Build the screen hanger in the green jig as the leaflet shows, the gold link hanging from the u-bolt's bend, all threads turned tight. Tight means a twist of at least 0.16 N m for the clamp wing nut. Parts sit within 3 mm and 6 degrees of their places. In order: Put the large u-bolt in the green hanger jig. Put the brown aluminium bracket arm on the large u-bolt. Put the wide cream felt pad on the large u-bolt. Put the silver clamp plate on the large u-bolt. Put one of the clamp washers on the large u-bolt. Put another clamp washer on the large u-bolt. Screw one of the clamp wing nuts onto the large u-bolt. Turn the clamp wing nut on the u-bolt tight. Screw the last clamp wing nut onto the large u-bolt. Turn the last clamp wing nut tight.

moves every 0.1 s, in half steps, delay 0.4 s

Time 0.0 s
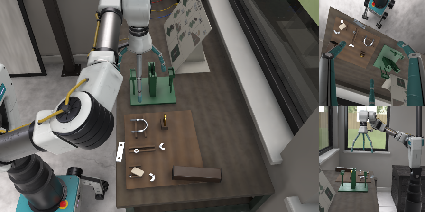C551 R490670419500600500498500600175t500404700i583548700m417548700e465611331

R498498502
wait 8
R498496502
R498486502t500506500i495497500m505497500
R498474502t500512500i490494500m510494500
R496464504t500512500i490494500m510494500
R496462504t500511500i491495500m509495500
R496472502t500511500i490495500m510495500
R498484502t500511500i490495500m510495500
Rt500511500i491495500m509495500
Rt500511500i491494500m509494500
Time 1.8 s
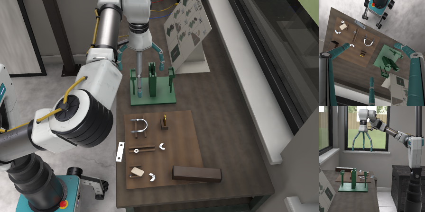C551 R490666419500600500498500600155t500416700i573542700m427542700e464610332

Rt500511500i491494500m509494500
Rt500511500i490494500m510494500
Rt500511500i490495500m510494500
Rt500511500i490494500m510494500
R496498504t500511500i490494500m510494500
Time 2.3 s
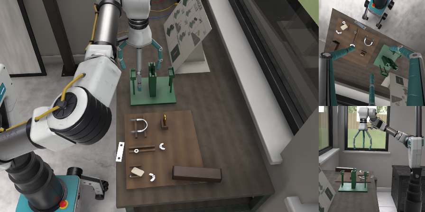C551 R490664419500600500498500600120t500434700i558534700m442534700e464609332

R496496504t500512498i490494500m510494500
Rt500512487i490494491m510494491
Rt500512477i489494481m511494481
Rt500512472i490494472m510494471
Rt500511481i491495477m509495477
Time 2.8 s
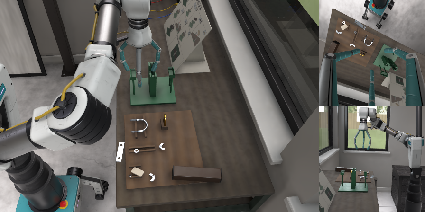C551 R490664419500600500498500600085t500452700i543525700m457524700e464609332

Rt500511491i492495487m508495487
Rt500509498i492495495m509495496
Rm505497499
Rt500504499i495497499m505497499
Rt500503498i497498498m503498498 B498506500
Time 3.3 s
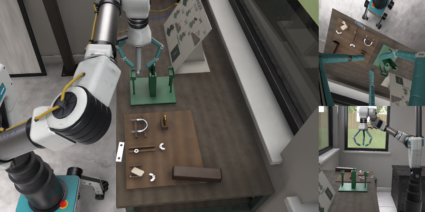C551 R489664419500600500498500600046t500471670i526515672m474515672e463609333

Rt500509495i491495495m510495495 B494517500
Rt500502499i498499499m502499499 B490530500
R494500517t500505498i494497498m506497498 B487542501
Rt500495503i504502503m496502503 B484552501
Ri503502503 B481559501
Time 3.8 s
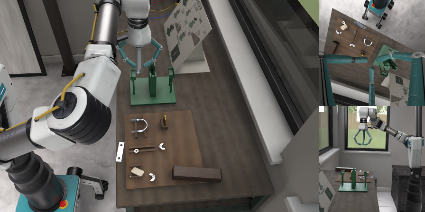C551 R489664419500600500498500600024t500482666i516509666m484509667e463609333

B479563501
Rm498501501 B479564501
B479563501
B480559501
B482554501
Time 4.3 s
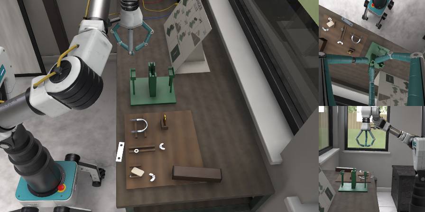C551 R480664446500600500498500600022t500482667i515508667m485508667e456609358

B485546501
B488536501
B492524501
B497511500
hold
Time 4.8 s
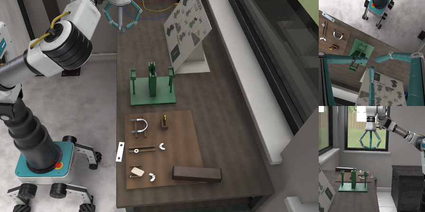C551 R470664477500600500498500600023t500482667i516509668m484509667e445609387

hold
hold
hold
hold
hold
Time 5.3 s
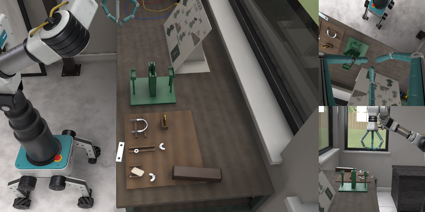C551 R467664485500600500498500600023t500482667i516509668m484509667e442609396

hold
hold
hold
R507500477
R518504450
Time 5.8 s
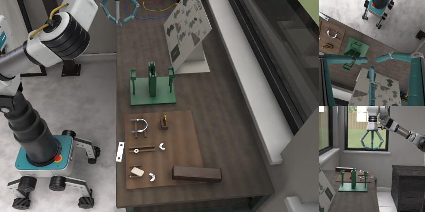C551 R467664484500600500498500600023t500482667i516509668m484509667e442609398

R530508413500498500500
R541510386e507520400
R547512366500496500500e503522386
R550512357e497522383
R553514351498496500500e491528380
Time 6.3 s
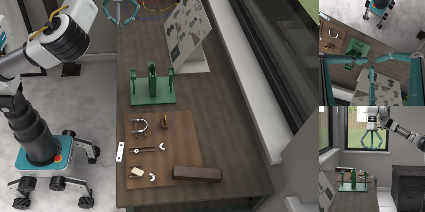C551 R468664480500600500498500600023t500482667i516509668m484509667e442609395

R553514351498496500500e487530386
R553516351498496500500e484534392
R553514351e478532395
R553514351498496500500
R553514349
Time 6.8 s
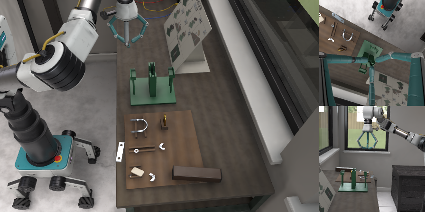C551 R478667453500600500495500600023t500482667i516509668m484509667e442613373

R553514351498496500500
R553514351e465516422
R552512355500496500500e461502431
R550512361e463500439
R542508378
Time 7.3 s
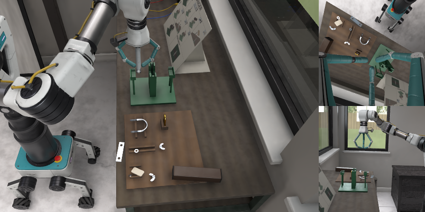C551 R489670424500600500493500600023t500482667i516509668m484509667e438619353

R535508401498498498500
R523504436
hold
hold
hold
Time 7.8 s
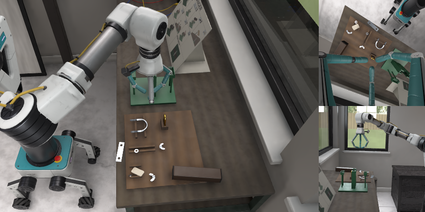C551 R499673396499600501491499600023t500482667i516509668m484509667e431622339

hold
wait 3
R496496504
hold
R498496504
R498496504
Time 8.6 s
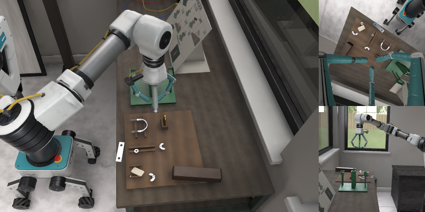C551 R501674390500600500490500600023t500482667i516509668m484509667e429623337

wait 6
R488520515500500498500
R477542528500500496500
R463574544501500492500
R453594557501500490500e493538473
R446608564501500488500e493542473
R444614568501500488500e497544475
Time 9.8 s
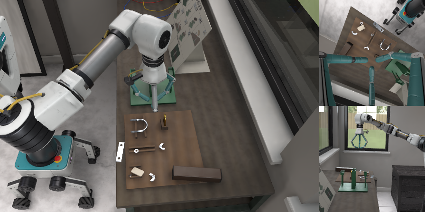C551 R501675391501600500490500600023t500482667i516509668m484509667e429623336

R442616570503498488500
R442618570503498488500
R442618570503498488500
R442618568503500488500e510552499
R451614561503500490500e512550503
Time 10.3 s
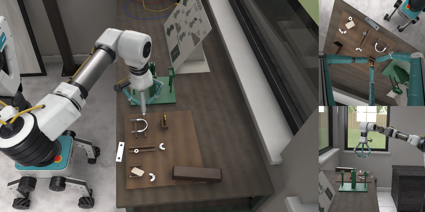C551 R493694402508600500490501600023t500482667i516509668m484509667e428630332

R460608548501500492500
R474598531501500494500
R484584516
R491558507
hold
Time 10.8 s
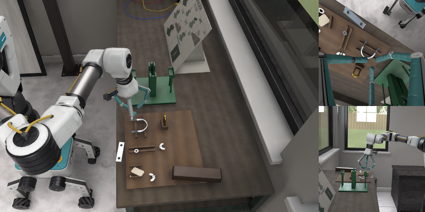C551 R483717414515599501490500599023t500482667i516509668m484509667e430640332

R498510502
hold
hold
hold
hold
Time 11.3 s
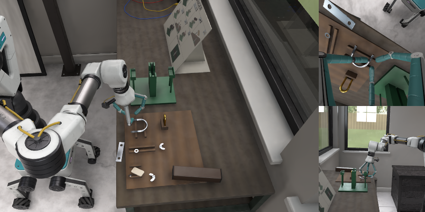C551 R481730417517599501490500599023t500482667i516509668m484509667e432647333

hold
R500498500
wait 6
R496510504
R494522503
R494530503
R496530504
R500524502
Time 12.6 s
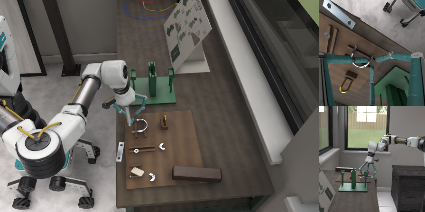C551 R481731417517599502490500599023t500482667i516509668m484509667e432648333

R500520502
R500514502
hold
hold
hold
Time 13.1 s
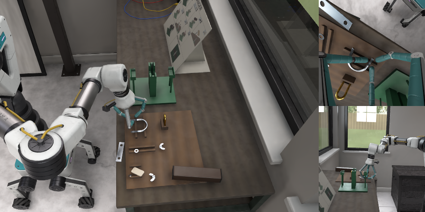C551 R481736417517599502490500599023t500482667i516509668m484509667e432651333

Rt500502501i497499500m502499501
Rt500504501i496497500m504498501
Rt500505500i496497500
Rt500505500i496497500m505498500
Rt500505500i495498500m505498500
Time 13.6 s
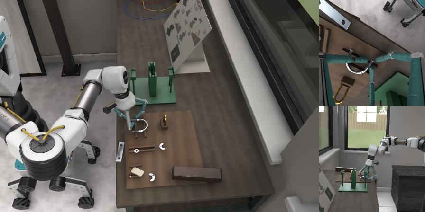C551 R481738417517599502490500599023t500482667i516509668m484509667e432652333

Rt500505500i495498500m504498500
Rt500500499i500500499m504498500
Rt500504497i496497497m504497498
Rt500512492i488491491m512492492
Rt500519487i479487485m519489486
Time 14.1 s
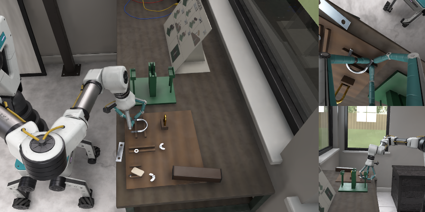C551 R481738417517598502490500599012t500488668i510506668m489506667e432652333

Rt500520486i480486485m518488487
Rt500520487m517487488
Ri483486487m517486487
Rm518487486
Rt500518489i483485487
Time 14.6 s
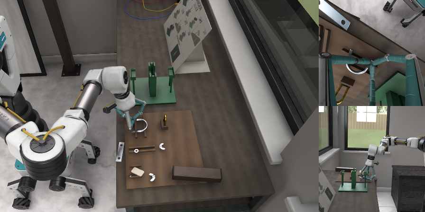C551 R481738417517599502490500599003t500490666i504505665m495505665e432652333

hold
hold
R498484502
R498468502
R498444502500496498500i484485487m518486484e494468495
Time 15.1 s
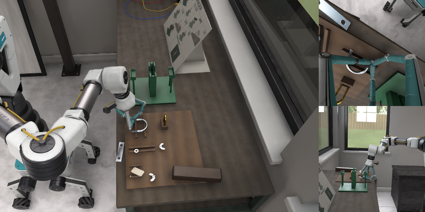C551 R481738417517599502490500599002t500492665i504505665m495505665e432652333

R500428500498490498500i484484487m518487486
R505430491490464497500
R510442481483436494500
R515456472475410491500
R518464468471394491500t500518490m518487485e482474480
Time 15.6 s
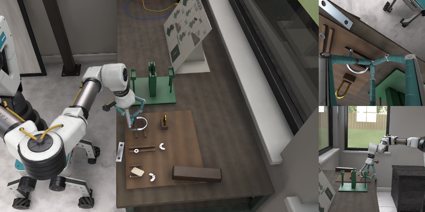C551 R481733417517598502489500599002t500491665i504505665m495505665e432650333

R520466466467384490500e482472482
R520468466465382492500e482474482
R522472466460380494500e484476484
R524476468458382493500e487480489
R529484473458382495500i484484488m518487484e491482493
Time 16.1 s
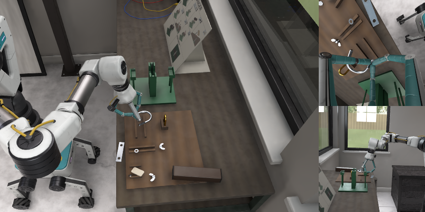C551 R483724413521598499451511586002t500491665i505505665m496505665e430643331

R533492477456382495500
R536500482454382497500
R540510484452382499500
R544512487452384499500
R544516489452386501500t500518490i484484488m517486483e507490511
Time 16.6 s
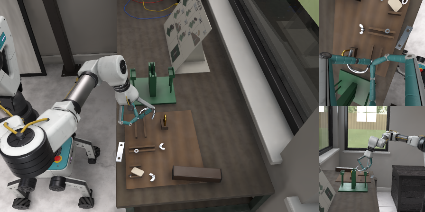C551 R489719406528596494405529512002t500491666i505504665m496505665e428638329

R541514491452390501500
R537514490451398503500
R529522493460418502500
R521528494472442503500t500521486i483488489m514488487
R510524497484466500500
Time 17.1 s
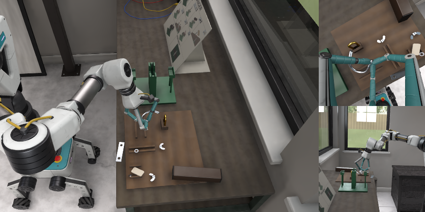C551 R498721402535593489428520434002t500490666i505503665m497505665e429637331

hold
hold
hold
hold
hold
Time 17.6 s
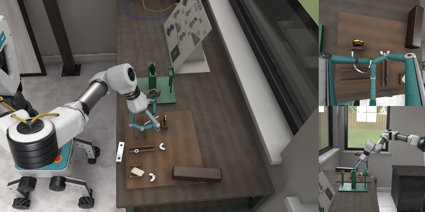C551 R504725400540591486466501406002t500490667i506502665m499505664e431636333

Ri483488490
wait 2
R502500500512502501500
R506504499526506501500
R513508495540510502500
R515508494546512503500t500521485i484488491
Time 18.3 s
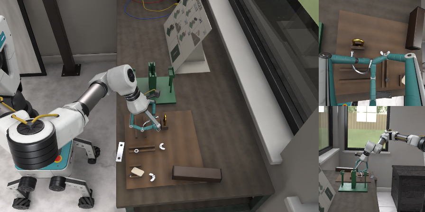C551 R504726400540591486467500406002t500490667i506502665m499505664e431636333

R521508492540510502500
R525504493530508501500
R529496491
R533488492506502497500
R533478492501500494500
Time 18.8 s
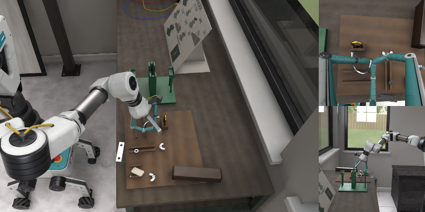C551 R505727400538592500463515408002t500490667i506502665m499505664e426640327

R533474490497500490500
R527470491494500481500
R519472494491500471500
R510474497488500462500
R504478500487500456500e484518482
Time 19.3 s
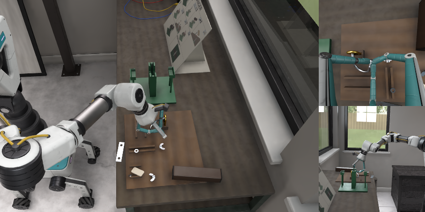C551 R510728399538592511460527412002t500490667i506502665m499505664e423642324

R502478502485500454500i484488492e488528485
R500478504485500454500e489530487
R497472506487500458500
R498462504488500464500
R497452506491500471500
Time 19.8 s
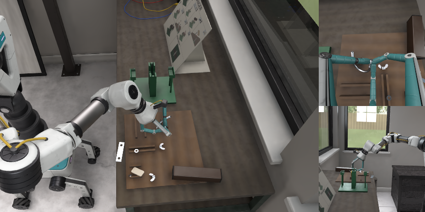C551 R517722397555583505465529411002t500490667i506502665m499505664e422644322

R496450504493500477500
R496448504494500481500t500521484i484489493m514487487
R496446504494500483500
R495444506494500483500
R495446506496500485500
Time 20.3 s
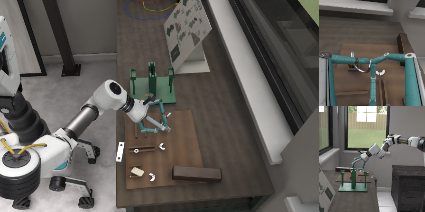C551 R518715397575566498473528408002t500490667i506502665m499505664e421648320

R496460504497500490500
R496476504499500494500
hold
hold
hold
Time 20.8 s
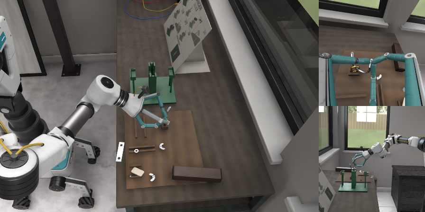C551 R518705397582557496476527407002t500490666i506502665m499506664e420647320

hold
hold
hold
hold
hold
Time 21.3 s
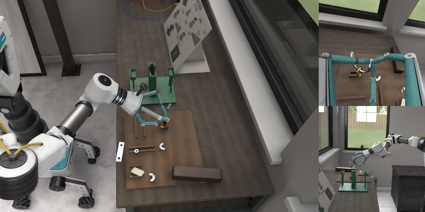C551 R518702397584554495477528407002t500490666i506502665m499506664e420647320

hold
hold
R497478510500496498500t500522484i484489494
R494460519501490494500
R491438527503486492500
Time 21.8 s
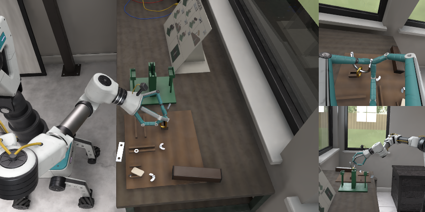C551 R518702397584554495477528407002t500490666i506502665m499506664e420647320

R488426533503482490500
R488420537503480490500
R490418539503478488500
R489416541503478488500
R489418545503478488500e483474490
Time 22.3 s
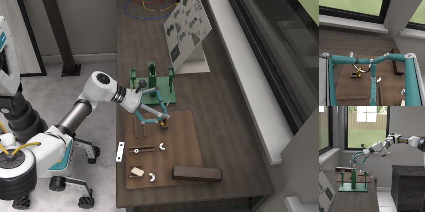C551 R518698399585553499481528406002t500491666i507503666m499506665e419646319

R486422551503480488500t500519486i483488491m514486485e489474495
R485430561503480488500
R484444573503482488500
R483458583503482490500
R482470591503484490500
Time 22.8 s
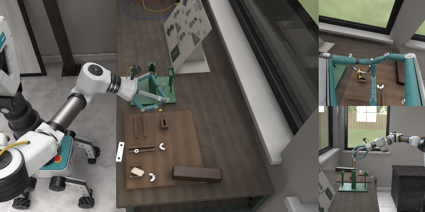C551 R516682407588546512496531405001t500493664i507503667m500506666e416642317

R479482594503486492500t500518487
R479488596501488492500
R479492596501488494500i482489490
R479492598501488494500
R479492598503488494500
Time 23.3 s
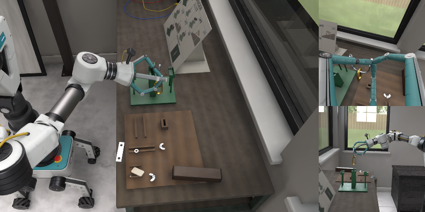C551 R514672420589540523509533406001t500493664i507503666m500506666e419638320

R479494596503490494500
R479494594503490494500
R480494586501490494500
R484494575501492494500
R488494551t500518488i481489489
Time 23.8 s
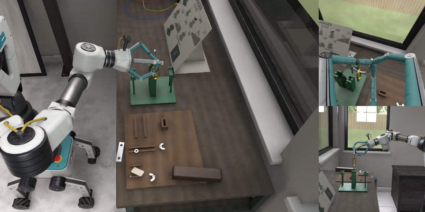C551 R510670441588536531519533408001t500493664i507503666m500506666e429637330

R493496529
hold
hold
hold
hold
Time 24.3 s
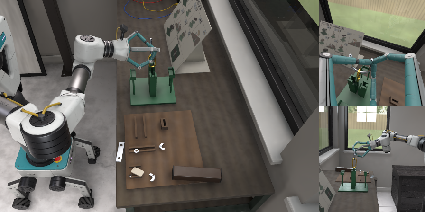C551 R507669457587532536526533409001t500493664i507503666m499506666e437638341

hold
Rt500517489i481489488
hold
hold
hold
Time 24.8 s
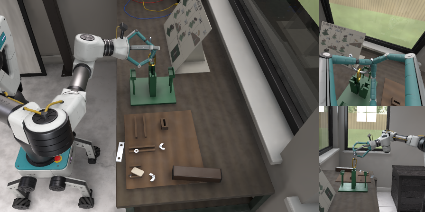C551 R507669458587532537526533409001t500493664i507503666m499506666e437638342

R496500502502508502500
R494504501504518504500
R492508503504526504500
R492514503504528504500t500517490i480489487
R494526501504522504500
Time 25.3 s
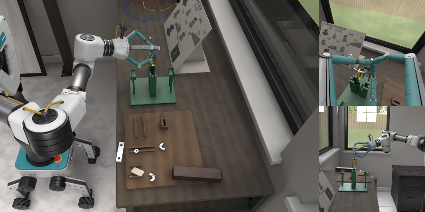C551 R507669458587532537526533409001t500493664i507503666m499506666e437638342

R496538502502514502500
R496550500500508502500
R498554502
R498554502
R498552504
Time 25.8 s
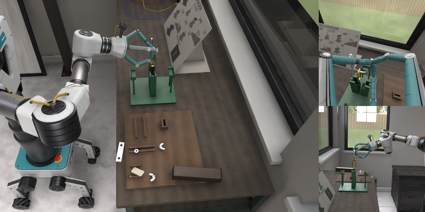C551 R507671457591533525513535407001t500493664i507503666m499506666e441638349

R498536502
Rt500516491i479489486
hold
hold
hold
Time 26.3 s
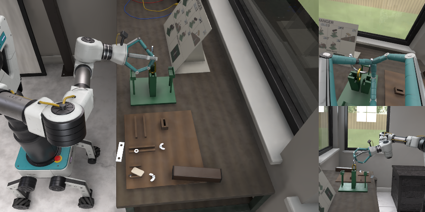C551 R507682457591534522509535407001t500493664i507503666m499506666e443644352

hold
hold
hold
R496502502501500494500
R494510499501500490500t500515492i478489485
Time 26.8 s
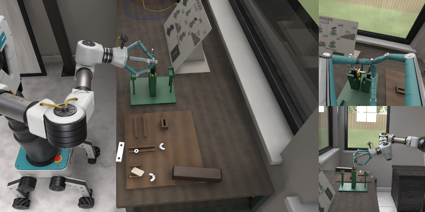C551 R507684457591534522509535407001t500493664i507503666m499506666e443645352

R494518499501498490500
R496522500
R498524502500500496500
R498530504
R497532506
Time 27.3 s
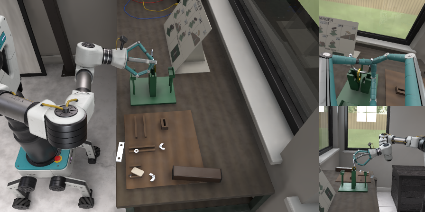C551 R507685457592531522510535407001t500493664i507503666m499506666e444646352

R495534506
R496532504
R496530504i478490484
R498524504t500515493m515485484
R500522502m514486485
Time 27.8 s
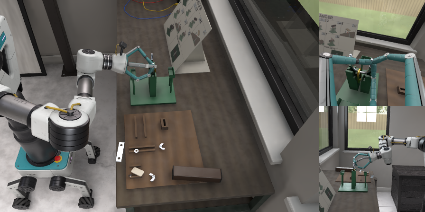C551 R507690457593529522511535407001t500493664i507503667m499506666e444651352

R502518502
Rt500515492i478488483
hold
hold
hold
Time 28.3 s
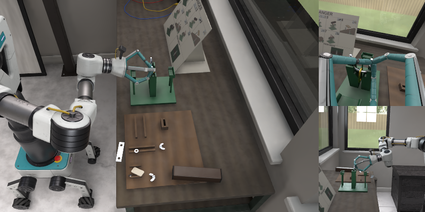C551 R506696457593529522511535407001t500493665i507503667m500506666e444654353

hold
Ri477489484
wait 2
Rt500508496i487494493m507493493
Rt500499500i499500501m499500500
Ri500500501m499501500
Rt500498500i501501500m498501500
Rt500499499m497502501
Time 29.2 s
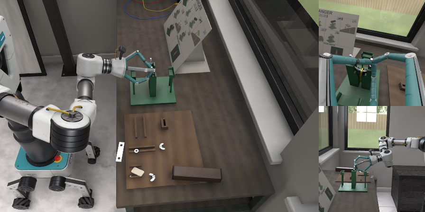C551 R505696457593530522511535407002t500493665i508502666m501506666e444655354

Rt500498499i501502499m495503502
Rt500494501i504505500m485506504
Rt500495502i503505500m481505505
Rm480505507
R504504502t500499501m482504507
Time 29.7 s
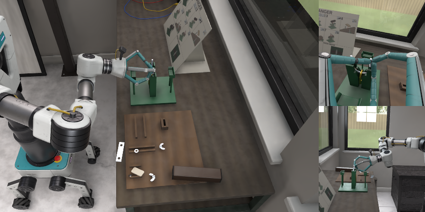C551 R506697457593530522511535407005t500490665i511502667m501506663e444655354

Rm485504508
Ri500501500m486504508
R506506503m487504509
hold
Rm488505510
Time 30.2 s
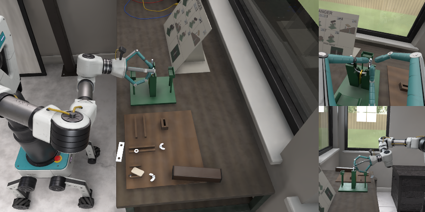C551 R505696457593529522511535407018t500484667i514507667m487507663e444655353

hold
Rm489505510
Rm489505510
Rm489506510
Rm489506510
Rm489506510
hold
Rm488506510
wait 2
R500502500t500494500i505503500m482510509e497498492
R488492497t500488500i510506500m476514508e497490492
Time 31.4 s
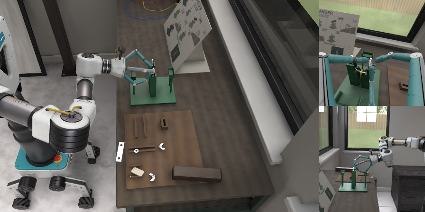C551 R505696457593530523511535407019t500484667i514508667m486508667e444655353

R475472493t500484508i514508508m467519514e494482485
R465456488500500500500t500483523i515509523m462522524
R468442466507504509500t500484530i514508530m464521529
R487436440516510520500m478513523
R520454408528518535500t500495510i504502510m490509513
R545470382537526548500m498508505
R557482368542532555500m509497500
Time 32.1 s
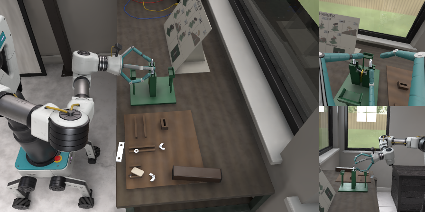C551 R501691456593530523511536407064t500463684i532519684m463520685e444652353

R559494364544538557500m512494497
R563508366542542557500m509494496
R565518368540546557500m505497497
R567526369536548554500
R565532368534548554500
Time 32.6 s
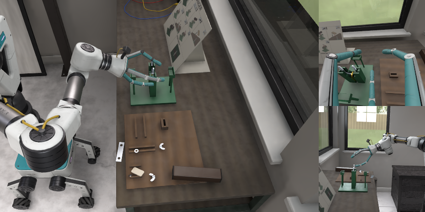C551 R506685436585550518486554417082t500455700i539522699m454527703e434645335

R567538369530552552500
R567540373526554551500e496490498
R567544373522556551500e513492513
R567544373519558548500e525490527
R564546374515560546500
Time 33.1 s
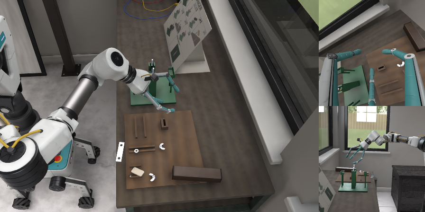C551 R518692409566575511442559444076t500455700i539522699m462523699e424643324

R564544378511560544500
R554538393508554537500
R544530414505544531500
R526518445502530520500
hold
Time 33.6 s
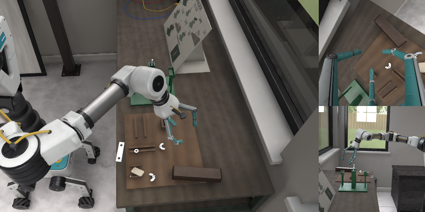C551 R529701385542590504412542477076t500455700i539522699m462523699e426641326

hold
hold
hold
hold
B501500500
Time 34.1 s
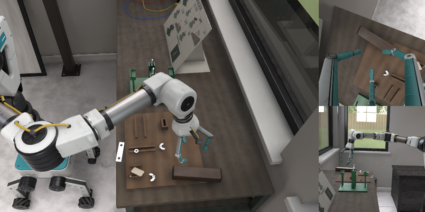C551 R536708368523597498403523505076t500455700i539522699m462523699e433642335

B508496500
B521488500
B534480500
B540477500
B536479500
B523486500
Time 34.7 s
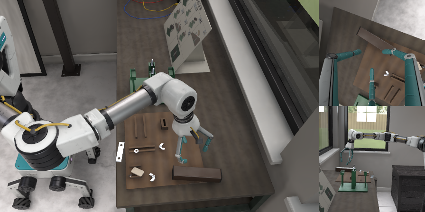C551 R536708368523597498403523505076t500455700i539522699m462523699e434642335

hold
hold
hold
hold
hold
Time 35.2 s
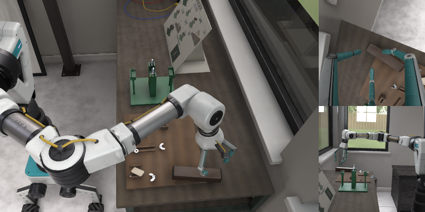C551 R554709357523597498403523505076t500455700i539522699m462523699e451642325

hold
hold
hold
hold
hold
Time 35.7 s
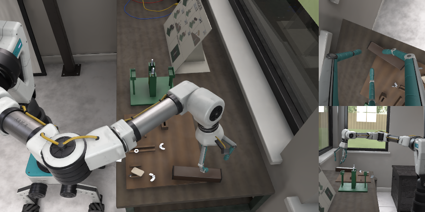C551 R554708360523597498403523505076t500455700i539522699m462523699e451642326

hold
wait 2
R494518495
R493540487500502500500
R492566483
R492578481
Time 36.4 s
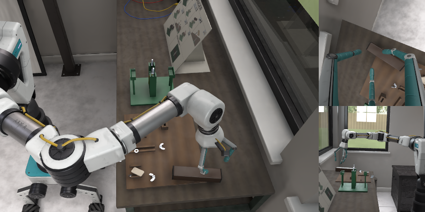C551 R554708359523597498403523505076t500455700i539522699m462523699e451642325

R493574487
R494564495
R496542500
hold
R498506502
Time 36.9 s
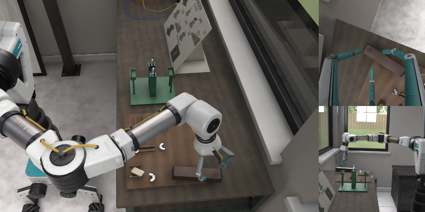C551 R553718356523597498403523506076t500455700i539522699m462523699e450646324

hold
hold
hold
hold
hold
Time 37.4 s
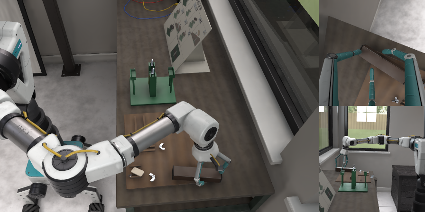C551 R553725355523597498403523506076t500455700i539522699m462523699e450650323

R496496500
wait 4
Rt500502500i493496501m507496501
Ri494496502m505496502
Ri494496502m506496502
Ri493496501m507496501
Ri492495500m508495500
Ri491495500m509495500
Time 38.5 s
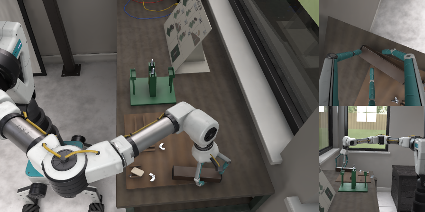C551 R552725355523597498403523506071t500456700i535521700m465521700e449650323

Ri491495499m508495499
Ri491495499m508495499
Ri490495498m510496499
Ri491497499
Rm509498499
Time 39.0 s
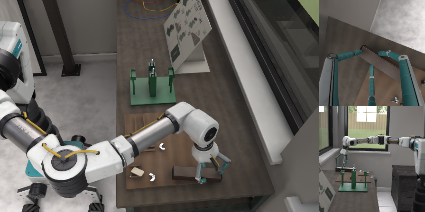C551 R552725355523597498403523506054t500457700i525514702m475514701e449650323

Ri491499498m508499498
Ri490499498
hold
R498494502
R498476502
R498454504e504480504
R497432506e505470507
R492418513e505460509
R484414532e505466509
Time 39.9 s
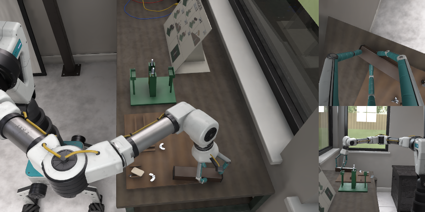C551 R552725355523597498403523506052t500457700i524512702m476512702e449650323

R475416558500498502500e505466513
R464426585e506472515
R458434602500496502500e510474519
R453442615500494500500e512474521
R450444619500494500500e513472526
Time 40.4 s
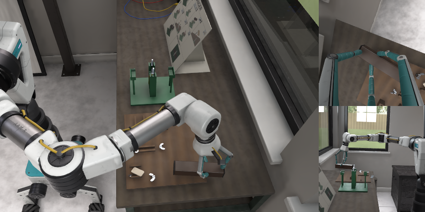C551 R552714356523597498403523506052t500457700i524512702m475512702e449644323

R450448619e515474530
R450448619500496500500e518470536
R450448619500496500500
R450448619500494502500
R450448619502494502500
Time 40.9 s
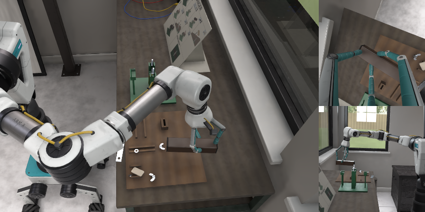C551 R545702375523597498403523503052t500457700i524512702m475512702e451638326

R450448619502494502500
R450448619502494500500
R450446619e519466561
R450448619500496500500e521464567
R450452621500494500500e520466571
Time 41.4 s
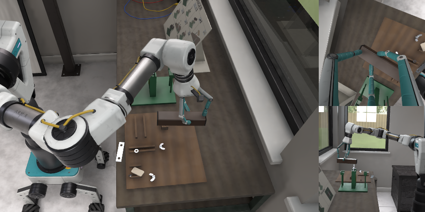C551 R536692398523597499403523500052t500457700i524512702m475512702e455632334

R448456621e520470575
R448460623500494500500e516468576
R448466625
R450472625502494500500
R448482627502494500500
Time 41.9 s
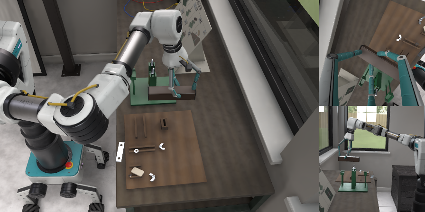C551 R527682421523597500403523497052t500457700i524512702m475512702e459626346

R448490625
R451502617500494500500e510490588
R454514606
R467532577
R479546546
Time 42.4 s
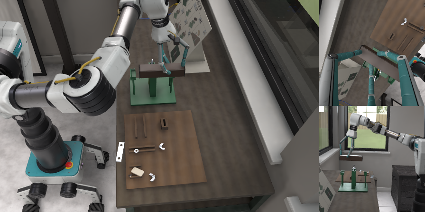C551 R518677446523597501403523494052t500457700i524512702m475512702e462621362

R490556521
R495554506
R496540502
hold
hold
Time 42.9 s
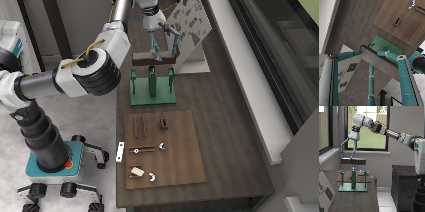C551 R510680464523597502403523491052t500457700i524512702m475512702e464620376

R498500502
hold
hold
hold
hold
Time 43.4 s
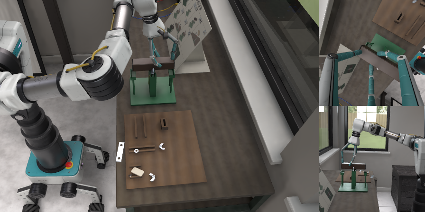C551 R510688465523597502403523491052t500457700i524512702m475512702e466625376

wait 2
R496500502496500500500
R494502501492500501500
R492508501490500501500
R492510503492502501500
R494514503
R496514502
R498518502
R498520502
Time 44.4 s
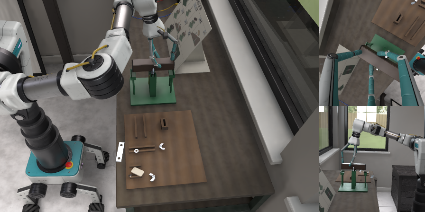C551 R510689465523597499403523491052t500457700i524512702m475512702e466624377

R498522502
R498522502
R496522502
R496520502e502506500
hold
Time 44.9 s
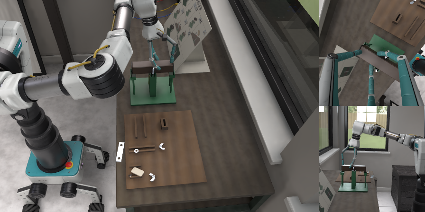C551 R509693465523597497403522491052t500457700i524512702m475512702e466626379

hold
R498500502
hold
Rt500501500
hold
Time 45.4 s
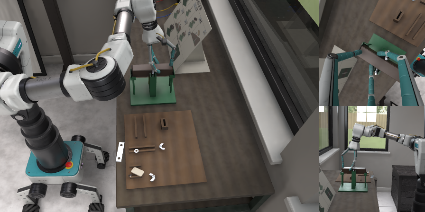C551 R509697465523597497403523491052t500457700i524512702m475512702e467628378

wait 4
Ri508505500m492505500
hold
Ri508505500m491505500
R498500502i504502500m496502500
Rt500499500i500499500m500499500
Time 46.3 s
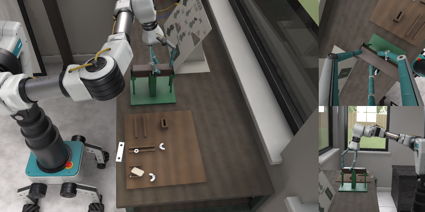C551 R509697464523597497403523491052t500457700i524512702m476512702e466627378

Ri498499500m502498500
Ri498499500
Rm502499500
Ri499499500
Rt500501500
Rt500502500
hold
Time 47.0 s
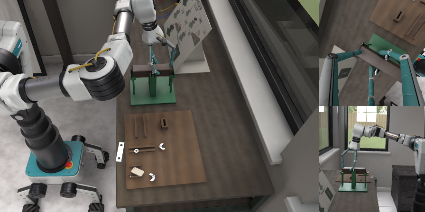C551 R509697464523597497403523491062t500457699i531516702m469515702e466627378

Rt500502500
hold
R498496502
R498482502t500501501
R498462502t500500501
R498436504i500501500m500501500
R498418504t500499500i500501499m500502499
R498416502t500499499i501502498
R498426502m499502498
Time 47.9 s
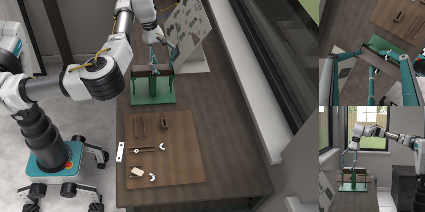C551 R509696464523597497403522491060t500459700i530516702m470515702e466627378

R498450502
hold
hold
R498496502
hold
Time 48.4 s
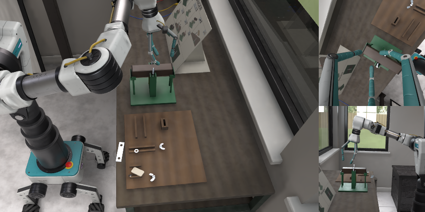C551 R509684464523597497403522491062t500458699i531517700m470517700e465621379

hold
Rt500494500i510506499m490506500
Rt500489500i515509499m485509500
Rt500484500i518511499m482511500
Rt500483500i517510500m483510500
Rt500483500i516509500m484509500
Rt500483500i516509500m484509500
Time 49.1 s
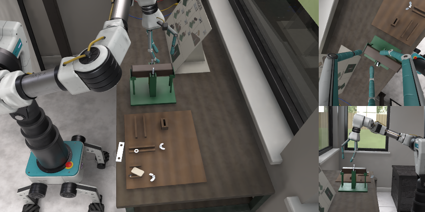C551 R509680464523597497403522491067t500456699i533519700m467519699e464620380

Rt500483500i515509500m485509500
Rt500485500i515509500m485509500
Rt500485500i514508500m485509500
Rt500487501i514508500m488507500
Rm492504500
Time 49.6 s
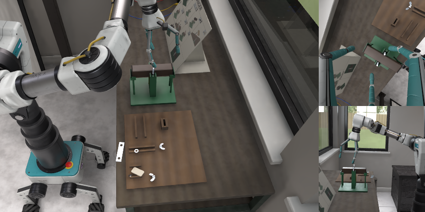C551 R509680464523597497403522491127t500430700i560535700m440535700e464620380

Rt500494500i504502500
R496496498500504500500t500505499i494496500m505497500
R496492483504516502500t500510499i489494500m510494500e497490488
R494488461508538505500t500511500i490494500m509495500
R491488433513564510500t500511500i490495500m509495500
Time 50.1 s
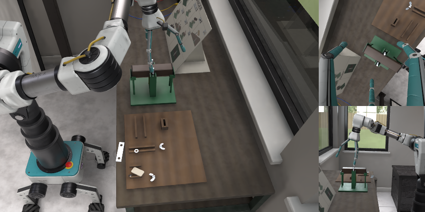C551 R509680464523597497403522491175t500406700i583548699m418548700e464620380

R488494406517588514500t500512500i490494500m509495500
R487498384516610518500t500511500i490494500m509495500e488500408
R486506370516626520500t500511500i490494500m509495500e483500399
R485514363512634521500t500511500i490494500m509495500e477498399
R483526361508638521500t500511500i490494500m509495500e473504396
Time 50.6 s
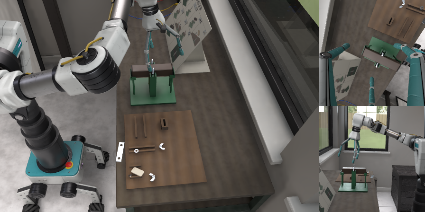C551 R509679461521598497402521502155t500416700i573542700m427542700e463618375

R484538359504638523500t500511500i490494500m509495500e469510396
R484550359500638522500t500511500i490494500m509495500
R483558361496636522500t500511500i490494500m509495500
R485566363492636521500t500511500i490494500m510494500e466526410
R485570363485634523500t500512497i490494496m510494500e465526418
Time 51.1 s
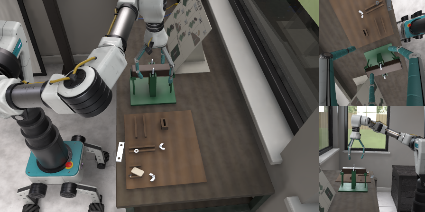C551 R505681435505600497437506578116t500437700i555532700m443533700e460618355

R485570363481634522500t500512487i490494486m510494498e466524426
R485570363477634522500t500512477i490494477m510494487e465522432
R483570363471632521500t500512472i490495473m510494477e468522440
R483570363468630521500t500504487i497499487m510494471e468524444
R483570363463630522500t500504491i497499491m503499487e473524453
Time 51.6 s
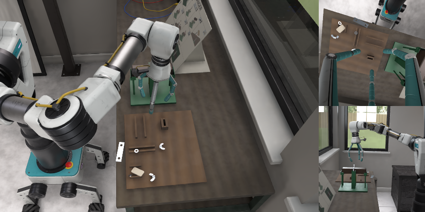C551 R501693407488599498524505597081t500455699i539522699m457525700e453622336

R485572363459628522500m503499491e476526459
R485570365455624521500t500501498i498499498m500500502e479522468
R484566373455616521500t500499499i501500499m500500497e489522477
R487558386456604519500t500500499i500500499m501499497
R488548406462586516500
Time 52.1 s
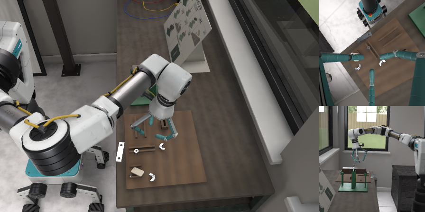C551 R497707380471596499588527540048t500469672i526516671m474515671e446626324

R490536430469564511500
R493522459479538506500
hold
hold
hold
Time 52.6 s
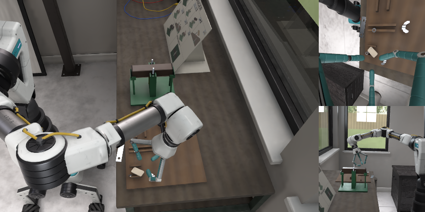C551 R494719358458591500585539466046t500471668i525515668m475515668e443630319

R498496502500500500500
hold
hold
hold
hold
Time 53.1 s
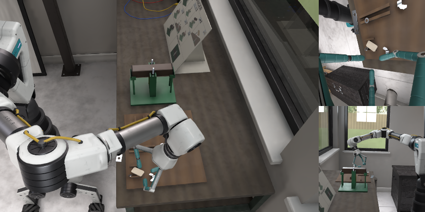C551 R493722350455589500574537444045t500471667i525515667m475514667e443631318

hold
R484510518496500500500
R470526537494498499500
R453544557490498499500
R446554564488498499500e513508510
R452556549490498499500e513508508
R467554528
R481544508
R490532497
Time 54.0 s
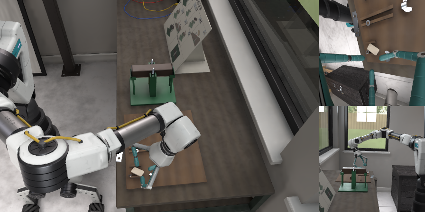C551 R490726354455589497574536443045t500471667i525515667m475514667e443632318

R494518497
R494510497
Ri500501501
Ri500501502
R494506499498500504500
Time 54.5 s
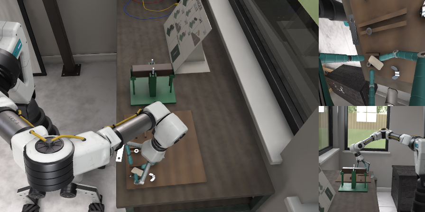C551 R484736360455589493575533442044t500471667i524514667m475514667e445634320

Ri500502503
hold
hold
Ri501502502
Ri501502502
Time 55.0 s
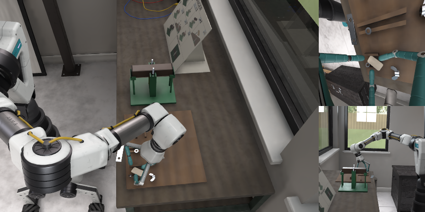C551 R484736359457590494575532443044t500471667i524513666m475514667e444634318

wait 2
R494508497498500500500i501502502
R492510495499498494500
R493512493497496488500i501503502
R493512493498494486500
R492510495499496490500i500504503
R492508495499498494500
hold
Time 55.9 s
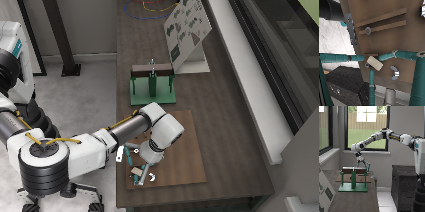C551 R484737359459591494576530443044t500471667i524513667m475514667e443634317

R494506497i501505504
hold
hold
Rt500505500i496499502m505497500
Rt500511500i491495501m510494500
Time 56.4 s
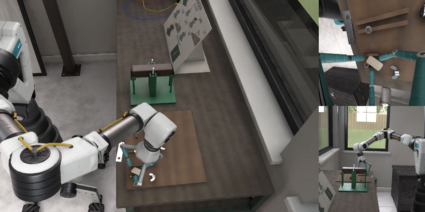C551 R484738359468594492580523445044t500471667i524513666m475514667e439634314

Rt500512500i490495501m510494500
Rt500512500i491495501m510494500
Rt500499499i499500499m501500499
Rt500498498i497499497m504500497
Rt500499497i494497496m507498495
Rt500503498i493497497m508498496
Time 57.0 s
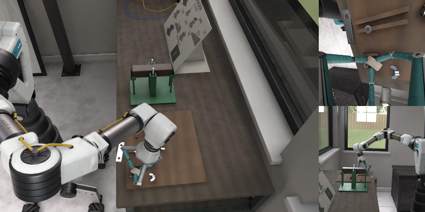C551 R484738358468594492580523445025t500483667i517509667m482509668e439634314

Rt500503498
hold
hold
hold
hold
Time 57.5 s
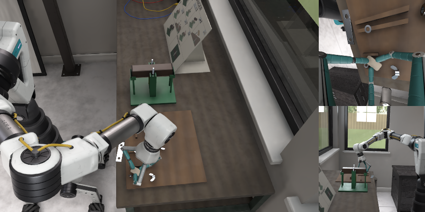C551 R484738358467594492580523445023t500485664i517508665m482508667e439634314

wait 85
R496492500
R496482500
R496466502
R497450506500498502500
R499434524502488500500e499472508
R503422547504472498500e508466519
R507418581508452497500e522460537
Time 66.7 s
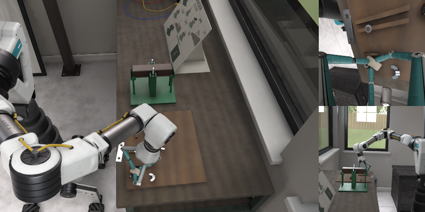C551 R484738358467594492580524444022t500486663i517507665m482508667e439634314

R510420608510436497500e536460554
R512426626512424497500
R513430634512420497500
R513430638510418499500
R513430636510416499500e550468592
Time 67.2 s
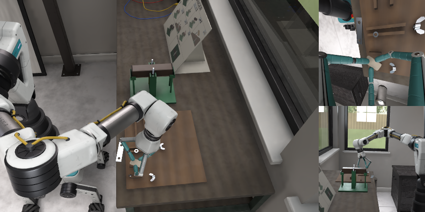C551 R485726364468594490586524455021t500486663i517506665m482508667e439628316

R513430638508416501500
R513430636508416501500
R513430638506416503500
R513434638504416504500
R513438638501416506500e537482621
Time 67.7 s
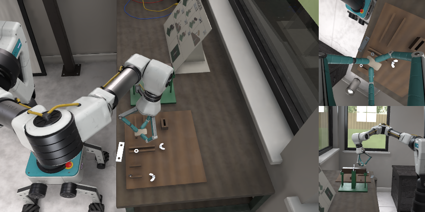C551 R488712388477596483597525506021t500486663i517506665m482508667e449621331

R512442640499414508500e532484628
R514450644499414508500e527490634
R514458646497412508500
R514470648495410509500
R514482648495408511500e507504650
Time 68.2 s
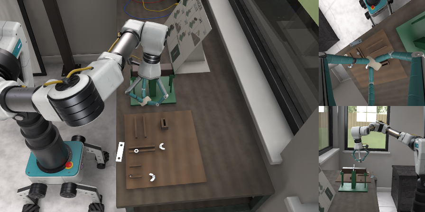C551 R492700411486596476580525554021t500486663i517506665m482508667e458616353

R512492644492412513500e495500652
R513502634491418511500e488506642
R509520602493438507500e494520606
R505536563495460506500
R501534528
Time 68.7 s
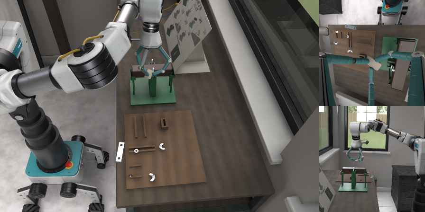C551 R497692442497595469529531591021t500486663i517506665m482508667e462615380

hold
hold
hold
hold
hold
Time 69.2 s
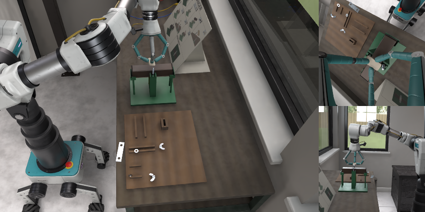C551 R499696460504593465490536593021t500486663i516506665m482508667e462618400

hold
hold
hold
hold
hold
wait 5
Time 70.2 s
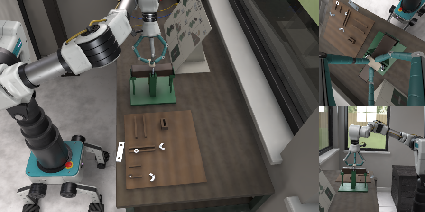C551 R499697460505594465489535593021t500486663i516506665m482508667e462619401

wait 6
R498500504499504490500
R497500506498510482500
R495502508497514475500
R495502509497514475500
R495508508498510482500
R498514504
R498518500
R498520498
R498520496
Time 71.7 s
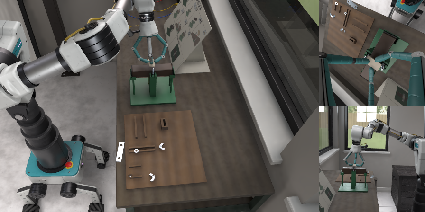C551 R500697461512592463498537593021t500486663i516506665m482508667e461617401

R498518496
hold
hold
Rm508498496
hold
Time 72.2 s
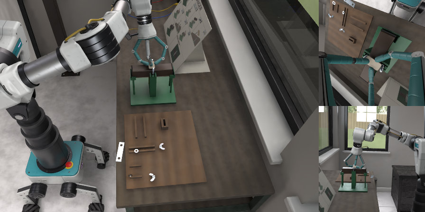C551 R500700461516591463502538593021t500486663i516506665m482508667e461618401

hold
R498504500498500498500
Re497496508
Rt500497501i498503502m505500497
Rt500492503i504506504m500503499
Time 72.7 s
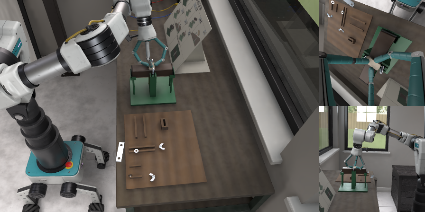C551 R500701461515592463502537593020t500486663i515505662m482508667e462618401

Rt500489504i507508505m496505500
Ri508509506m496505501
R498504500i509510506m496503501
R498504502i510510507
Ri511511508m499500500
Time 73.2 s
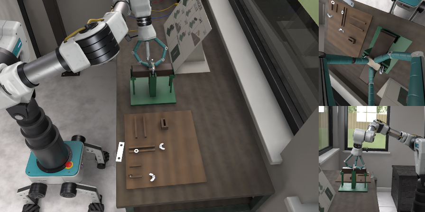C551 R500701461516591463502537593023t500482665i515505662m482509667e461617401

Ri512512508
Ri513512509
Ri513513509
Ri513513510
Ri513513510
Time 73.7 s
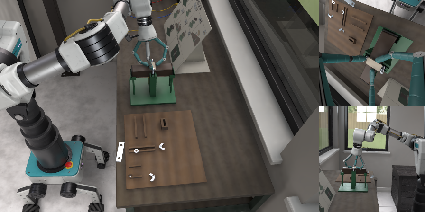C551 R500701460516592463502537593035t500474667i517508663m477514668e461617401

Ri513513510
Ri514512510
Ri514512510
Ri514513510
Ri514513510
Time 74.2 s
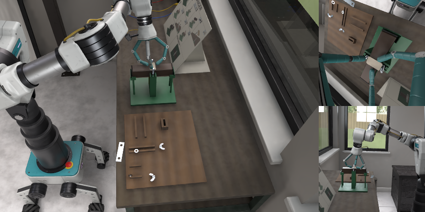C551 R500700460516592463502537593038t500474667i520512665m477513668e461617401

Ri515513511
hold
hold
hold
hold
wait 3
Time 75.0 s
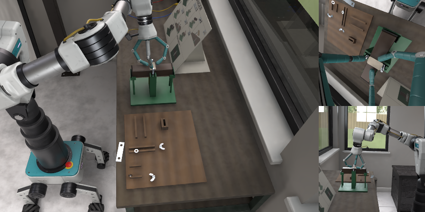C551 R500700460515592464502536593039t500474667i522513667m477513668e461617401

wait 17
Ri515513509
hold
hold
hold
hold
hold
hold
hold
hold
hold
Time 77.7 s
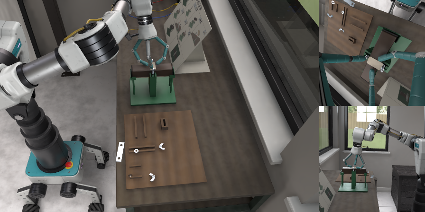C551 R500700461515592464502536593039t500474667i522513667m477513668e461617401

hold
hold
hold
hold
hold
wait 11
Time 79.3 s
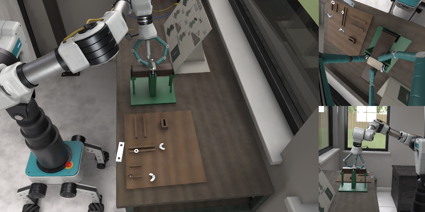C551 R500700461515592464502536593039t500474667i522513667m477513668e461617401

hold
hold
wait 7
Ri514512510
hold
hold
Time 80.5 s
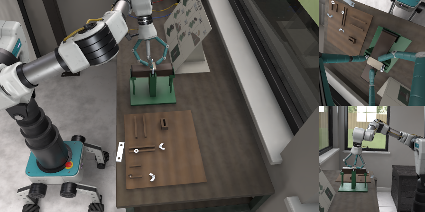C551 R500700461515592464502536593039t500474667i522513667m477513668e461617401

hold
hold
hold
hold
hold
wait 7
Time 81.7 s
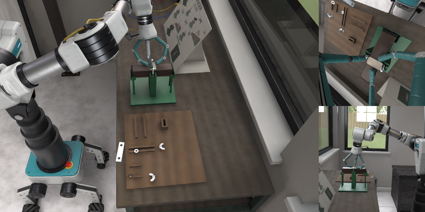C551 R500700461515592464502536593039t500474667i522513667m477513668e461617401

hold
hold
hold
hold
hold
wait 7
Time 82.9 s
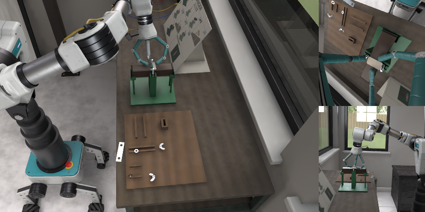C551 R500700461515592464502536593039t500474667i522513667m477513668e461617401

hold
hold
hold
hold
hold
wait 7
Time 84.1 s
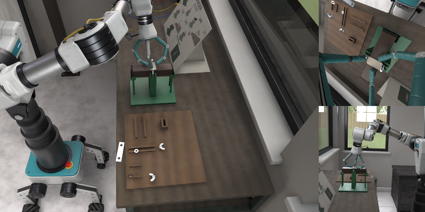C551 R500700461515592464502536593039t500474667i522513667m477513668e461617401

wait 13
Ri515513509
hold
hold
hold
hold
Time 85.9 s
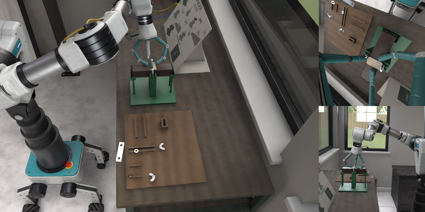C551 R500700461515592464502536593039t500474667i522513667m477513668e461617401

hold
hold
Ri514512509
hold
hold
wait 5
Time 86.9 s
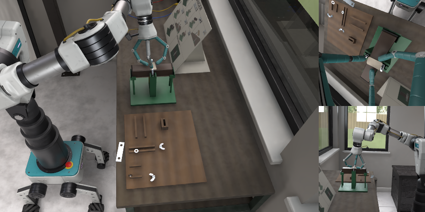C551 R500700461515592464502536593039t500474667i522513667m477513668e461617401

hold
hold
hold
hold
hold
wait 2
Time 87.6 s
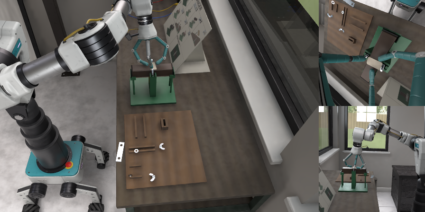C551 R500700461515592464502536593039t500474667i522513667m477513668e461617401

hold
hold
hold
hold
hold
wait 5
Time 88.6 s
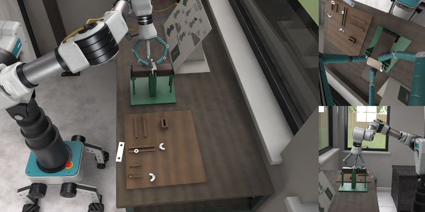C551 R500700461515592464502536593039t500474667i522513667m477513668e461617401

hold
hold
hold
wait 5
R496516502496498500500
R496514502491494505500
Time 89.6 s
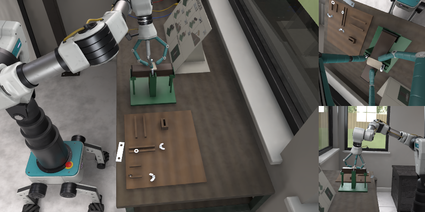C551 R500700461515592464502536593039t500474667i522513667m477513668e461617401

R498510502487488513500
R498506502482484518500
R498504504482482520500i514510509
R496508502486484515500
R496510502491490509500i512508507
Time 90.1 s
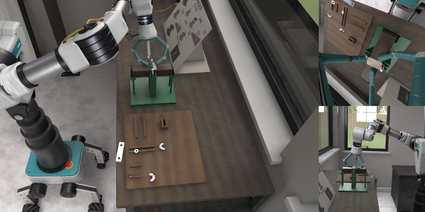C551 R500700461514592464501536593039t500474667i522513667m477513668e461617401

R496510500494494503500i510507506
Ri509506505
Ri508505505
Ri507504504
Ri505504504
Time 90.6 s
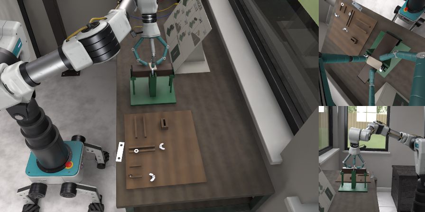C551 R500699460507590458488543589042t500474667i525516670m477513668e461620406

Ri504503504
Ri502503503
Ri501503503
Ri500503502
R498508500i499502502
Ri498502502
Ri498502501
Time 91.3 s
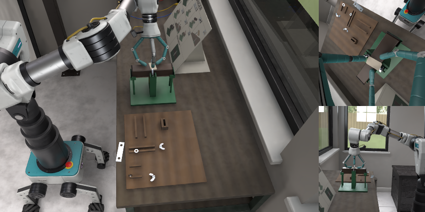C551 R500700460507590457486544589043t500474667i528515670m477513668e461621407

Ri497502501
Ri497502501
Ri497502501
Ri497502501
hold
R500502500
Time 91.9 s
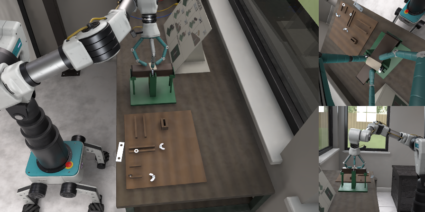C551 R500700460507590456486544589041t500474667i526514669m477513668e461621407

R500496500i498503502
R500490500m501500500
R498484500
R498484502i499501500
Ri501499499
R498492502i501498498
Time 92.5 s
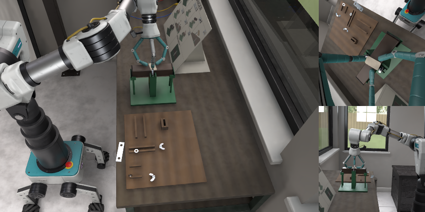C551 R500700460507590456486544589039t500474667i522513668m477513668e461621407

Ri501498499
hold
hold
hold
hold
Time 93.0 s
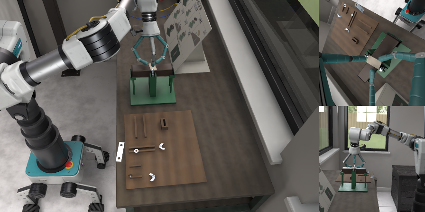C551 R500698460507589456486545588039t500474667i522514668m478513667e461620407

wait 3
R498500500
hold
hold
R500500496500490500500
R503502494502480500500
R505504491502476502500
R503506492502478502500
R503508494
R500510498500492500500
R498508500
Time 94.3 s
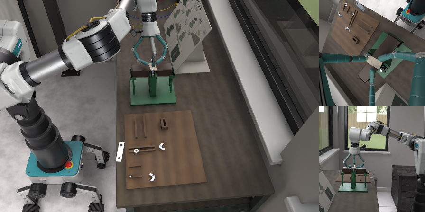C551 R500698460508589456485545588039t500474667i522513668m478513667e461620406

hold
hold
hold
Rt500505500i495497500m505497500
Rt500511500i490494500m509494500
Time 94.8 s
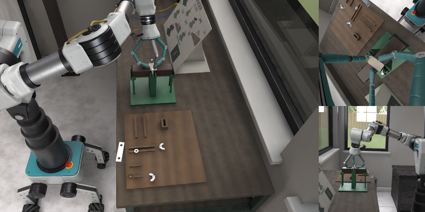C551 R502700459513590458474544586039t500474667i522513668m478513667e462620403

Rt500512500i490494500m510494500
Rt500500499i499499499m501499499
Rt500498498i496499496m504499496
Rt500500497i493498494m507498494
Rt500505497i491497495m509497495
Rt500504498m509497496
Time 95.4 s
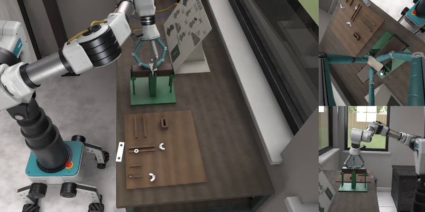C551 R502700459513590458474544586024t500484667i518509669m482509669e462620403

hold
hold
hold
hold
hold
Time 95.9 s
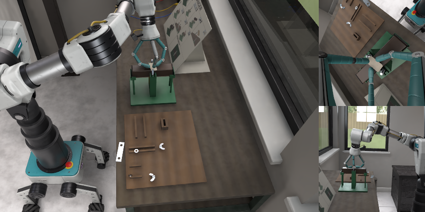C551 R502700459513590458474544586023t500485664i518508667m482508666e462620403

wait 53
R498500502500508500500e498500514
R496500504498516500500
R495500506498522500500
R493500505498522500500
R496502504498516500500
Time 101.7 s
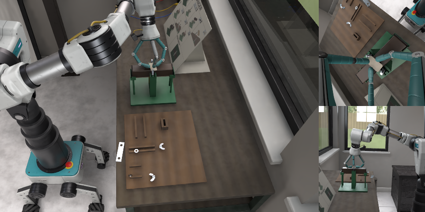C551 R502700459513590458474544586022t500486664i518508667m482507666e462620403

R496502502500510500500
hold
hold
R498500500
hold
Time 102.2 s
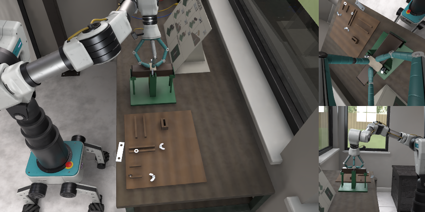C551 R501701459507589456485545588022t500486664i518508667m482507666e461621406

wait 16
Rt500499500i493499497m508500497
Rt500494502i497502499m503502499
Rt500490504i503505501m498505501
R498500502t500490503i505506501m496506501
Ri505506502m495507502
Rt500497501i505505502m495506502
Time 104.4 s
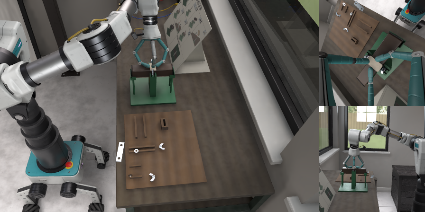C551 R501701459507590456486544589022t500486664i518507666m482507666e461621406

Ri504505502m496505502
Ri504505502m496505502
Ri504505503m496505503
hold
R498502502
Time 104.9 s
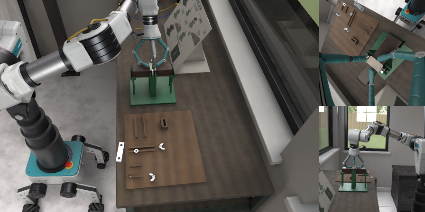C551 R501701459507590456486544589036t500475667i521511666m479511666e461621406

Ri503504503m497504503
R498502502
Ri503503503
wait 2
Ri502502503
Rm498502503
hold
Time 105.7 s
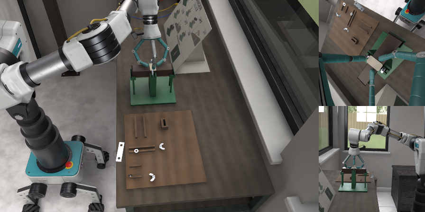C551 R501700459507590457486544589040t500474668i523514668m477514667e461621406

Rm498502502
Ri502502502
Rm498502502
hold
Ri501501502
Ri501501501m499501501
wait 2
R498482500
R498458498e491478505
R495432489502500500500e481446492
R489418475508500501500i499499499m501499499e480430464
R477432435520502502500e490428394
R465458396532502504500e498446319
R457486364542504505500i499499499m501499499e498470266
R450506352548502505500
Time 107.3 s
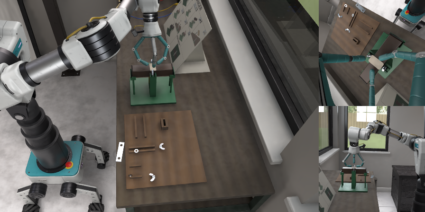C551 R501696459507590456486544589042t500474668i524514669m476514669e460618406

R448528353547504507500
R449548359545502507500
R454568368542502507500
R457582378540502506500
R461594385536502506500
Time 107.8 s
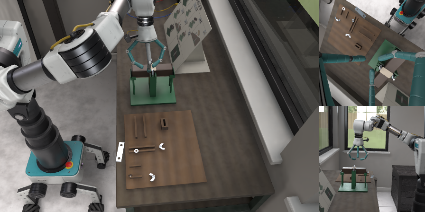C551 R495689441505597475486525596039t500474668i522513668m477513668e458607373

R462602391536502506500
R462606393534502506500
R461606395534502506500
R463604395532502506500
R465600399532502506500e381582396
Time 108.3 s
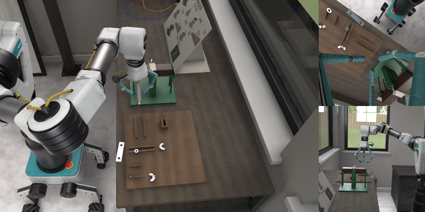C551 R487700419502600502487498599039t500474668i522513667m478513667e448621330

R470588412528502505500
R476572431522502504500
R483546456514502502500
hold
hold
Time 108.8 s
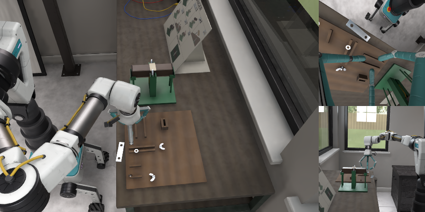C551 R479722397497596527489473596039t500474668i522513667m478513667e428641303

hold
hold
hold
hold
hold
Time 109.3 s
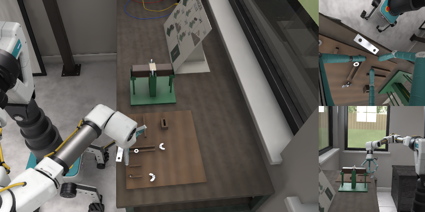C551 R476732389496593537491462592039t500474668i522513667m478513667e417647296

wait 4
R486504519t500505500i496498500m504498500
R472514533
R461522544i496498500m504498500
R459528546500500502500t500503499i497498499m503498499
R468530535t500501500i499499500m501499500
R481532522
R491530511
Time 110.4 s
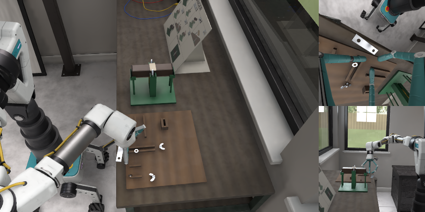C551 R475733390497593537491463592032t500478668i520511667m480512667e417648296

R496524504
hold
R498506502
Rt500498501
hold
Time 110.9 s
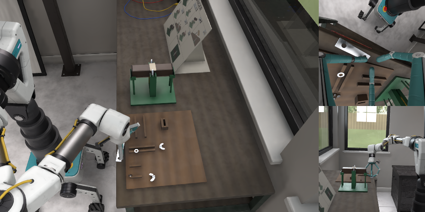C551 R469739396496593537491463592028t500480668i518510667m482510667e420650297

Rt500497502
Rt500496502
Rt500496503
hold
Rt500495503
Rt500495503
Rt500495503
Rt500495504
hold
Rt500494504
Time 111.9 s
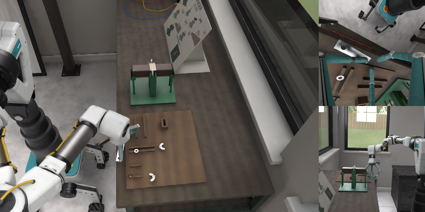C551 R469740396496593537491463593027t500481666i518510667m482510667e420651297

Rt500494504
R498504504
R497504510502500500500t500494504
R496504516
R496504522t500494504e509496505
R495504526
R495504528t500495504
R493504525
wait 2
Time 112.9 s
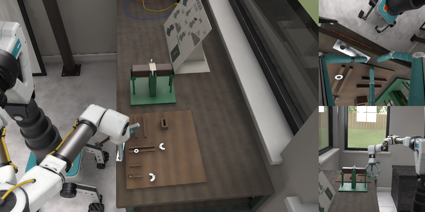C551 R469740397496593536491463593028t500479667i518510667m482510667e421650298

hold
Rt500496503
Rt500497503
hold
hold
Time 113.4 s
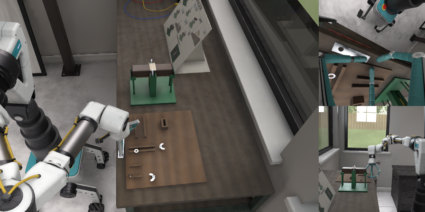C551 R469740401496593537491463593029t500478668i518510667m482510667e424649300

Rt500497503
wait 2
R496504522
R494504538
R492502553
R491502559t500497502
R489502563
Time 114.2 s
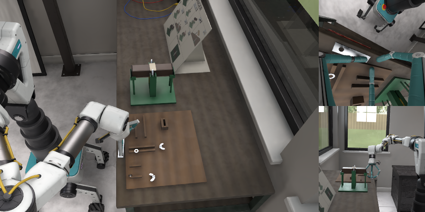C551 R469740401496593537491463593028t500479668i518510667m482510667e424649300

R489502563
R489502565
R489502565t500498501
R490502567t500499501e540502535
R490502567e542500539
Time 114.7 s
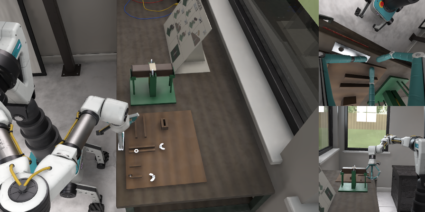C551 R468740410496593537491463593029t500478668i518510667m482510667e430650304

R490502567
R490502567t500499501
R491502565
R491502565t500499501
R493502562
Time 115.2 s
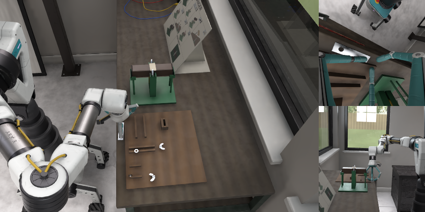C551 R467740422496593537491463592028t500479668i518510667m482510667e439650311

R498502558t500499501
R502502555
R502500553
R504500551t500499501e526500537
R505500549
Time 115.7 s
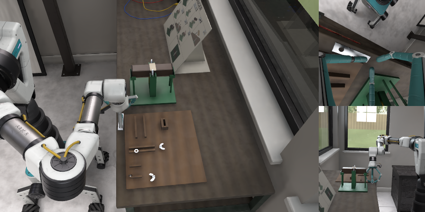C551 R466740434496593537491463592028t500479668i518510667m482510667e448651320

R507500547
R507500545
R504500533
hold
hold
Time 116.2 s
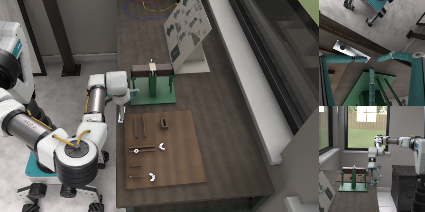C551 R467740444496593537491463592028t500480668i518510667m482510667e454651329

hold
hold
R496488498500496498500t500494501i504503500m496503500
R493476489498492498500t500493500
R485468474496480496500t500492500i504502500m496502500
R478468463493470493500t500498499
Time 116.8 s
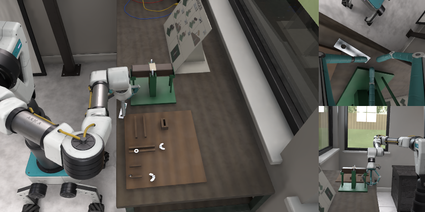C551 R468740448496593537491463592028t500479668i518510667m482510667e457651334

R473470455491460491500t500502500
R473472455489452489500t500503500
R479474469486442484500e498460504
R488478485482430478500e511458527
R496482502481422476500e523456549
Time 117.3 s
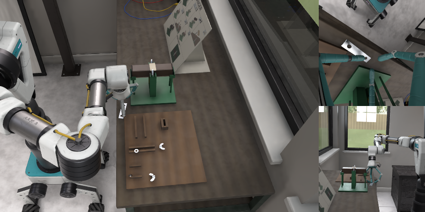C551 R465736444495594535480465592040t500472668i522512667m478513667e455648331

R501486510481418476500
R505488513480416478500
R505488513478414479500
R504488515478414483500
R504488515477416485500e522470569
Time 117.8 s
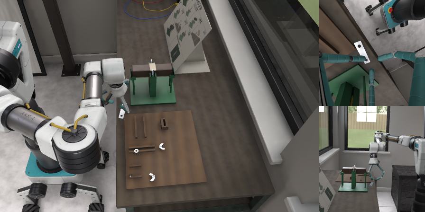C551 R463732439494597523440479577038t500475668i522512667m478513667e456641333

R502490514481426490500e517474560
R503490510483440492500
R501494506489460495500
R500496504
hold
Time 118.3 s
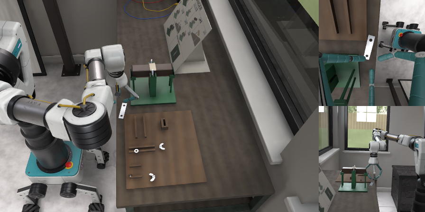C551 R464730440498600506406496533038t500475668i522512667m478513667e461635346

hold
hold
hold
hold
hold
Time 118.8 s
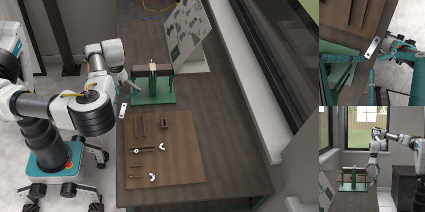C551 R465729440500600500401500511038t500475668i522512667m478513667e463632352

R501514488
R503530474500502500500
R506550464
R506558462
R503556474
R502546486
R498536496
R498526502
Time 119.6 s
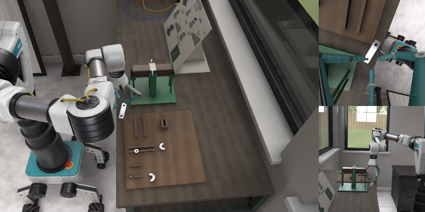C551 R465734436500600500401500512038t500475668i522512667m478513667e462634350

R498516502
hold
hold
R496504502500500502500
hold
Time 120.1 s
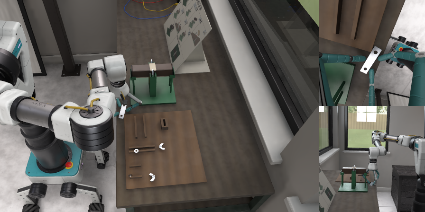C551 R466742434500600500401500512038t500475667i522512667m478513667e463640347

hold
R496502502t500501501i498499500m502499500
R498500502t500504501i496498500m504498500
hold
R496500502t500504501i496498500m504498500
R496500502t500504501i496497500m504498500
Ri496497500m504498500
Rt500499500i496497500m504498500
Rt500498500i496496500m499500500
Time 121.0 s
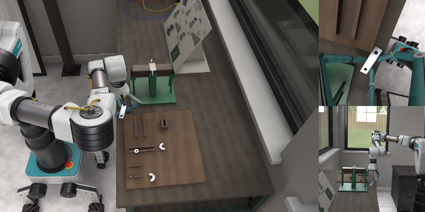C551 R466743434500600500401500512031t500479667i519511667m481511667e463641347

Ri496496499
Ri496496500
Ri496496500
Ri496496500
Ri496496499
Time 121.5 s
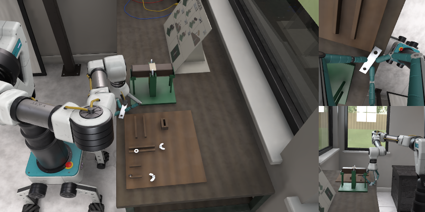C551 R466742434500600500401500512024t500480667i515510668m486509667e463641347

Ri496496499
Ri496495499
Ri496495499
Ri496495499
Ri496495499
Ri496495499
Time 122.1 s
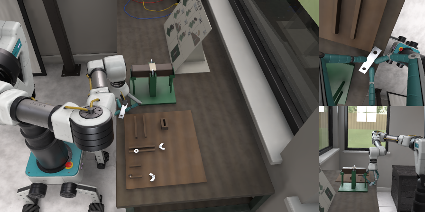C551 R466742434500600500401500512023t500479667i510509668m483510667e463641347

R500500502
R500492502i496494499
R500484502e497488494
R500474502i496494499e495480491
R500462502t500502499i499496498m502499499e493472491
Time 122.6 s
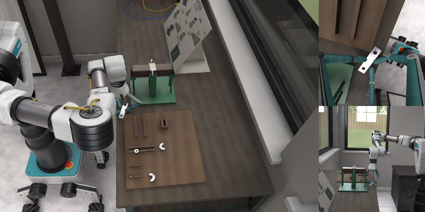C551 R466742434500600500401500512022t500478667i508508668m483510667e463641347

R498442502t500506497i497495496m505497497e489460487
R498420502t500509495i494493494m508495496
R500402504t500509495m507496496
R501390506500498500500t500506498i494496497m506496498
R509384513500496500500t500504500i496498499m505497499
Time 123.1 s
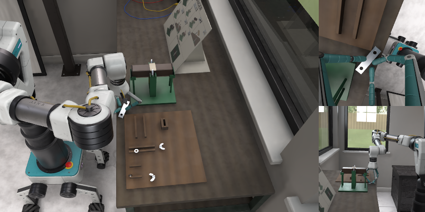C551 R466739434500600500401500512019t500477668i504506668m484509667e462638347

R517384524500492500500t500500504i503503504m501500504e485438508
R530386536500488500500t500501504m501500504
R539390549498486500500t500502503m502499503
R548398558498484500500t500504500m504497500
R555406565500482500500t500505500m505497500
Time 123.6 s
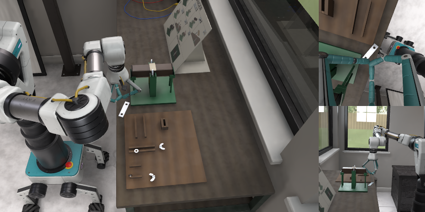C551 R467719435500600500401500511004t500487664i498498663m492505664e459628345

R562424571500482500500t500505500m505497499
R568444578500484500500t500505500i499500500m505497499e517490580
R573468583500486500500t500506500e520500591
R573486585500488500500t500502498i497499498m503498497e522512593
R564500576t500503497i495498497m505497496e519518583
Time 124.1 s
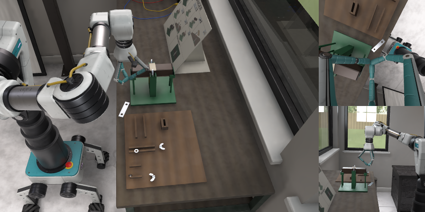C551 R476699444500600500400500501001t500491668i503501668m494504669e459618353

R552508560500494498500t500503497i495497497m505497497e515518566
R534508540500496498500
hold
hold
hold
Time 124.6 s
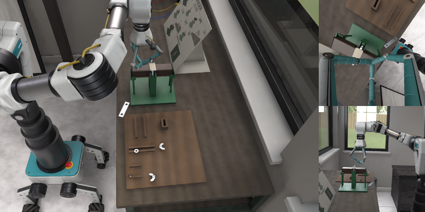C551 R490694459499600500400499492000t500493667i504502668m495503668e463618371

hold
Rm504497497
hold
Rt500503498i496498498
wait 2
R479496488500506500500t500501499i498499499m502499498
R461494471500514500500t500492500i507504500m494503499
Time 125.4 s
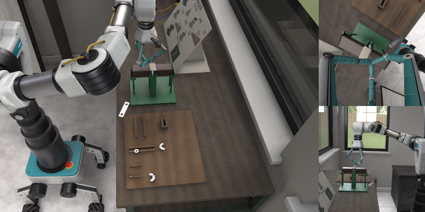C551 R493696463500600500400500491000t500493667i504502668m495503668e464619376

R437494451500524500500t500484500i516510500m485508500
R423500437500532500500t500482500i518511500m483510500e480478423
R415518430500534500500m488507500
R415540432500534500500
R421568437498532500500
R432588446498528500500t500501500m501500500
R441602455500522502500e502538460
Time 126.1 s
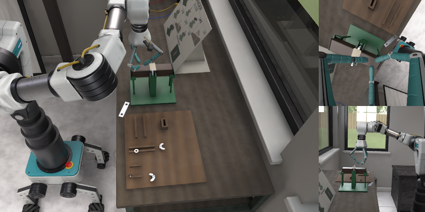C551 R486695457500600500400500501028t500478668i517510668m482509668e462617368

R452608464500518502500e506544464
R464608476500512502500e510548479
R477604485500508500500e515554490
R487594494
R494580499
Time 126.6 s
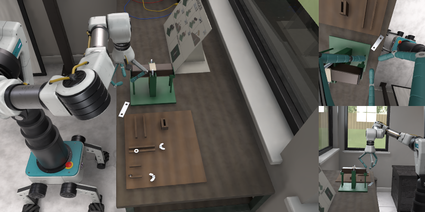C551 R472708445501600500402501522038t500474667i523513668m478512667e460619355

R494554501
R496530502
hold
hold
hold
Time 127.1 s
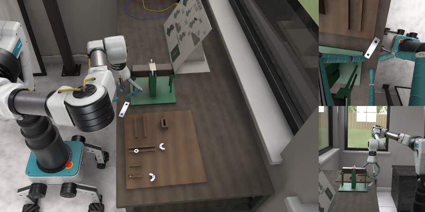C551 R467728441500600500404500527038t500475667i523513668m478512667e462628353

hold
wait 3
R501514490
R502530480
R503546474498502500500e498522478
R502548478
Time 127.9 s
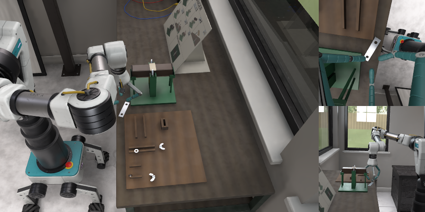C551 R467732441500600500404500527038t500475667i523513668m478512667e463631354

R500544486
R498536496500500500500
R496524500
R494514503
R490506503
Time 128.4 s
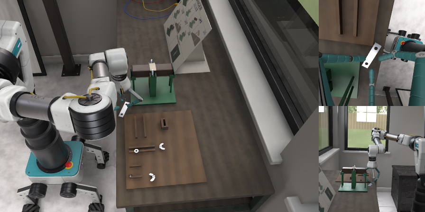C551 R468738437500600500404500528038t500475667i523513668m478512667e463634352

R489502505
R490502503
hold
hold
Rt500500501
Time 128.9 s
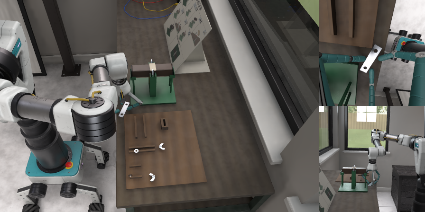C551 R467742437500600500404500528038t500475667i523513668m478512667e464637351

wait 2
Rt500504501i496497500m504498500
hold
Rt500505500i496498500m504498500
Rt500505500i495498500m504498500
Ri496498500m504497500
Rt500499500i496497500m504497500
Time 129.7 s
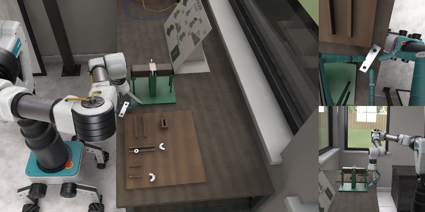C551 R466742437500600500404500528037t500475667i522513668m479512667e464637352

Ri500499500m504497500
Ri501500500m504497500
Rt500499501m504497500
Ri499500500m500499500
Rt500503499i495497498m503498498
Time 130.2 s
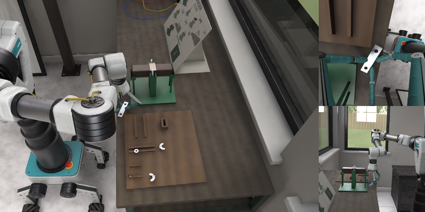C551 R466742437500600500404500528025t500480667i516510668m484510668e464637352

Rt500504498i494497497m504497497
hold
Rt500504499i496496498m504496497
Rt500504499m504495498
Rt500505499i497496499m504495498
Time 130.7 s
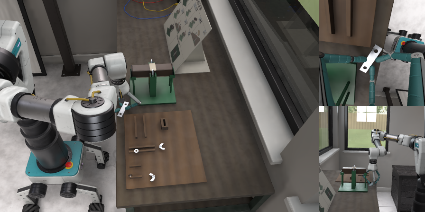C551 R466743437500600500404500528022t500479667i514509667m488508668e464637352

Rt500507498i497495498m504494498
Rt500508497i496494497
hold
hold
Ri499494499m502493498
hold
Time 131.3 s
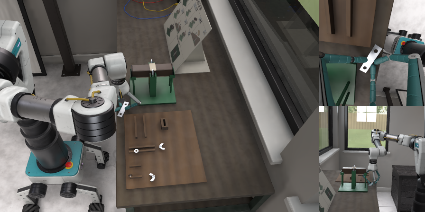C551 R466743437500600500404500528015t500480666i509508666m493508666e464637352

hold
R500496502i500493499m501492498
R500490502
R500486502
R498482502
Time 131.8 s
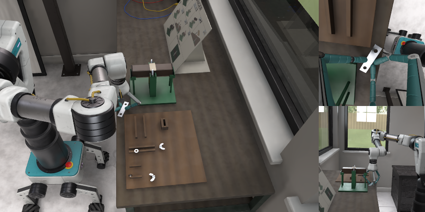C551 R466743437500600500404500528015t500480666i508508665m494508666e464637352

R498480502i497496498m503495497
R498480502
hold
hold
hold
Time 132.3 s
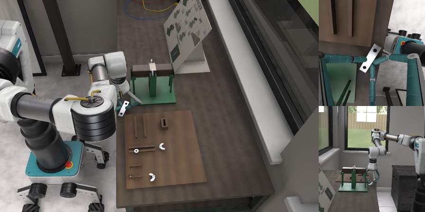C551 R466741437500600500404500528014t500479667i508506665m494506666e463636352

hold
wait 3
R498478502
R498458502
R498432502
R498418502
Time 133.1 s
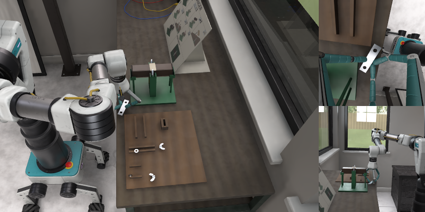C551 R466739437500600500404500528013t500479667i507506665m495506665e463635351

R500408504
R503402506500498500500e481442494
R509400513500494500500e482444498
R514400520500488500500e485448508
R521402529500484502500e490456517
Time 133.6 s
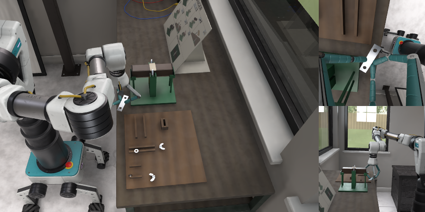C551 R466729437500600500404500528013t500479667i507506665m495506665e462631350

R528406533498480500500
R536410540498476500500
R539416545498474500500
R545424551500472500500
R550436558500474500500
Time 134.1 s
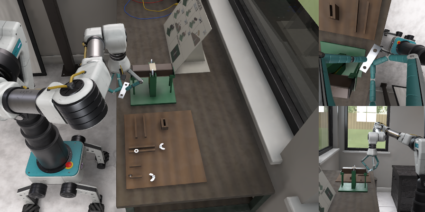C551 R469710440500600500402500522013t500479667i507506665m495506665e459620350

R555454563500476500500e513496562
R559470567500478500500e514500570
R561484567500480500500
R561494567500484498500
R552504558500488498500
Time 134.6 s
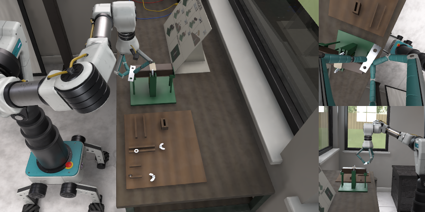C551 R478695449500600500400500505013t500479667i507506665m495506665e459615359

R541512545500490498500
R523512529
hold
R503500506
hold
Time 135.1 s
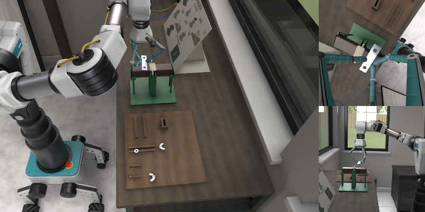C551 R490693461499600499400499493013t500479667i507506665m495506665e462617373

hold
hold
hold
hold
hold
R508502501501500494500
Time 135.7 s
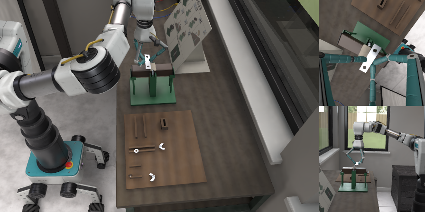C551 R492695464500600500400500491013t500479667i507506665m495506665e464619377

R518506502501500488500
R526510503500500484500
R524514503500500484500
R516514502
R508514503
R502512502
R500512502e502502504
R498510502
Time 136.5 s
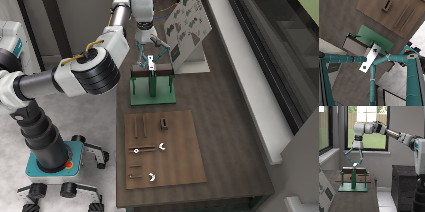C551 R496696464507600500401507491013t500479667i507506665m495506665e464619376

R498508502
hold
R498502502
hold
hold
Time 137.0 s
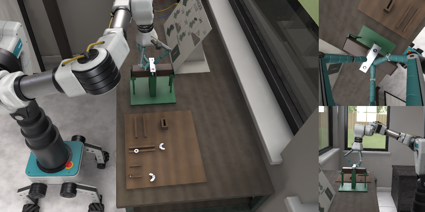C551 R498699464509600500401509491013t500479667i507506665m495506665e464619376

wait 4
R498500504500500498500
R498502504500500496500
R497502506
R497500508
R497500510
R497500510
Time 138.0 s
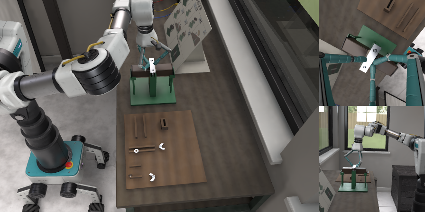C551 R498700464509600500401509491013t500479667i507506665m495506665e464620376

R497498510
hold
R498498502
R498498498
R498498496
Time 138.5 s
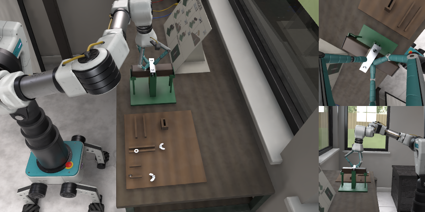C551 R498701465511599500401511491013t500479667i507506665m495506665e464620377

R499498494
hold
hold
hold
hold
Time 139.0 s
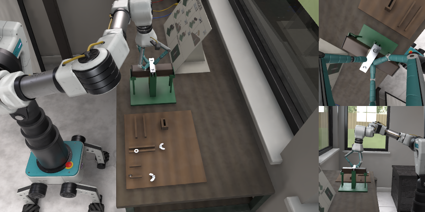C551 R498701465511599500401511491013t500479667i507506665m495506665e464620377

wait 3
R498500502
hold
R498502504502500500500
R498502504
hold
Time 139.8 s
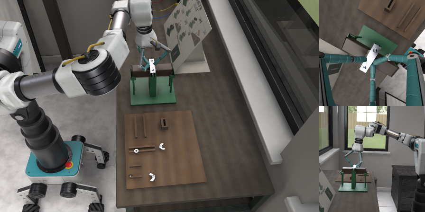C551 R498701464511599500401511491013t500479667i507506665m495506665e464620376

R498500502
hold
hold
hold
Rt500509496
Rt500507497i502498499m498498499
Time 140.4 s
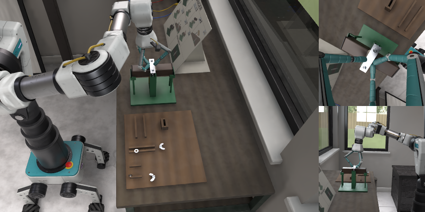C551 R498702464510599501401510491013t500479667i507506665m495506665e464620376

Rt500502499i508502501m491502501
Rt500499500i513505502m486505502
Rt500498501i512505503m486505503
Rt500497501i508504502
Ri502501501m497501501
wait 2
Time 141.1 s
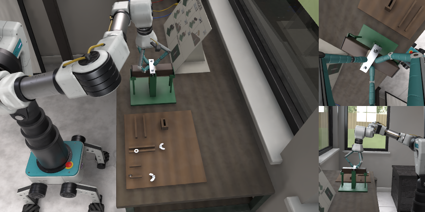C551 R498702464510599501401510491025t500479667i516510666m485509666e464620376

Rm501500500
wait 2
R500496502
R502492502
R504484502
R502478502
hold
R498488502
hold
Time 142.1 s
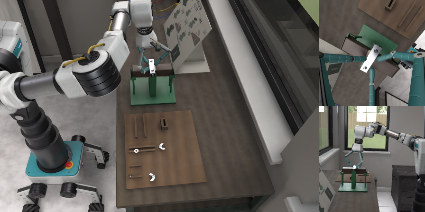C551 R498701464510599501401510491033t500477668i520512668m480512668e464620376

hold
hold
R498474500t500505500i496497500m504497500
R495454491500502500500
R491448457500508502500t500505500i496497500m504497500e485472456
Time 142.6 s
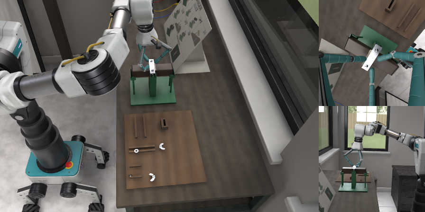C551 R498699464510599501401510491033t500477668i520512668m480512668e464619376

R483458416502516504500t500505500i496498500m504498500e481476419
R479478379502524504500t500503499i497499499m503499499e475484384
R475496360501528506500t500502500i498499500m502499500e471498368
R474516354501528506500t500502499i498499499m502499499e467508367
R474534358501528506500t500504498i496497498m504497498e464520371
R475552362499526506500t500501500i499500500m500499500e463530379
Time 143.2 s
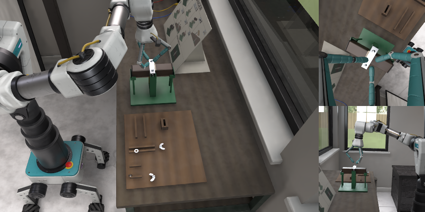C551 R498692459510600501401510494021t500483668i515508667m485508668e462616371

R477564369499526506500t500499501m499500501e461540383
R476576373499524506500i502501502e460548391
R478582377499524506500e457552397
R477588379499524506500e453554400
R479588383499524506500
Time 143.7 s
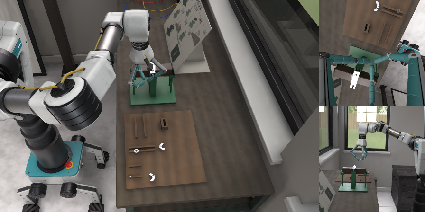C551 R493696431507600501401507513012t500488666i511506666m489506666e455617345

R477590385499522506500
R478586389500522504500
R481576401498520504500
R485560420498516502500
R490538449498510502500
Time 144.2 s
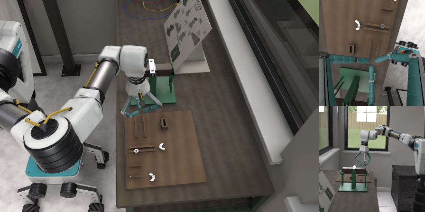C551 R489712406503600501404502529016t500486667i512507668m487507667e446626324

hold
hold
hold
hold
hold
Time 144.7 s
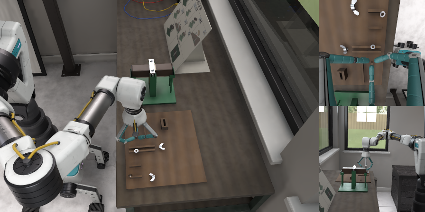C551 R485726388500600500409500541016t500486667i513507668m487507667e437636311

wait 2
R498502496500486498500e491498491
R499508490500468498500
R500518480500446498500
R501524474500432496500
R501528474498430496500
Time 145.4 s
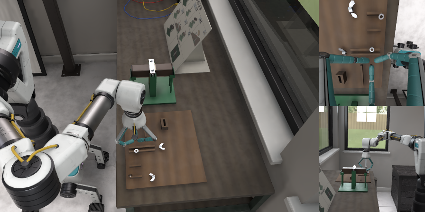C551 R485727387500600500409500541016t500486667i513507668m487507667e437637311

R499528476498438496500
R500528486498456498500
R499528492e495514493
R498526498e498506498
R498522500e498504498
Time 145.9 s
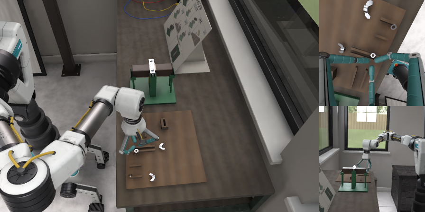C551 R485732382502600500400502505016t500486667i513507668m487507667e434639308

Re498504498
hold
hold
hold
hold
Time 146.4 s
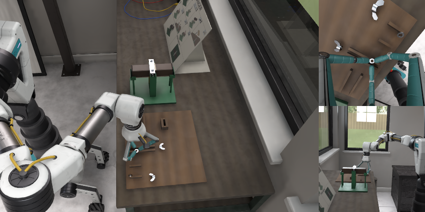C551 R486737380502600500400502490016t500486667i513507668m487507667e433641307

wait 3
Rt500505500i495498500m504498500
hold
Rt500505500i495497500m504498500
Rt500505500i496497500m504498500
Rt500505500i496497500m504498500
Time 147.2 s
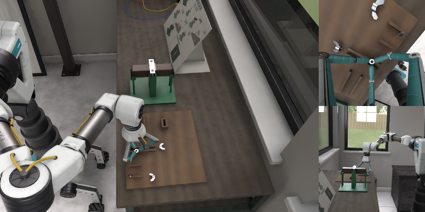C551 R486737380502600500400502491016t500486667i513507668m487507667e433641307

Rt500505500i495497500m504498500
Rm504498500
Rt500502499i497498498m503498499
Rt500505496i494496495m506497496
hold
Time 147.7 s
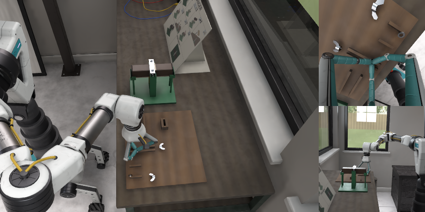C551 R486737380502600500400502491001t500494668i506503668m493504667e433641307

Rt500505497i494496496
Rm505497497
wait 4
Rt500503499i496498498m503498499
hold
hold
R498494502t500503498m503498498
R498490502
Ri497498498
hold
R498494502t500502498
hold
hold
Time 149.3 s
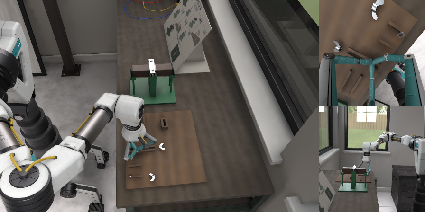C551 R486737380502600500400502491000t500495667i505503668m495503668e433641307

hold
hold
Rt500500499i499500498m501500499
Rt500494500i505503499m496502500
Rt500491500i508505500m493504500
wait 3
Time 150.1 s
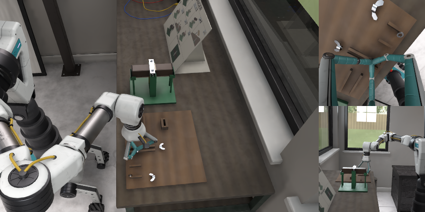C551 R485736380502600500400502491000t500494667i505503668m495503667e433641307

hold
Ri500499499
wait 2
R498502502500498500500
R498508502
R498510502
R498510502
hold
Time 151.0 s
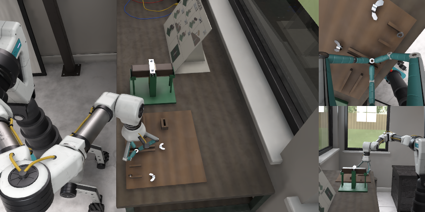C551 R485736380502600500400502491016t500485667i513507667m488507668e433641307

hold
Rt500500501
hold
hold
hold
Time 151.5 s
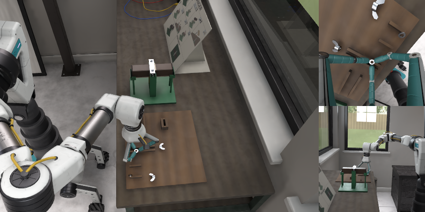C551 R485738380502600500401502490016t500486667i513507667m488507667e433642307

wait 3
R496502504
hold
Rt500499501
hold
hold
Rt500504501i496498500m504497500
hold
Rt500505500i496498500m504498500
R496502502t500505500i500500501m501500500
Rt500500501
Rt500502499i496498498m504498498
Rt500502498i493496496m507496496
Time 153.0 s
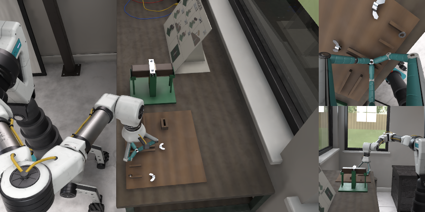C551 R486738381503600500401503490009t500489667i510506667m490505668e433642307

Ri494497497m506496497
hold
Rm506497497
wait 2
R498496500
R498490500
R498484502
R500480502
R498482502
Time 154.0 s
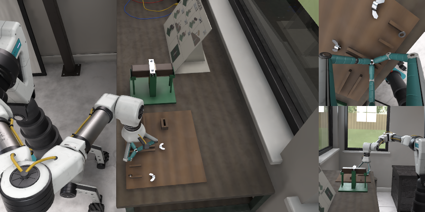C551 R485738381502600500401502490009t500490666i510505667m490506668e433642307

hold
R498494502
hold
hold
hold
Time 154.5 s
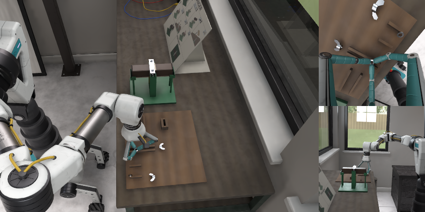C551 R485736381502600500401502490009t500490667i510505668m490505668e433641307

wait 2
R498490502
R498480502
R498466502
R499456506500504500500
R499442524500520496500
R503430547503544492500
R504424575505572489500e525460531
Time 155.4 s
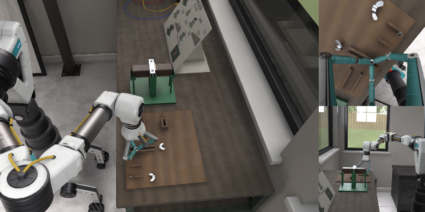C551 R485735381502600500401502490009t500490667i510505668m490505668e433640307

R505420597510594485500e535450544
R506420611512608483500
R507420618516616482500
R507420619522618480500
R507420619526618481500e542450571
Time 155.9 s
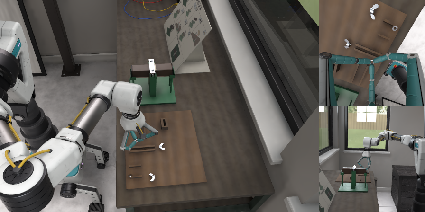C551 R486724386506600501400506508009t500490667i510505668m490505668e434636309

R509420620530618481500
R508420622532618481500
R508422624536618482500
R506426623542618483500e534454588
R508434626548618483500e532456594
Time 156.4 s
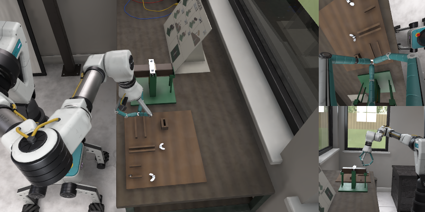C551 R489710405518598502429512569009t500490667i510505668m490505668e443626321

R508442630552620484500
R509456634556622482500
R509470636560624483500
R509484634562620483500
R508492628564614483500e531506618
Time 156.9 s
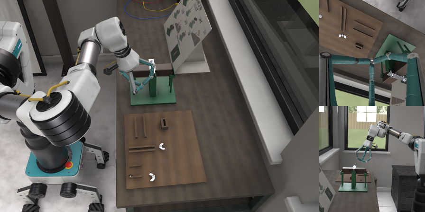C551 R492694432534594504508493599009t500490667i510505668m490505668e452615339

R505500615562600485500e524510607
R505508597556582486500e520518589
R502522569539558490500
R502536540525534495500
R498534518512516497500
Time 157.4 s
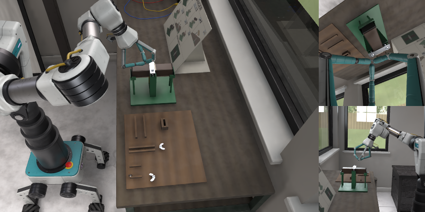C551 R496687457549587505572456554009t500490667i510505668m490505668e459612363

Ri495496497
hold
hold
hold
hold
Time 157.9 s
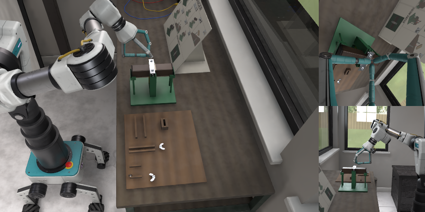C551 R498692471557582505582443509009t500490667i510505668m490505668e463616377

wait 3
R504504502
R510510503
R514516502i495497497m505497498
R516518502
R512518501
R510514503
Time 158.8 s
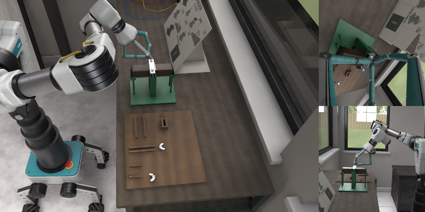C551 R498693471557582506582443508009t500490667i511505668m490505668e463617376

R506510503
hold
hold
R498498502500502500500
hold
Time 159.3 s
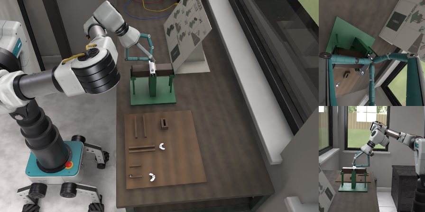C551 R500696471557582506582443508009t500490667i511505668m490505668e464619377

hold
R498500504
R500502502
R504504502
R506502503
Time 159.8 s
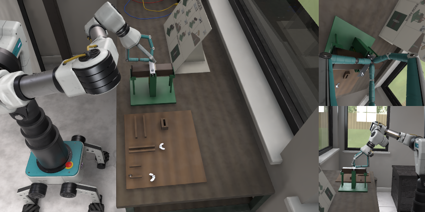C551 R501697471557582506582443508009t500490667i510505668m490505668e464620377

R506500503
R504498502498500504500
R504498502496500514500
R504498502497500528500
R504498502496500538500m505496497e502506500
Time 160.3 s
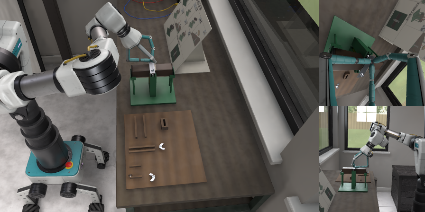C551 R502698471557582505582443507009t500490667i511505668m490505668e464620377

R502498502495500544500
R502500502495500546500
R500500502495500544500
R500500502497500542500
R498500502498500540500
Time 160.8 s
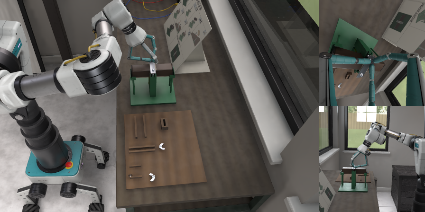C551 R502698471545589504589455508009t500490667i511505667m490505668e464621377

R498500502498500536500
R498502502497500530500e505516525
R498504502498500522500
R496504502498500514500
R496504502499500508500
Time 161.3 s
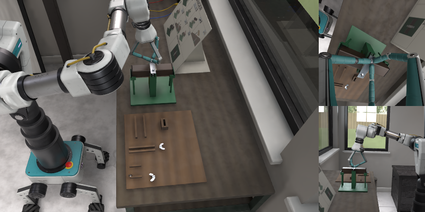C551 R501699471517599501598483509009t500490667i510505667m490505668e466624380

hold
hold
hold
R498498502
hold
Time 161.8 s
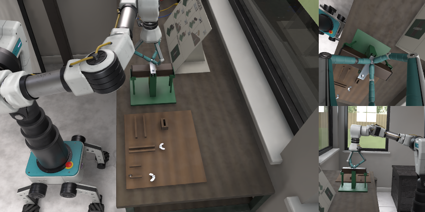C551 R500700470504600500600496509009t500490667i510505667m490505668e466626383

Rt500502499i498499499m502498498
R498500502t500501500i499500500m501500500
Rt500499500i501501500m499501500
Rt500498500i502501500m498501500
Rt500497500i503501500m497501500
Rt500496500i503501500m497502500
Rt500495500i503501500m497502500
hold
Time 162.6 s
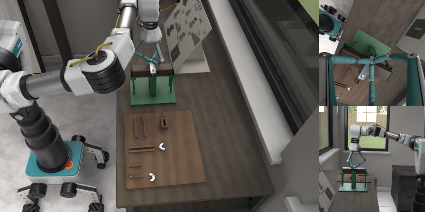C551 R500701470504600500600496509009t500490667i510505668m490505668e466627383

Ri501501500
Ri500501500
Rt500500501
hold
hold
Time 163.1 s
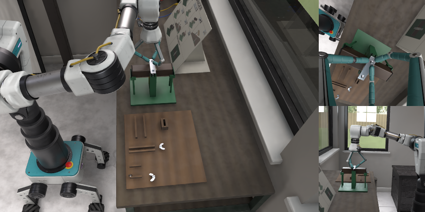C551 R500701470504600500600496509020t500483667i515507668m486508668e466627383

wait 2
R498474502t500495500i504503500m495503500
R498450498t500490500i508506500m491505500
R495432473498506498500
R490434443494514497500e487460456
R485454402492526495500e483458420
R482476371491534493500
R480498355491538491500
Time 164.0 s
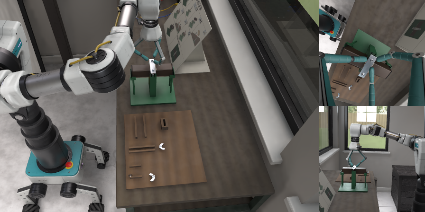C551 R500697470504600500600496509034t500476668i520511668m480511668e466626383

R479514349489540491500
R478530351489540491500e471500380
R478542353489538489500e467504384
R478552355491538489500e464512387
R478558357491536489500e462520389
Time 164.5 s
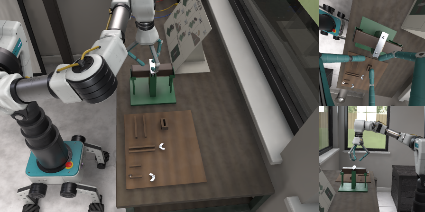C551 R498690452507600495599492493040t500473668i523513668m477513668e463618368

R480562359491536489500e460526393
R480564359491536487500e456532394
R479566361491536487500e452538394
R480568359494536485500e445540397
R479568361494536485500e443548401
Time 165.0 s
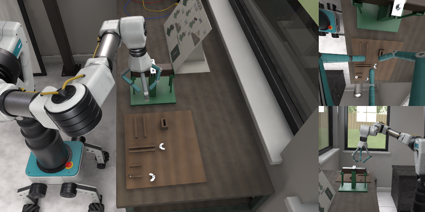C551 R494700419513598486593483466040t500473668i523513668m477513668e456619345

R479568361494536485500e437554400
R479568361494536485500e432554406
R479566361494536483500
R479566361494534483500
R481564365494532483500
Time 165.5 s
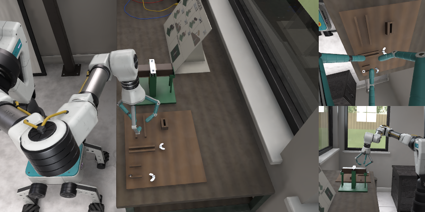C551 R491713390517596478580473446040t500473668i523513668m477513668e446626324

R483556381496528483500
R485546404496524485500e430542444
R489528438497516490500
hold
R497504490
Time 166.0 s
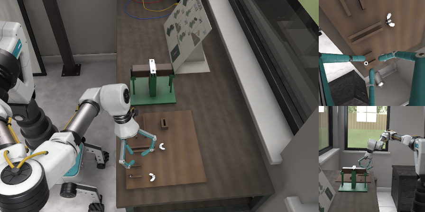C551 R487726362521593470562463430040t500473668i523513668m477513668e432637307

hold
hold
hold
hold
hold
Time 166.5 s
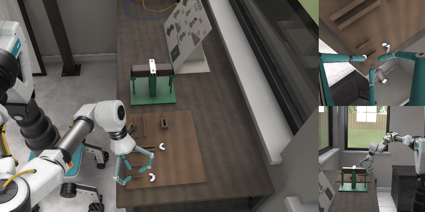C551 R486731352524591467553459426040t500473668i523513668m477513668e423642300

hold
R498508498
R497518492
R497524488
R497524488
R499520492
R498516496
R498510500
R496508504
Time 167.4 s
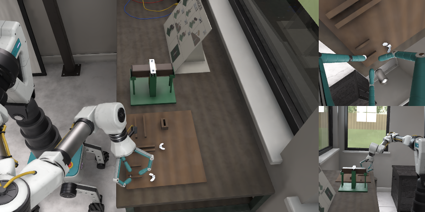C551 R486733350524591467553459426040t500473668i523513668m477513668e422643299

R493506507
R493506511
R490506515
R488504515t500496502
R490502513t500495503
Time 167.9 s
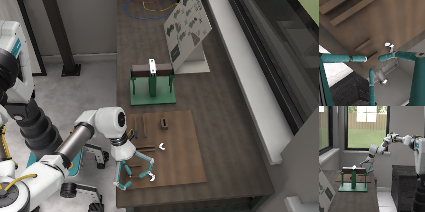C551 R486736349524591467553459426039t500475667i523513668m477513668e422645299

hold
hold
R496500504
Rt500496502
hold
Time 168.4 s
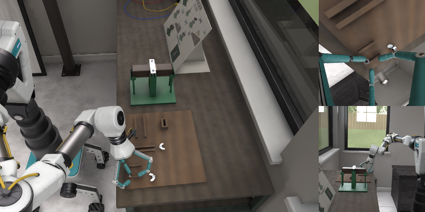C551 R485737351524591467553459426039t500475667i523513668m477513668e423645300

Rt500495502
hold
hold
Rt500494502
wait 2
R498494500
R500488496t500494503
R501484490
R502486486
R502492486t500499500
R501500488t500503498
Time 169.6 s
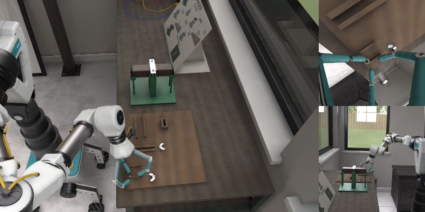C551 R485737352524591467553460426040t500473667i523513668m477513668e423645300

R499504494t500505498
R494504495
R492502497
R490502497
R492502497
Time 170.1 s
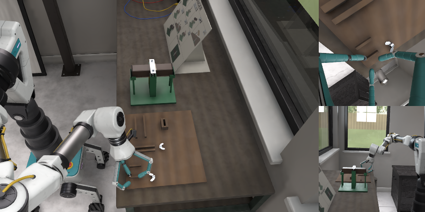C551 R485736349524591467553459426043t500470669i523513668m477513668e421645298

R492504497
hold
hold
hold
hold
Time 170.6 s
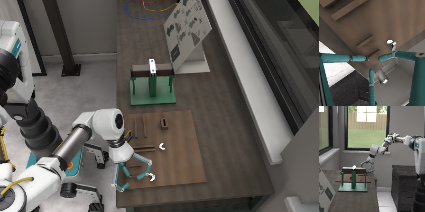C551 R484737348524591467553459426040t500474668i523513668m477513668e420646298

hold
Rt500498501
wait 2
R498496504
R495494508t500497501
R491486511
R489480513500500500500
R487478511509500507500
R485480506519500514500t500501500
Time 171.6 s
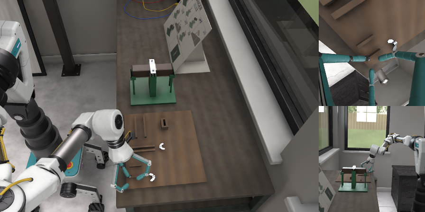C551 R484737348523591467553460426039t500475667i523513668m477513668e419646297

R482486502533500526500t500502500
R480492500545500533500
R482494502547500533500
R486496502543500529500
R490496503530500519500
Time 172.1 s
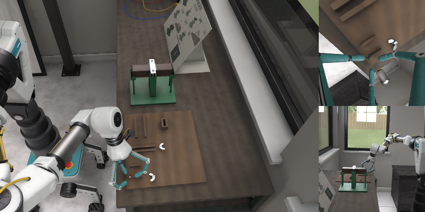C551 R482735349521593470554464424041t500472668i523513668m477513668e418645297

hold
hold
hold
hold
hold
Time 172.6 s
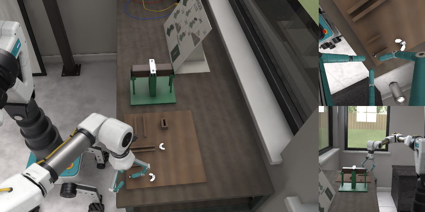C551 R478735351503600495558494419040t500474668i523513668m477513668e409645293

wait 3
R496506498
R492512495
R491516495
R488516499
R489510505
R491504509
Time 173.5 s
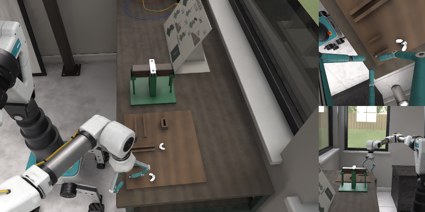C551 R477735351500600500558500419040t500474668i523513668m477513668e409646292

R490500513
R490498513
R490498515
R490498513
R490498515
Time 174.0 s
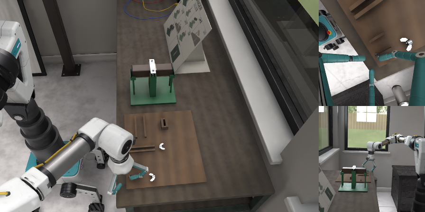C551 R476738351500600500558500419040t500474668i523513668m477513668e408647292

R492498513
R493496511
hold
hold
hold
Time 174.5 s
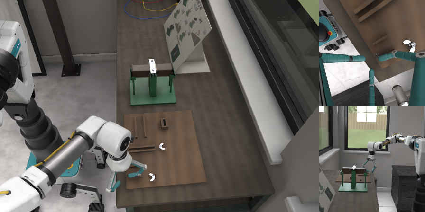C551 R474738353500600500558500419040t500474668i523513668m477513668e408647292

hold
hold
hold
hold
hold
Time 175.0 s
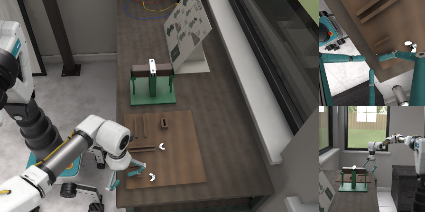C551 R474738354500600500558500419040t500474668i523513668m477513668e408647292

R499498506
R499498508
hold
R501498506
R504496498
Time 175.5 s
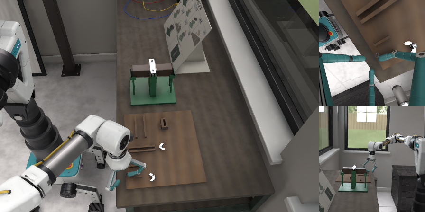C551 R474738354500600500558500419040t500474668i523513668m477513668e408647292

R509492495
R511480495
R510468497
R514458504
R515456506
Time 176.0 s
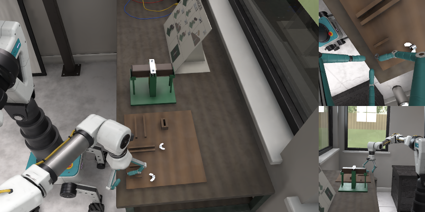C551 R474738355500600500558500419040t500474668i523513668m477513668e409647293

R513466508
hold
hold
hold
hold
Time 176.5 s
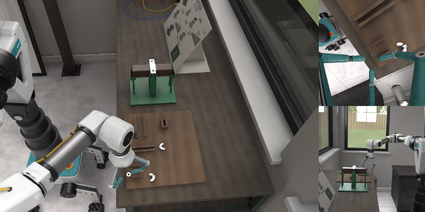C551 R477732354500600500558500419040t500474668i523513668m477513668e410645293

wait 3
R500504502500498500500t500506500i495497500m506497500
R502512504t500512500i490494500m511495500
R503518506500496500500t500503499i497498499m503499499e508498503
R503522506t500505497i494496497m506497497
R503522508500496500500t500503500i497498500m503498500
R501522506t500503500i497498500m503498500
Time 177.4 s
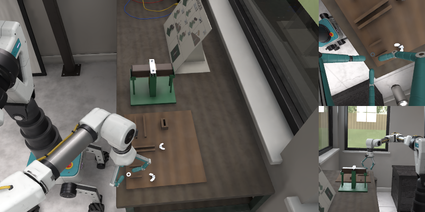C551 R478730355500600500559500419038t500475668i522513668m478512668e411644293

R501520506500496500500t500503499i497498499m504498499
R501520506t500501500i499500500m501499500
R502516504t500503499i497498499m503498499
R500512504t500500502i501500502m499500502
R500508502m499501501
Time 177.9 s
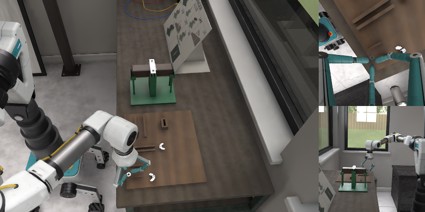C551 R479734355500600500560500420018t500485667i513508667m487508667e413644294

R498508502
R498508502
R498508502
R498506502
R498506502
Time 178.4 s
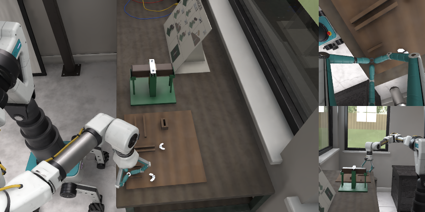C551 R479738356500600500561500421014t500486667i512507667m488507668e414645295

hold
hold
Rt500499500
R500500502
hold
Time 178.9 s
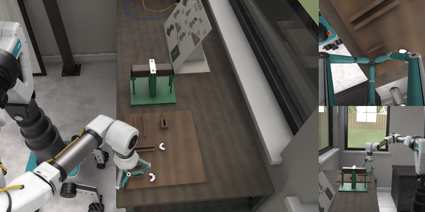C551 R479740356500600500561500421016t500486668i512507668m488507668e414646295

Rt500499501
Ri500501500
hold
hold
Rt500499502
hold
Rt500498502
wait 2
Rt500504501i496497500m504497500
Rt500505500
Ri496497500m504497500
Rt500505500i499500500m501500500
Rt500501500i498499499m502499499
Rt500502499i495497497m505497497
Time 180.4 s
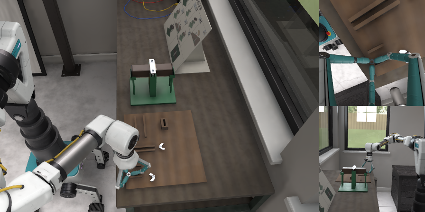C551 R479740356500600500562500421012t500488668i511506668m489506668e414646295

Rt500502498i493496496m507496496
hold
hold
Rm506497497
hold
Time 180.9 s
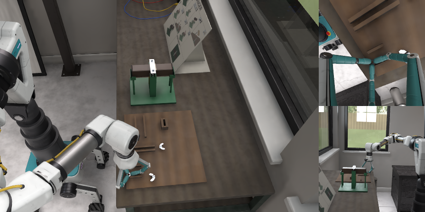C551 R480740356500600500561500421009t500491667i510506668m490506668e415646295

hold
R498494502
R498488502
R498482502
R498480502
R498484502t500503499i495497497m505497497
Rt500502499i496498497
hold
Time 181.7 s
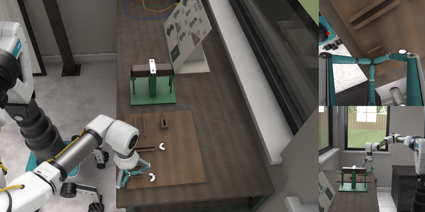C551 R479740356500600500561500421009t500490667i510506668m490506668e415646295

hold
Rm504498498
hold
hold
R498488502
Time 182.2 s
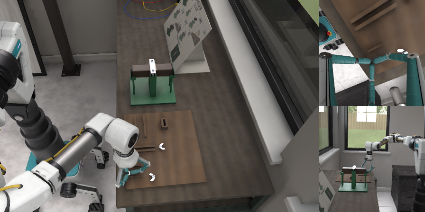C551 R479738356500600500561500421009t500490667i510505668m490505668e414645295

R498480502
R498464502
R497454508500498500500
R503438530501492494500
R506426557501484490500e517472510
R510422588500476484500e532462522
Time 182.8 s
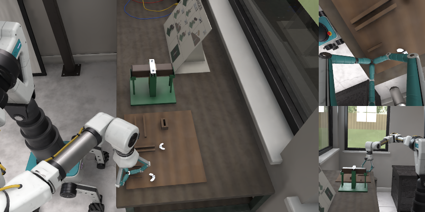C551 R479737356500600500561500421009t500490667i510506667m490505668e414645295

R514420608500470482500
R515422620498466480500
R516422625498464480500
R516422625496464477500
R516424627496464477500e562452555
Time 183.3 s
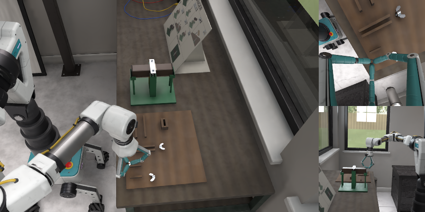C551 R481725363504600500566498425009t500490667i510506667m490505668e416641296

R516424627496464477500t500503498i497498499e562450561
R516424627494464477500e561444569
R516424627494464477500e560446577
R516426627493464477500e557446581
R518430629491464477500e557448587
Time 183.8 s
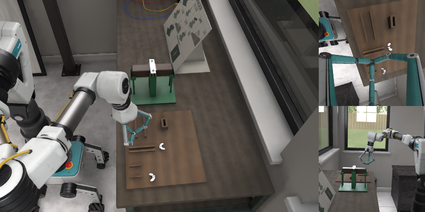C551 R485711386518598501581486443009t500490667i509506667m490505668e429632305

R518438631491464475500e554452593
R519446635489464475500
R519456639489464475500i496498498
R518470643487464472500
R518482643485464472500t500504498i496497498m504497497e549476620
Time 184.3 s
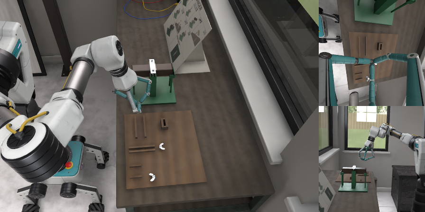C551 R490696410532595502589471465009t500490667i510506668m491506668e442620322

R517494639483464472500e545484622
R516504629485468474500e537490617
R511522596488476481500
R505538559
R501534526497492494500
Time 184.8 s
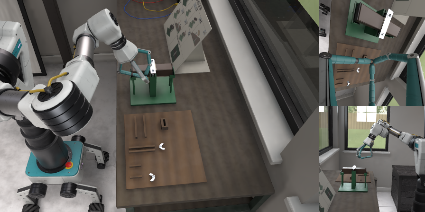C551 R496688437547588504588453490009t500490667i510506668m490506668e453613344

R499520510
hold
hold
hold
hold
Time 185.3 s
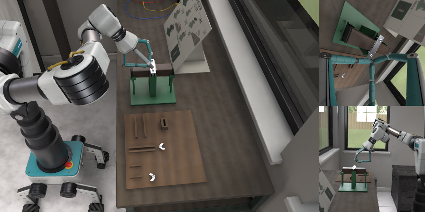C551 R499692455557582505582443507009t500490667i510506668m490506668e459613362

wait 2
R504504502
R510510503
R514516504
R516518504
R514518504500502500500
R512516503
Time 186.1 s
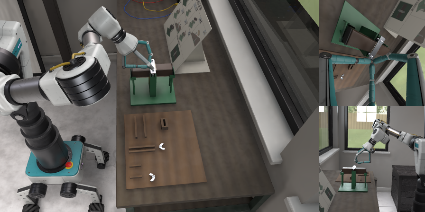C551 R499693455557582505581443508009t500490667i510506668m490506668e460614362

hold
hold
hold
hold
R500500504
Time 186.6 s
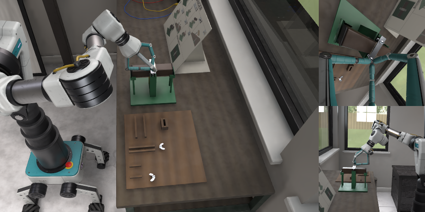C551 R502697456557582505582443508009t500490667i510506668m490506668e461616363

R502502504
R504502504
R506502503
R506500503
R506500503500500502500
R504498502499500508500
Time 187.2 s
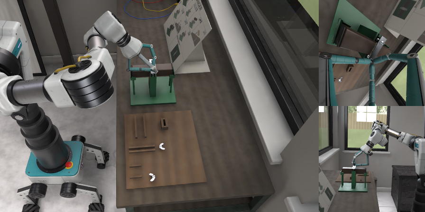C551 R503698456557582505582443507009t500490667i510506668m490506668e461617363

R504498502498500516500e498498496
R502498502497500526500
R504498502496500534500
R504498502496500540500t500505497m504497498
R504498502497500544500i495497498
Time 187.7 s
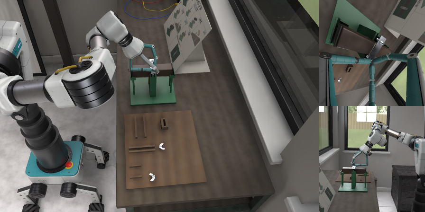C551 R504698456555583505583444508009t500490667i510506668m490505667e461618363

R502498502497500542500e506508517
R502500502498500540500
R500500502496500538500
R500500502496500536500
R500500502497500530500
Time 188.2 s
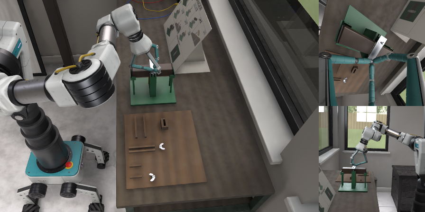C551 R504699456534594503594466508009t500489667i510505668m490505667e462618364

R498502502497498524500t500504498i497498498m503498499
R498504502498498518500
R496504502498500514500
hold
hold
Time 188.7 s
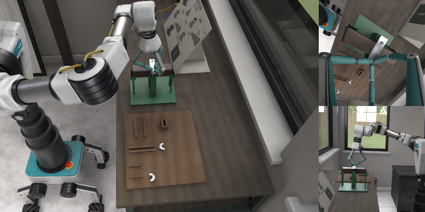C551 R502700456511599501599489509009t500489667i510505668m490505668e463620368

hold
R498500502
hold
hold
hold
hold
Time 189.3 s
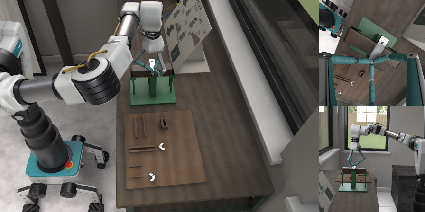C551 R502700456503600500600497509009t500489667i510505668m490505668e464622370

Rt500503499m502498499
R498500502t500501500i499499500m501499500
Rt500499500i501500500m499500500
Rt500498500i501501500m499501500
Rt500497500i502502500m498502500
Rt500497500i503502500m497502500
Rt500495500i504502500m496502500
hold
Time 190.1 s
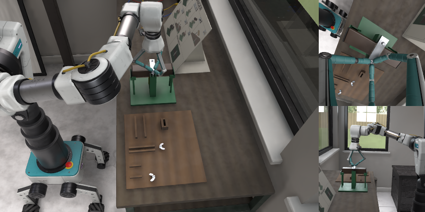C551 R502701456503600500600497509009t500489667i510505668m490505668e464622371

Rt500496500
Rt500500501
Rt500501500
Ri500500499m500500499
hold
hold
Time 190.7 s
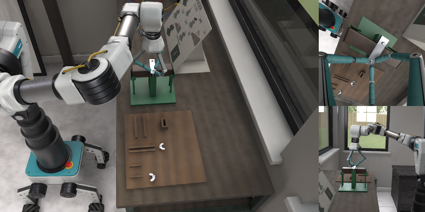C551 R502701456503600500600497509020t500483667i514508668m486508668e464622371

R498478502
R498458502
R498430504e489468505
R498416504e487460509
R498414504
R496426502
R498450502
R498472502
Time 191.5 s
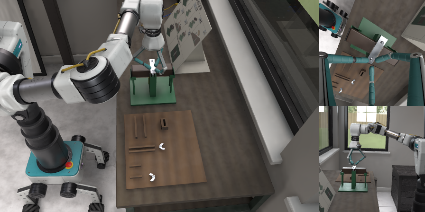C551 R502696456503600500600497509020t500484667i514508667m486508667e464620371

hold
hold
hold
Rt500499501i500500501m500501501
Rt500490511i507504511m493505511
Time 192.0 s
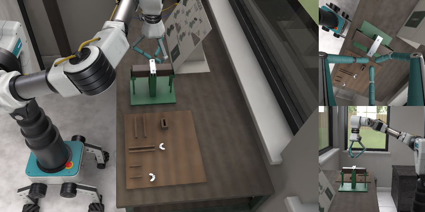C551 R502684456503600500600497509020t500484667i514508667m486508667e461614372

Rt500466527i528516527m472516527
Rt500439531i553530531m448530531
Rt500439520i558534519m442533519
hold
Rt500480499i518511499m482510499
Ri505503499m495503499
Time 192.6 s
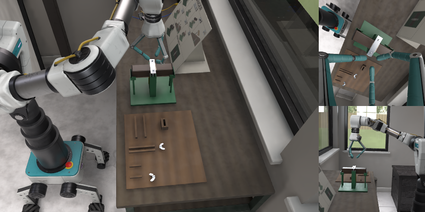C551 R502683456503600500600497509044t500470681i524514681m476514681e461614372

hold
R498496500500498500500t500502500i497498500m502499500
R497486490500486500500t500509500i493496500m507496500
R497478472498472500500t500512500i490494500m510494500
R495478439498442500500t500510500i490494500m510495500
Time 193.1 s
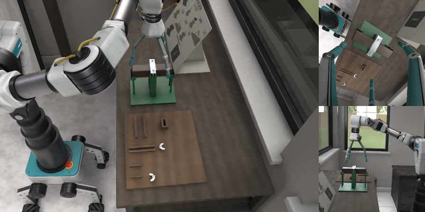C551 R502683456503600500600497509175t500404700i584548700m417548700e461614372

R494486409496414500500t500510500i490494500m510495500e491518415
R493498379496386502500t500510500i490494500m510494500e488532390
R493506360496370502500t500510500i490494500m509494500e480542373
R492520352496360502500t500510500i490494500m509494500e474552368
R491534348496356502500t500510500i490494500m510494500
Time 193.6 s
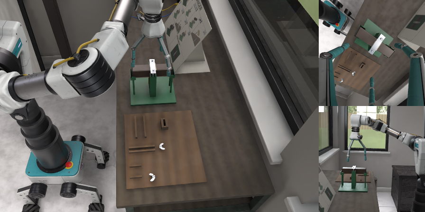C551 R502681452503600500598497521156t500415700i573542700m427542700e461614368

R491548350494358501500t500510500i490494500m510495500
R490562354494360501500t500510500i490494500m510495500
R492572358496364502500t500510500i490494500m510494500e450576386
R492578360496366502500t500510500i490494500m510494500e442568391
R494580360496366500500t500511500i490494500m510494500
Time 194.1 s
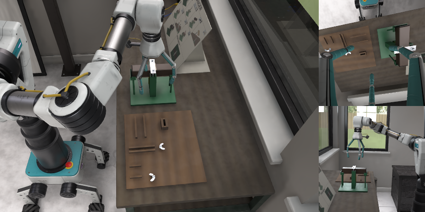C551 R501683426503600501549498587121t500432700i557533700m442533700e457622344

R491582362496366500500t500511500i490494500m510494500
R493582362498366500500t500511500i489494500m510494500
R491582364498368502500t500512500i489494500m510494500
R493578366498372500500t500513500i489494500m511494500e424548427
R492574374498380500500t500513500i489494500m511494500e425538435
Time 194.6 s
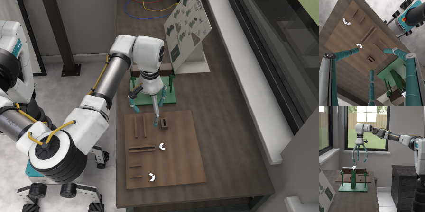C551 R499695400501600501468500595090t500446700i543524700m456525700e447636322

R494562393498396500500t500513500i490495500m511494500e435528448
R493550415498416500500t500507500i495497500m505497500
R496530447498446500500t500507500i497498500m504497500
R497516473t500508497i491495497m509495497
Rt500503500i499499500m502499500
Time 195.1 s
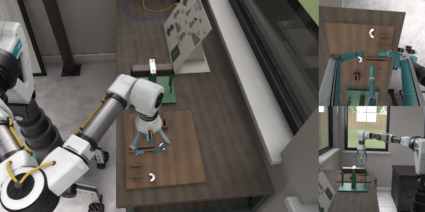C551 R498712373500600501407500536052t500466700i527515700m472516700e432647306

R498498500
Rt500498501
hold
hold
hold
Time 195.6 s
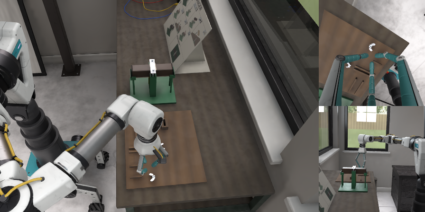C551 R497720359500600500400500491023t500481698i515508698m485509698e426650301

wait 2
R511506491501494490500t500505500i495498500m505497500
R524516481502488482500
R531530473503484476500t500505500i495497500m505497500
R531536473502486478500t500505500i495497500m505497500
R522536482502490484500t500505500i495497500m505497500
R511530491t500505500i495497500m505497500
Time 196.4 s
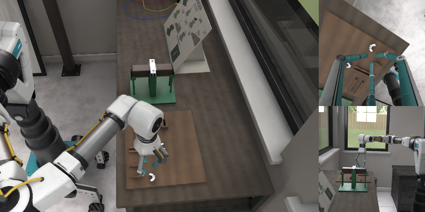C551 R498720358502600500401502489025t500482700i516509700m484509700e425650301

R504522498t500505500i495497500m505497500
R500516502t500505500i495497500m505497500
R498508502500500498500t500505500i495497500m505497500
Rt500505500i496498500m504498500
Rt500504499i495498499m505497498
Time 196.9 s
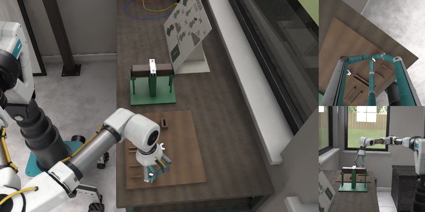C551 R504727354513599502403513482007t500489699i509505700m491505700e421653298

Rt500506498i493496498m508496497
R500502504i492496497
Rm508496497
hold
hold
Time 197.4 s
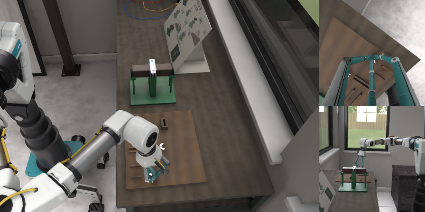C551 R504728354514599503403514482000t500494700i505503700m495503700e420654297

hold
hold
R500502502
R506502503
R510502503
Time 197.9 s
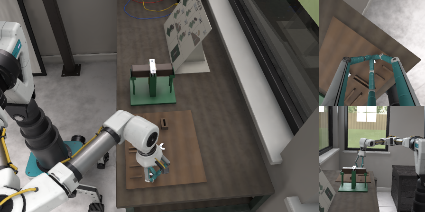C551 R504728354514599503403514482000t500494700i505502700m495503700e420654298

R512504503i493497498m508496497
R509506505t500505498
R509506505
R508504505
R510502503t500505498
R510500503
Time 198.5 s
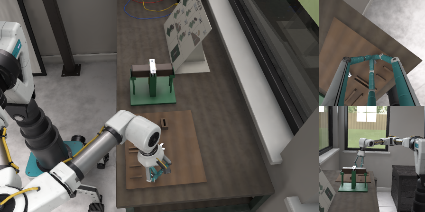C551 R506729354514599503403514482000t500494700i505502700m495502700e421654298

R511496505
R511494505
R509490505
R508480505i494497497
R504470504
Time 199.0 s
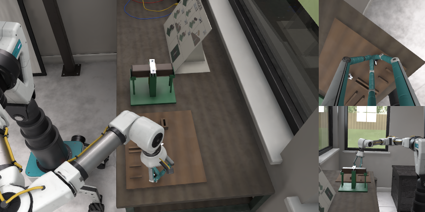C551 R508730355514599503403514482000t500494700i505503700m495503700e423655299

R489460509497500506500
R472458515496500514500e511478507
R455464523496500522500
R447474524495500524500
R456484519496500520500
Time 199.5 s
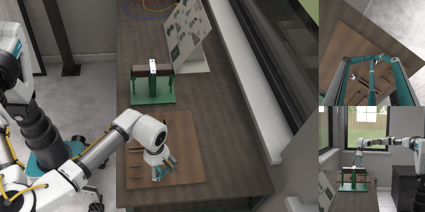C551 R510728355514599503403514482000t500494700i505503700m495503700e425654300

Rm507496497
hold
hold
hold
Rt500504498
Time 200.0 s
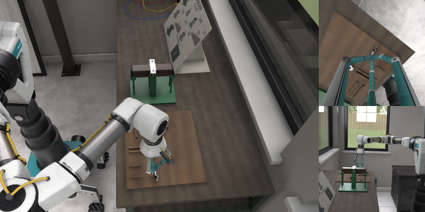C551 R503722358503600500402503482000t500494699i505503700m495503700e428651302

Rt500499499i499500499m502499498
Rt500491500i507505500m493504499
Rt500486500i513508500m487507499
Rt500487500
Rt500493500
hold
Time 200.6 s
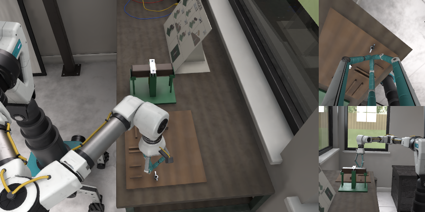C551 R501722359500600500402500482000t500493699i506503699m495503700e428650303

hold
hold
Rt500501500
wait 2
R511510487t500499500m499501500
R521526472
R524542468
R519548476
R509544489
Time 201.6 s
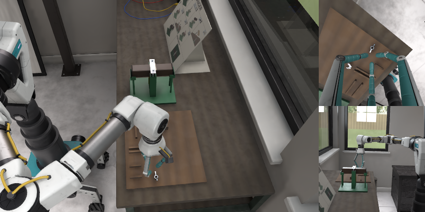C551 R501722359500600500402500482028t500480699i518511700m482510699e428650303

R502534496
R500520500
hold
hold
hold
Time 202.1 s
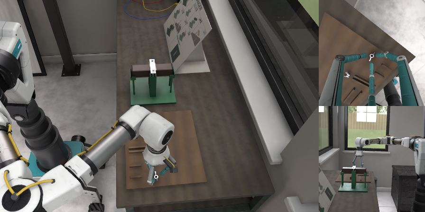C551 R505729354500600500402500482030t500479699i518511700m481511699e428653303

hold
Rt500504500i496497500m503498500
hold
Rt500504500i496497500m503498500
Rt500504500i496498500m503498500
Rt500504500i497498500m503498500
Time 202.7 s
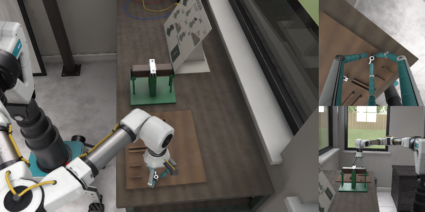C551 R505732354500600500402500482030t500479699i518511700m481511699e428654303

Rm503498500
Ri497498499m502499500
Rt500506498i491495497m508496498
Rt500511496i486492494m513493495
Rt500512496i486491494m513492494
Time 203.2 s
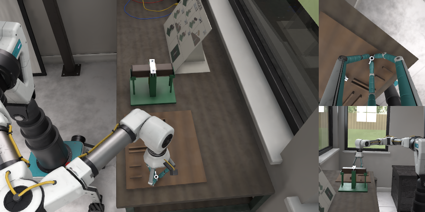C551 R505732354500600500402500482016t500486699i512507700m486507699e428654303

Rt500512496i486491494m513492494
Ri487492495
Rm512491495
hold
hold
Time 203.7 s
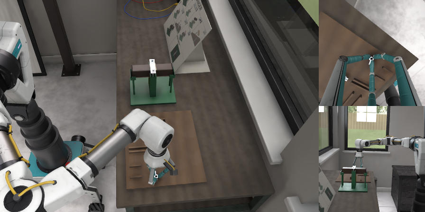C551 R505732354500600500402500482010t500488698i509505698m490506698e428654303

R498488502
R498480504
R498464504
R497454512
R496442538502492500500e513478510
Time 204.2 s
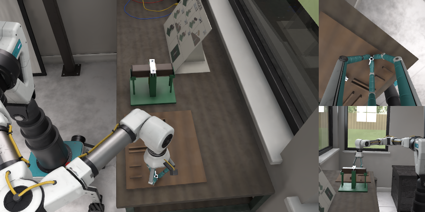C551 R505732354500600500402500482009t500488698i509505698m490506698e428654303

R492436570500486500500e528474521
R491430600500478500500e544470535
R487430619500474500500e553472544
R485430629500470502500m512490495e560474553
R487432633500470502500e562470559
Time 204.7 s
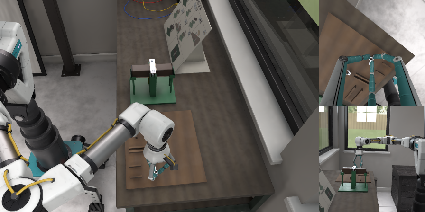C551 R505726355500600500402500481009t500488698i509505698m490506698e429652303

R487430633500470500500
R487430635500470500500
R485430633502470500500
R485432633502470500500
R485432633502470500500e555460585
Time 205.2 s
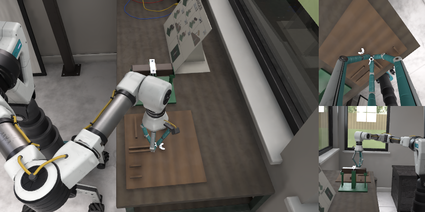C551 R503712379500600500407500463009t500488698i508505698m489506698e439646312

R485432633500470500500
R485432635500470500500
R485432635500470500500
R487436637500470500500
R485442637500470500500t500511497i489492496m513489494e538462613
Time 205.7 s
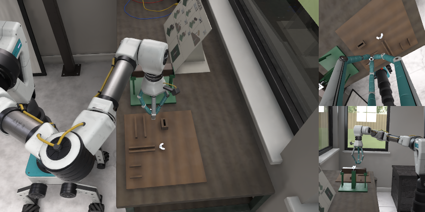C551 R501699405500600500417500445009t500488698i508505698m489506699e451640327

R486450641500468500500
R484458643502468498500
R484470645502468498500t500510497i490493496m511491495
R484482645502468498500t500508497i493495497m509492496
R486492641500468500500t500506498i495496498m507494497e514494626
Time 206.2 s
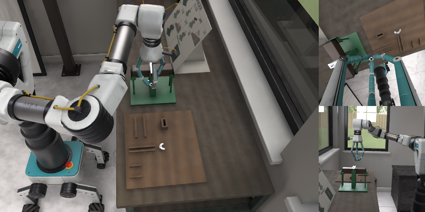C551 R499687431499600500430499429009t500488699i508505699m489505698e461632348

R485502633500470500500t500505498i497497498m506495497e507494618
R489520599500478500500e505506585
R491534561502486498500t500507498i495497498m506494497
R495534528t500510497i491494497m509492496
Rt500512496i488493495m511490495
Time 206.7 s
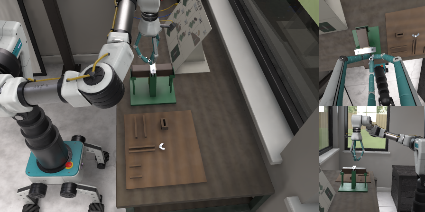C551 R497682459499600500447500415010t500487699i508505699m489505699e466628372

Ri488492495m512490495
Ri489493495
Ri490493496
hold
R498498502498500500500
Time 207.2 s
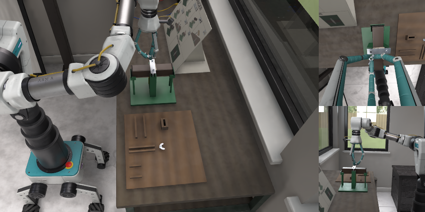C551 R496687469500600501454501411010t500487699i508504699m489505698e467630383

hold
Rt499510497i491493496m511491495
hold
hold
R506502503
R512508503i492494497
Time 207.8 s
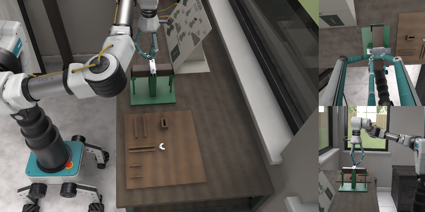C551 R496687469500600500454500411010t500487699i508504699m489505698e467630383

R517512506
R519514506
R513512506
R508510503i493494497m510492496
Rt499509497
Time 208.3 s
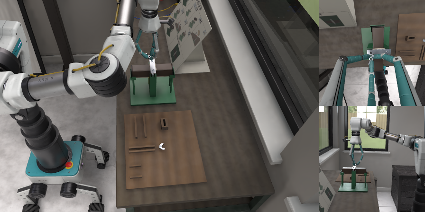C551 R497688470500600500454500411010t500487699i508504699m489505698e467630384

Rt499509497i494495497
Rt499509497
hold
Rt499511496i493494497m510491495
Rt499512496i492494497m511491495
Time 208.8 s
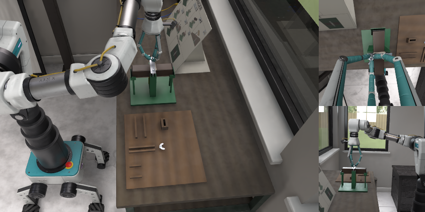C551 R500690470500600500454500411010t500487699i509504699m489505698e468632385

Rt499512496i491493496
Rt499512496i490493496m512490494
R498500502t499511496
R498502502t499511496i491493496
R498504502
R498504502
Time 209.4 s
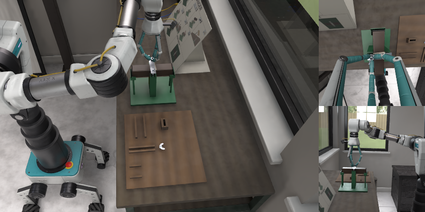C551 R500690470500600500454500411010t500488699i509504699m490505698e468632385

R498504502
R498504502
R498504502
hold
hold
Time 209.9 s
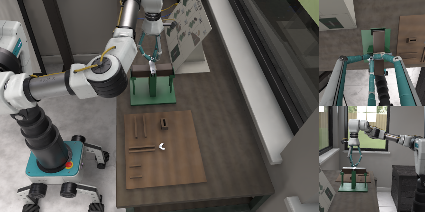C551 R500691470500600500454500411009t500487699i509504699m490505698e468632385

hold
hold
Rt499512496i490494496m510489495
hold
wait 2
R498496500
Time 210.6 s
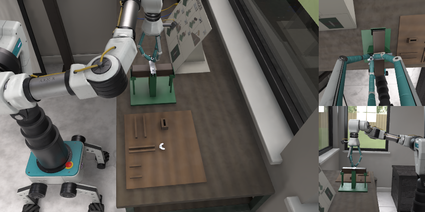C551 R500691470500600500454500411009t500487699i509504699m490505698e468633385

R496492500
R490486501
R482482500500498500500
R472478501
R466480500
R472484501500498500500
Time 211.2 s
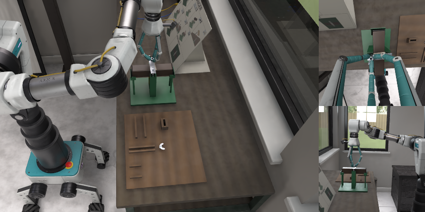C551 R500691470500600500454500411009t500487699i509504699m490504698e468633385

hold
hold
hold
hold
hold
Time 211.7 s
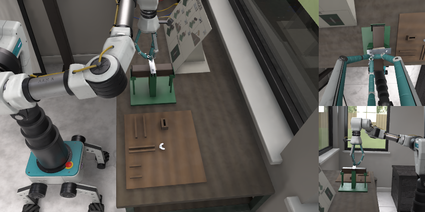C551 R496688470500600500455500411010t500487699i508504699m490505698e467631383

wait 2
R506504505
R513508506
R519512506t499512496i492493496m511490495e501504510
R521514506
R515512506
R508510503
R502506502
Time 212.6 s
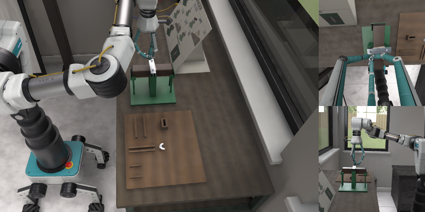C551 R495688470500600500455500411010t500487699i508504699m490505698e467631384

hold
hold
hold
hold
R498500502
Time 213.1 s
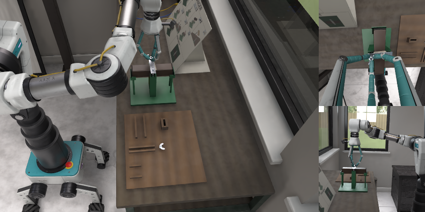C551 R499690471500600500455500410010t500487699i509504698m490505698e468632385

R498502502
R498504502
R498504502
R498504502
R498504502
hold
Rt499512496i493494497m512489495
hold
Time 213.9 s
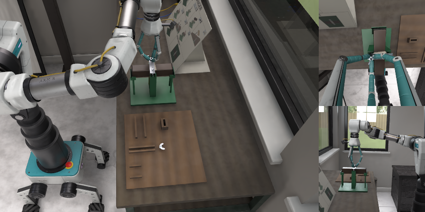C551 R499691470500600500455500411010t500487699i509504698m490505698e468632385

hold
R498502502498520500500
R496502502498538500500t499512496m511490495
R496502502498556500500
R496502502500562500500e498490498
R496502502500564500500t499513496i492496498m511488495
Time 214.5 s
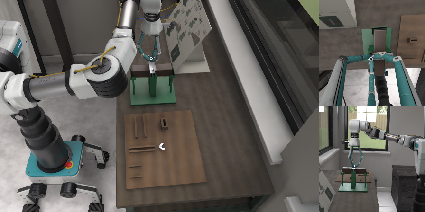C551 R499692470500600500455500411009t500487699i508504698m489505698e468633385

R496502502500568502500
R496502502500580502500t499513496i492497498m509488495
R496502504500596502500
R496502504500608500500e496484500
R496502504500614500500
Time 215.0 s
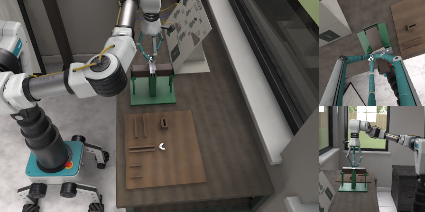C551 R498692471500600500427500432009t500487699i509503698m490505698e467631385

R496502504500618500500t499512496
R496502504500620502500e496480504
R497502506500630502500
R497502506500640502500
R497502506500650502500e491472505
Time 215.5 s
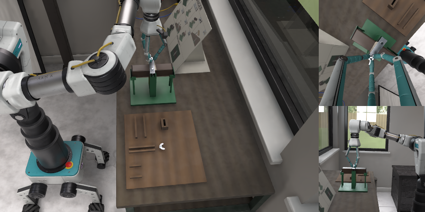C551 R498692471500600500400500491009t500487699i509503699m490505698e467629385

R499502506500656502500t499512496i491497497
R499502506500658502500
R501502506500658502500e489472507
R502502504500656500500
R502500502500656500500e487464511
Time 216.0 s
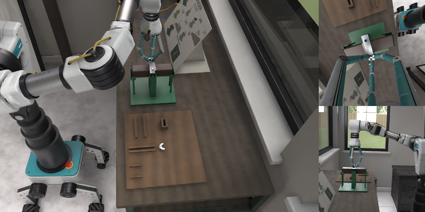C551 R498692472500600501431499572009t500488698i509504699m490505698e466624385

R502500502500656500500
R502500500500656502500e485464512
R502500498500656502500
R502498498500656502500e481460512
R502498496500656500500
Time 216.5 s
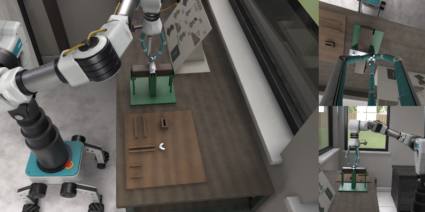C551 R499692472500600501529499596009t500488698i509505699m490506698e463618386

R502498496500656500500e476456513
R501498494500656500500
R499498494500656500500e474456519
R499498494500656500500
R499498494500650500500i489496496e471458525
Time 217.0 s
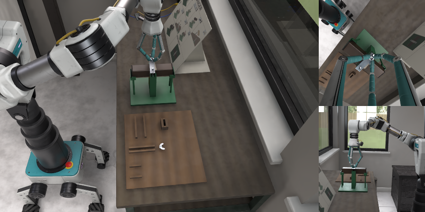C551 R499692472500600501597500522009t500488698i510504699m491506698e460610389

R498498496500610500500
R498500498500564500500
hold
hold
hold
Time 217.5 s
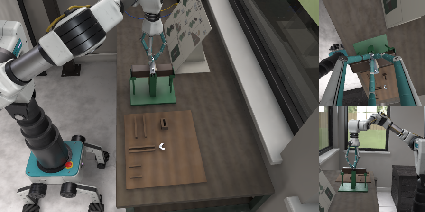C551 R500692471501600500569500428009t500487698i510504699m491505698e455601392

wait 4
R498496498t500506498i494499498m504494498
R496492498t500499500i500500501m500500501
R496482500i501500500m499500500
R496472500500492500500t500499500i501501500m498501500
R496468502500454500500t500499500i502501499e505504494
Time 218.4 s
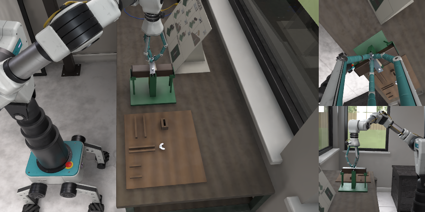C551 R500692471501600501554500416009t500487699i509503699m491505698e453599393

R496468504500410500500t500498500i503502500m498501500e516520486
R496478504500374500500t500496500i507505500m495503500e524534481
R496488502500358500500m495503501e529542477
R496494502500352500500t500497500i504504500e530546479
R494496501500350498500t500498501m498501501
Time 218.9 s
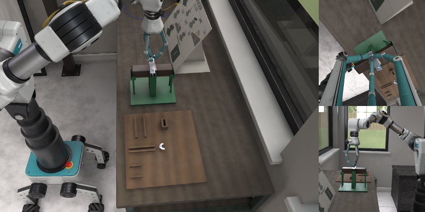C551 R500689470501600500556500417013t500485699i510504699m489506698e452598392

R494496503500350498500
R494498503500350498500m499501500e526546487
R496498502498350498500
R496498502498350500500e519540496
R494498503498348500500
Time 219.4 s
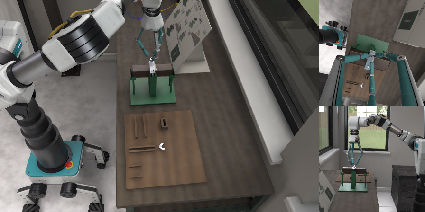C551 R499686470500600501600500496026t500480699i518510699m483509699e457604388

R494498501500348500500e517538494
R494498503500348500500
R494498501500350498500
R494498501500350498500e514536498
R496498502500350498500
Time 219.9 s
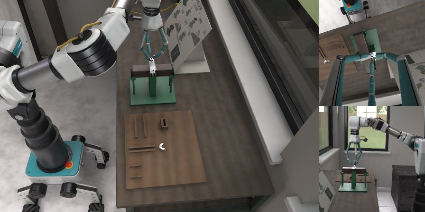C551 R499686470500600501556500583028t500480700i518510699m483510699e461613386

R496496502500348500500
R494496503500348500500e510534501
R494498503500348500500
R494498503500350498500e510526503
R494498503500350498500
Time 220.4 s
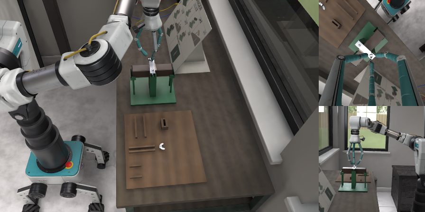C551 R498686470500600501459499591028t500480700i518510699m483510699e464620384

R496496502500350498500e506522501
R496498502500348498500
R496498502500348498500
R494498501500348498500e506524501
R494500503500356498500
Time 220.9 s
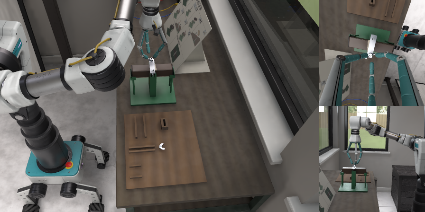C551 R497686470499600500401499513028t500480700i518510699m483510699e466626385

R494512503498394500500
R496524504
R498532502500474500500
R498530502
R498520502
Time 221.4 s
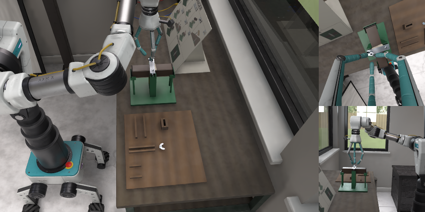C551 R497685470500600500437500422028t500480700i518510699m483510699e467630385

hold
R498502502
hold
hold
hold
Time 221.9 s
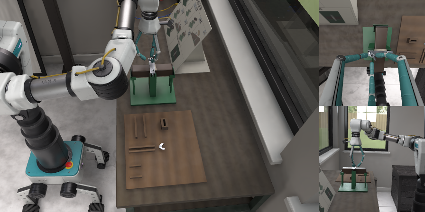C551 R496691470500600500460500408028t500480700i518510699m483510699e468634384

R497498506500548500500t500503500i498499501m502499501e499490508
R499498510500596500500t500505499i495497499m505497499
R500498514500638500500t500515495i482490494m517490494
R502498516500654500500t500499500i499500500m500499500e494476513
R504498515500660502500t500496501i503502501m496502502e494474515
R507498513500660502500t500494502e493472511
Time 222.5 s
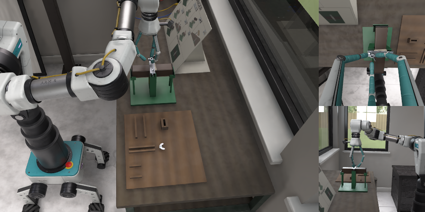C551 R496691471500600500457500410027t500480700i517510699m483510699e468635384

R509498509500660502500t500496501i501502501
R511498505498660500500t500497501i500502500m499501500
R510500503498662500500i499502500e495480508
R510500501500662500500i498502500e495476506
R510498497500662500500e492476497
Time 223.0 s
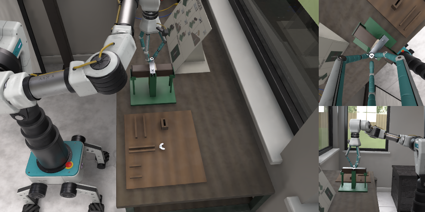C551 R497691473499600500401499486022t500483699i517508699m485508700e467630387

R509498495500660500500i498501500e492474499
R509498491500660502500i497500500e491472495
R505500491500662502500i497500499
R503498488500662500500t500500501i497499499
R501498488500662500500t500500501i497499499e489470491
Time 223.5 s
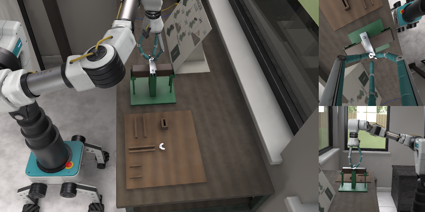C551 R500691473500600500441499581025t500481700i517510700m485509700e466625388

R497498490500660500500t500501500e487464492
R495498489500660500500i497498499e485462492
R491498491500660500500t500501499e484460498
R489498493500662500500i496498499e482460498
R487498494500662500500e479456504
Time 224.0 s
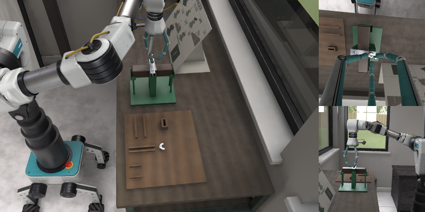C551 R501691471500600500544500590025t500481701i517510700m485509700e464620386

R484498496500662500500t500501499i496498499e477454507
R484498498500660500500i497497499e475452511
R484496502500660500500e472452517
R483496504500660500500e469452521
R485496508500660500500i497497499e469454529
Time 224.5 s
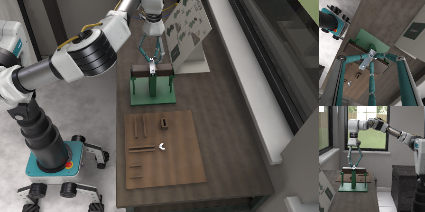C551 R501691469500600500600500503024t500481700i516510700m485509700e460611386

R487496511500652500500e468458531
R489498511500642500500e465456542
R491498509500614500500e459452546
R493496507500574500500e466462538
R495496506t500500501e479480524
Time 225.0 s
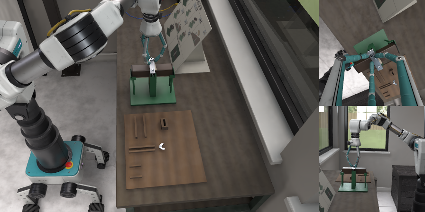C551 R498691469500600500559500419023t500482699i516509700m485509700e455601389

Ri496498498e493494509
hold
hold
Ri496499499
hold
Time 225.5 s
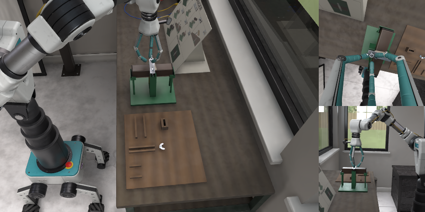C551 R496691470500600500482500402023t500483699i516509700m485509700e448593396

Rt500497500i498501499m498501500
R498494502
R498490502t500496500i499502500m498501500
R498480502i499502500
R498472502500492500500t500498499i500501500
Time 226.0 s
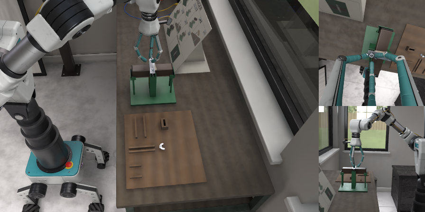C551 R497691470500600500481500402022t500482700i515508699m485509700e447592397

R498468502500454500500i500501500
R500470504500410500500e521522476
R502480502500374500500t500501500i501500500e531536471
R504488502500358500500t500502501e536544470
R502494504500350500500i502500501e537550472
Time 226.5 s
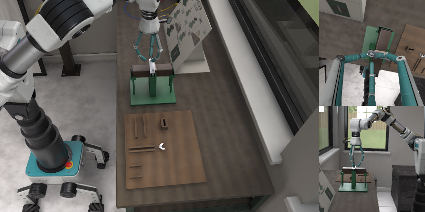C551 R496689470500600500481500402028t500478700i516510699m482510700e447592396

R502498504500348500500t500501500
R500498504500348498500i501500500e535550478
R502498504500348498500
R502498504500348498500e530550483
R500498504500348500500
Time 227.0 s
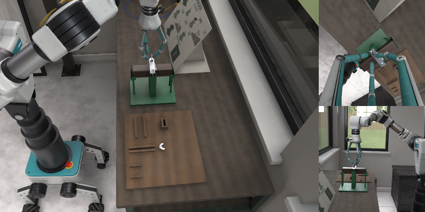C551 R497685470500600500554500416028t500479700i517510699m482510700e452597391

R502500504500348500500e525548491
R502500504500348500500
R502498504500348498500e521542496
R500498504500348498500
R502498504500348498500e516538498
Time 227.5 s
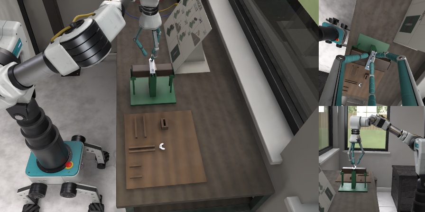C551 R498685471500600501600500502028t500480699i518510699m482510700e458607387

R500500504500348500500
R502498504498346500500
R500498504498346500500e513536510
R502498504500346498500
R500498504500348498500
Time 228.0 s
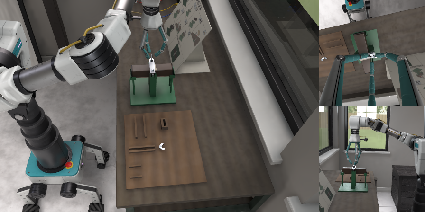C551 R498685471500600501550499587028t500480699i518510699m482510700e462615385

R502498504500348498500e509532505
R502498504500348498500
R501498506500348498500e507524507
R499498506500348500500
R500498504500348498500
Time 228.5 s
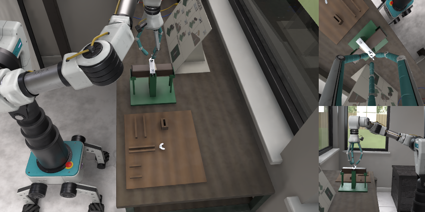C551 R499685472499600501451499587028t500480699i518510699m482510700e465622386

R500500504500346498500e507526509
R502500504500346498500
R502500504500354498500
R500512504500394500500
R500526502498438500500e504522500
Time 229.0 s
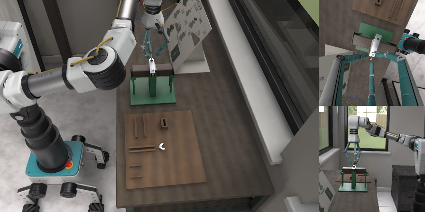C551 R499685472499600500400499504028t500480699i518510699m482510700e466628387

R498532502e502516496
R498530502
R498518502500498498500
R498510502
hold
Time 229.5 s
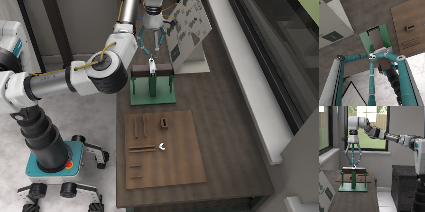C551 R500686472499600500429500429028t500480699i518510699m482510700e468632388

hold
hold
R500498500500546500500t500502500i498499500m502499500
R502498498500592500500t500504499i494497498m506496498
R503498494500630502500t500515495i481489493m520489492e497484494
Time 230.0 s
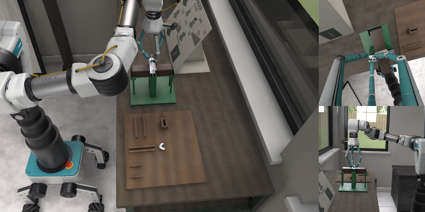C551 R500691472500600500434500425028t500480699i518510699m482510700e468634388

R503498492500646502500t500503499i497498499m504498499
R501498492500650500500t500497502i503503502m496503502
R499498492500652500500i504507503m495504502e497480492
R495498493500652500500i504507503m495502502e495478487
R495498493500654500500t500499500
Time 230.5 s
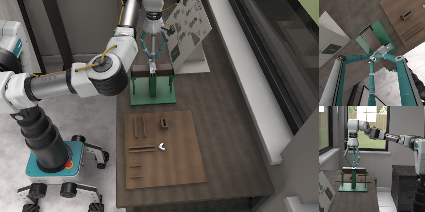C551 R501691472500600500412500453015t500485698i513507698m488506698e468633387

R493498493500654502500
R491498495500654502500i501504500e495478491
R491498495500652502500i500503500m500498499e495476493
R488498499500652500500m501497499e491468493
R488500501500652500500e491472493
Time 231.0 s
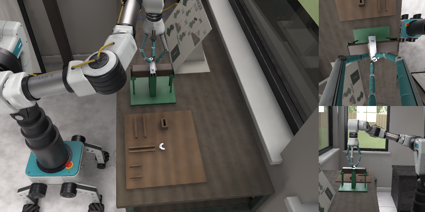C551 R501691470500600500419500559025t500482700i517509700m483511701e467629385

R488498501500654500500i499502500m502496499e492472499
R488498503500654502500m503496499e490468503
R487498505500654502500i498501499e489468507
R489498507500652502500e487466509
R491498509500652500500i498500499m502497499e487466513
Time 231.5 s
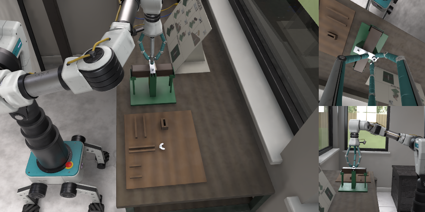C551 R499691469500600501508499600026t500482699i517510700m482511700e465623383

R493498509500652500500m503497499e485464512
R495498511500654500500e484464518
R497498512500654500500e482462520
R499500512500654500500e481464524
R499498512500652500500i498500500e479462526
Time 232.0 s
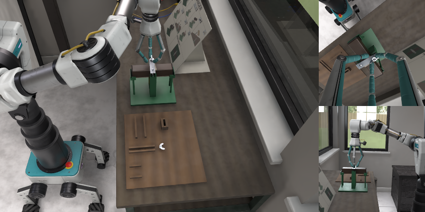C551 R497691470500600501585500553024t500482699i516510699m484509700e463617384

R501498510500652500500e479464528
R503498508500652500500e477464528
R505498509500650500500m502498499e477466530
R505498507500640500500e477468530
R506498505500628500500
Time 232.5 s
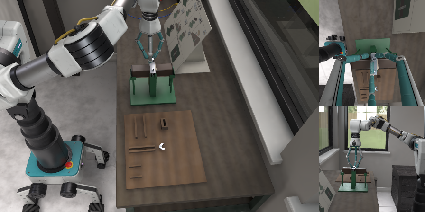C551 R497691472500600500584500446023t500482699i516509699m485508699e459609388

R504498504500608500500i498502500e461452544
R502498502500572500500e463456540
R500496502500540500500m501499500
Ri498502500
hold
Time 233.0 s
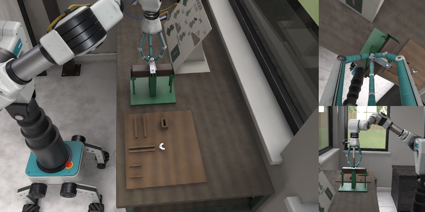C551 R499692473500600500513500401022t500482699i516508699m485508699e454601394

Ri499502500m501499500
R498498502
Rt500497500i502502500m498501500
R498494502i502502500
R498490502i503502500m498501499
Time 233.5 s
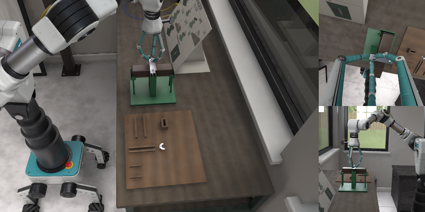C551 R499691473500600500480500402022t500482699i515510700m485509700e450595399

R498480502i502501500m499501500
R498472502500486500500i501500500
R498468502500444498500i500499500
R498470500500402498500e519520476
R498480498500368498500i500499500e528532469
R498490498500354500500e532542467
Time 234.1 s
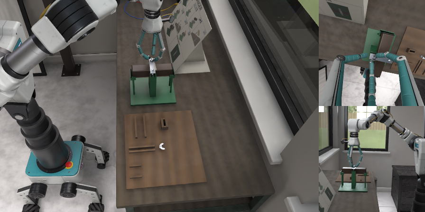C551 R499690473500600500481500402028t500479699i518512700m483510699e449595399

R498496498500350500500e534546470
R496498498500348500500
R498498498500348498500e531546475
R496498498500348498500
R498498498500348498500e526544483
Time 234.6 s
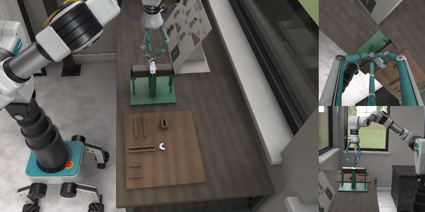C551 R499686472500600500549500413028t500479699i518511700m482510700e452598394

R498498498500348500500
R498498498500348500500
R498498498500348500500e521544488
R498498498500348498500
R498498498500348498500e517536494
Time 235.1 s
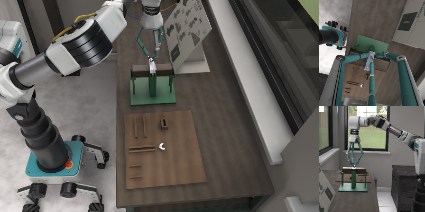C551 R499686472500600501600500496028t500479699i518510700m482510700e458607388

R496500500498348498500
R498500498498348498500
R498500498500346498500e514536498
R498498498500346500500
R498498498500348500500
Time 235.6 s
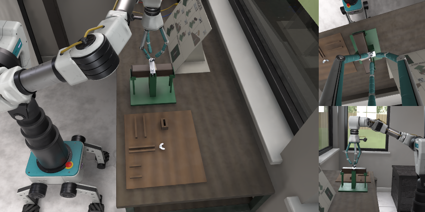C551 R499686471500600501563499577028t500479699i518510700m482510700e462615386

R498496500500348498500e512530503
R498498500500348498500
R498498498500348498500
R496500498500348498500e508528499
R498498498498348498500
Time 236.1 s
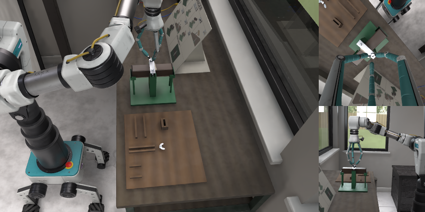C551 R499686470499600501457499590028t500479699i518510700m482510700e465622385

R496498498500346498500
R496498498500346498500e506520501
R498500498500346500500
R498504498500362500500
R496516500498402500500
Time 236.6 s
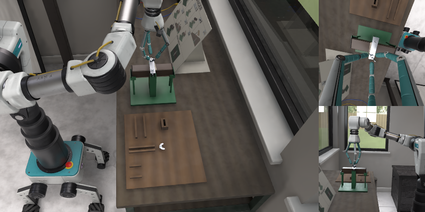C551 R499686469500600500400500510028t500479699i518510700m482510700e467627384

R496526502
R498532502500478498500
R498528502
hold
R498508502500500500500
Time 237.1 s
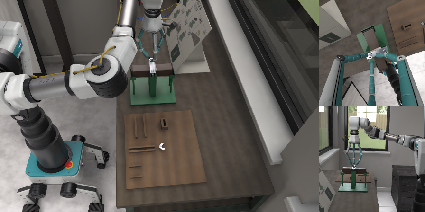C551 R499686469499600500427500431028t500479699i518510700m482510700e468632384

hold
hold
hold
hold
R494498503500546500500t500503500i498499500m502499500e498490500
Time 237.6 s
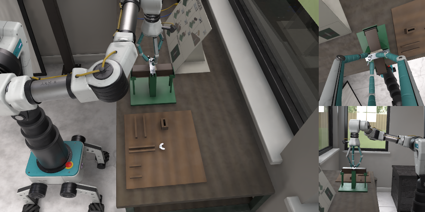C551 R499691468500600500434500425028t500479699i518510700m482510700e468635383

R490498503500592500500t500508498i489494497m511494497
R487496505500630500500t500502500i498499500m502499500
R487498505500646500500t500508497i489493496m511493496e496478500
R489498507500650502500t500498501i504502501m495502501e496476504
R491498509500652502500t500498501i504502501m494502502
R491498511500652502500m491502503
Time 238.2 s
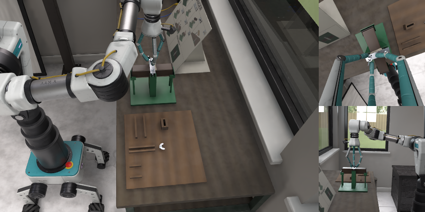C551 R499692469500600500422500437022t500483699i515509699m485509699e468634383

R493498511500654500500t500499501m493501502e495480506
R495498511500654500500e493474507
R497498512500654500500m497499500e491472509
R499496512500652502500e492472513
R501498512500652502500t500502499m501498499e492474515
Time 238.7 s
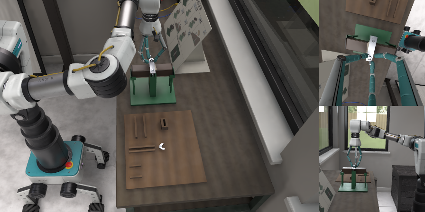C551 R497692470499600501405499531023t500481700i515508699m486510700e467630383

R503498510500652502500t500503499m502498499e492474515
R503498510500654500500m503499499e491474511
R503496508500654500500t500504498m503499499e491474511
R505496507500654500500m504499499e489472509
R508496505500652500500t500504498m504498499
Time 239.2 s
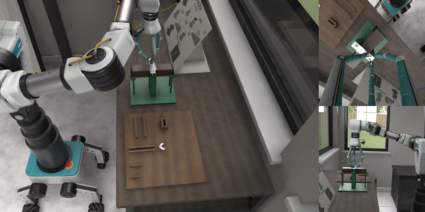C551 R497692472500600501478499597027t500479701i515509699m481510700e466625385

R508496503500652500500i498499500e487468511
R506496501500652500500t500510497i490494497m511492496e487470509
R506496499500654500500t500517495i481489493m519487492
R506496499502654500500t500520493i478487490m524484489e485466506
R505496494500654500500t500510496i489494495m514492494
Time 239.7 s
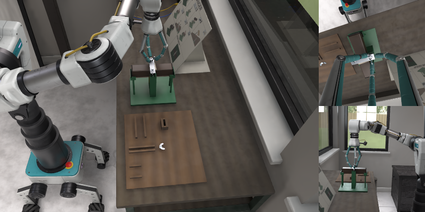C551 R499692472500600500565500576026t500480699i515509699m483511700e464619387

R505498494500652500500t500501500i496498498m502500500e481462508
R503498494500652500500t500499501i498500499m500502501
R503498492500652500500t500497501i500502500m497504502e477458509
R501498492500652500500t500497501i502503501m495506502e475458509
R501498492500642500500t500500501i501502501m498504502e474458513
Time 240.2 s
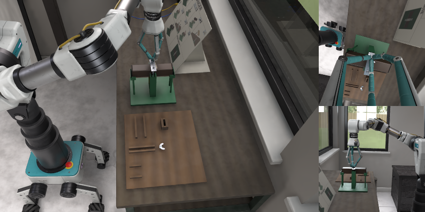C551 R500692472500600500597500474003t500491696i508503697m494502695e461612388

R499498494500630500500t500501501i501501501m499502501e474460517
R501500494498608500500i501501501m499502501e460446532
R503500494498572500500t500501500i502501501
Rm499502501
hold
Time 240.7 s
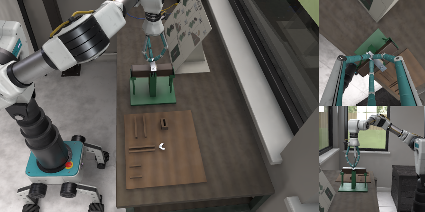C551 R500691470500600500529500404011t500485698i509505697m490505697e456604391

hold
Rt500500501
Ri501501501m501502500
hold
hold
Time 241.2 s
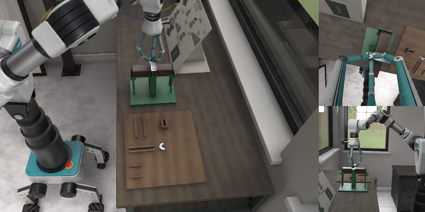C551 R499691470499600500482500402014t500485699i510506698m487505699e451596395

hold
hold
hold
hold
hold
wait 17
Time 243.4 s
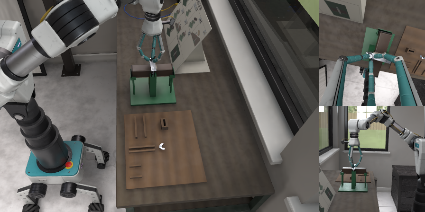C551 R499691470499600500481500402016t500485700i512507699m486505699e451596395

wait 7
R502502496t500499500i501500500m500503500
R500502498t500495500i504502500m497505500e495496508
R498502500t500492500i508505500m494506500e493494509
R496502504t500491500i508505500m494505500
R496500504500500498500t500491500
Rt500490501
Rm499501500
Rt500500501
Rt500502500
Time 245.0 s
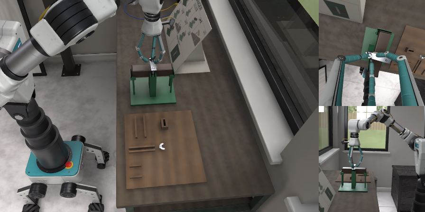C551 R499691470499600500481500402030t500481699i519511699m480511699e450595395

hold
Rt500501500
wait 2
R498492504
R498482504
R498468504
R498460502
R498466502
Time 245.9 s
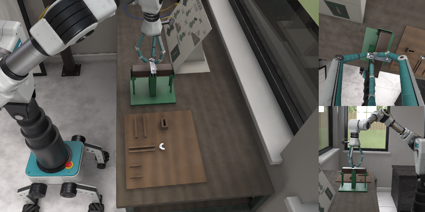C551 R499691470500600500481500402036t500475700i521512699m479512699e449595396

hold
hold
hold
hold
hold
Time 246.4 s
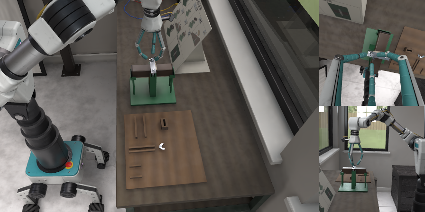C551 R499686470500600500481500402036t500475700i521512699m479512699e449593395

hold
R496500502
hold
hold
hold
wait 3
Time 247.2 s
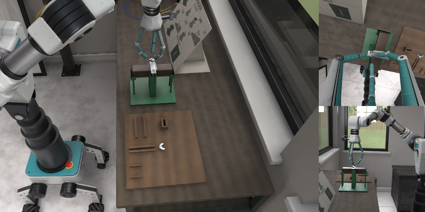C551 R499686470500600500481500402036t500475700i521512699m479512699e448593395

R498498502500454500500t500501500e511514491
R496498502498408500500t500511497i487493496m512493496
R496498502498370500500t500503500i498499500m501499500
R496498502500354498500t500507498i492495498m508495498e536544470
R496498502500350500500t500518494i479487492m521488492
R496498500500348500500t500499500i503501501m499501501
R496498502500348500500t500493502e531548477
R496498502500348498500t500488504m488508505
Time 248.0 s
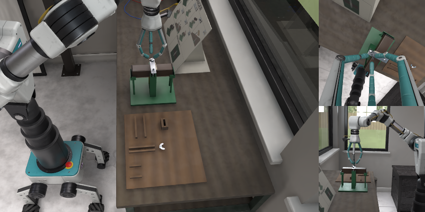C551 R498686470500600500517500401020t500482698i513508697m486508697e451596393

R496498502500348498500e526544483
R494498501500348498500
R496498502500348500500e523544491
R496498502500348500500
R496498504500348500500
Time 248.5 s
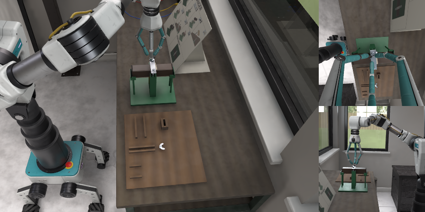C551 R498686470500600500593500462025t500481699i517509699m484509699e457605387

R496498502500346500500e519542494
R496498502500346498500
R496498502500346498500
R496498504500348498500e514538500
R496498504498348498500
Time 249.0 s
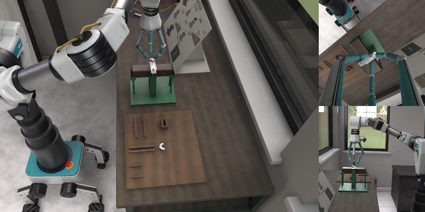C551 R498686470500600501586499551028t500480699i518510699m483510700e461613384

R496498504498348500500e509532505
R494498503498348498500
R494498501500348500500e511530505
R496498502500348498500
R496498502500346500500e508528503
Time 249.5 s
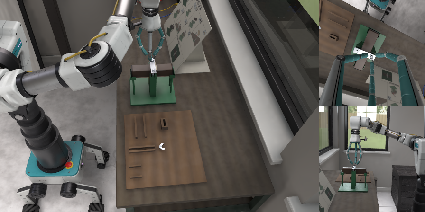C551 R497686470500600501490499599028t500480699i518510699m483510700e464620383

R496498502500346498500
R496498502500346498500e506522501
R496498502500348498500
R496498502500348498500
R494498503500348500500e505522507
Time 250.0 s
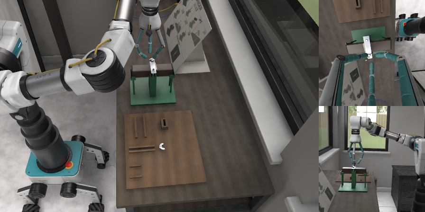C551 R497685470499600500410499543028t500480699i518510699m483510700e466626384

R494498501498346500500
R496500502500354498500
R496514502500392498500
R496526502
R498532502
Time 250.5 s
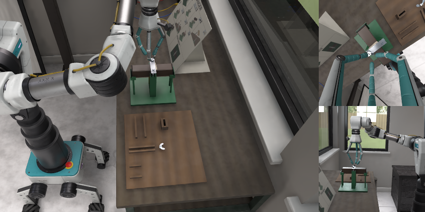C551 R496685470500600500417500444028t500480699i518510699m483510700e467631384

R498530502
hold
R498508502
hold
hold
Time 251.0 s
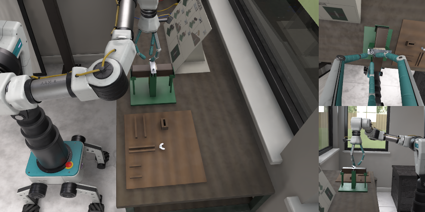C551 R496688470500600500469500405028t500480699i518510699m483510700e468636384

hold
R497500506500548500500t500501500i499500500m502499500e499490506
R497498512500596500500t500509497i488494496m512493496
R498498514500638500500t500502500i499500500m502499500
R500498516500654502500t500507498i491495497m509494497e496480516
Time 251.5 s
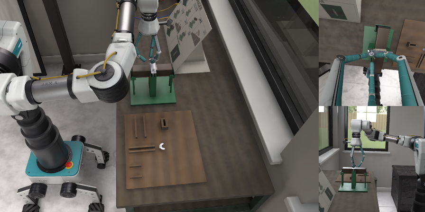C551 R496691470500600500470500405028t500480699i518510699m483510700e469637384

R502498514500658502500t500496502i503502502m494503502e495476511
R507500513500660502500
R509500511500660500500t500495502i503503502
R511500507500662500500t500495502i501503501e495480508
R514500504500662502500t500495502e495482506
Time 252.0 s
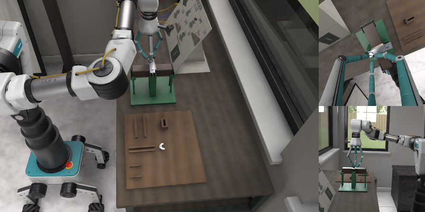C551 R496691472500600500416500446014t500486698i514507698m490505698e468635385

R512502499500662502500i499500500e496482504
R513502495500662502500t500494502e496482502
R511504491500662502500
R509506489500662502500e493478493
R508506485500662502500t500493502e495478491
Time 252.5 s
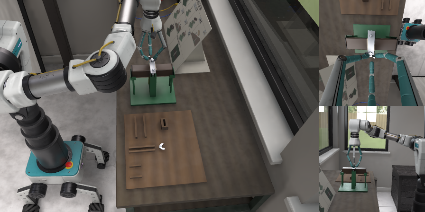C551 R498691474500600501408500539022t500484699i516510700m484509699e467630387

R506504487500662502500t500493502i500499499e493476491
R502498486500662502500i499499499e491472489
R497496488500662500500t500498500i498499499e491470491
R495498487500662500500t500500499e489466491
R493498489500662500500e487464490
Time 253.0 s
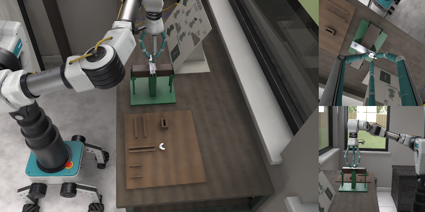C551 R501691472500600501502499600026t500480701i517510700m484509699e466625386

R489496491500662500500t500501499i497499499e487462494
R487498492500662502500t500502499m502499500e484460498
R487498494500654502500t500509497i490495496m509495497e484462500
R490498497500614500500t500515495i482490493m517490493
R492498499500566500500t500515495i480489492m517490493
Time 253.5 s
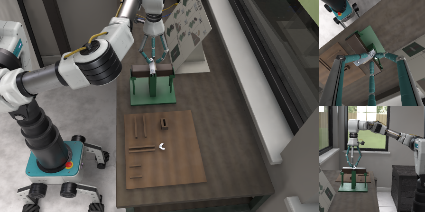C551 R501691469500600501590499544026t500479700i517509700m484509699e464619384

Rt500506498i485493495m506497498
Rt500503500i487494496m497502502
R498498502t500501500i489496497m494503502
Rt500499501i491497498m493504503
Rt500497501i493499499m493504503
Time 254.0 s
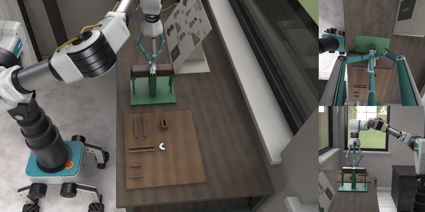C551 R499691468500600500594500466008t500488697i517508699m500500694e461612384

Rt500497501i494499499m494504503
Rt500497501i495500499m495503502
Rt500497501i495500499
Rt500497501m497501500
Ri496501499m498501500
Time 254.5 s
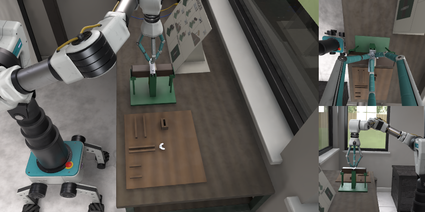C551 R499691468500600501593500464015t500486698i518508700m492504697e461612384

Rt500497501
hold
hold
Rm499501500
hold
hold
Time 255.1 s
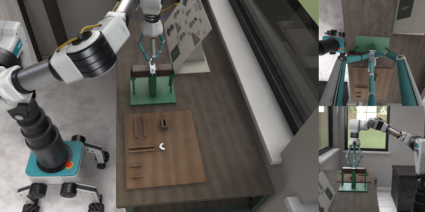C551 R499691468500600501593500464022t500484699i519508700m486508699e461612384

R494498501500534500500
R492498501500562500500t500498500m501499500
R492498501500562500500i494500499
Rt500499500i490500498m503498499
Rt500502499i485498496m506497498
Rm506497498
Rm504498499
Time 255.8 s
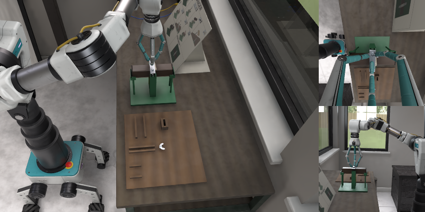C551 R499691468500600501588500453024t500485699i521507700m485508699e460611384

Rt500499500i486500497m501500500
Ri487500498m498501501
Rt500498501i488501498m497502501
R500496504t500497501i489501498m497502501
Rm497501501
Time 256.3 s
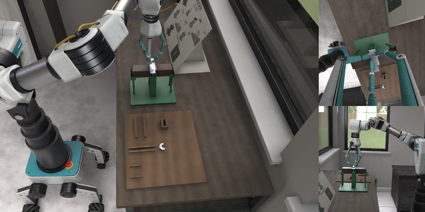C551 R498692468500600501579500439018t500487698i523506700m491505697e460610384

R500496504t500497501i490502498m498501501
hold
hold
Rt500497501m499501500
hold
Rt500496501i491503499
Rm499501501
hold
Rm499500500
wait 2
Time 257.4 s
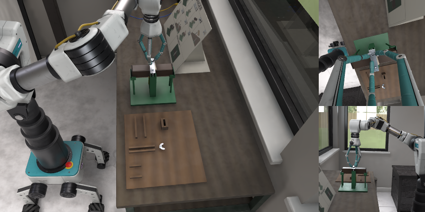C551 R498691468500600501579500439024t500485698i524506701m486508699e460610384

hold
hold
Rt500497501i490502498
Rm501500500
hold
hold
Ri491503498m499500500
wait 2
Rt500496501i491503499
Rt500497500i490502498m501499499
Rt500498500i489501498m502499499
Ri488501498
Rt500502499i484499496m506497498
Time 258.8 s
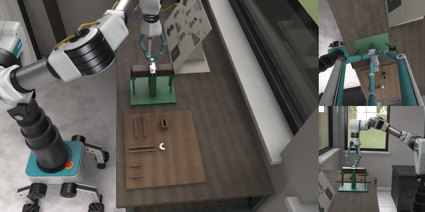C551 R498691468500600501579500439024t500485699i524506700m486508699e460610384

Rt500505498i480496494m510495497
hold
Rt500503499i482497495m504498499
R500496502500506500500t500500501i486499497m497502502
R498496502500522500500t500498501i488500498m494503502e495490506
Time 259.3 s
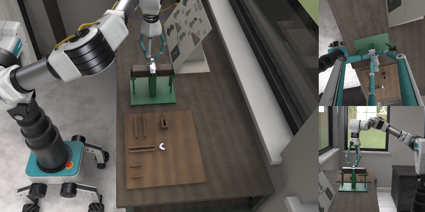C551 R498691468500600501579500439020t500486698i523506700m490506697e460610384

R496496502500538500500t500497501i489501498m493504502
R496496504498536500500t500497501i489502498
Rt500496501i489503498m496502501
Ri489503498
R500498504500506500500m498501501
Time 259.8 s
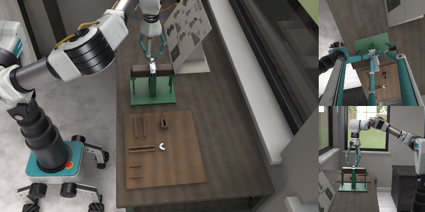C551 R498691468500600501576500435019t500487698i524505700m492505697e460610384

Rt500497501i487502498m500500501
Rt500499501i486502498m502499500
hold
Rm500500499
R500498502t500497500i487502498m499501500
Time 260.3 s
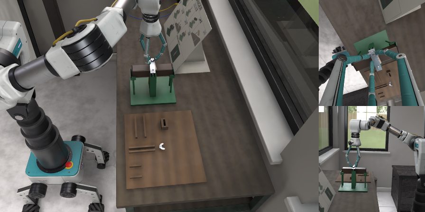C551 R498691468500600500568500426023t500486698i525505701m487507699e459608385

Ri488503498m498501501
hold
Rt500497501m499501500
hold
Rt500496501m499500500
Ri489503498
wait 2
Rt500497501i488503498
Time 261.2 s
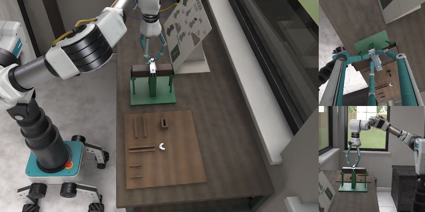C551 R498691468500600500567500426024t500487698i526505701m487508699e459608385

Rt500498501i487503498m501500500
hold
hold
Rt500497501i488503498
hold
Rm499500500
hold
Rt500496501
Ri489503498
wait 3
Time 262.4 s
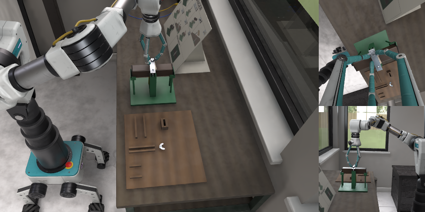C551 R498691468500600500567500426024t500487698i526505701m486508699e459608385

hold
hold
R498498504500520498500
R496498504500536500500
R496496504500538500500
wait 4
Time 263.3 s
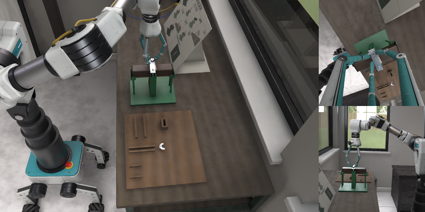C551 R497691468500600501562500422025t500487698i527504701m486508699e459607385

hold
hold
hold
hold
hold
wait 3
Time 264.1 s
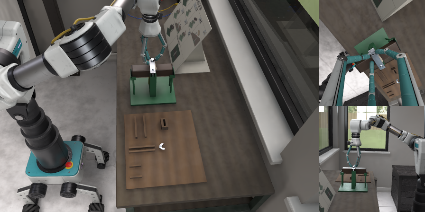C551 R497691468500600501554501416025t500487698i527503701m486508699e458606385

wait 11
R502498502498486498500
R504498502500472498500
R506498503500458498500
R506498501500456500500e508516497
R504498500500466500500t500498501i488503499m502499500
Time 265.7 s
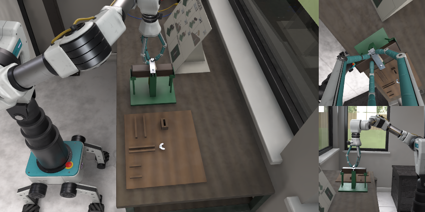C551 R497691468500600501554501416025t500487698i527503701m486508699e458606385

hold
hold
hold
R498498502
hold
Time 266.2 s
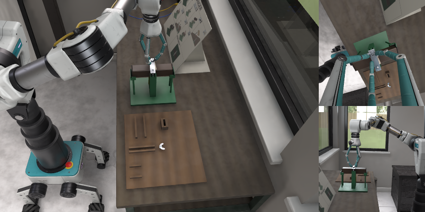C551 R498691468500600501571500429024t500485699i523506700m486508699e459608385

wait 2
R500498502498488500500t500499500
R500498502498474500500t500498500i493502498m498501500
R502498500498462500500t500495500i496503498m496503500
R502496500500458500500t500494501i498504499m494504501
R500488500500466500500t500494501
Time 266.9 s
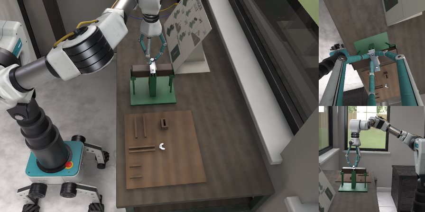C551 R498691468500600501575500433021t500485699i521506701m488507699e459609384

R500480502500474498500i499504500
R498464504
R498450498500492500500i500501500e490482499
R504446468500490500500i500499500e491480475
R512450433500484500500t500501500i500499500e492484445
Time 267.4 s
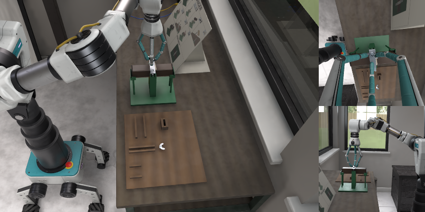C551 R499691468500600500588500452029t500479700i519510700m482510700e460611384

R520468396500476500500e494496409
R525486368500470500500e494508389
R526506356500466500500
R526522354498464500500
R526540358498464500500
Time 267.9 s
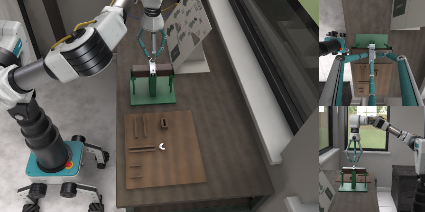C551 R500683464500600501591500459030t500478700i519511700m482511700e459608381

R526554362498466500500e488546390
R523568366498468500500e486550396
R523576370498470500500e481550401
R522582374498470500500
R522584376500470500500
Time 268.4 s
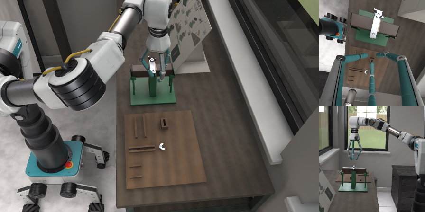C551 R506685434500600501599500483030t500479700i519511700m482511700e457611357

R522584376500470500500
R522584376500470500500e471558420
R522584376498470500500e472552430
R521580382498472500500
R520570396498474500500
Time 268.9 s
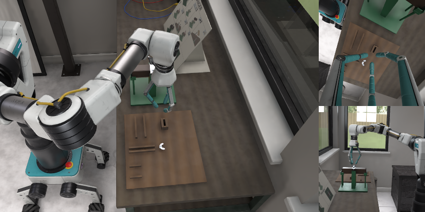C551 R511700409500600501600500504030t500479700i519511700m482511700e453621338

R516556415498480498500
R508536445498486498500
R503518472
hold
hold
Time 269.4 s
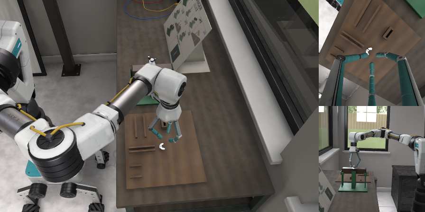C551 R515716385500600501597500523030t500479700i519511700m482511700e448632324

hold
hold
hold
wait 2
R476506513499504510500t500506500i495497500m505497500
R455518523496506518500
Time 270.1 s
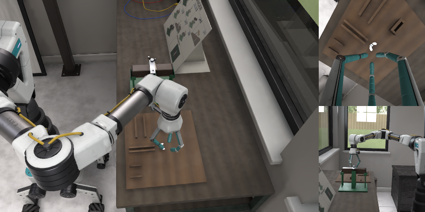C551 R516720380500600500596500527030t500479700i519511700m482511700e446635321

R442532530493508523500t500506500m505497500
R443538528493506523500t500506500i495497500m505497500
R460538520t500506500m505497500e516510518
R477532511497504510500t500506500i495497500m505497500
R491526507t500506500i495497500m505497500
R500518504t500506500i495497500m505497500
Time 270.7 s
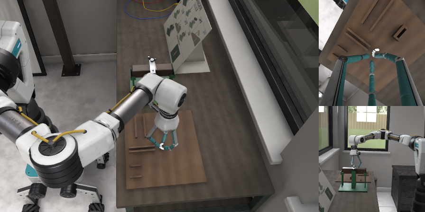C551 R510723383492600498597508524018t500486700i514508700m487508700e447636322

R504512502500500500500t500505500i495497500m505497500
R506508503i495497500
R508502503t500507497i493496497m508495496
R509498505t500506497i494496497m507495496
R508492505t500506498m507495497
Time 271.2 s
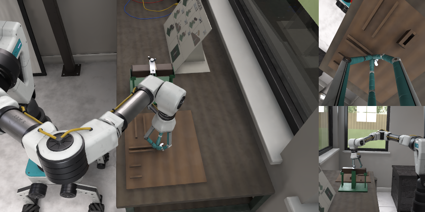C551 R506729384486599497596514522001t500494700i507504700m494504700e450637325

R504486504t500506498i493496497m508495497
R500474502
R500464502
R500468502
hold
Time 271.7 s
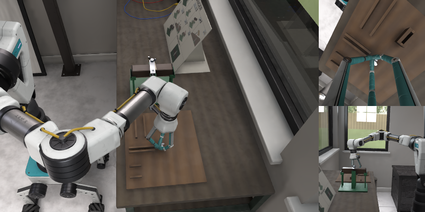C551 R507730385486599497596514522000t500495700i505503700m495503700e451638326

hold
Rm507496497
R498496502
Ri494496497
hold
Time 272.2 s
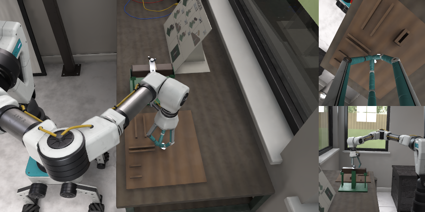C551 R508725385486599497596514522000t500496700i505503700m495503700e450636326

Rt500505498
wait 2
R502504504500506500500
R504510504500510500500
R504514504500512500500
R504514504
R502512502
R500510502
Ri494497498
Rm506497497
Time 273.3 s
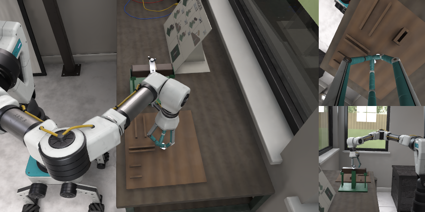C551 R508727385486599498597514519000t500496700i505504700m495504700e451637327

hold
hold
R492502501
R488502499t500505498
R484502498
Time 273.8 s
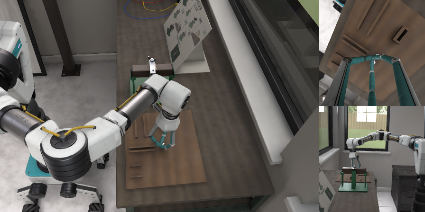C551 R509728385486599498598514517000t500495700i505503700m495503700e451638327

R482504498
R482506498t500504498
R484506498
R486506498
R486504498
R484500498t500504498m506498498
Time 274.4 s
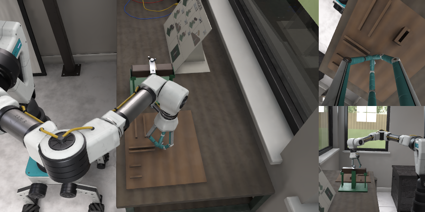C551 R507728385486599498598514517000t500496700i506503700m496504699e451638326

R484496500
R486492500e493490493
R486486500e494490495
R486470500500496500500
R486456500500488500500
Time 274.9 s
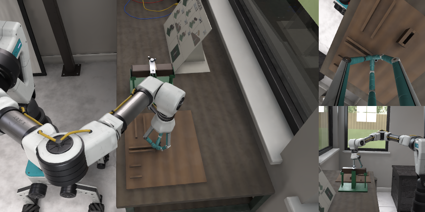C551 R505730385486599498598514517000t500495699i505504700m495504699e449638324

R492460503504462498500
R495470506508430499500
R497484508512400497500e497508494
R499492510514378498500e497508494
R499494510517366496500e497508494
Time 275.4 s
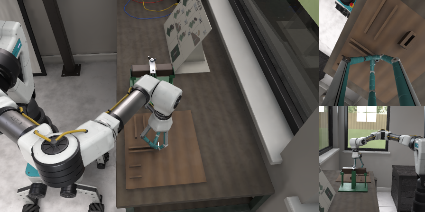C551 R503728384486599498597514518000t500495699i505504700m495504699e448636323

R501494510517360496500
R501494510515358496500t500504499
R501496510513356495500
R501496512511356495500e498512496
R499496512511358495500
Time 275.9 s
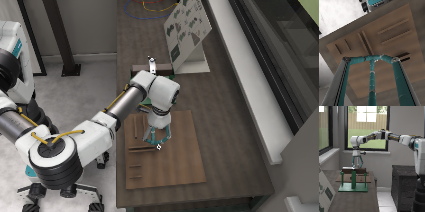C551 R502723385489599498567509573000t500495699i505504700m495504699e447636322

R501494510509358495500
R499496510509358495500
R501496510507356495500e498510496
R501494510505358494500e497508494
R499494510505364494500e496502496
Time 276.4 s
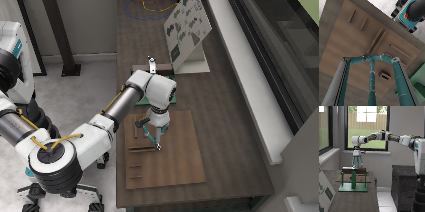C551 R503723387493600499488500599000t500496699i505504700m495504699e446639320

R499494510503374494500
R499494508502394496500i493496498
R499496508500414496500
R499498506500444498500
hold
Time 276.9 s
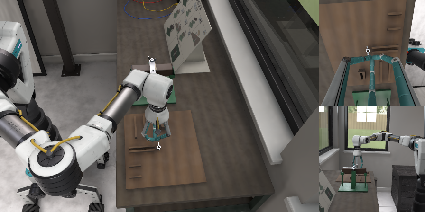C551 R504722389497600499412498547000t500496699i505504700m495504699e446641320

Rm506497498
hold
hold
hold
Rt500502499i495497497m504498498
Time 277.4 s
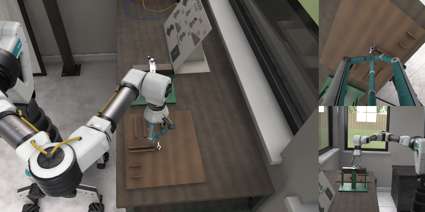C551 R504722390500600500401500485000t500495699i505504700m495504699e446642319

Rt500494500i502501499m497502500
Rt500485500i510506499m489507500
Rt500484500i512508500m487508500
Ri510506500
Rm495502500
hold
Rt500501500m500499500
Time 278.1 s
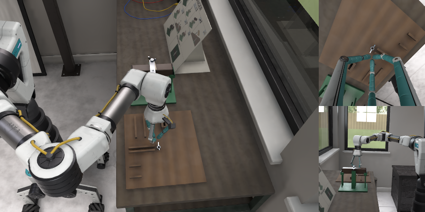C551 R504722390500600500401500483014t500485699i510507699m489508700e446642319

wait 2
R510510487500504500500t500499500i502500500m499500500
R519526474500508500500
R521542470
R515548477500506498500
R507542489
R502534496e500514498
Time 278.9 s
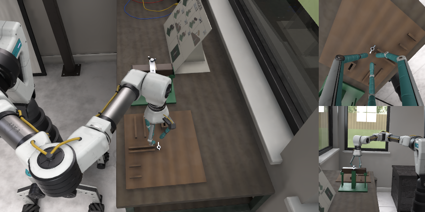C551 R505723389500600500401500484030t500479699i518511699m481511699e446642319

R500520500
hold
R498500502500500500500
hold
hold
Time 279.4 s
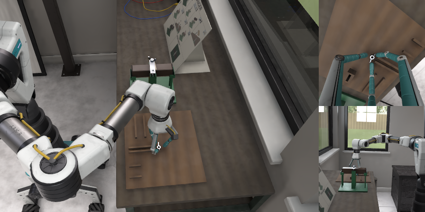C551 R508731385500600500401500487031t500478699i519511699m481511700e445646318

R498498502
Rt500501500i498499500m502499500
Rt500507500i496498500m504497500
Rt500509500
Rt500504500i496498500m504497500
Rt500503500i496498500m504498500
Ri496498500m504498500
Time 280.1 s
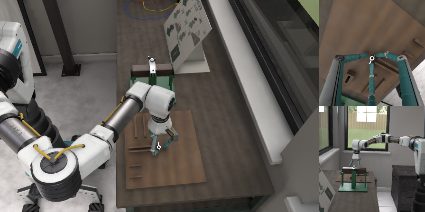C551 R508732385500600500401500487031t500478699i519511699m481511700e446646318

Rt500503499i497498498m504498498
Rt500501500i499499500m501499500
Rt500503500i496497499m504498499
Rt500507498i491494497m509495497
Rt500512496i485491494m515491494
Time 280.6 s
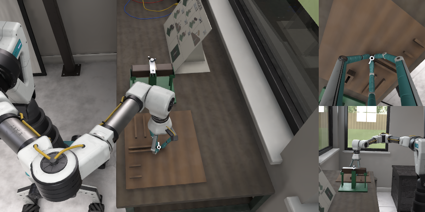C551 R508732385500600500401500487015t500486699i512508699m488507700e446646318

Rt500511496i487492495m512493495
Rt500509497i488492495m510494496
Rt500505498i493494497m505497498
hold
hold
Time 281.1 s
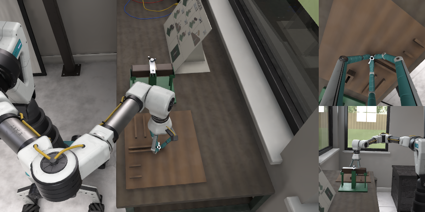C551 R508732385500600500401500487010t500488699i510507699m491505698e446646318

R498488502t500506498i492494497m507496498
R498480502t500507498
R498466502
R497454506500498500500i492493497m507496497
R493436523500492500500
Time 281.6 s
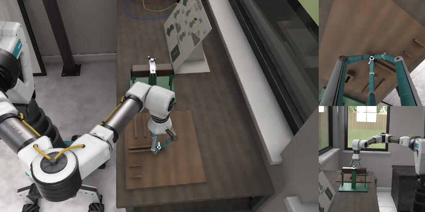C551 R508732385500600500401500487010t500488698i510507699m491505698e446646318

R491420545500484500500
R486404571500474500500e522452537
R484396587498468500500
R481392595498464500500
R481392598500464500500
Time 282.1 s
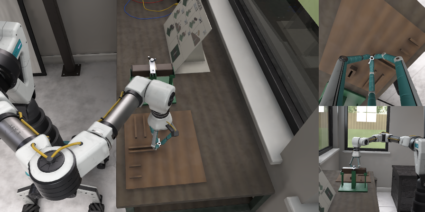C551 R507725387500600501401500486010t500488699i511506699m491505698e445644318

R481394598500462502500
R481394600500462502500
R480398606500460500500e530450576
R479406612500458500500e527452580
R477418618500456500500e527456585
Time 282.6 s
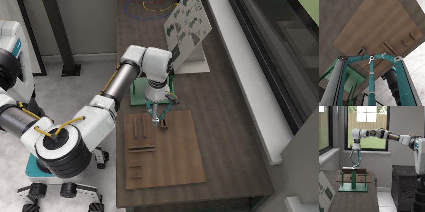C551 R505705403501600500406501465010t500488699i511506699m491505698e451634327

R476432626500452500500e531466598
R473452634500450500500e531478602
R474472638502448500500e531490604
R475488636502448500500e528498606
R476502626502452500500e525506599
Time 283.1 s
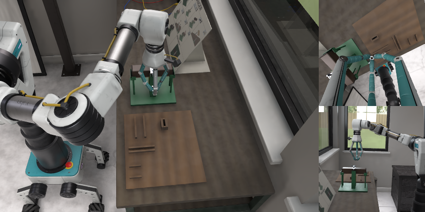C551 R502688422500600500418500443010t500488699i511506699m491505698e457624342

R482520593500464498500e518516568
R488536557e514520540
R493534525
R495522509502496500500t500506498i492493496m505496498
hold
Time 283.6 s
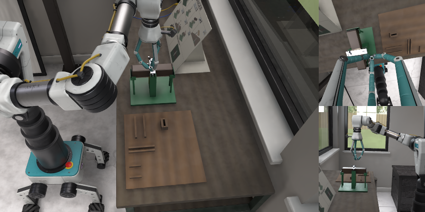C551 R497682450500600500445500417010t500488699i511506699m491505698e463621363

hold
R498498502
hold
hold
hold
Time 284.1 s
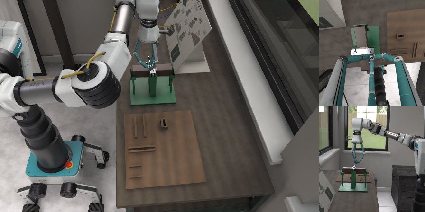C551 R496687455500600501451501413010t500487699i510506699m491504699e464624368

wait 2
R504502504
R511506505
R517510508
R519512506
R513512506t500508498i492492497m506497498
R506510503
hold
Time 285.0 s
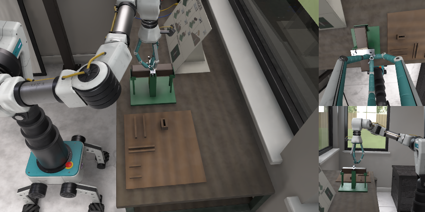C551 R497688455500600501451501413010t500487699i510506698m491504699e465624369

hold
Rt500506498i493493496m504497498
Rm503497499
Rt500505498i494494497m502498499
Rt500506498i493493497m504497499
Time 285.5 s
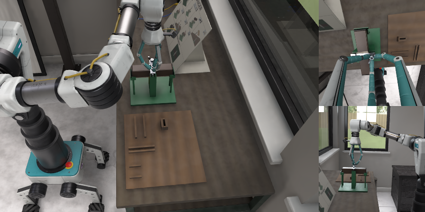C551 R500690455500600501451501413010t500488699i511506699m491505699e465626370

Rt500509497i491492496m507496497
R498500502i490491496m508495497
Rt501510497
R498502504i489491495m508495496
R498504504
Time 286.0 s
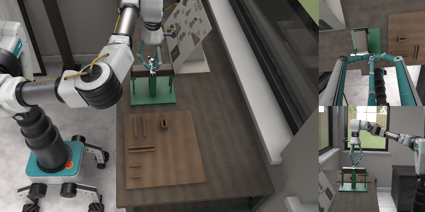C551 R500690455500600501451501413011t500487699i510506698m491505699e465626370

Rm508495497
R498504502498500500500
hold
hold
hold
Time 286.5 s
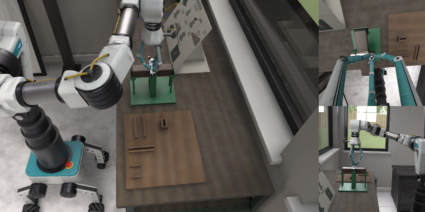C551 R500691455500600501451501413010t500488699i510506699m491504698e465626370

R498500502500520500500
R498500504500540500500
R498500504500556500500e496490500
R498500504500562500500t501511496i487490494m508493496
R498500504500564500500t501511496i487491494
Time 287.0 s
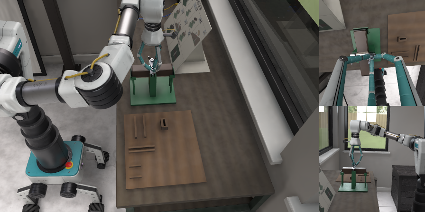C551 R500692455500600500450500413010t500488699i510506698m491504698e466626370

R498500504500566502500t501511496i486491494m508492496
R498500504500580502500t501510496m508491496e496488502
R500500504500594502500
R500500504500608500500e494478503
R500500504500614500500
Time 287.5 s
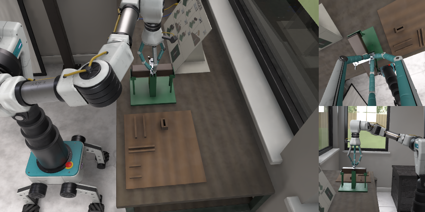C551 R500692456500600501422500437010t500488698i511505698m492505698e465625370

R500500504500616500500e491472505
R500500504500618502500t501511497i485492494m507492497
R500500504500626502500e489470507
R502500504500636502500
R502500504500644502500e487466511
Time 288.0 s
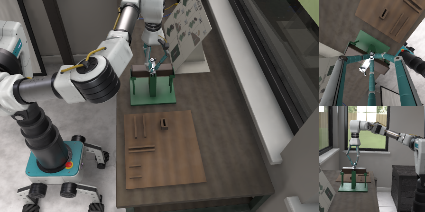C551 R500692456500600501400500498010t500488698i511504698m492505698e464621371

R502500504500650502500
R502500502500652502500t501511496m506492497e485462512
R502500502500652502500
R500500500500652502500e481458512
R500500500500650502500
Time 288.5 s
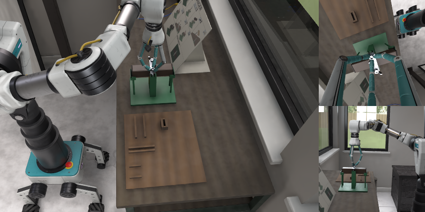C551 R501692456499600501435499576009t500487698i511505698m492504698e462615372

R500500500500652502500e478458516
R500500500500652502500
R498500500500652500500e473454521
R498500500500650500500
R496500500500650500500e469450529
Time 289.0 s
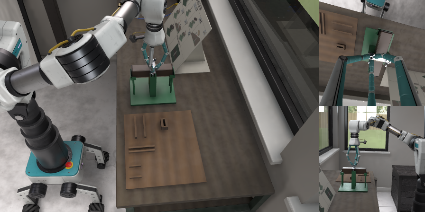C551 R501692456499600501530499595009t500487698i510504698m492504698e458607375

R496500500500652502500
R496498500500652502500e466452538
R496498502500652502500e472464531
R496498502500652502500e479476524
R496498502500650502500e491490511
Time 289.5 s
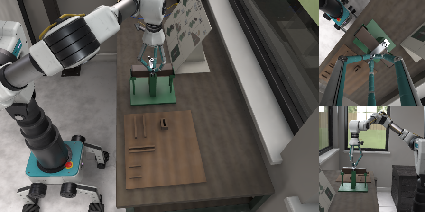C551 R501692455500600502597499524009t500487698i509505698m491503698e453598379

R496498504500650502500e498498504
R494498503500650502500
R493498505500652500500
R493498505498644500500
R495498506498606500500t501512496i487490494
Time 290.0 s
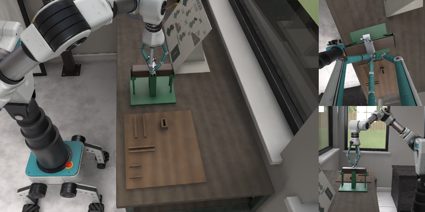C551 R501692455500600501572501430010t500487698i509506698m491504698e448591384

R497498506500562500500
hold
Rt501511497
hold
hold
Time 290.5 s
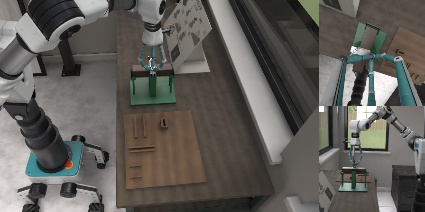C551 R500692455500600500493500400009t500488698i509506698m491504698e444587389

hold
hold
hold
Rt501511496i488489494m508494496
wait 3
R498496502t500505499i494495498m504497499
R498490502t500499500i499500500m500500501
R498482502i501500500m499500500
R498472502500492500500t500499500i501500500m499501500
R498468502500452500500t500499499i502501499m498501499e508508481
R498468502500406500500t500497500i503501500m497502500e522522464
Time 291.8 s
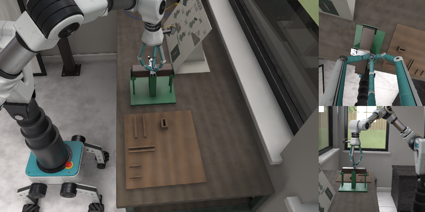C551 R500692456500600501482501402010t500488698i510506698m491504698e443586390

R498478500498366498500t500496500i505503500m494504500e535536454
R500488500498348498500t500496501i505503501m495504501e542546448
R498494500500342498500t500497501m496503501e544552451
R498496500500340498500t500498501i502501501
R500496500500340498500e539554460
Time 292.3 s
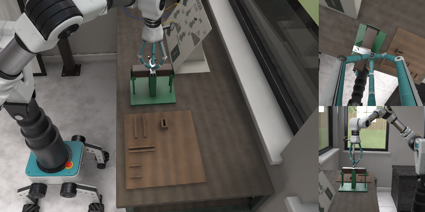C551 R500687456500600501501501400015t500485698i512507698m488506698e444587388

R500496498500340498500t500499500m499501500
R500496500500340498500e534554470
R498498502500338498500
R500498502500338498500e531554479
R500498500500338498500
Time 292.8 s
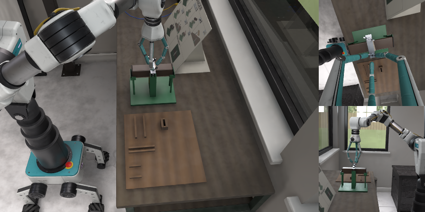C551 R500686455501600501587500451027t500480699i517510699m483509699e451596378

R500496500498340498500e524548487
R500498500498340498500
R500498502500340498500e519544490
R498498502500338498500
R500496502500338498500e517542494
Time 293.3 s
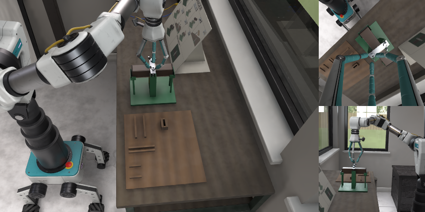C551 R501686455500600502589499545028t500480699i517510700m482510699e457606373

R498496502500338498500
R500498502498338498500e516540502
R500498500498340498500
R498498500500340498500e512534499
R498498502500338498500
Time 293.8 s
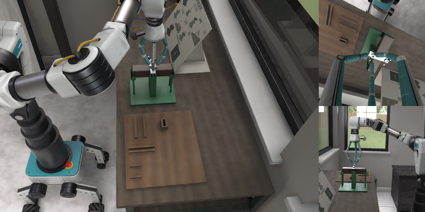C551 R501685455499600502491498600028t500480699i517510700m482510699e461615371

R498498502500338498500e510534499
R498498502500338498500
R498496502500338498500e508530501
R498496500500338498500
R498496500500338496500e506524497
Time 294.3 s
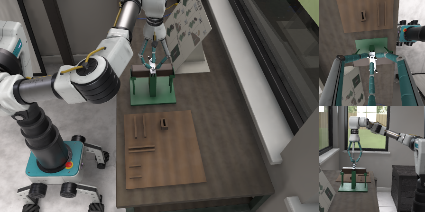C551 R501685455499600501408499539028t500480699i517510700m482510699e464622370

R498500500500348498500
R500514500500388498500
R500526502500434500500
R498532502
R498528502
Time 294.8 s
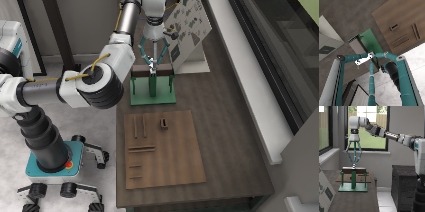C551 R501685454500600500423500436028t500480699i517510700m482510699e466628371

R498518502
hold
hold
hold
R494500501500546500500t500502500i498499500m502499500e498492498
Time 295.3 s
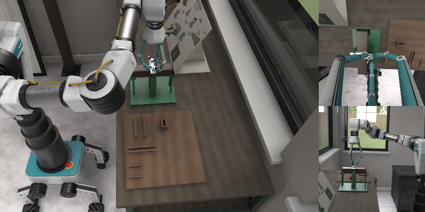C551 R501689454500600500463500407028t500480699i517510700m482510699e467633370

R492500501500592500500t500508498i490494497m510494497
R488498501500630500500t500502500i498499500m502499500e494476495
R488498501500646502500t500508497i489494496m511494496e494478495
R488498503500650502500t500497501i504502501m496502501e494474499
R489498505500652502500t500498501i504502501m494501502e494476501
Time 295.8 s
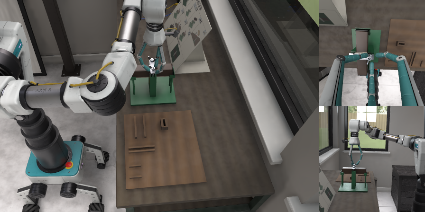C551 R501691454500600500460500408027t500480699i517510700m482510699e467633370

R489498507500652502500t500497502m491502503e492474501
R489498509500652502500m493501502e495474506
R491500511500652502500m494500502e495476508
R492498513500652502500e493472509
R496498514500652502500e493472511
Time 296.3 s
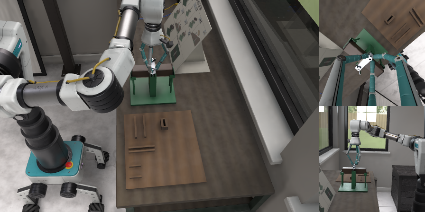C551 R500691454499600501403500477018t500482699i512507698m488509698e466628369

R498498514500654502500m497498500e491468511
R501498512500654502500t500502499e492472513
R503498510500654502500m498497499e490468513
R505498511500652502500m499497499e489468513
R507498509500652502500t500502499m500497499e488466515
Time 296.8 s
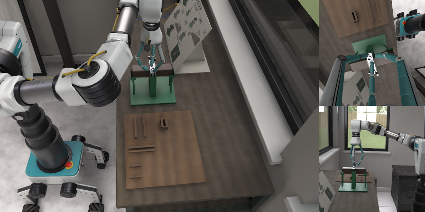C551 R498691456499600501430499571026t500480700i515509699m483511701e464623370

R507498507500652502500m500497499e487466513
R508498505500652502500m501497499e485464512
R508498503500652500500i499499500m502497499
R508498501500652500500t500507498i492495497m509495497
R506498499500652500500t500513496i485491494m516491494e483464512
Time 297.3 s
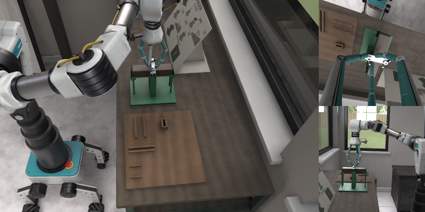C551 R499691458499600501525499597025t500481700i515509699m482510700e462616373

R506498497500652502500t500516495i483490493m519489493
R507498495500652502500t500505498i497499499m504496498e478458518
R505498494500654502500t500502500i506503503m499496501
R503498494500654502500i506504503m496498501e473454521
R501498492500654500500t500502500i505503503
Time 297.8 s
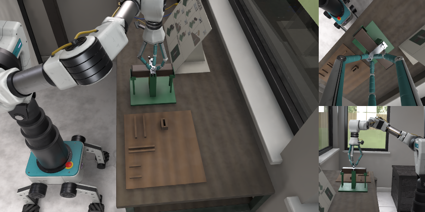C551 R501691458500600501592499539017t500483699i511506698m487508698e459609375

R499498492500652500500t500502500m497498501e469454525
R497498492500652502500t500501500i502501501m496499501e469456527
R493498491500652502500i502501501m495499502e466454532
R493498493500644502500t500500499i503502501e466456534
R494498495500606500500t500500499m495500502e477470530
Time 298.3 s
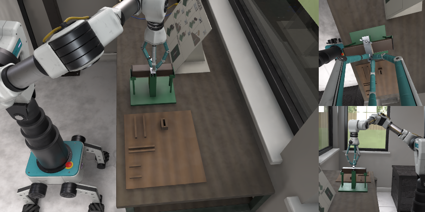C551 R502691456500600501574501433011t500485699i508505697m493508697e454600379

R496498500500562500500
Rt500500501i501501500
Rm497499500
hold
Ri501500500m497499500
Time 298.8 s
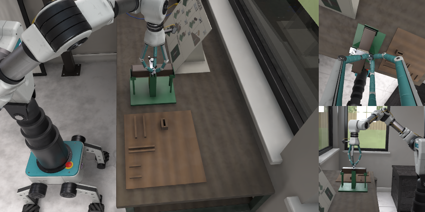C551 R502691455500600501487501401016t500484699i511507699m490508698e448591385

hold
hold
R496498502
hold
hold
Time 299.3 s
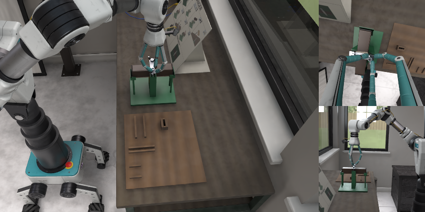C551 R502691454500600501475501403018t500483700i513507699m489509699e447590386

R496500502
hold
hold
hold
R498494502
R498490502t500500499i501501501m496500501
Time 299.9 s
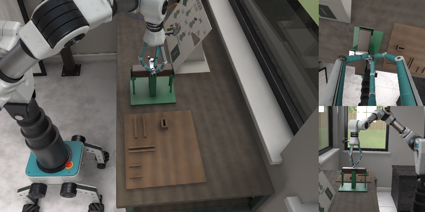C551 R502691454500600501476501403018t500483700i513507699m489509698e447590386

R498480502t500498500i503502501m495501501
R498472502498494500500t500497500i504503501m495501501
R496468504498456498500m496501501
R494470503500410498500i502501500m497501500e519522472
R494480503500374498500e531536461
R496488504500356498500e535544460
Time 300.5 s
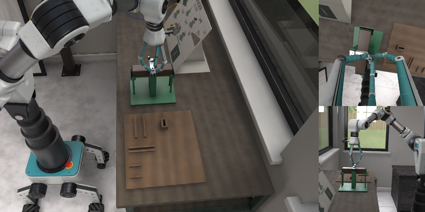C551 R502690454500600501476501403023t500481700i515508700m485510699e446589385

R496494504500350498500e536548464
R495496506500348498500
R494498503500348498500
R494498503500348498500m501499500e533552474
R494498503498348498500
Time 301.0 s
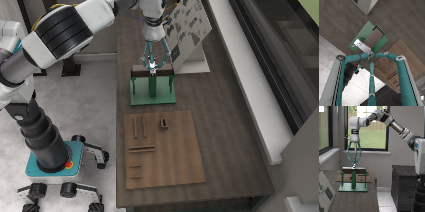C551 R501686455501600501540501408028t500480700i517510700m482511699e449593380

R496498504498348498500e526546485
R493498505498348498500
R496498504500348498500e524546487
R494498503500348500500
R496498504500348498500e521544490
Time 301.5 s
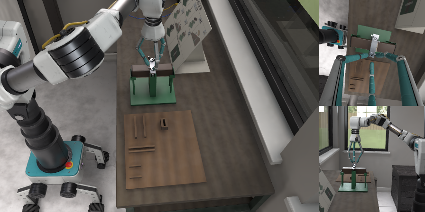C551 R500685455501600501599500487027t500480700i517510700m483510699e455602374

R494498503500348498500
R495498506500348498500e518540498
R493500505498348498500
R493500505498346498500
R493500505498346498500e514540500
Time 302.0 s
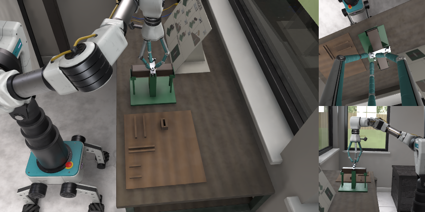C551 R500685455500600502563499578027t500480700i517510700m483510699e460611371

R494498503500346498500
R494498503500348498500e510530499
R494498503500348498500
R493498505500348498500
R493498505500348498500e510532503
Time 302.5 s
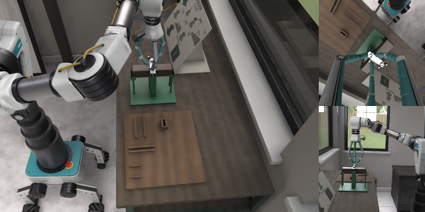C551 R499686456499600501465499594027t500480700i517510700m483510699e463619371

R495498506498348498500
R496498504498348498500e508526505
R493498505500348498500
R494500503500354498500
R494512503500392498500e506526499
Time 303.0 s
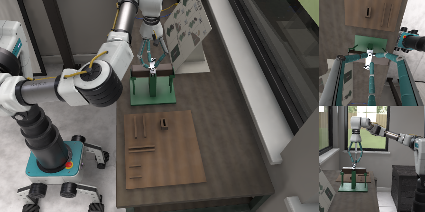C551 R498686456499600501402499519027t500480700i517510700m483510699e465625371

R496526502e505524494
R498532502e503518492
R498530502500492500500
R498520502
hold
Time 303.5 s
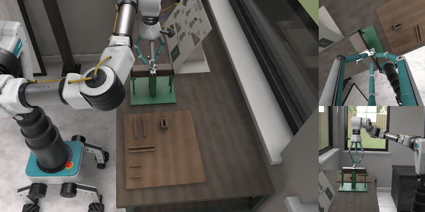C551 R498686457500600500426500433027t500480700i517510700m483510699e467631372

hold
hold
hold
R499498506500546500500t500503499i497498499m502499499
R501498510500592500500t500510497i487493496m512493496
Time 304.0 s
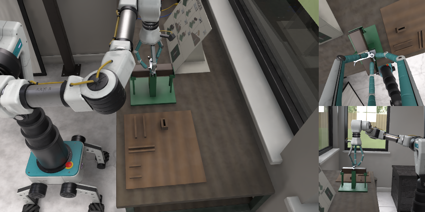C551 R498691457500600500430500428027t500480700i517510700m483510699e467633371

R505498513500630502500t500503499i497498499m503499499e497482510
R507498513500646502500t500509497i489493496m511494496e497480512
R507498511500650502500t500496502i503502502m494503503e495474509
R509498509500652502500i502503501e495476508
R509500505500652502500t500494502i503503501e493474505
R512500503500652502500t500496501i500503500
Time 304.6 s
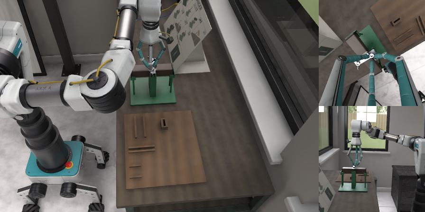C551 R498691457500600501409500458014t500485698i513507698m490506697e467632372

R510498499500654502500
R508498497500654502500e494478499
R509500495500654502500i497502500e492478495
R507498493500652502500t500501500i497501500e491474493
R505498491500652500500i496501500e491470495
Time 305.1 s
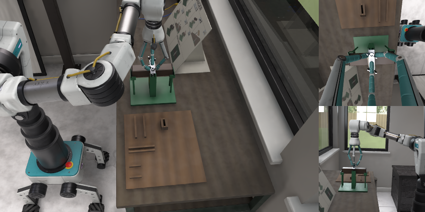C551 R500691459499600501416499555025t500481700i518509700m485509700e466627373

R501498490500652502500i496501499e489466495
R499498490500652502500t500501500i496500499
R497498490500654502500
R495498489500654502500t500502499e487468494
R493498489500654502500i497499499e484462496
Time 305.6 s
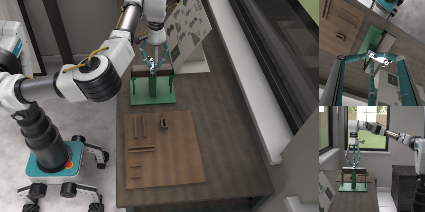C551 R502691457499600502504498600025t500480700i517510700m485509700e464622373

R491498491500652502500e482460498
R489496495500652502500i497498499e480456502
R486498496500652502500
R484498498500654502500i497498499
R484498500500654502500e476454513
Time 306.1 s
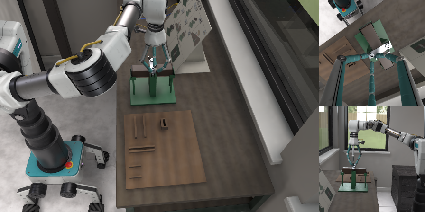C551 R502692455500600502588499548024t500482700i516511700m485509700e461615371

R484498502500654502500i497497499e475452521
R485498506500652502500e473450527
R485498508498650502500e471452529
R489498509500636502500e474458533
R491498509500620500500
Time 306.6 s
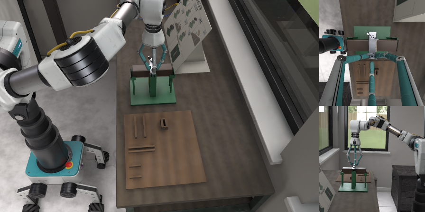C551 R500692454500600501591500459023t500482699i516510700m485509700e457606372

R491498511500602500500i496498499e457442558
R493498507500574500500e453440563
R495496506500544500500i495498499e462454552
R498496504500520500500
Rt500500501
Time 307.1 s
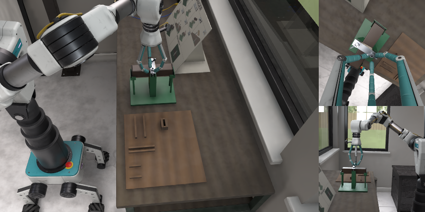C551 R498692455500600501508501400023t500483699i517509700m485509700e452596378

Ri495498498
Ri495499498
Rt500499500i496499498m499501500
R498496502t500497500i498500499m498502500
R498492502t500496499i499501499
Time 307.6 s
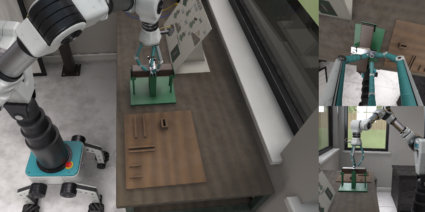C551 R498692455500600501475501403023t500482699i516509700m485509700e445588386

R498482502
R498472502498498500500i499501499
R498468502498464500500t500501500
R500468504500418498500i500501500e519520474
R500476504500378498500i501500501e532536463
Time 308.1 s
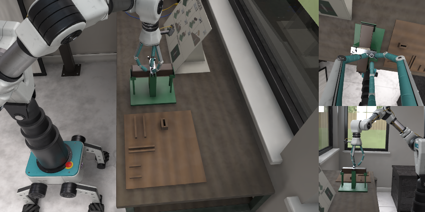C551 R498691455500600501475501403026t500480700i516509699m483510700e445588386

R502486504500358498500i502500501e539546460
R500494504500352498500i502500501e542552464
R502498504500350498500
R502498504500348498500e538554470
R502498504500348498500
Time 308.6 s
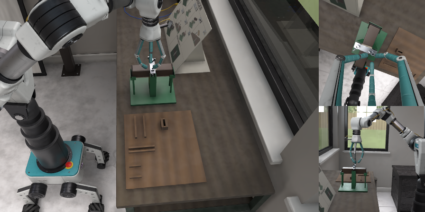C551 R498686456500600501508501400027t500480699i516510699m483510700e446589383

R502498504500348498500e532552479
R500498504500348498500
R502498502500348498500e528550485
R502498504500348498500
R502500504498348498500
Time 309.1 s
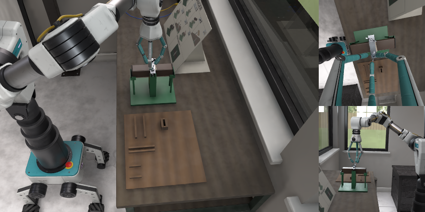C551 R499686456501600501588500453028t500480699i517510699m483510700e454599376

R500498504498348498500e523548495
R502498504498346498500
R502498504500346498500e518542498
R502498504500346498500
R502498504500348498500e516536502
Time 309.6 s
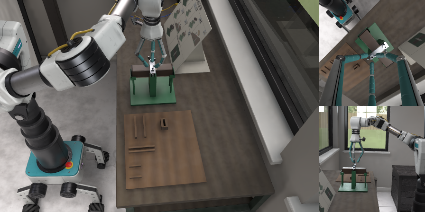C551 R499686456500600502586499551028t500480699i517510699m483510700e459609372

R502498504500348498500
R499498506500348498500
R499500506498348498500e513536508
R500500504498348498500
R502498504500348498500e509530505
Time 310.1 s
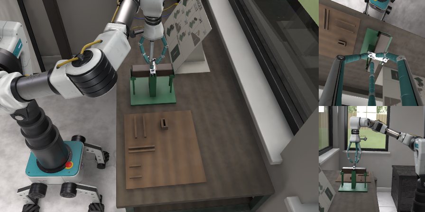C551 R500686457500600502500498600028t500480699i517510699m483510700e463617372

R500498504500348498500
R502498504500348498500e508526505
R502498504500346498500
R499496506500346498500
R499500506500350498500e508528505
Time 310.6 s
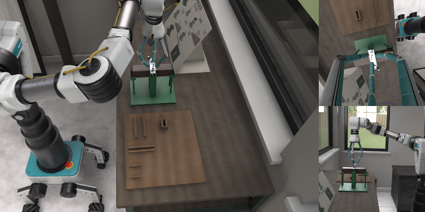C551 R500686457499600501414499552028t500480699i517510699m483510700e465624373

R500512504500384498500
R500524502500430498500
R498530502
R496528502
R498522504
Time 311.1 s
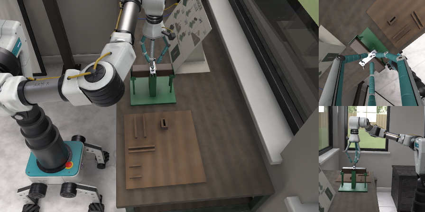C551 R501686458499600500412500453028t500480699i517510699m483510700e467629374

hold
R498504502
hold
hold
hold
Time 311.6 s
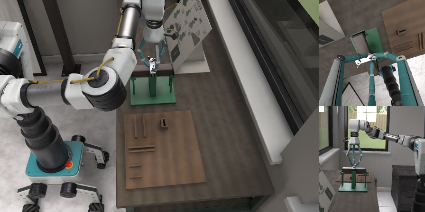C551 R501691458500600501430500429028t500480699i517510699m483510700e467633373

R500498500500544500500i499499500m501499500
R502498496500590500500t500508497i490494496m511493496e496486496
R503498494500630502500t500502500i498499500m502499500
R503498492500646502500t500507498i490495497m510494497
R501498494500650502500t500514495i481490492m519490492e495480493
R499500492500652502500t500498501i502503501m497501501
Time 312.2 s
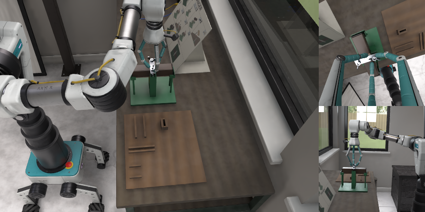C551 R501692458500600501427500431028t500480699i517510700m483510700e468633373

R497498492500652502500i504507503m494504502e493474491
R495498493500654502500t500488504i505509503m494505502e493472491
R493498493500654502500t500497501i503508502m495502501
R490498497500652502500m498500500
R488498497500652502500m501499500e491470493
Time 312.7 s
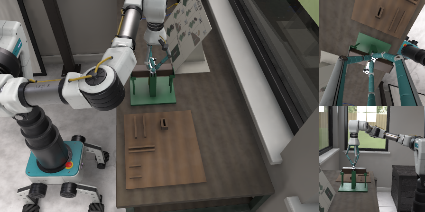C551 R502692456499600501401499517009t500492695i512502697m489505698e467630372

R486498498500652502500
R488498501500654502500
R488498503500654502500i500503500m502499499e488470497
R487500505500654502500e488466503
R489498507500652502500i499503500m502499499e485460506
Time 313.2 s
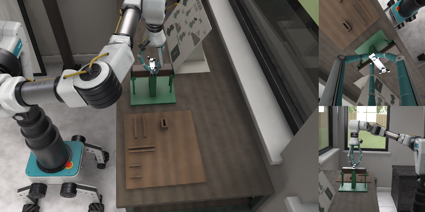C551 R501692455499600501463498593026t500482699i517509700m482510700e465624369

R489498509500652502500m502499499e485460508
R491498509500652502500i498502500e485460512
R493498511500654502500m503498500e484462514
R495498511500654502500e486464521
R496496514500654500500i498501499e482460520
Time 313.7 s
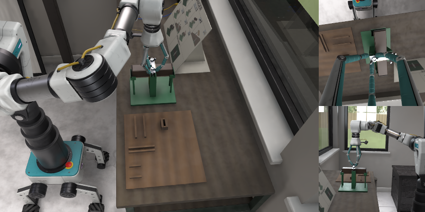C551 R499692455500600502561499579025t500482699i517510700m483510700e462617369

R499498512500652500500i498500499m503497499e481458526
R501498512500652500500e479458528
R503496510500652502500i498500500e478458532
R505496509500654502500e478460536
R505496507500650502500i497501500m503497498e476460536
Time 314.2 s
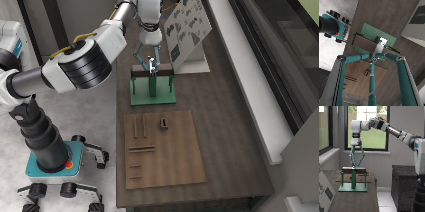C551 R498692456500600501599500489025t500482699i516510700m484510700e459609373

R505498507500636500500
R504498504500618500500
R504498504500604500500e465454546
R502498502500576500500i499501500e460450550
Rm501498500
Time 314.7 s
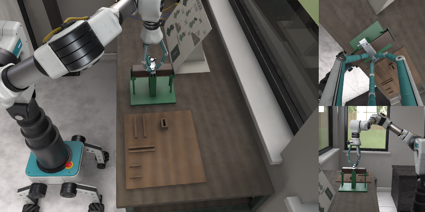C551 R499692458500600501542500409023t500482699i516509700m485509700e454600379

R500496502
R500498500500506500500
R500498500m500498500
Ri500501500m500499500
Rt500499500i501501500m499500500
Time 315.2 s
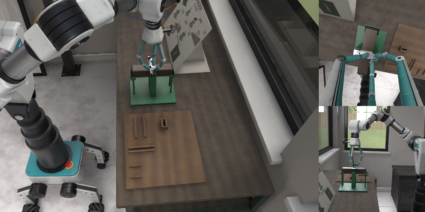C551 R500692458500600500478500402022t500482699i515509700m486508699e448591387

R496496502t500498500i503502500m498501500
R498492502m497501500
R498482502i502501500m498501500
R498474502500498500500m499501500
R498468502500462500500i500499500e503504488
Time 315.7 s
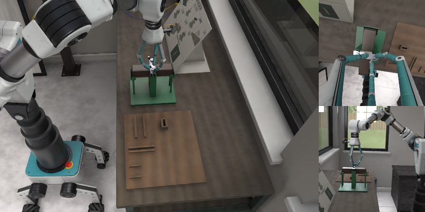C551 R500692458500600500475500403024t500481699i516510700m485508699e447591388

R496470504500416498500e517518476
R496476504500374498500e528532467
R498486502500352498500e536544462
R498492502500344498500e537550460
R498496502500342498500e538554466
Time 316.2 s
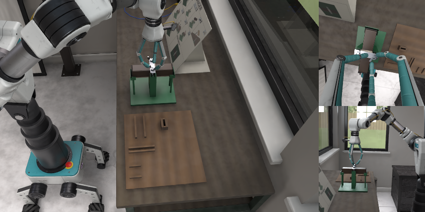C551 R500688458500600501484501401028t500480699i519510700m482510700e447590387

R496498502500342498500
R498498502500342498500e533554474
R498498502500342498500
R498496502500342498500e528550483
R496496504500342498500
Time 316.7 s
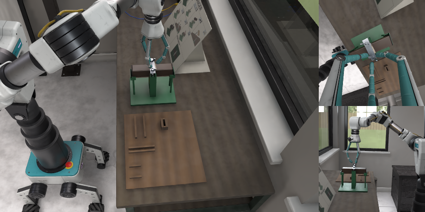C551 R500686459500600501573500432028t500480699i518510700m482510700e452597380

R496498504500342498500e523546489
R496498504500342498500
R498498502500340498500e521546492
R498498502500340498500
R498498502498340498500e516540498
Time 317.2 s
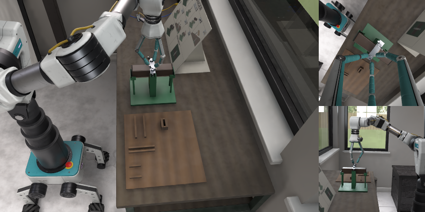C551 R500686459500600502598500521028t500480699i518510700m482510700e458607375

R498498504498342498500
R496496504500342496500
R496498504500342498500e514536502
R496498502500340498500
R496498502500340498500
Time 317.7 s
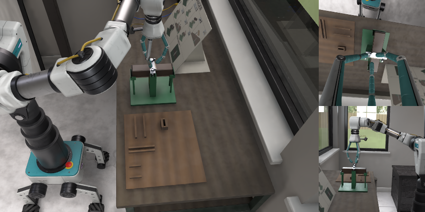C551 R500686458499600502518499598028t500480699i518510700m482510700e462616373

R496498504500344498500e510534501
R498510504500380498500
R498524504500426498500
R498532504
R498532502
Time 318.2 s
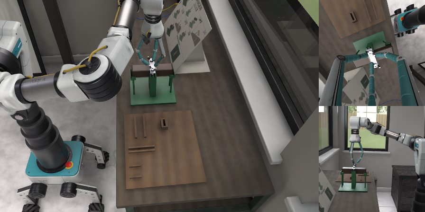C551 R499685459499600501422498563028t500480699i518510700m482510700e465623373

hold
R498510502
hold
hold
hold
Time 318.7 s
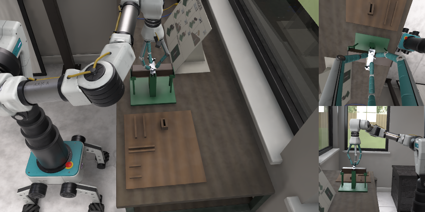C551 R499690459499600501403499525028t500480699i518510700m482510700e466628373

hold
R502498502498548500500t500501500i498499500m501500500e498490502
R506498503500596502500t500508498i489494497m510494497
R510498501500638502500t500502500i498499500m502499500e494476503
R510498499500654502500t500507498i490495497m510495497e492472501
R510498497500660502500t500497501i502502500m496502501e492470501
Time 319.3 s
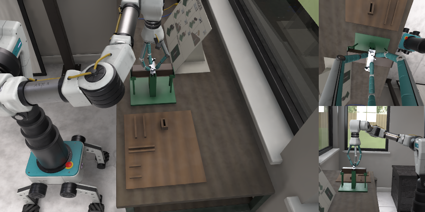C551 R499691459499600501403499525028t500480699i518510700m482510700e466629373

R509498495500662502500i500502500m497502501e490470497
R507498493500662502500t500496502i502503501e491472495
R503498488500662502500e489468493
R501498488500662502500i499502500e489470493
R497498488500662502500e487466492
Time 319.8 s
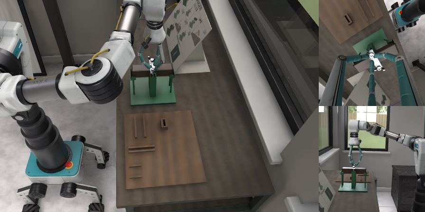C551 R501691458499600501451498587016t500485698i514507699m490506697e465624373

R495498487500662502500t500498500i498501499e485464492
R491498489500662502500i497501500e483460494
R489498491500662502500e480456498
R487498492500662502500
R484498496500660502500
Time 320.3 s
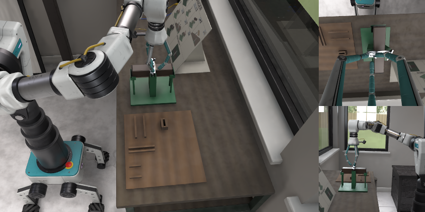C551 R503691457500600502545499589024t500482700i517509700m485509699e463618372

R484498498500652502500i498500499e479458508
R488498501500614502500t500499500i498499499
hold
hold
Rt500497501i492499498
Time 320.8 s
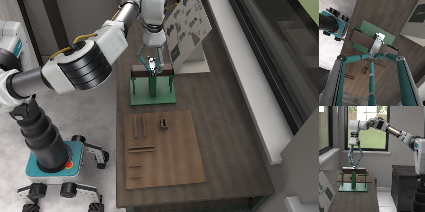C551 R501691454500600502600500491024t500482700i516510700m485509699e459609372

Ri491499498
Ri493498498
hold
hold
hold
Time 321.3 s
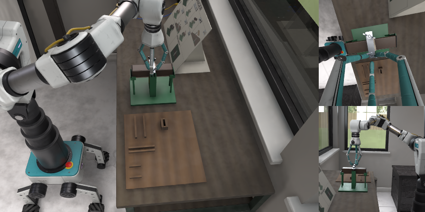C551 R500691454500600502583501445025t500482699i518510700m485509699e457604373

Ri495497499
hold
Rt500500499
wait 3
Rt500503500i493496498m505497499
Rt500509498i487492496m512493496
Rt500514495i481488492m518489492
Rt500509497i485491494m510494496
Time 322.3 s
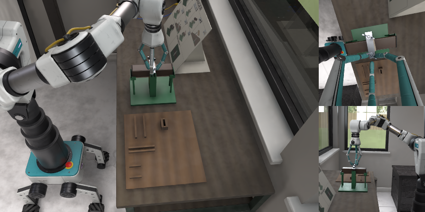C551 R500691454500600501583501445023t500481699i516509700m485509699e457605373

Rt500505499i488494496m502499500
Rt500500501i491496498m496503503
Rt500498501i493498498m494504503
Rt500498501i494498498m494504502
R496498502500506500500t500497501i495499499m494503502
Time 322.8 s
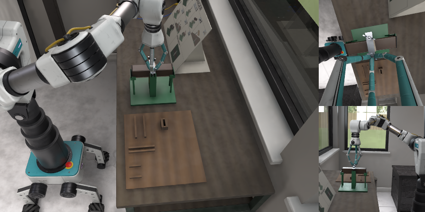C551 R500691454500600501583501445005t500489697i513507699m499500694e457605373

R494498503500534500500i495500499
R492498503500560500500t500497501i496500499m497501501
R492498503498560500500m498501501
Ri495499499
hold
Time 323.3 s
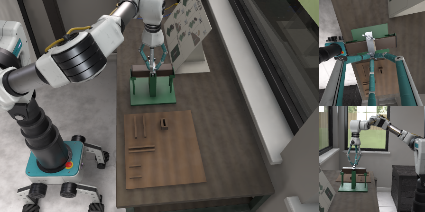C551 R500691454500600501583501444014t500486698i515507700m491505698e457604373

Rm499501500
hold
hold
hold
Ri491501498
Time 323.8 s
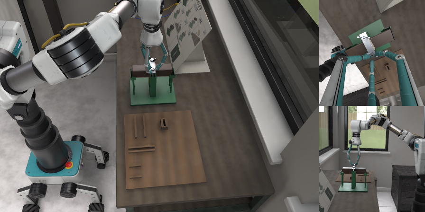C551 R499691454500600501564500423019t500487698i521506701m489506699e455602374

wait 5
R497500506500526500500e493490505
R493500507500546500500
R493500507500546500500
hold
R500500504500514500500
hold
hold
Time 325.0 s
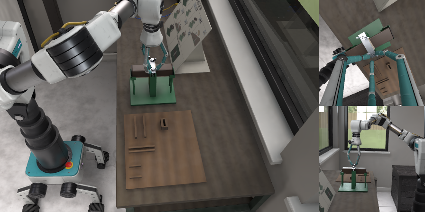C551 R499691454500600501556500417020t500488698i523505701m488507699e455601375

hold
hold
hold
hold
hold
hold
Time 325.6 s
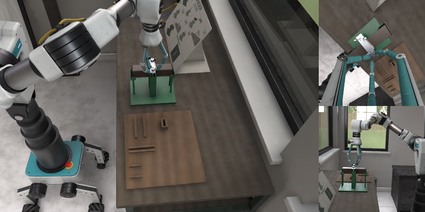C551 R498691454500600501545501411021t500489698i525505701m488507699e454599375

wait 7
R497500506500518500500
R497500508500532500500
R497500508500534500500
Ri488504498m497501500
hold
hold
hold
hold
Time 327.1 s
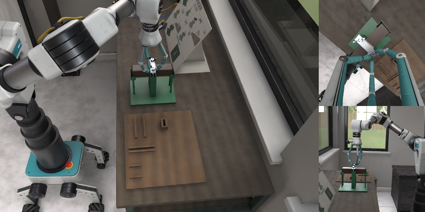C551 R498691454500600501534501406022t500491697i528503701m488507699e453598376

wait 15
R502500502500486500500
R504500502500470500500e506510497
R506500501500458500500
R506500501498454498500
R504500502498466498500
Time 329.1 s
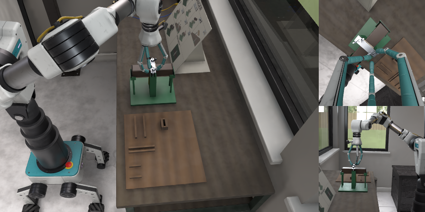C551 R498691454500600501531501405024t500491697i529504701m485508699e453598376

Ri487501498m502499500
R500500502500492500500
R500500502
hold
hold
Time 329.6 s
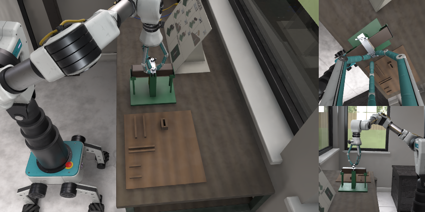C551 R499691454501600501554500416022t500489698i523506701m485508699e454600375

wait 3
R500500502498486500500
R502500502498474500500t500494502i492501499m499501501
R502500502498462500500t500491502i496503499m495503501
R502498502500460500500t500490501i499505499m493504500
R500492502500464500500t500491501i500506499m494504500
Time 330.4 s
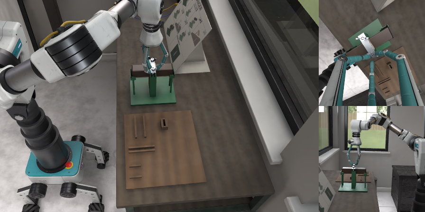C551 R499691454500600501556501417020t500488698i522506700m487507699e454601375

R500480502500474498500t500493501i500506500
R500462502t500496500i500503500e494490497
R498444502t500498500i500501500e488480499
R494424501t500501500i500499500e484472502
R490412501e481470504
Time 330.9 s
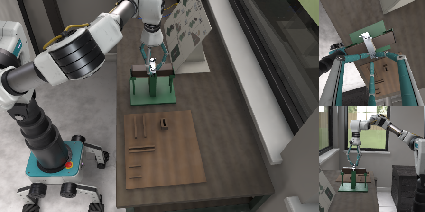C551 R499691454500600501572501431031t500478699i520510700m481511699e456603374

R486408500498500500500e479470504
R486414500e481472506
R488440501e487482505
R492466501e494490503
hold
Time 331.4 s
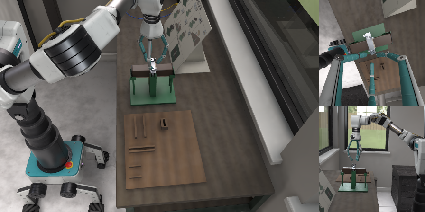C551 R499681454501600501576500435034t500476700i520512700m480512699e453599373

hold
hold
hold
hold
hold
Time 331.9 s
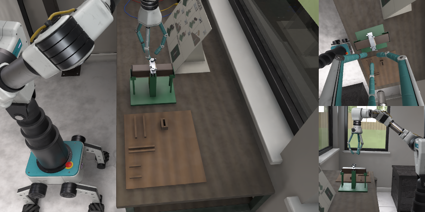C551 R498670454501600500576500435034t500476700i520512700m480512699e451595374

R497518512500508502500t500495500i505502500m495503500
R496540522500516502500t500490500i510505500m490505500
R494562534500526502500t500485500i514508500m486508500
R494572540500530500500t500487500i512507500m488507500
R492574539500532500500m493504500
R490568537500530500500i503502500e512516534
R493548527500522500500e507510527
hold
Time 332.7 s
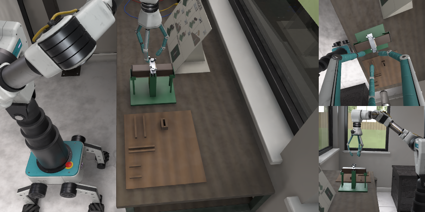C551 R497674456500600500572500430054t500466700i529516700m471517700e452596376

hold
hold
hold
R498512500
R496526500
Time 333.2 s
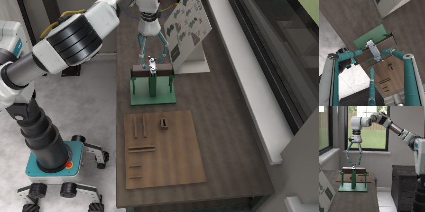C551 R496686462500600500558500419070t500459700i536521700m464520700e454599382

R496538500
R496540500
R496532502
R496524502
hold
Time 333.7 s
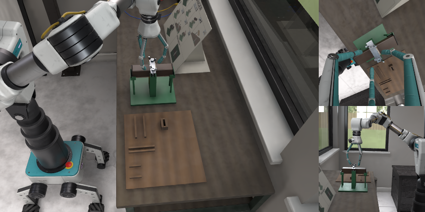C551 R496689462500600500558500419070t500459700i536521700m464520700e454599382

R494506501
R492502501
R490502501
R490500501
R490500501
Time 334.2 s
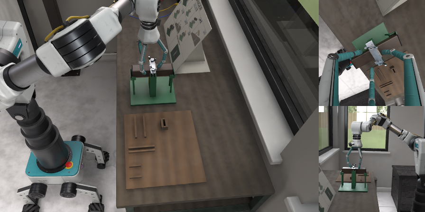C551 R496694462500600500558500419070t500459700i536521699m464520700e455602381

R490500501i498499500
Ri497498500
hold
hold
Ri497498500
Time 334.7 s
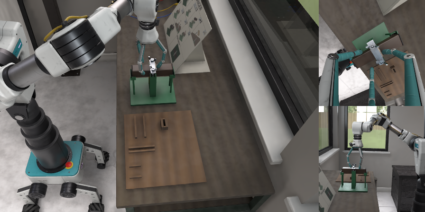C551 R495695461500600500558500419071t500459700i538522699m464520700e455601381

hold
hold
Ri497498501
hold
R500498502
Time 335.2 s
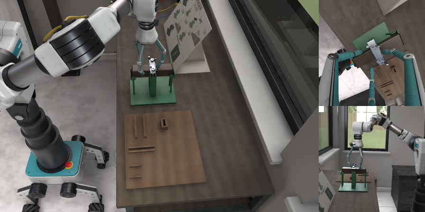C551 R494695461500600500558500419070t500459700i537521699m464520700e455601381

R502490502
R504476502i498499500
R504454502e494488503
R502434498i501501499e488480501
R501422492e483474494
R498420482i502501500e482474484
R501418470e482474478
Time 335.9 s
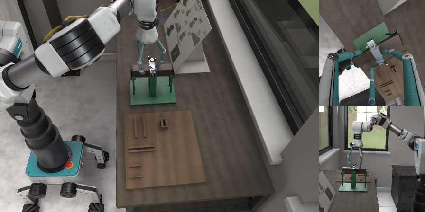C551 R495694461500600500558500419068t500459700i534519700m464520700e455601381

R500420466
R500426466
R499440474
R500462484
hold
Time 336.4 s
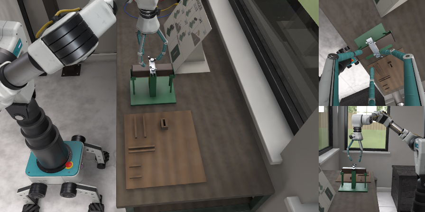C551 R496680459500600500558500419069t500459700i536520700m464520700e451596379

hold
hold
hold
hold
hold
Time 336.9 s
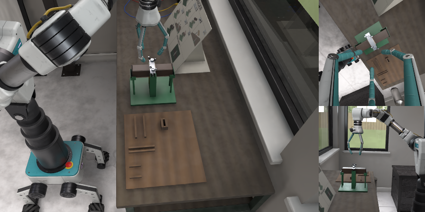C551 R496670454500600500558500419070t500459700i536521700m464520700e449593375

hold
hold
hold
hold
hold
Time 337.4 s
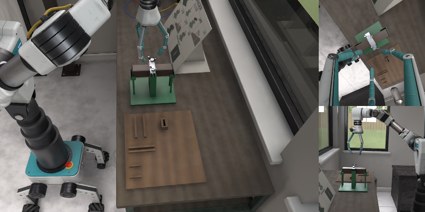C551 R496669454500600500558500419070t500459700i536521700m464520700e449593375

hold
hold
hold
hold
hold
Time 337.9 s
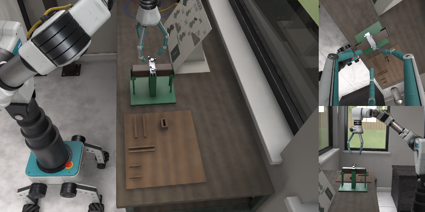C551 R496669454500600500558500419070t500459700i536521700m464520700e449593375

done
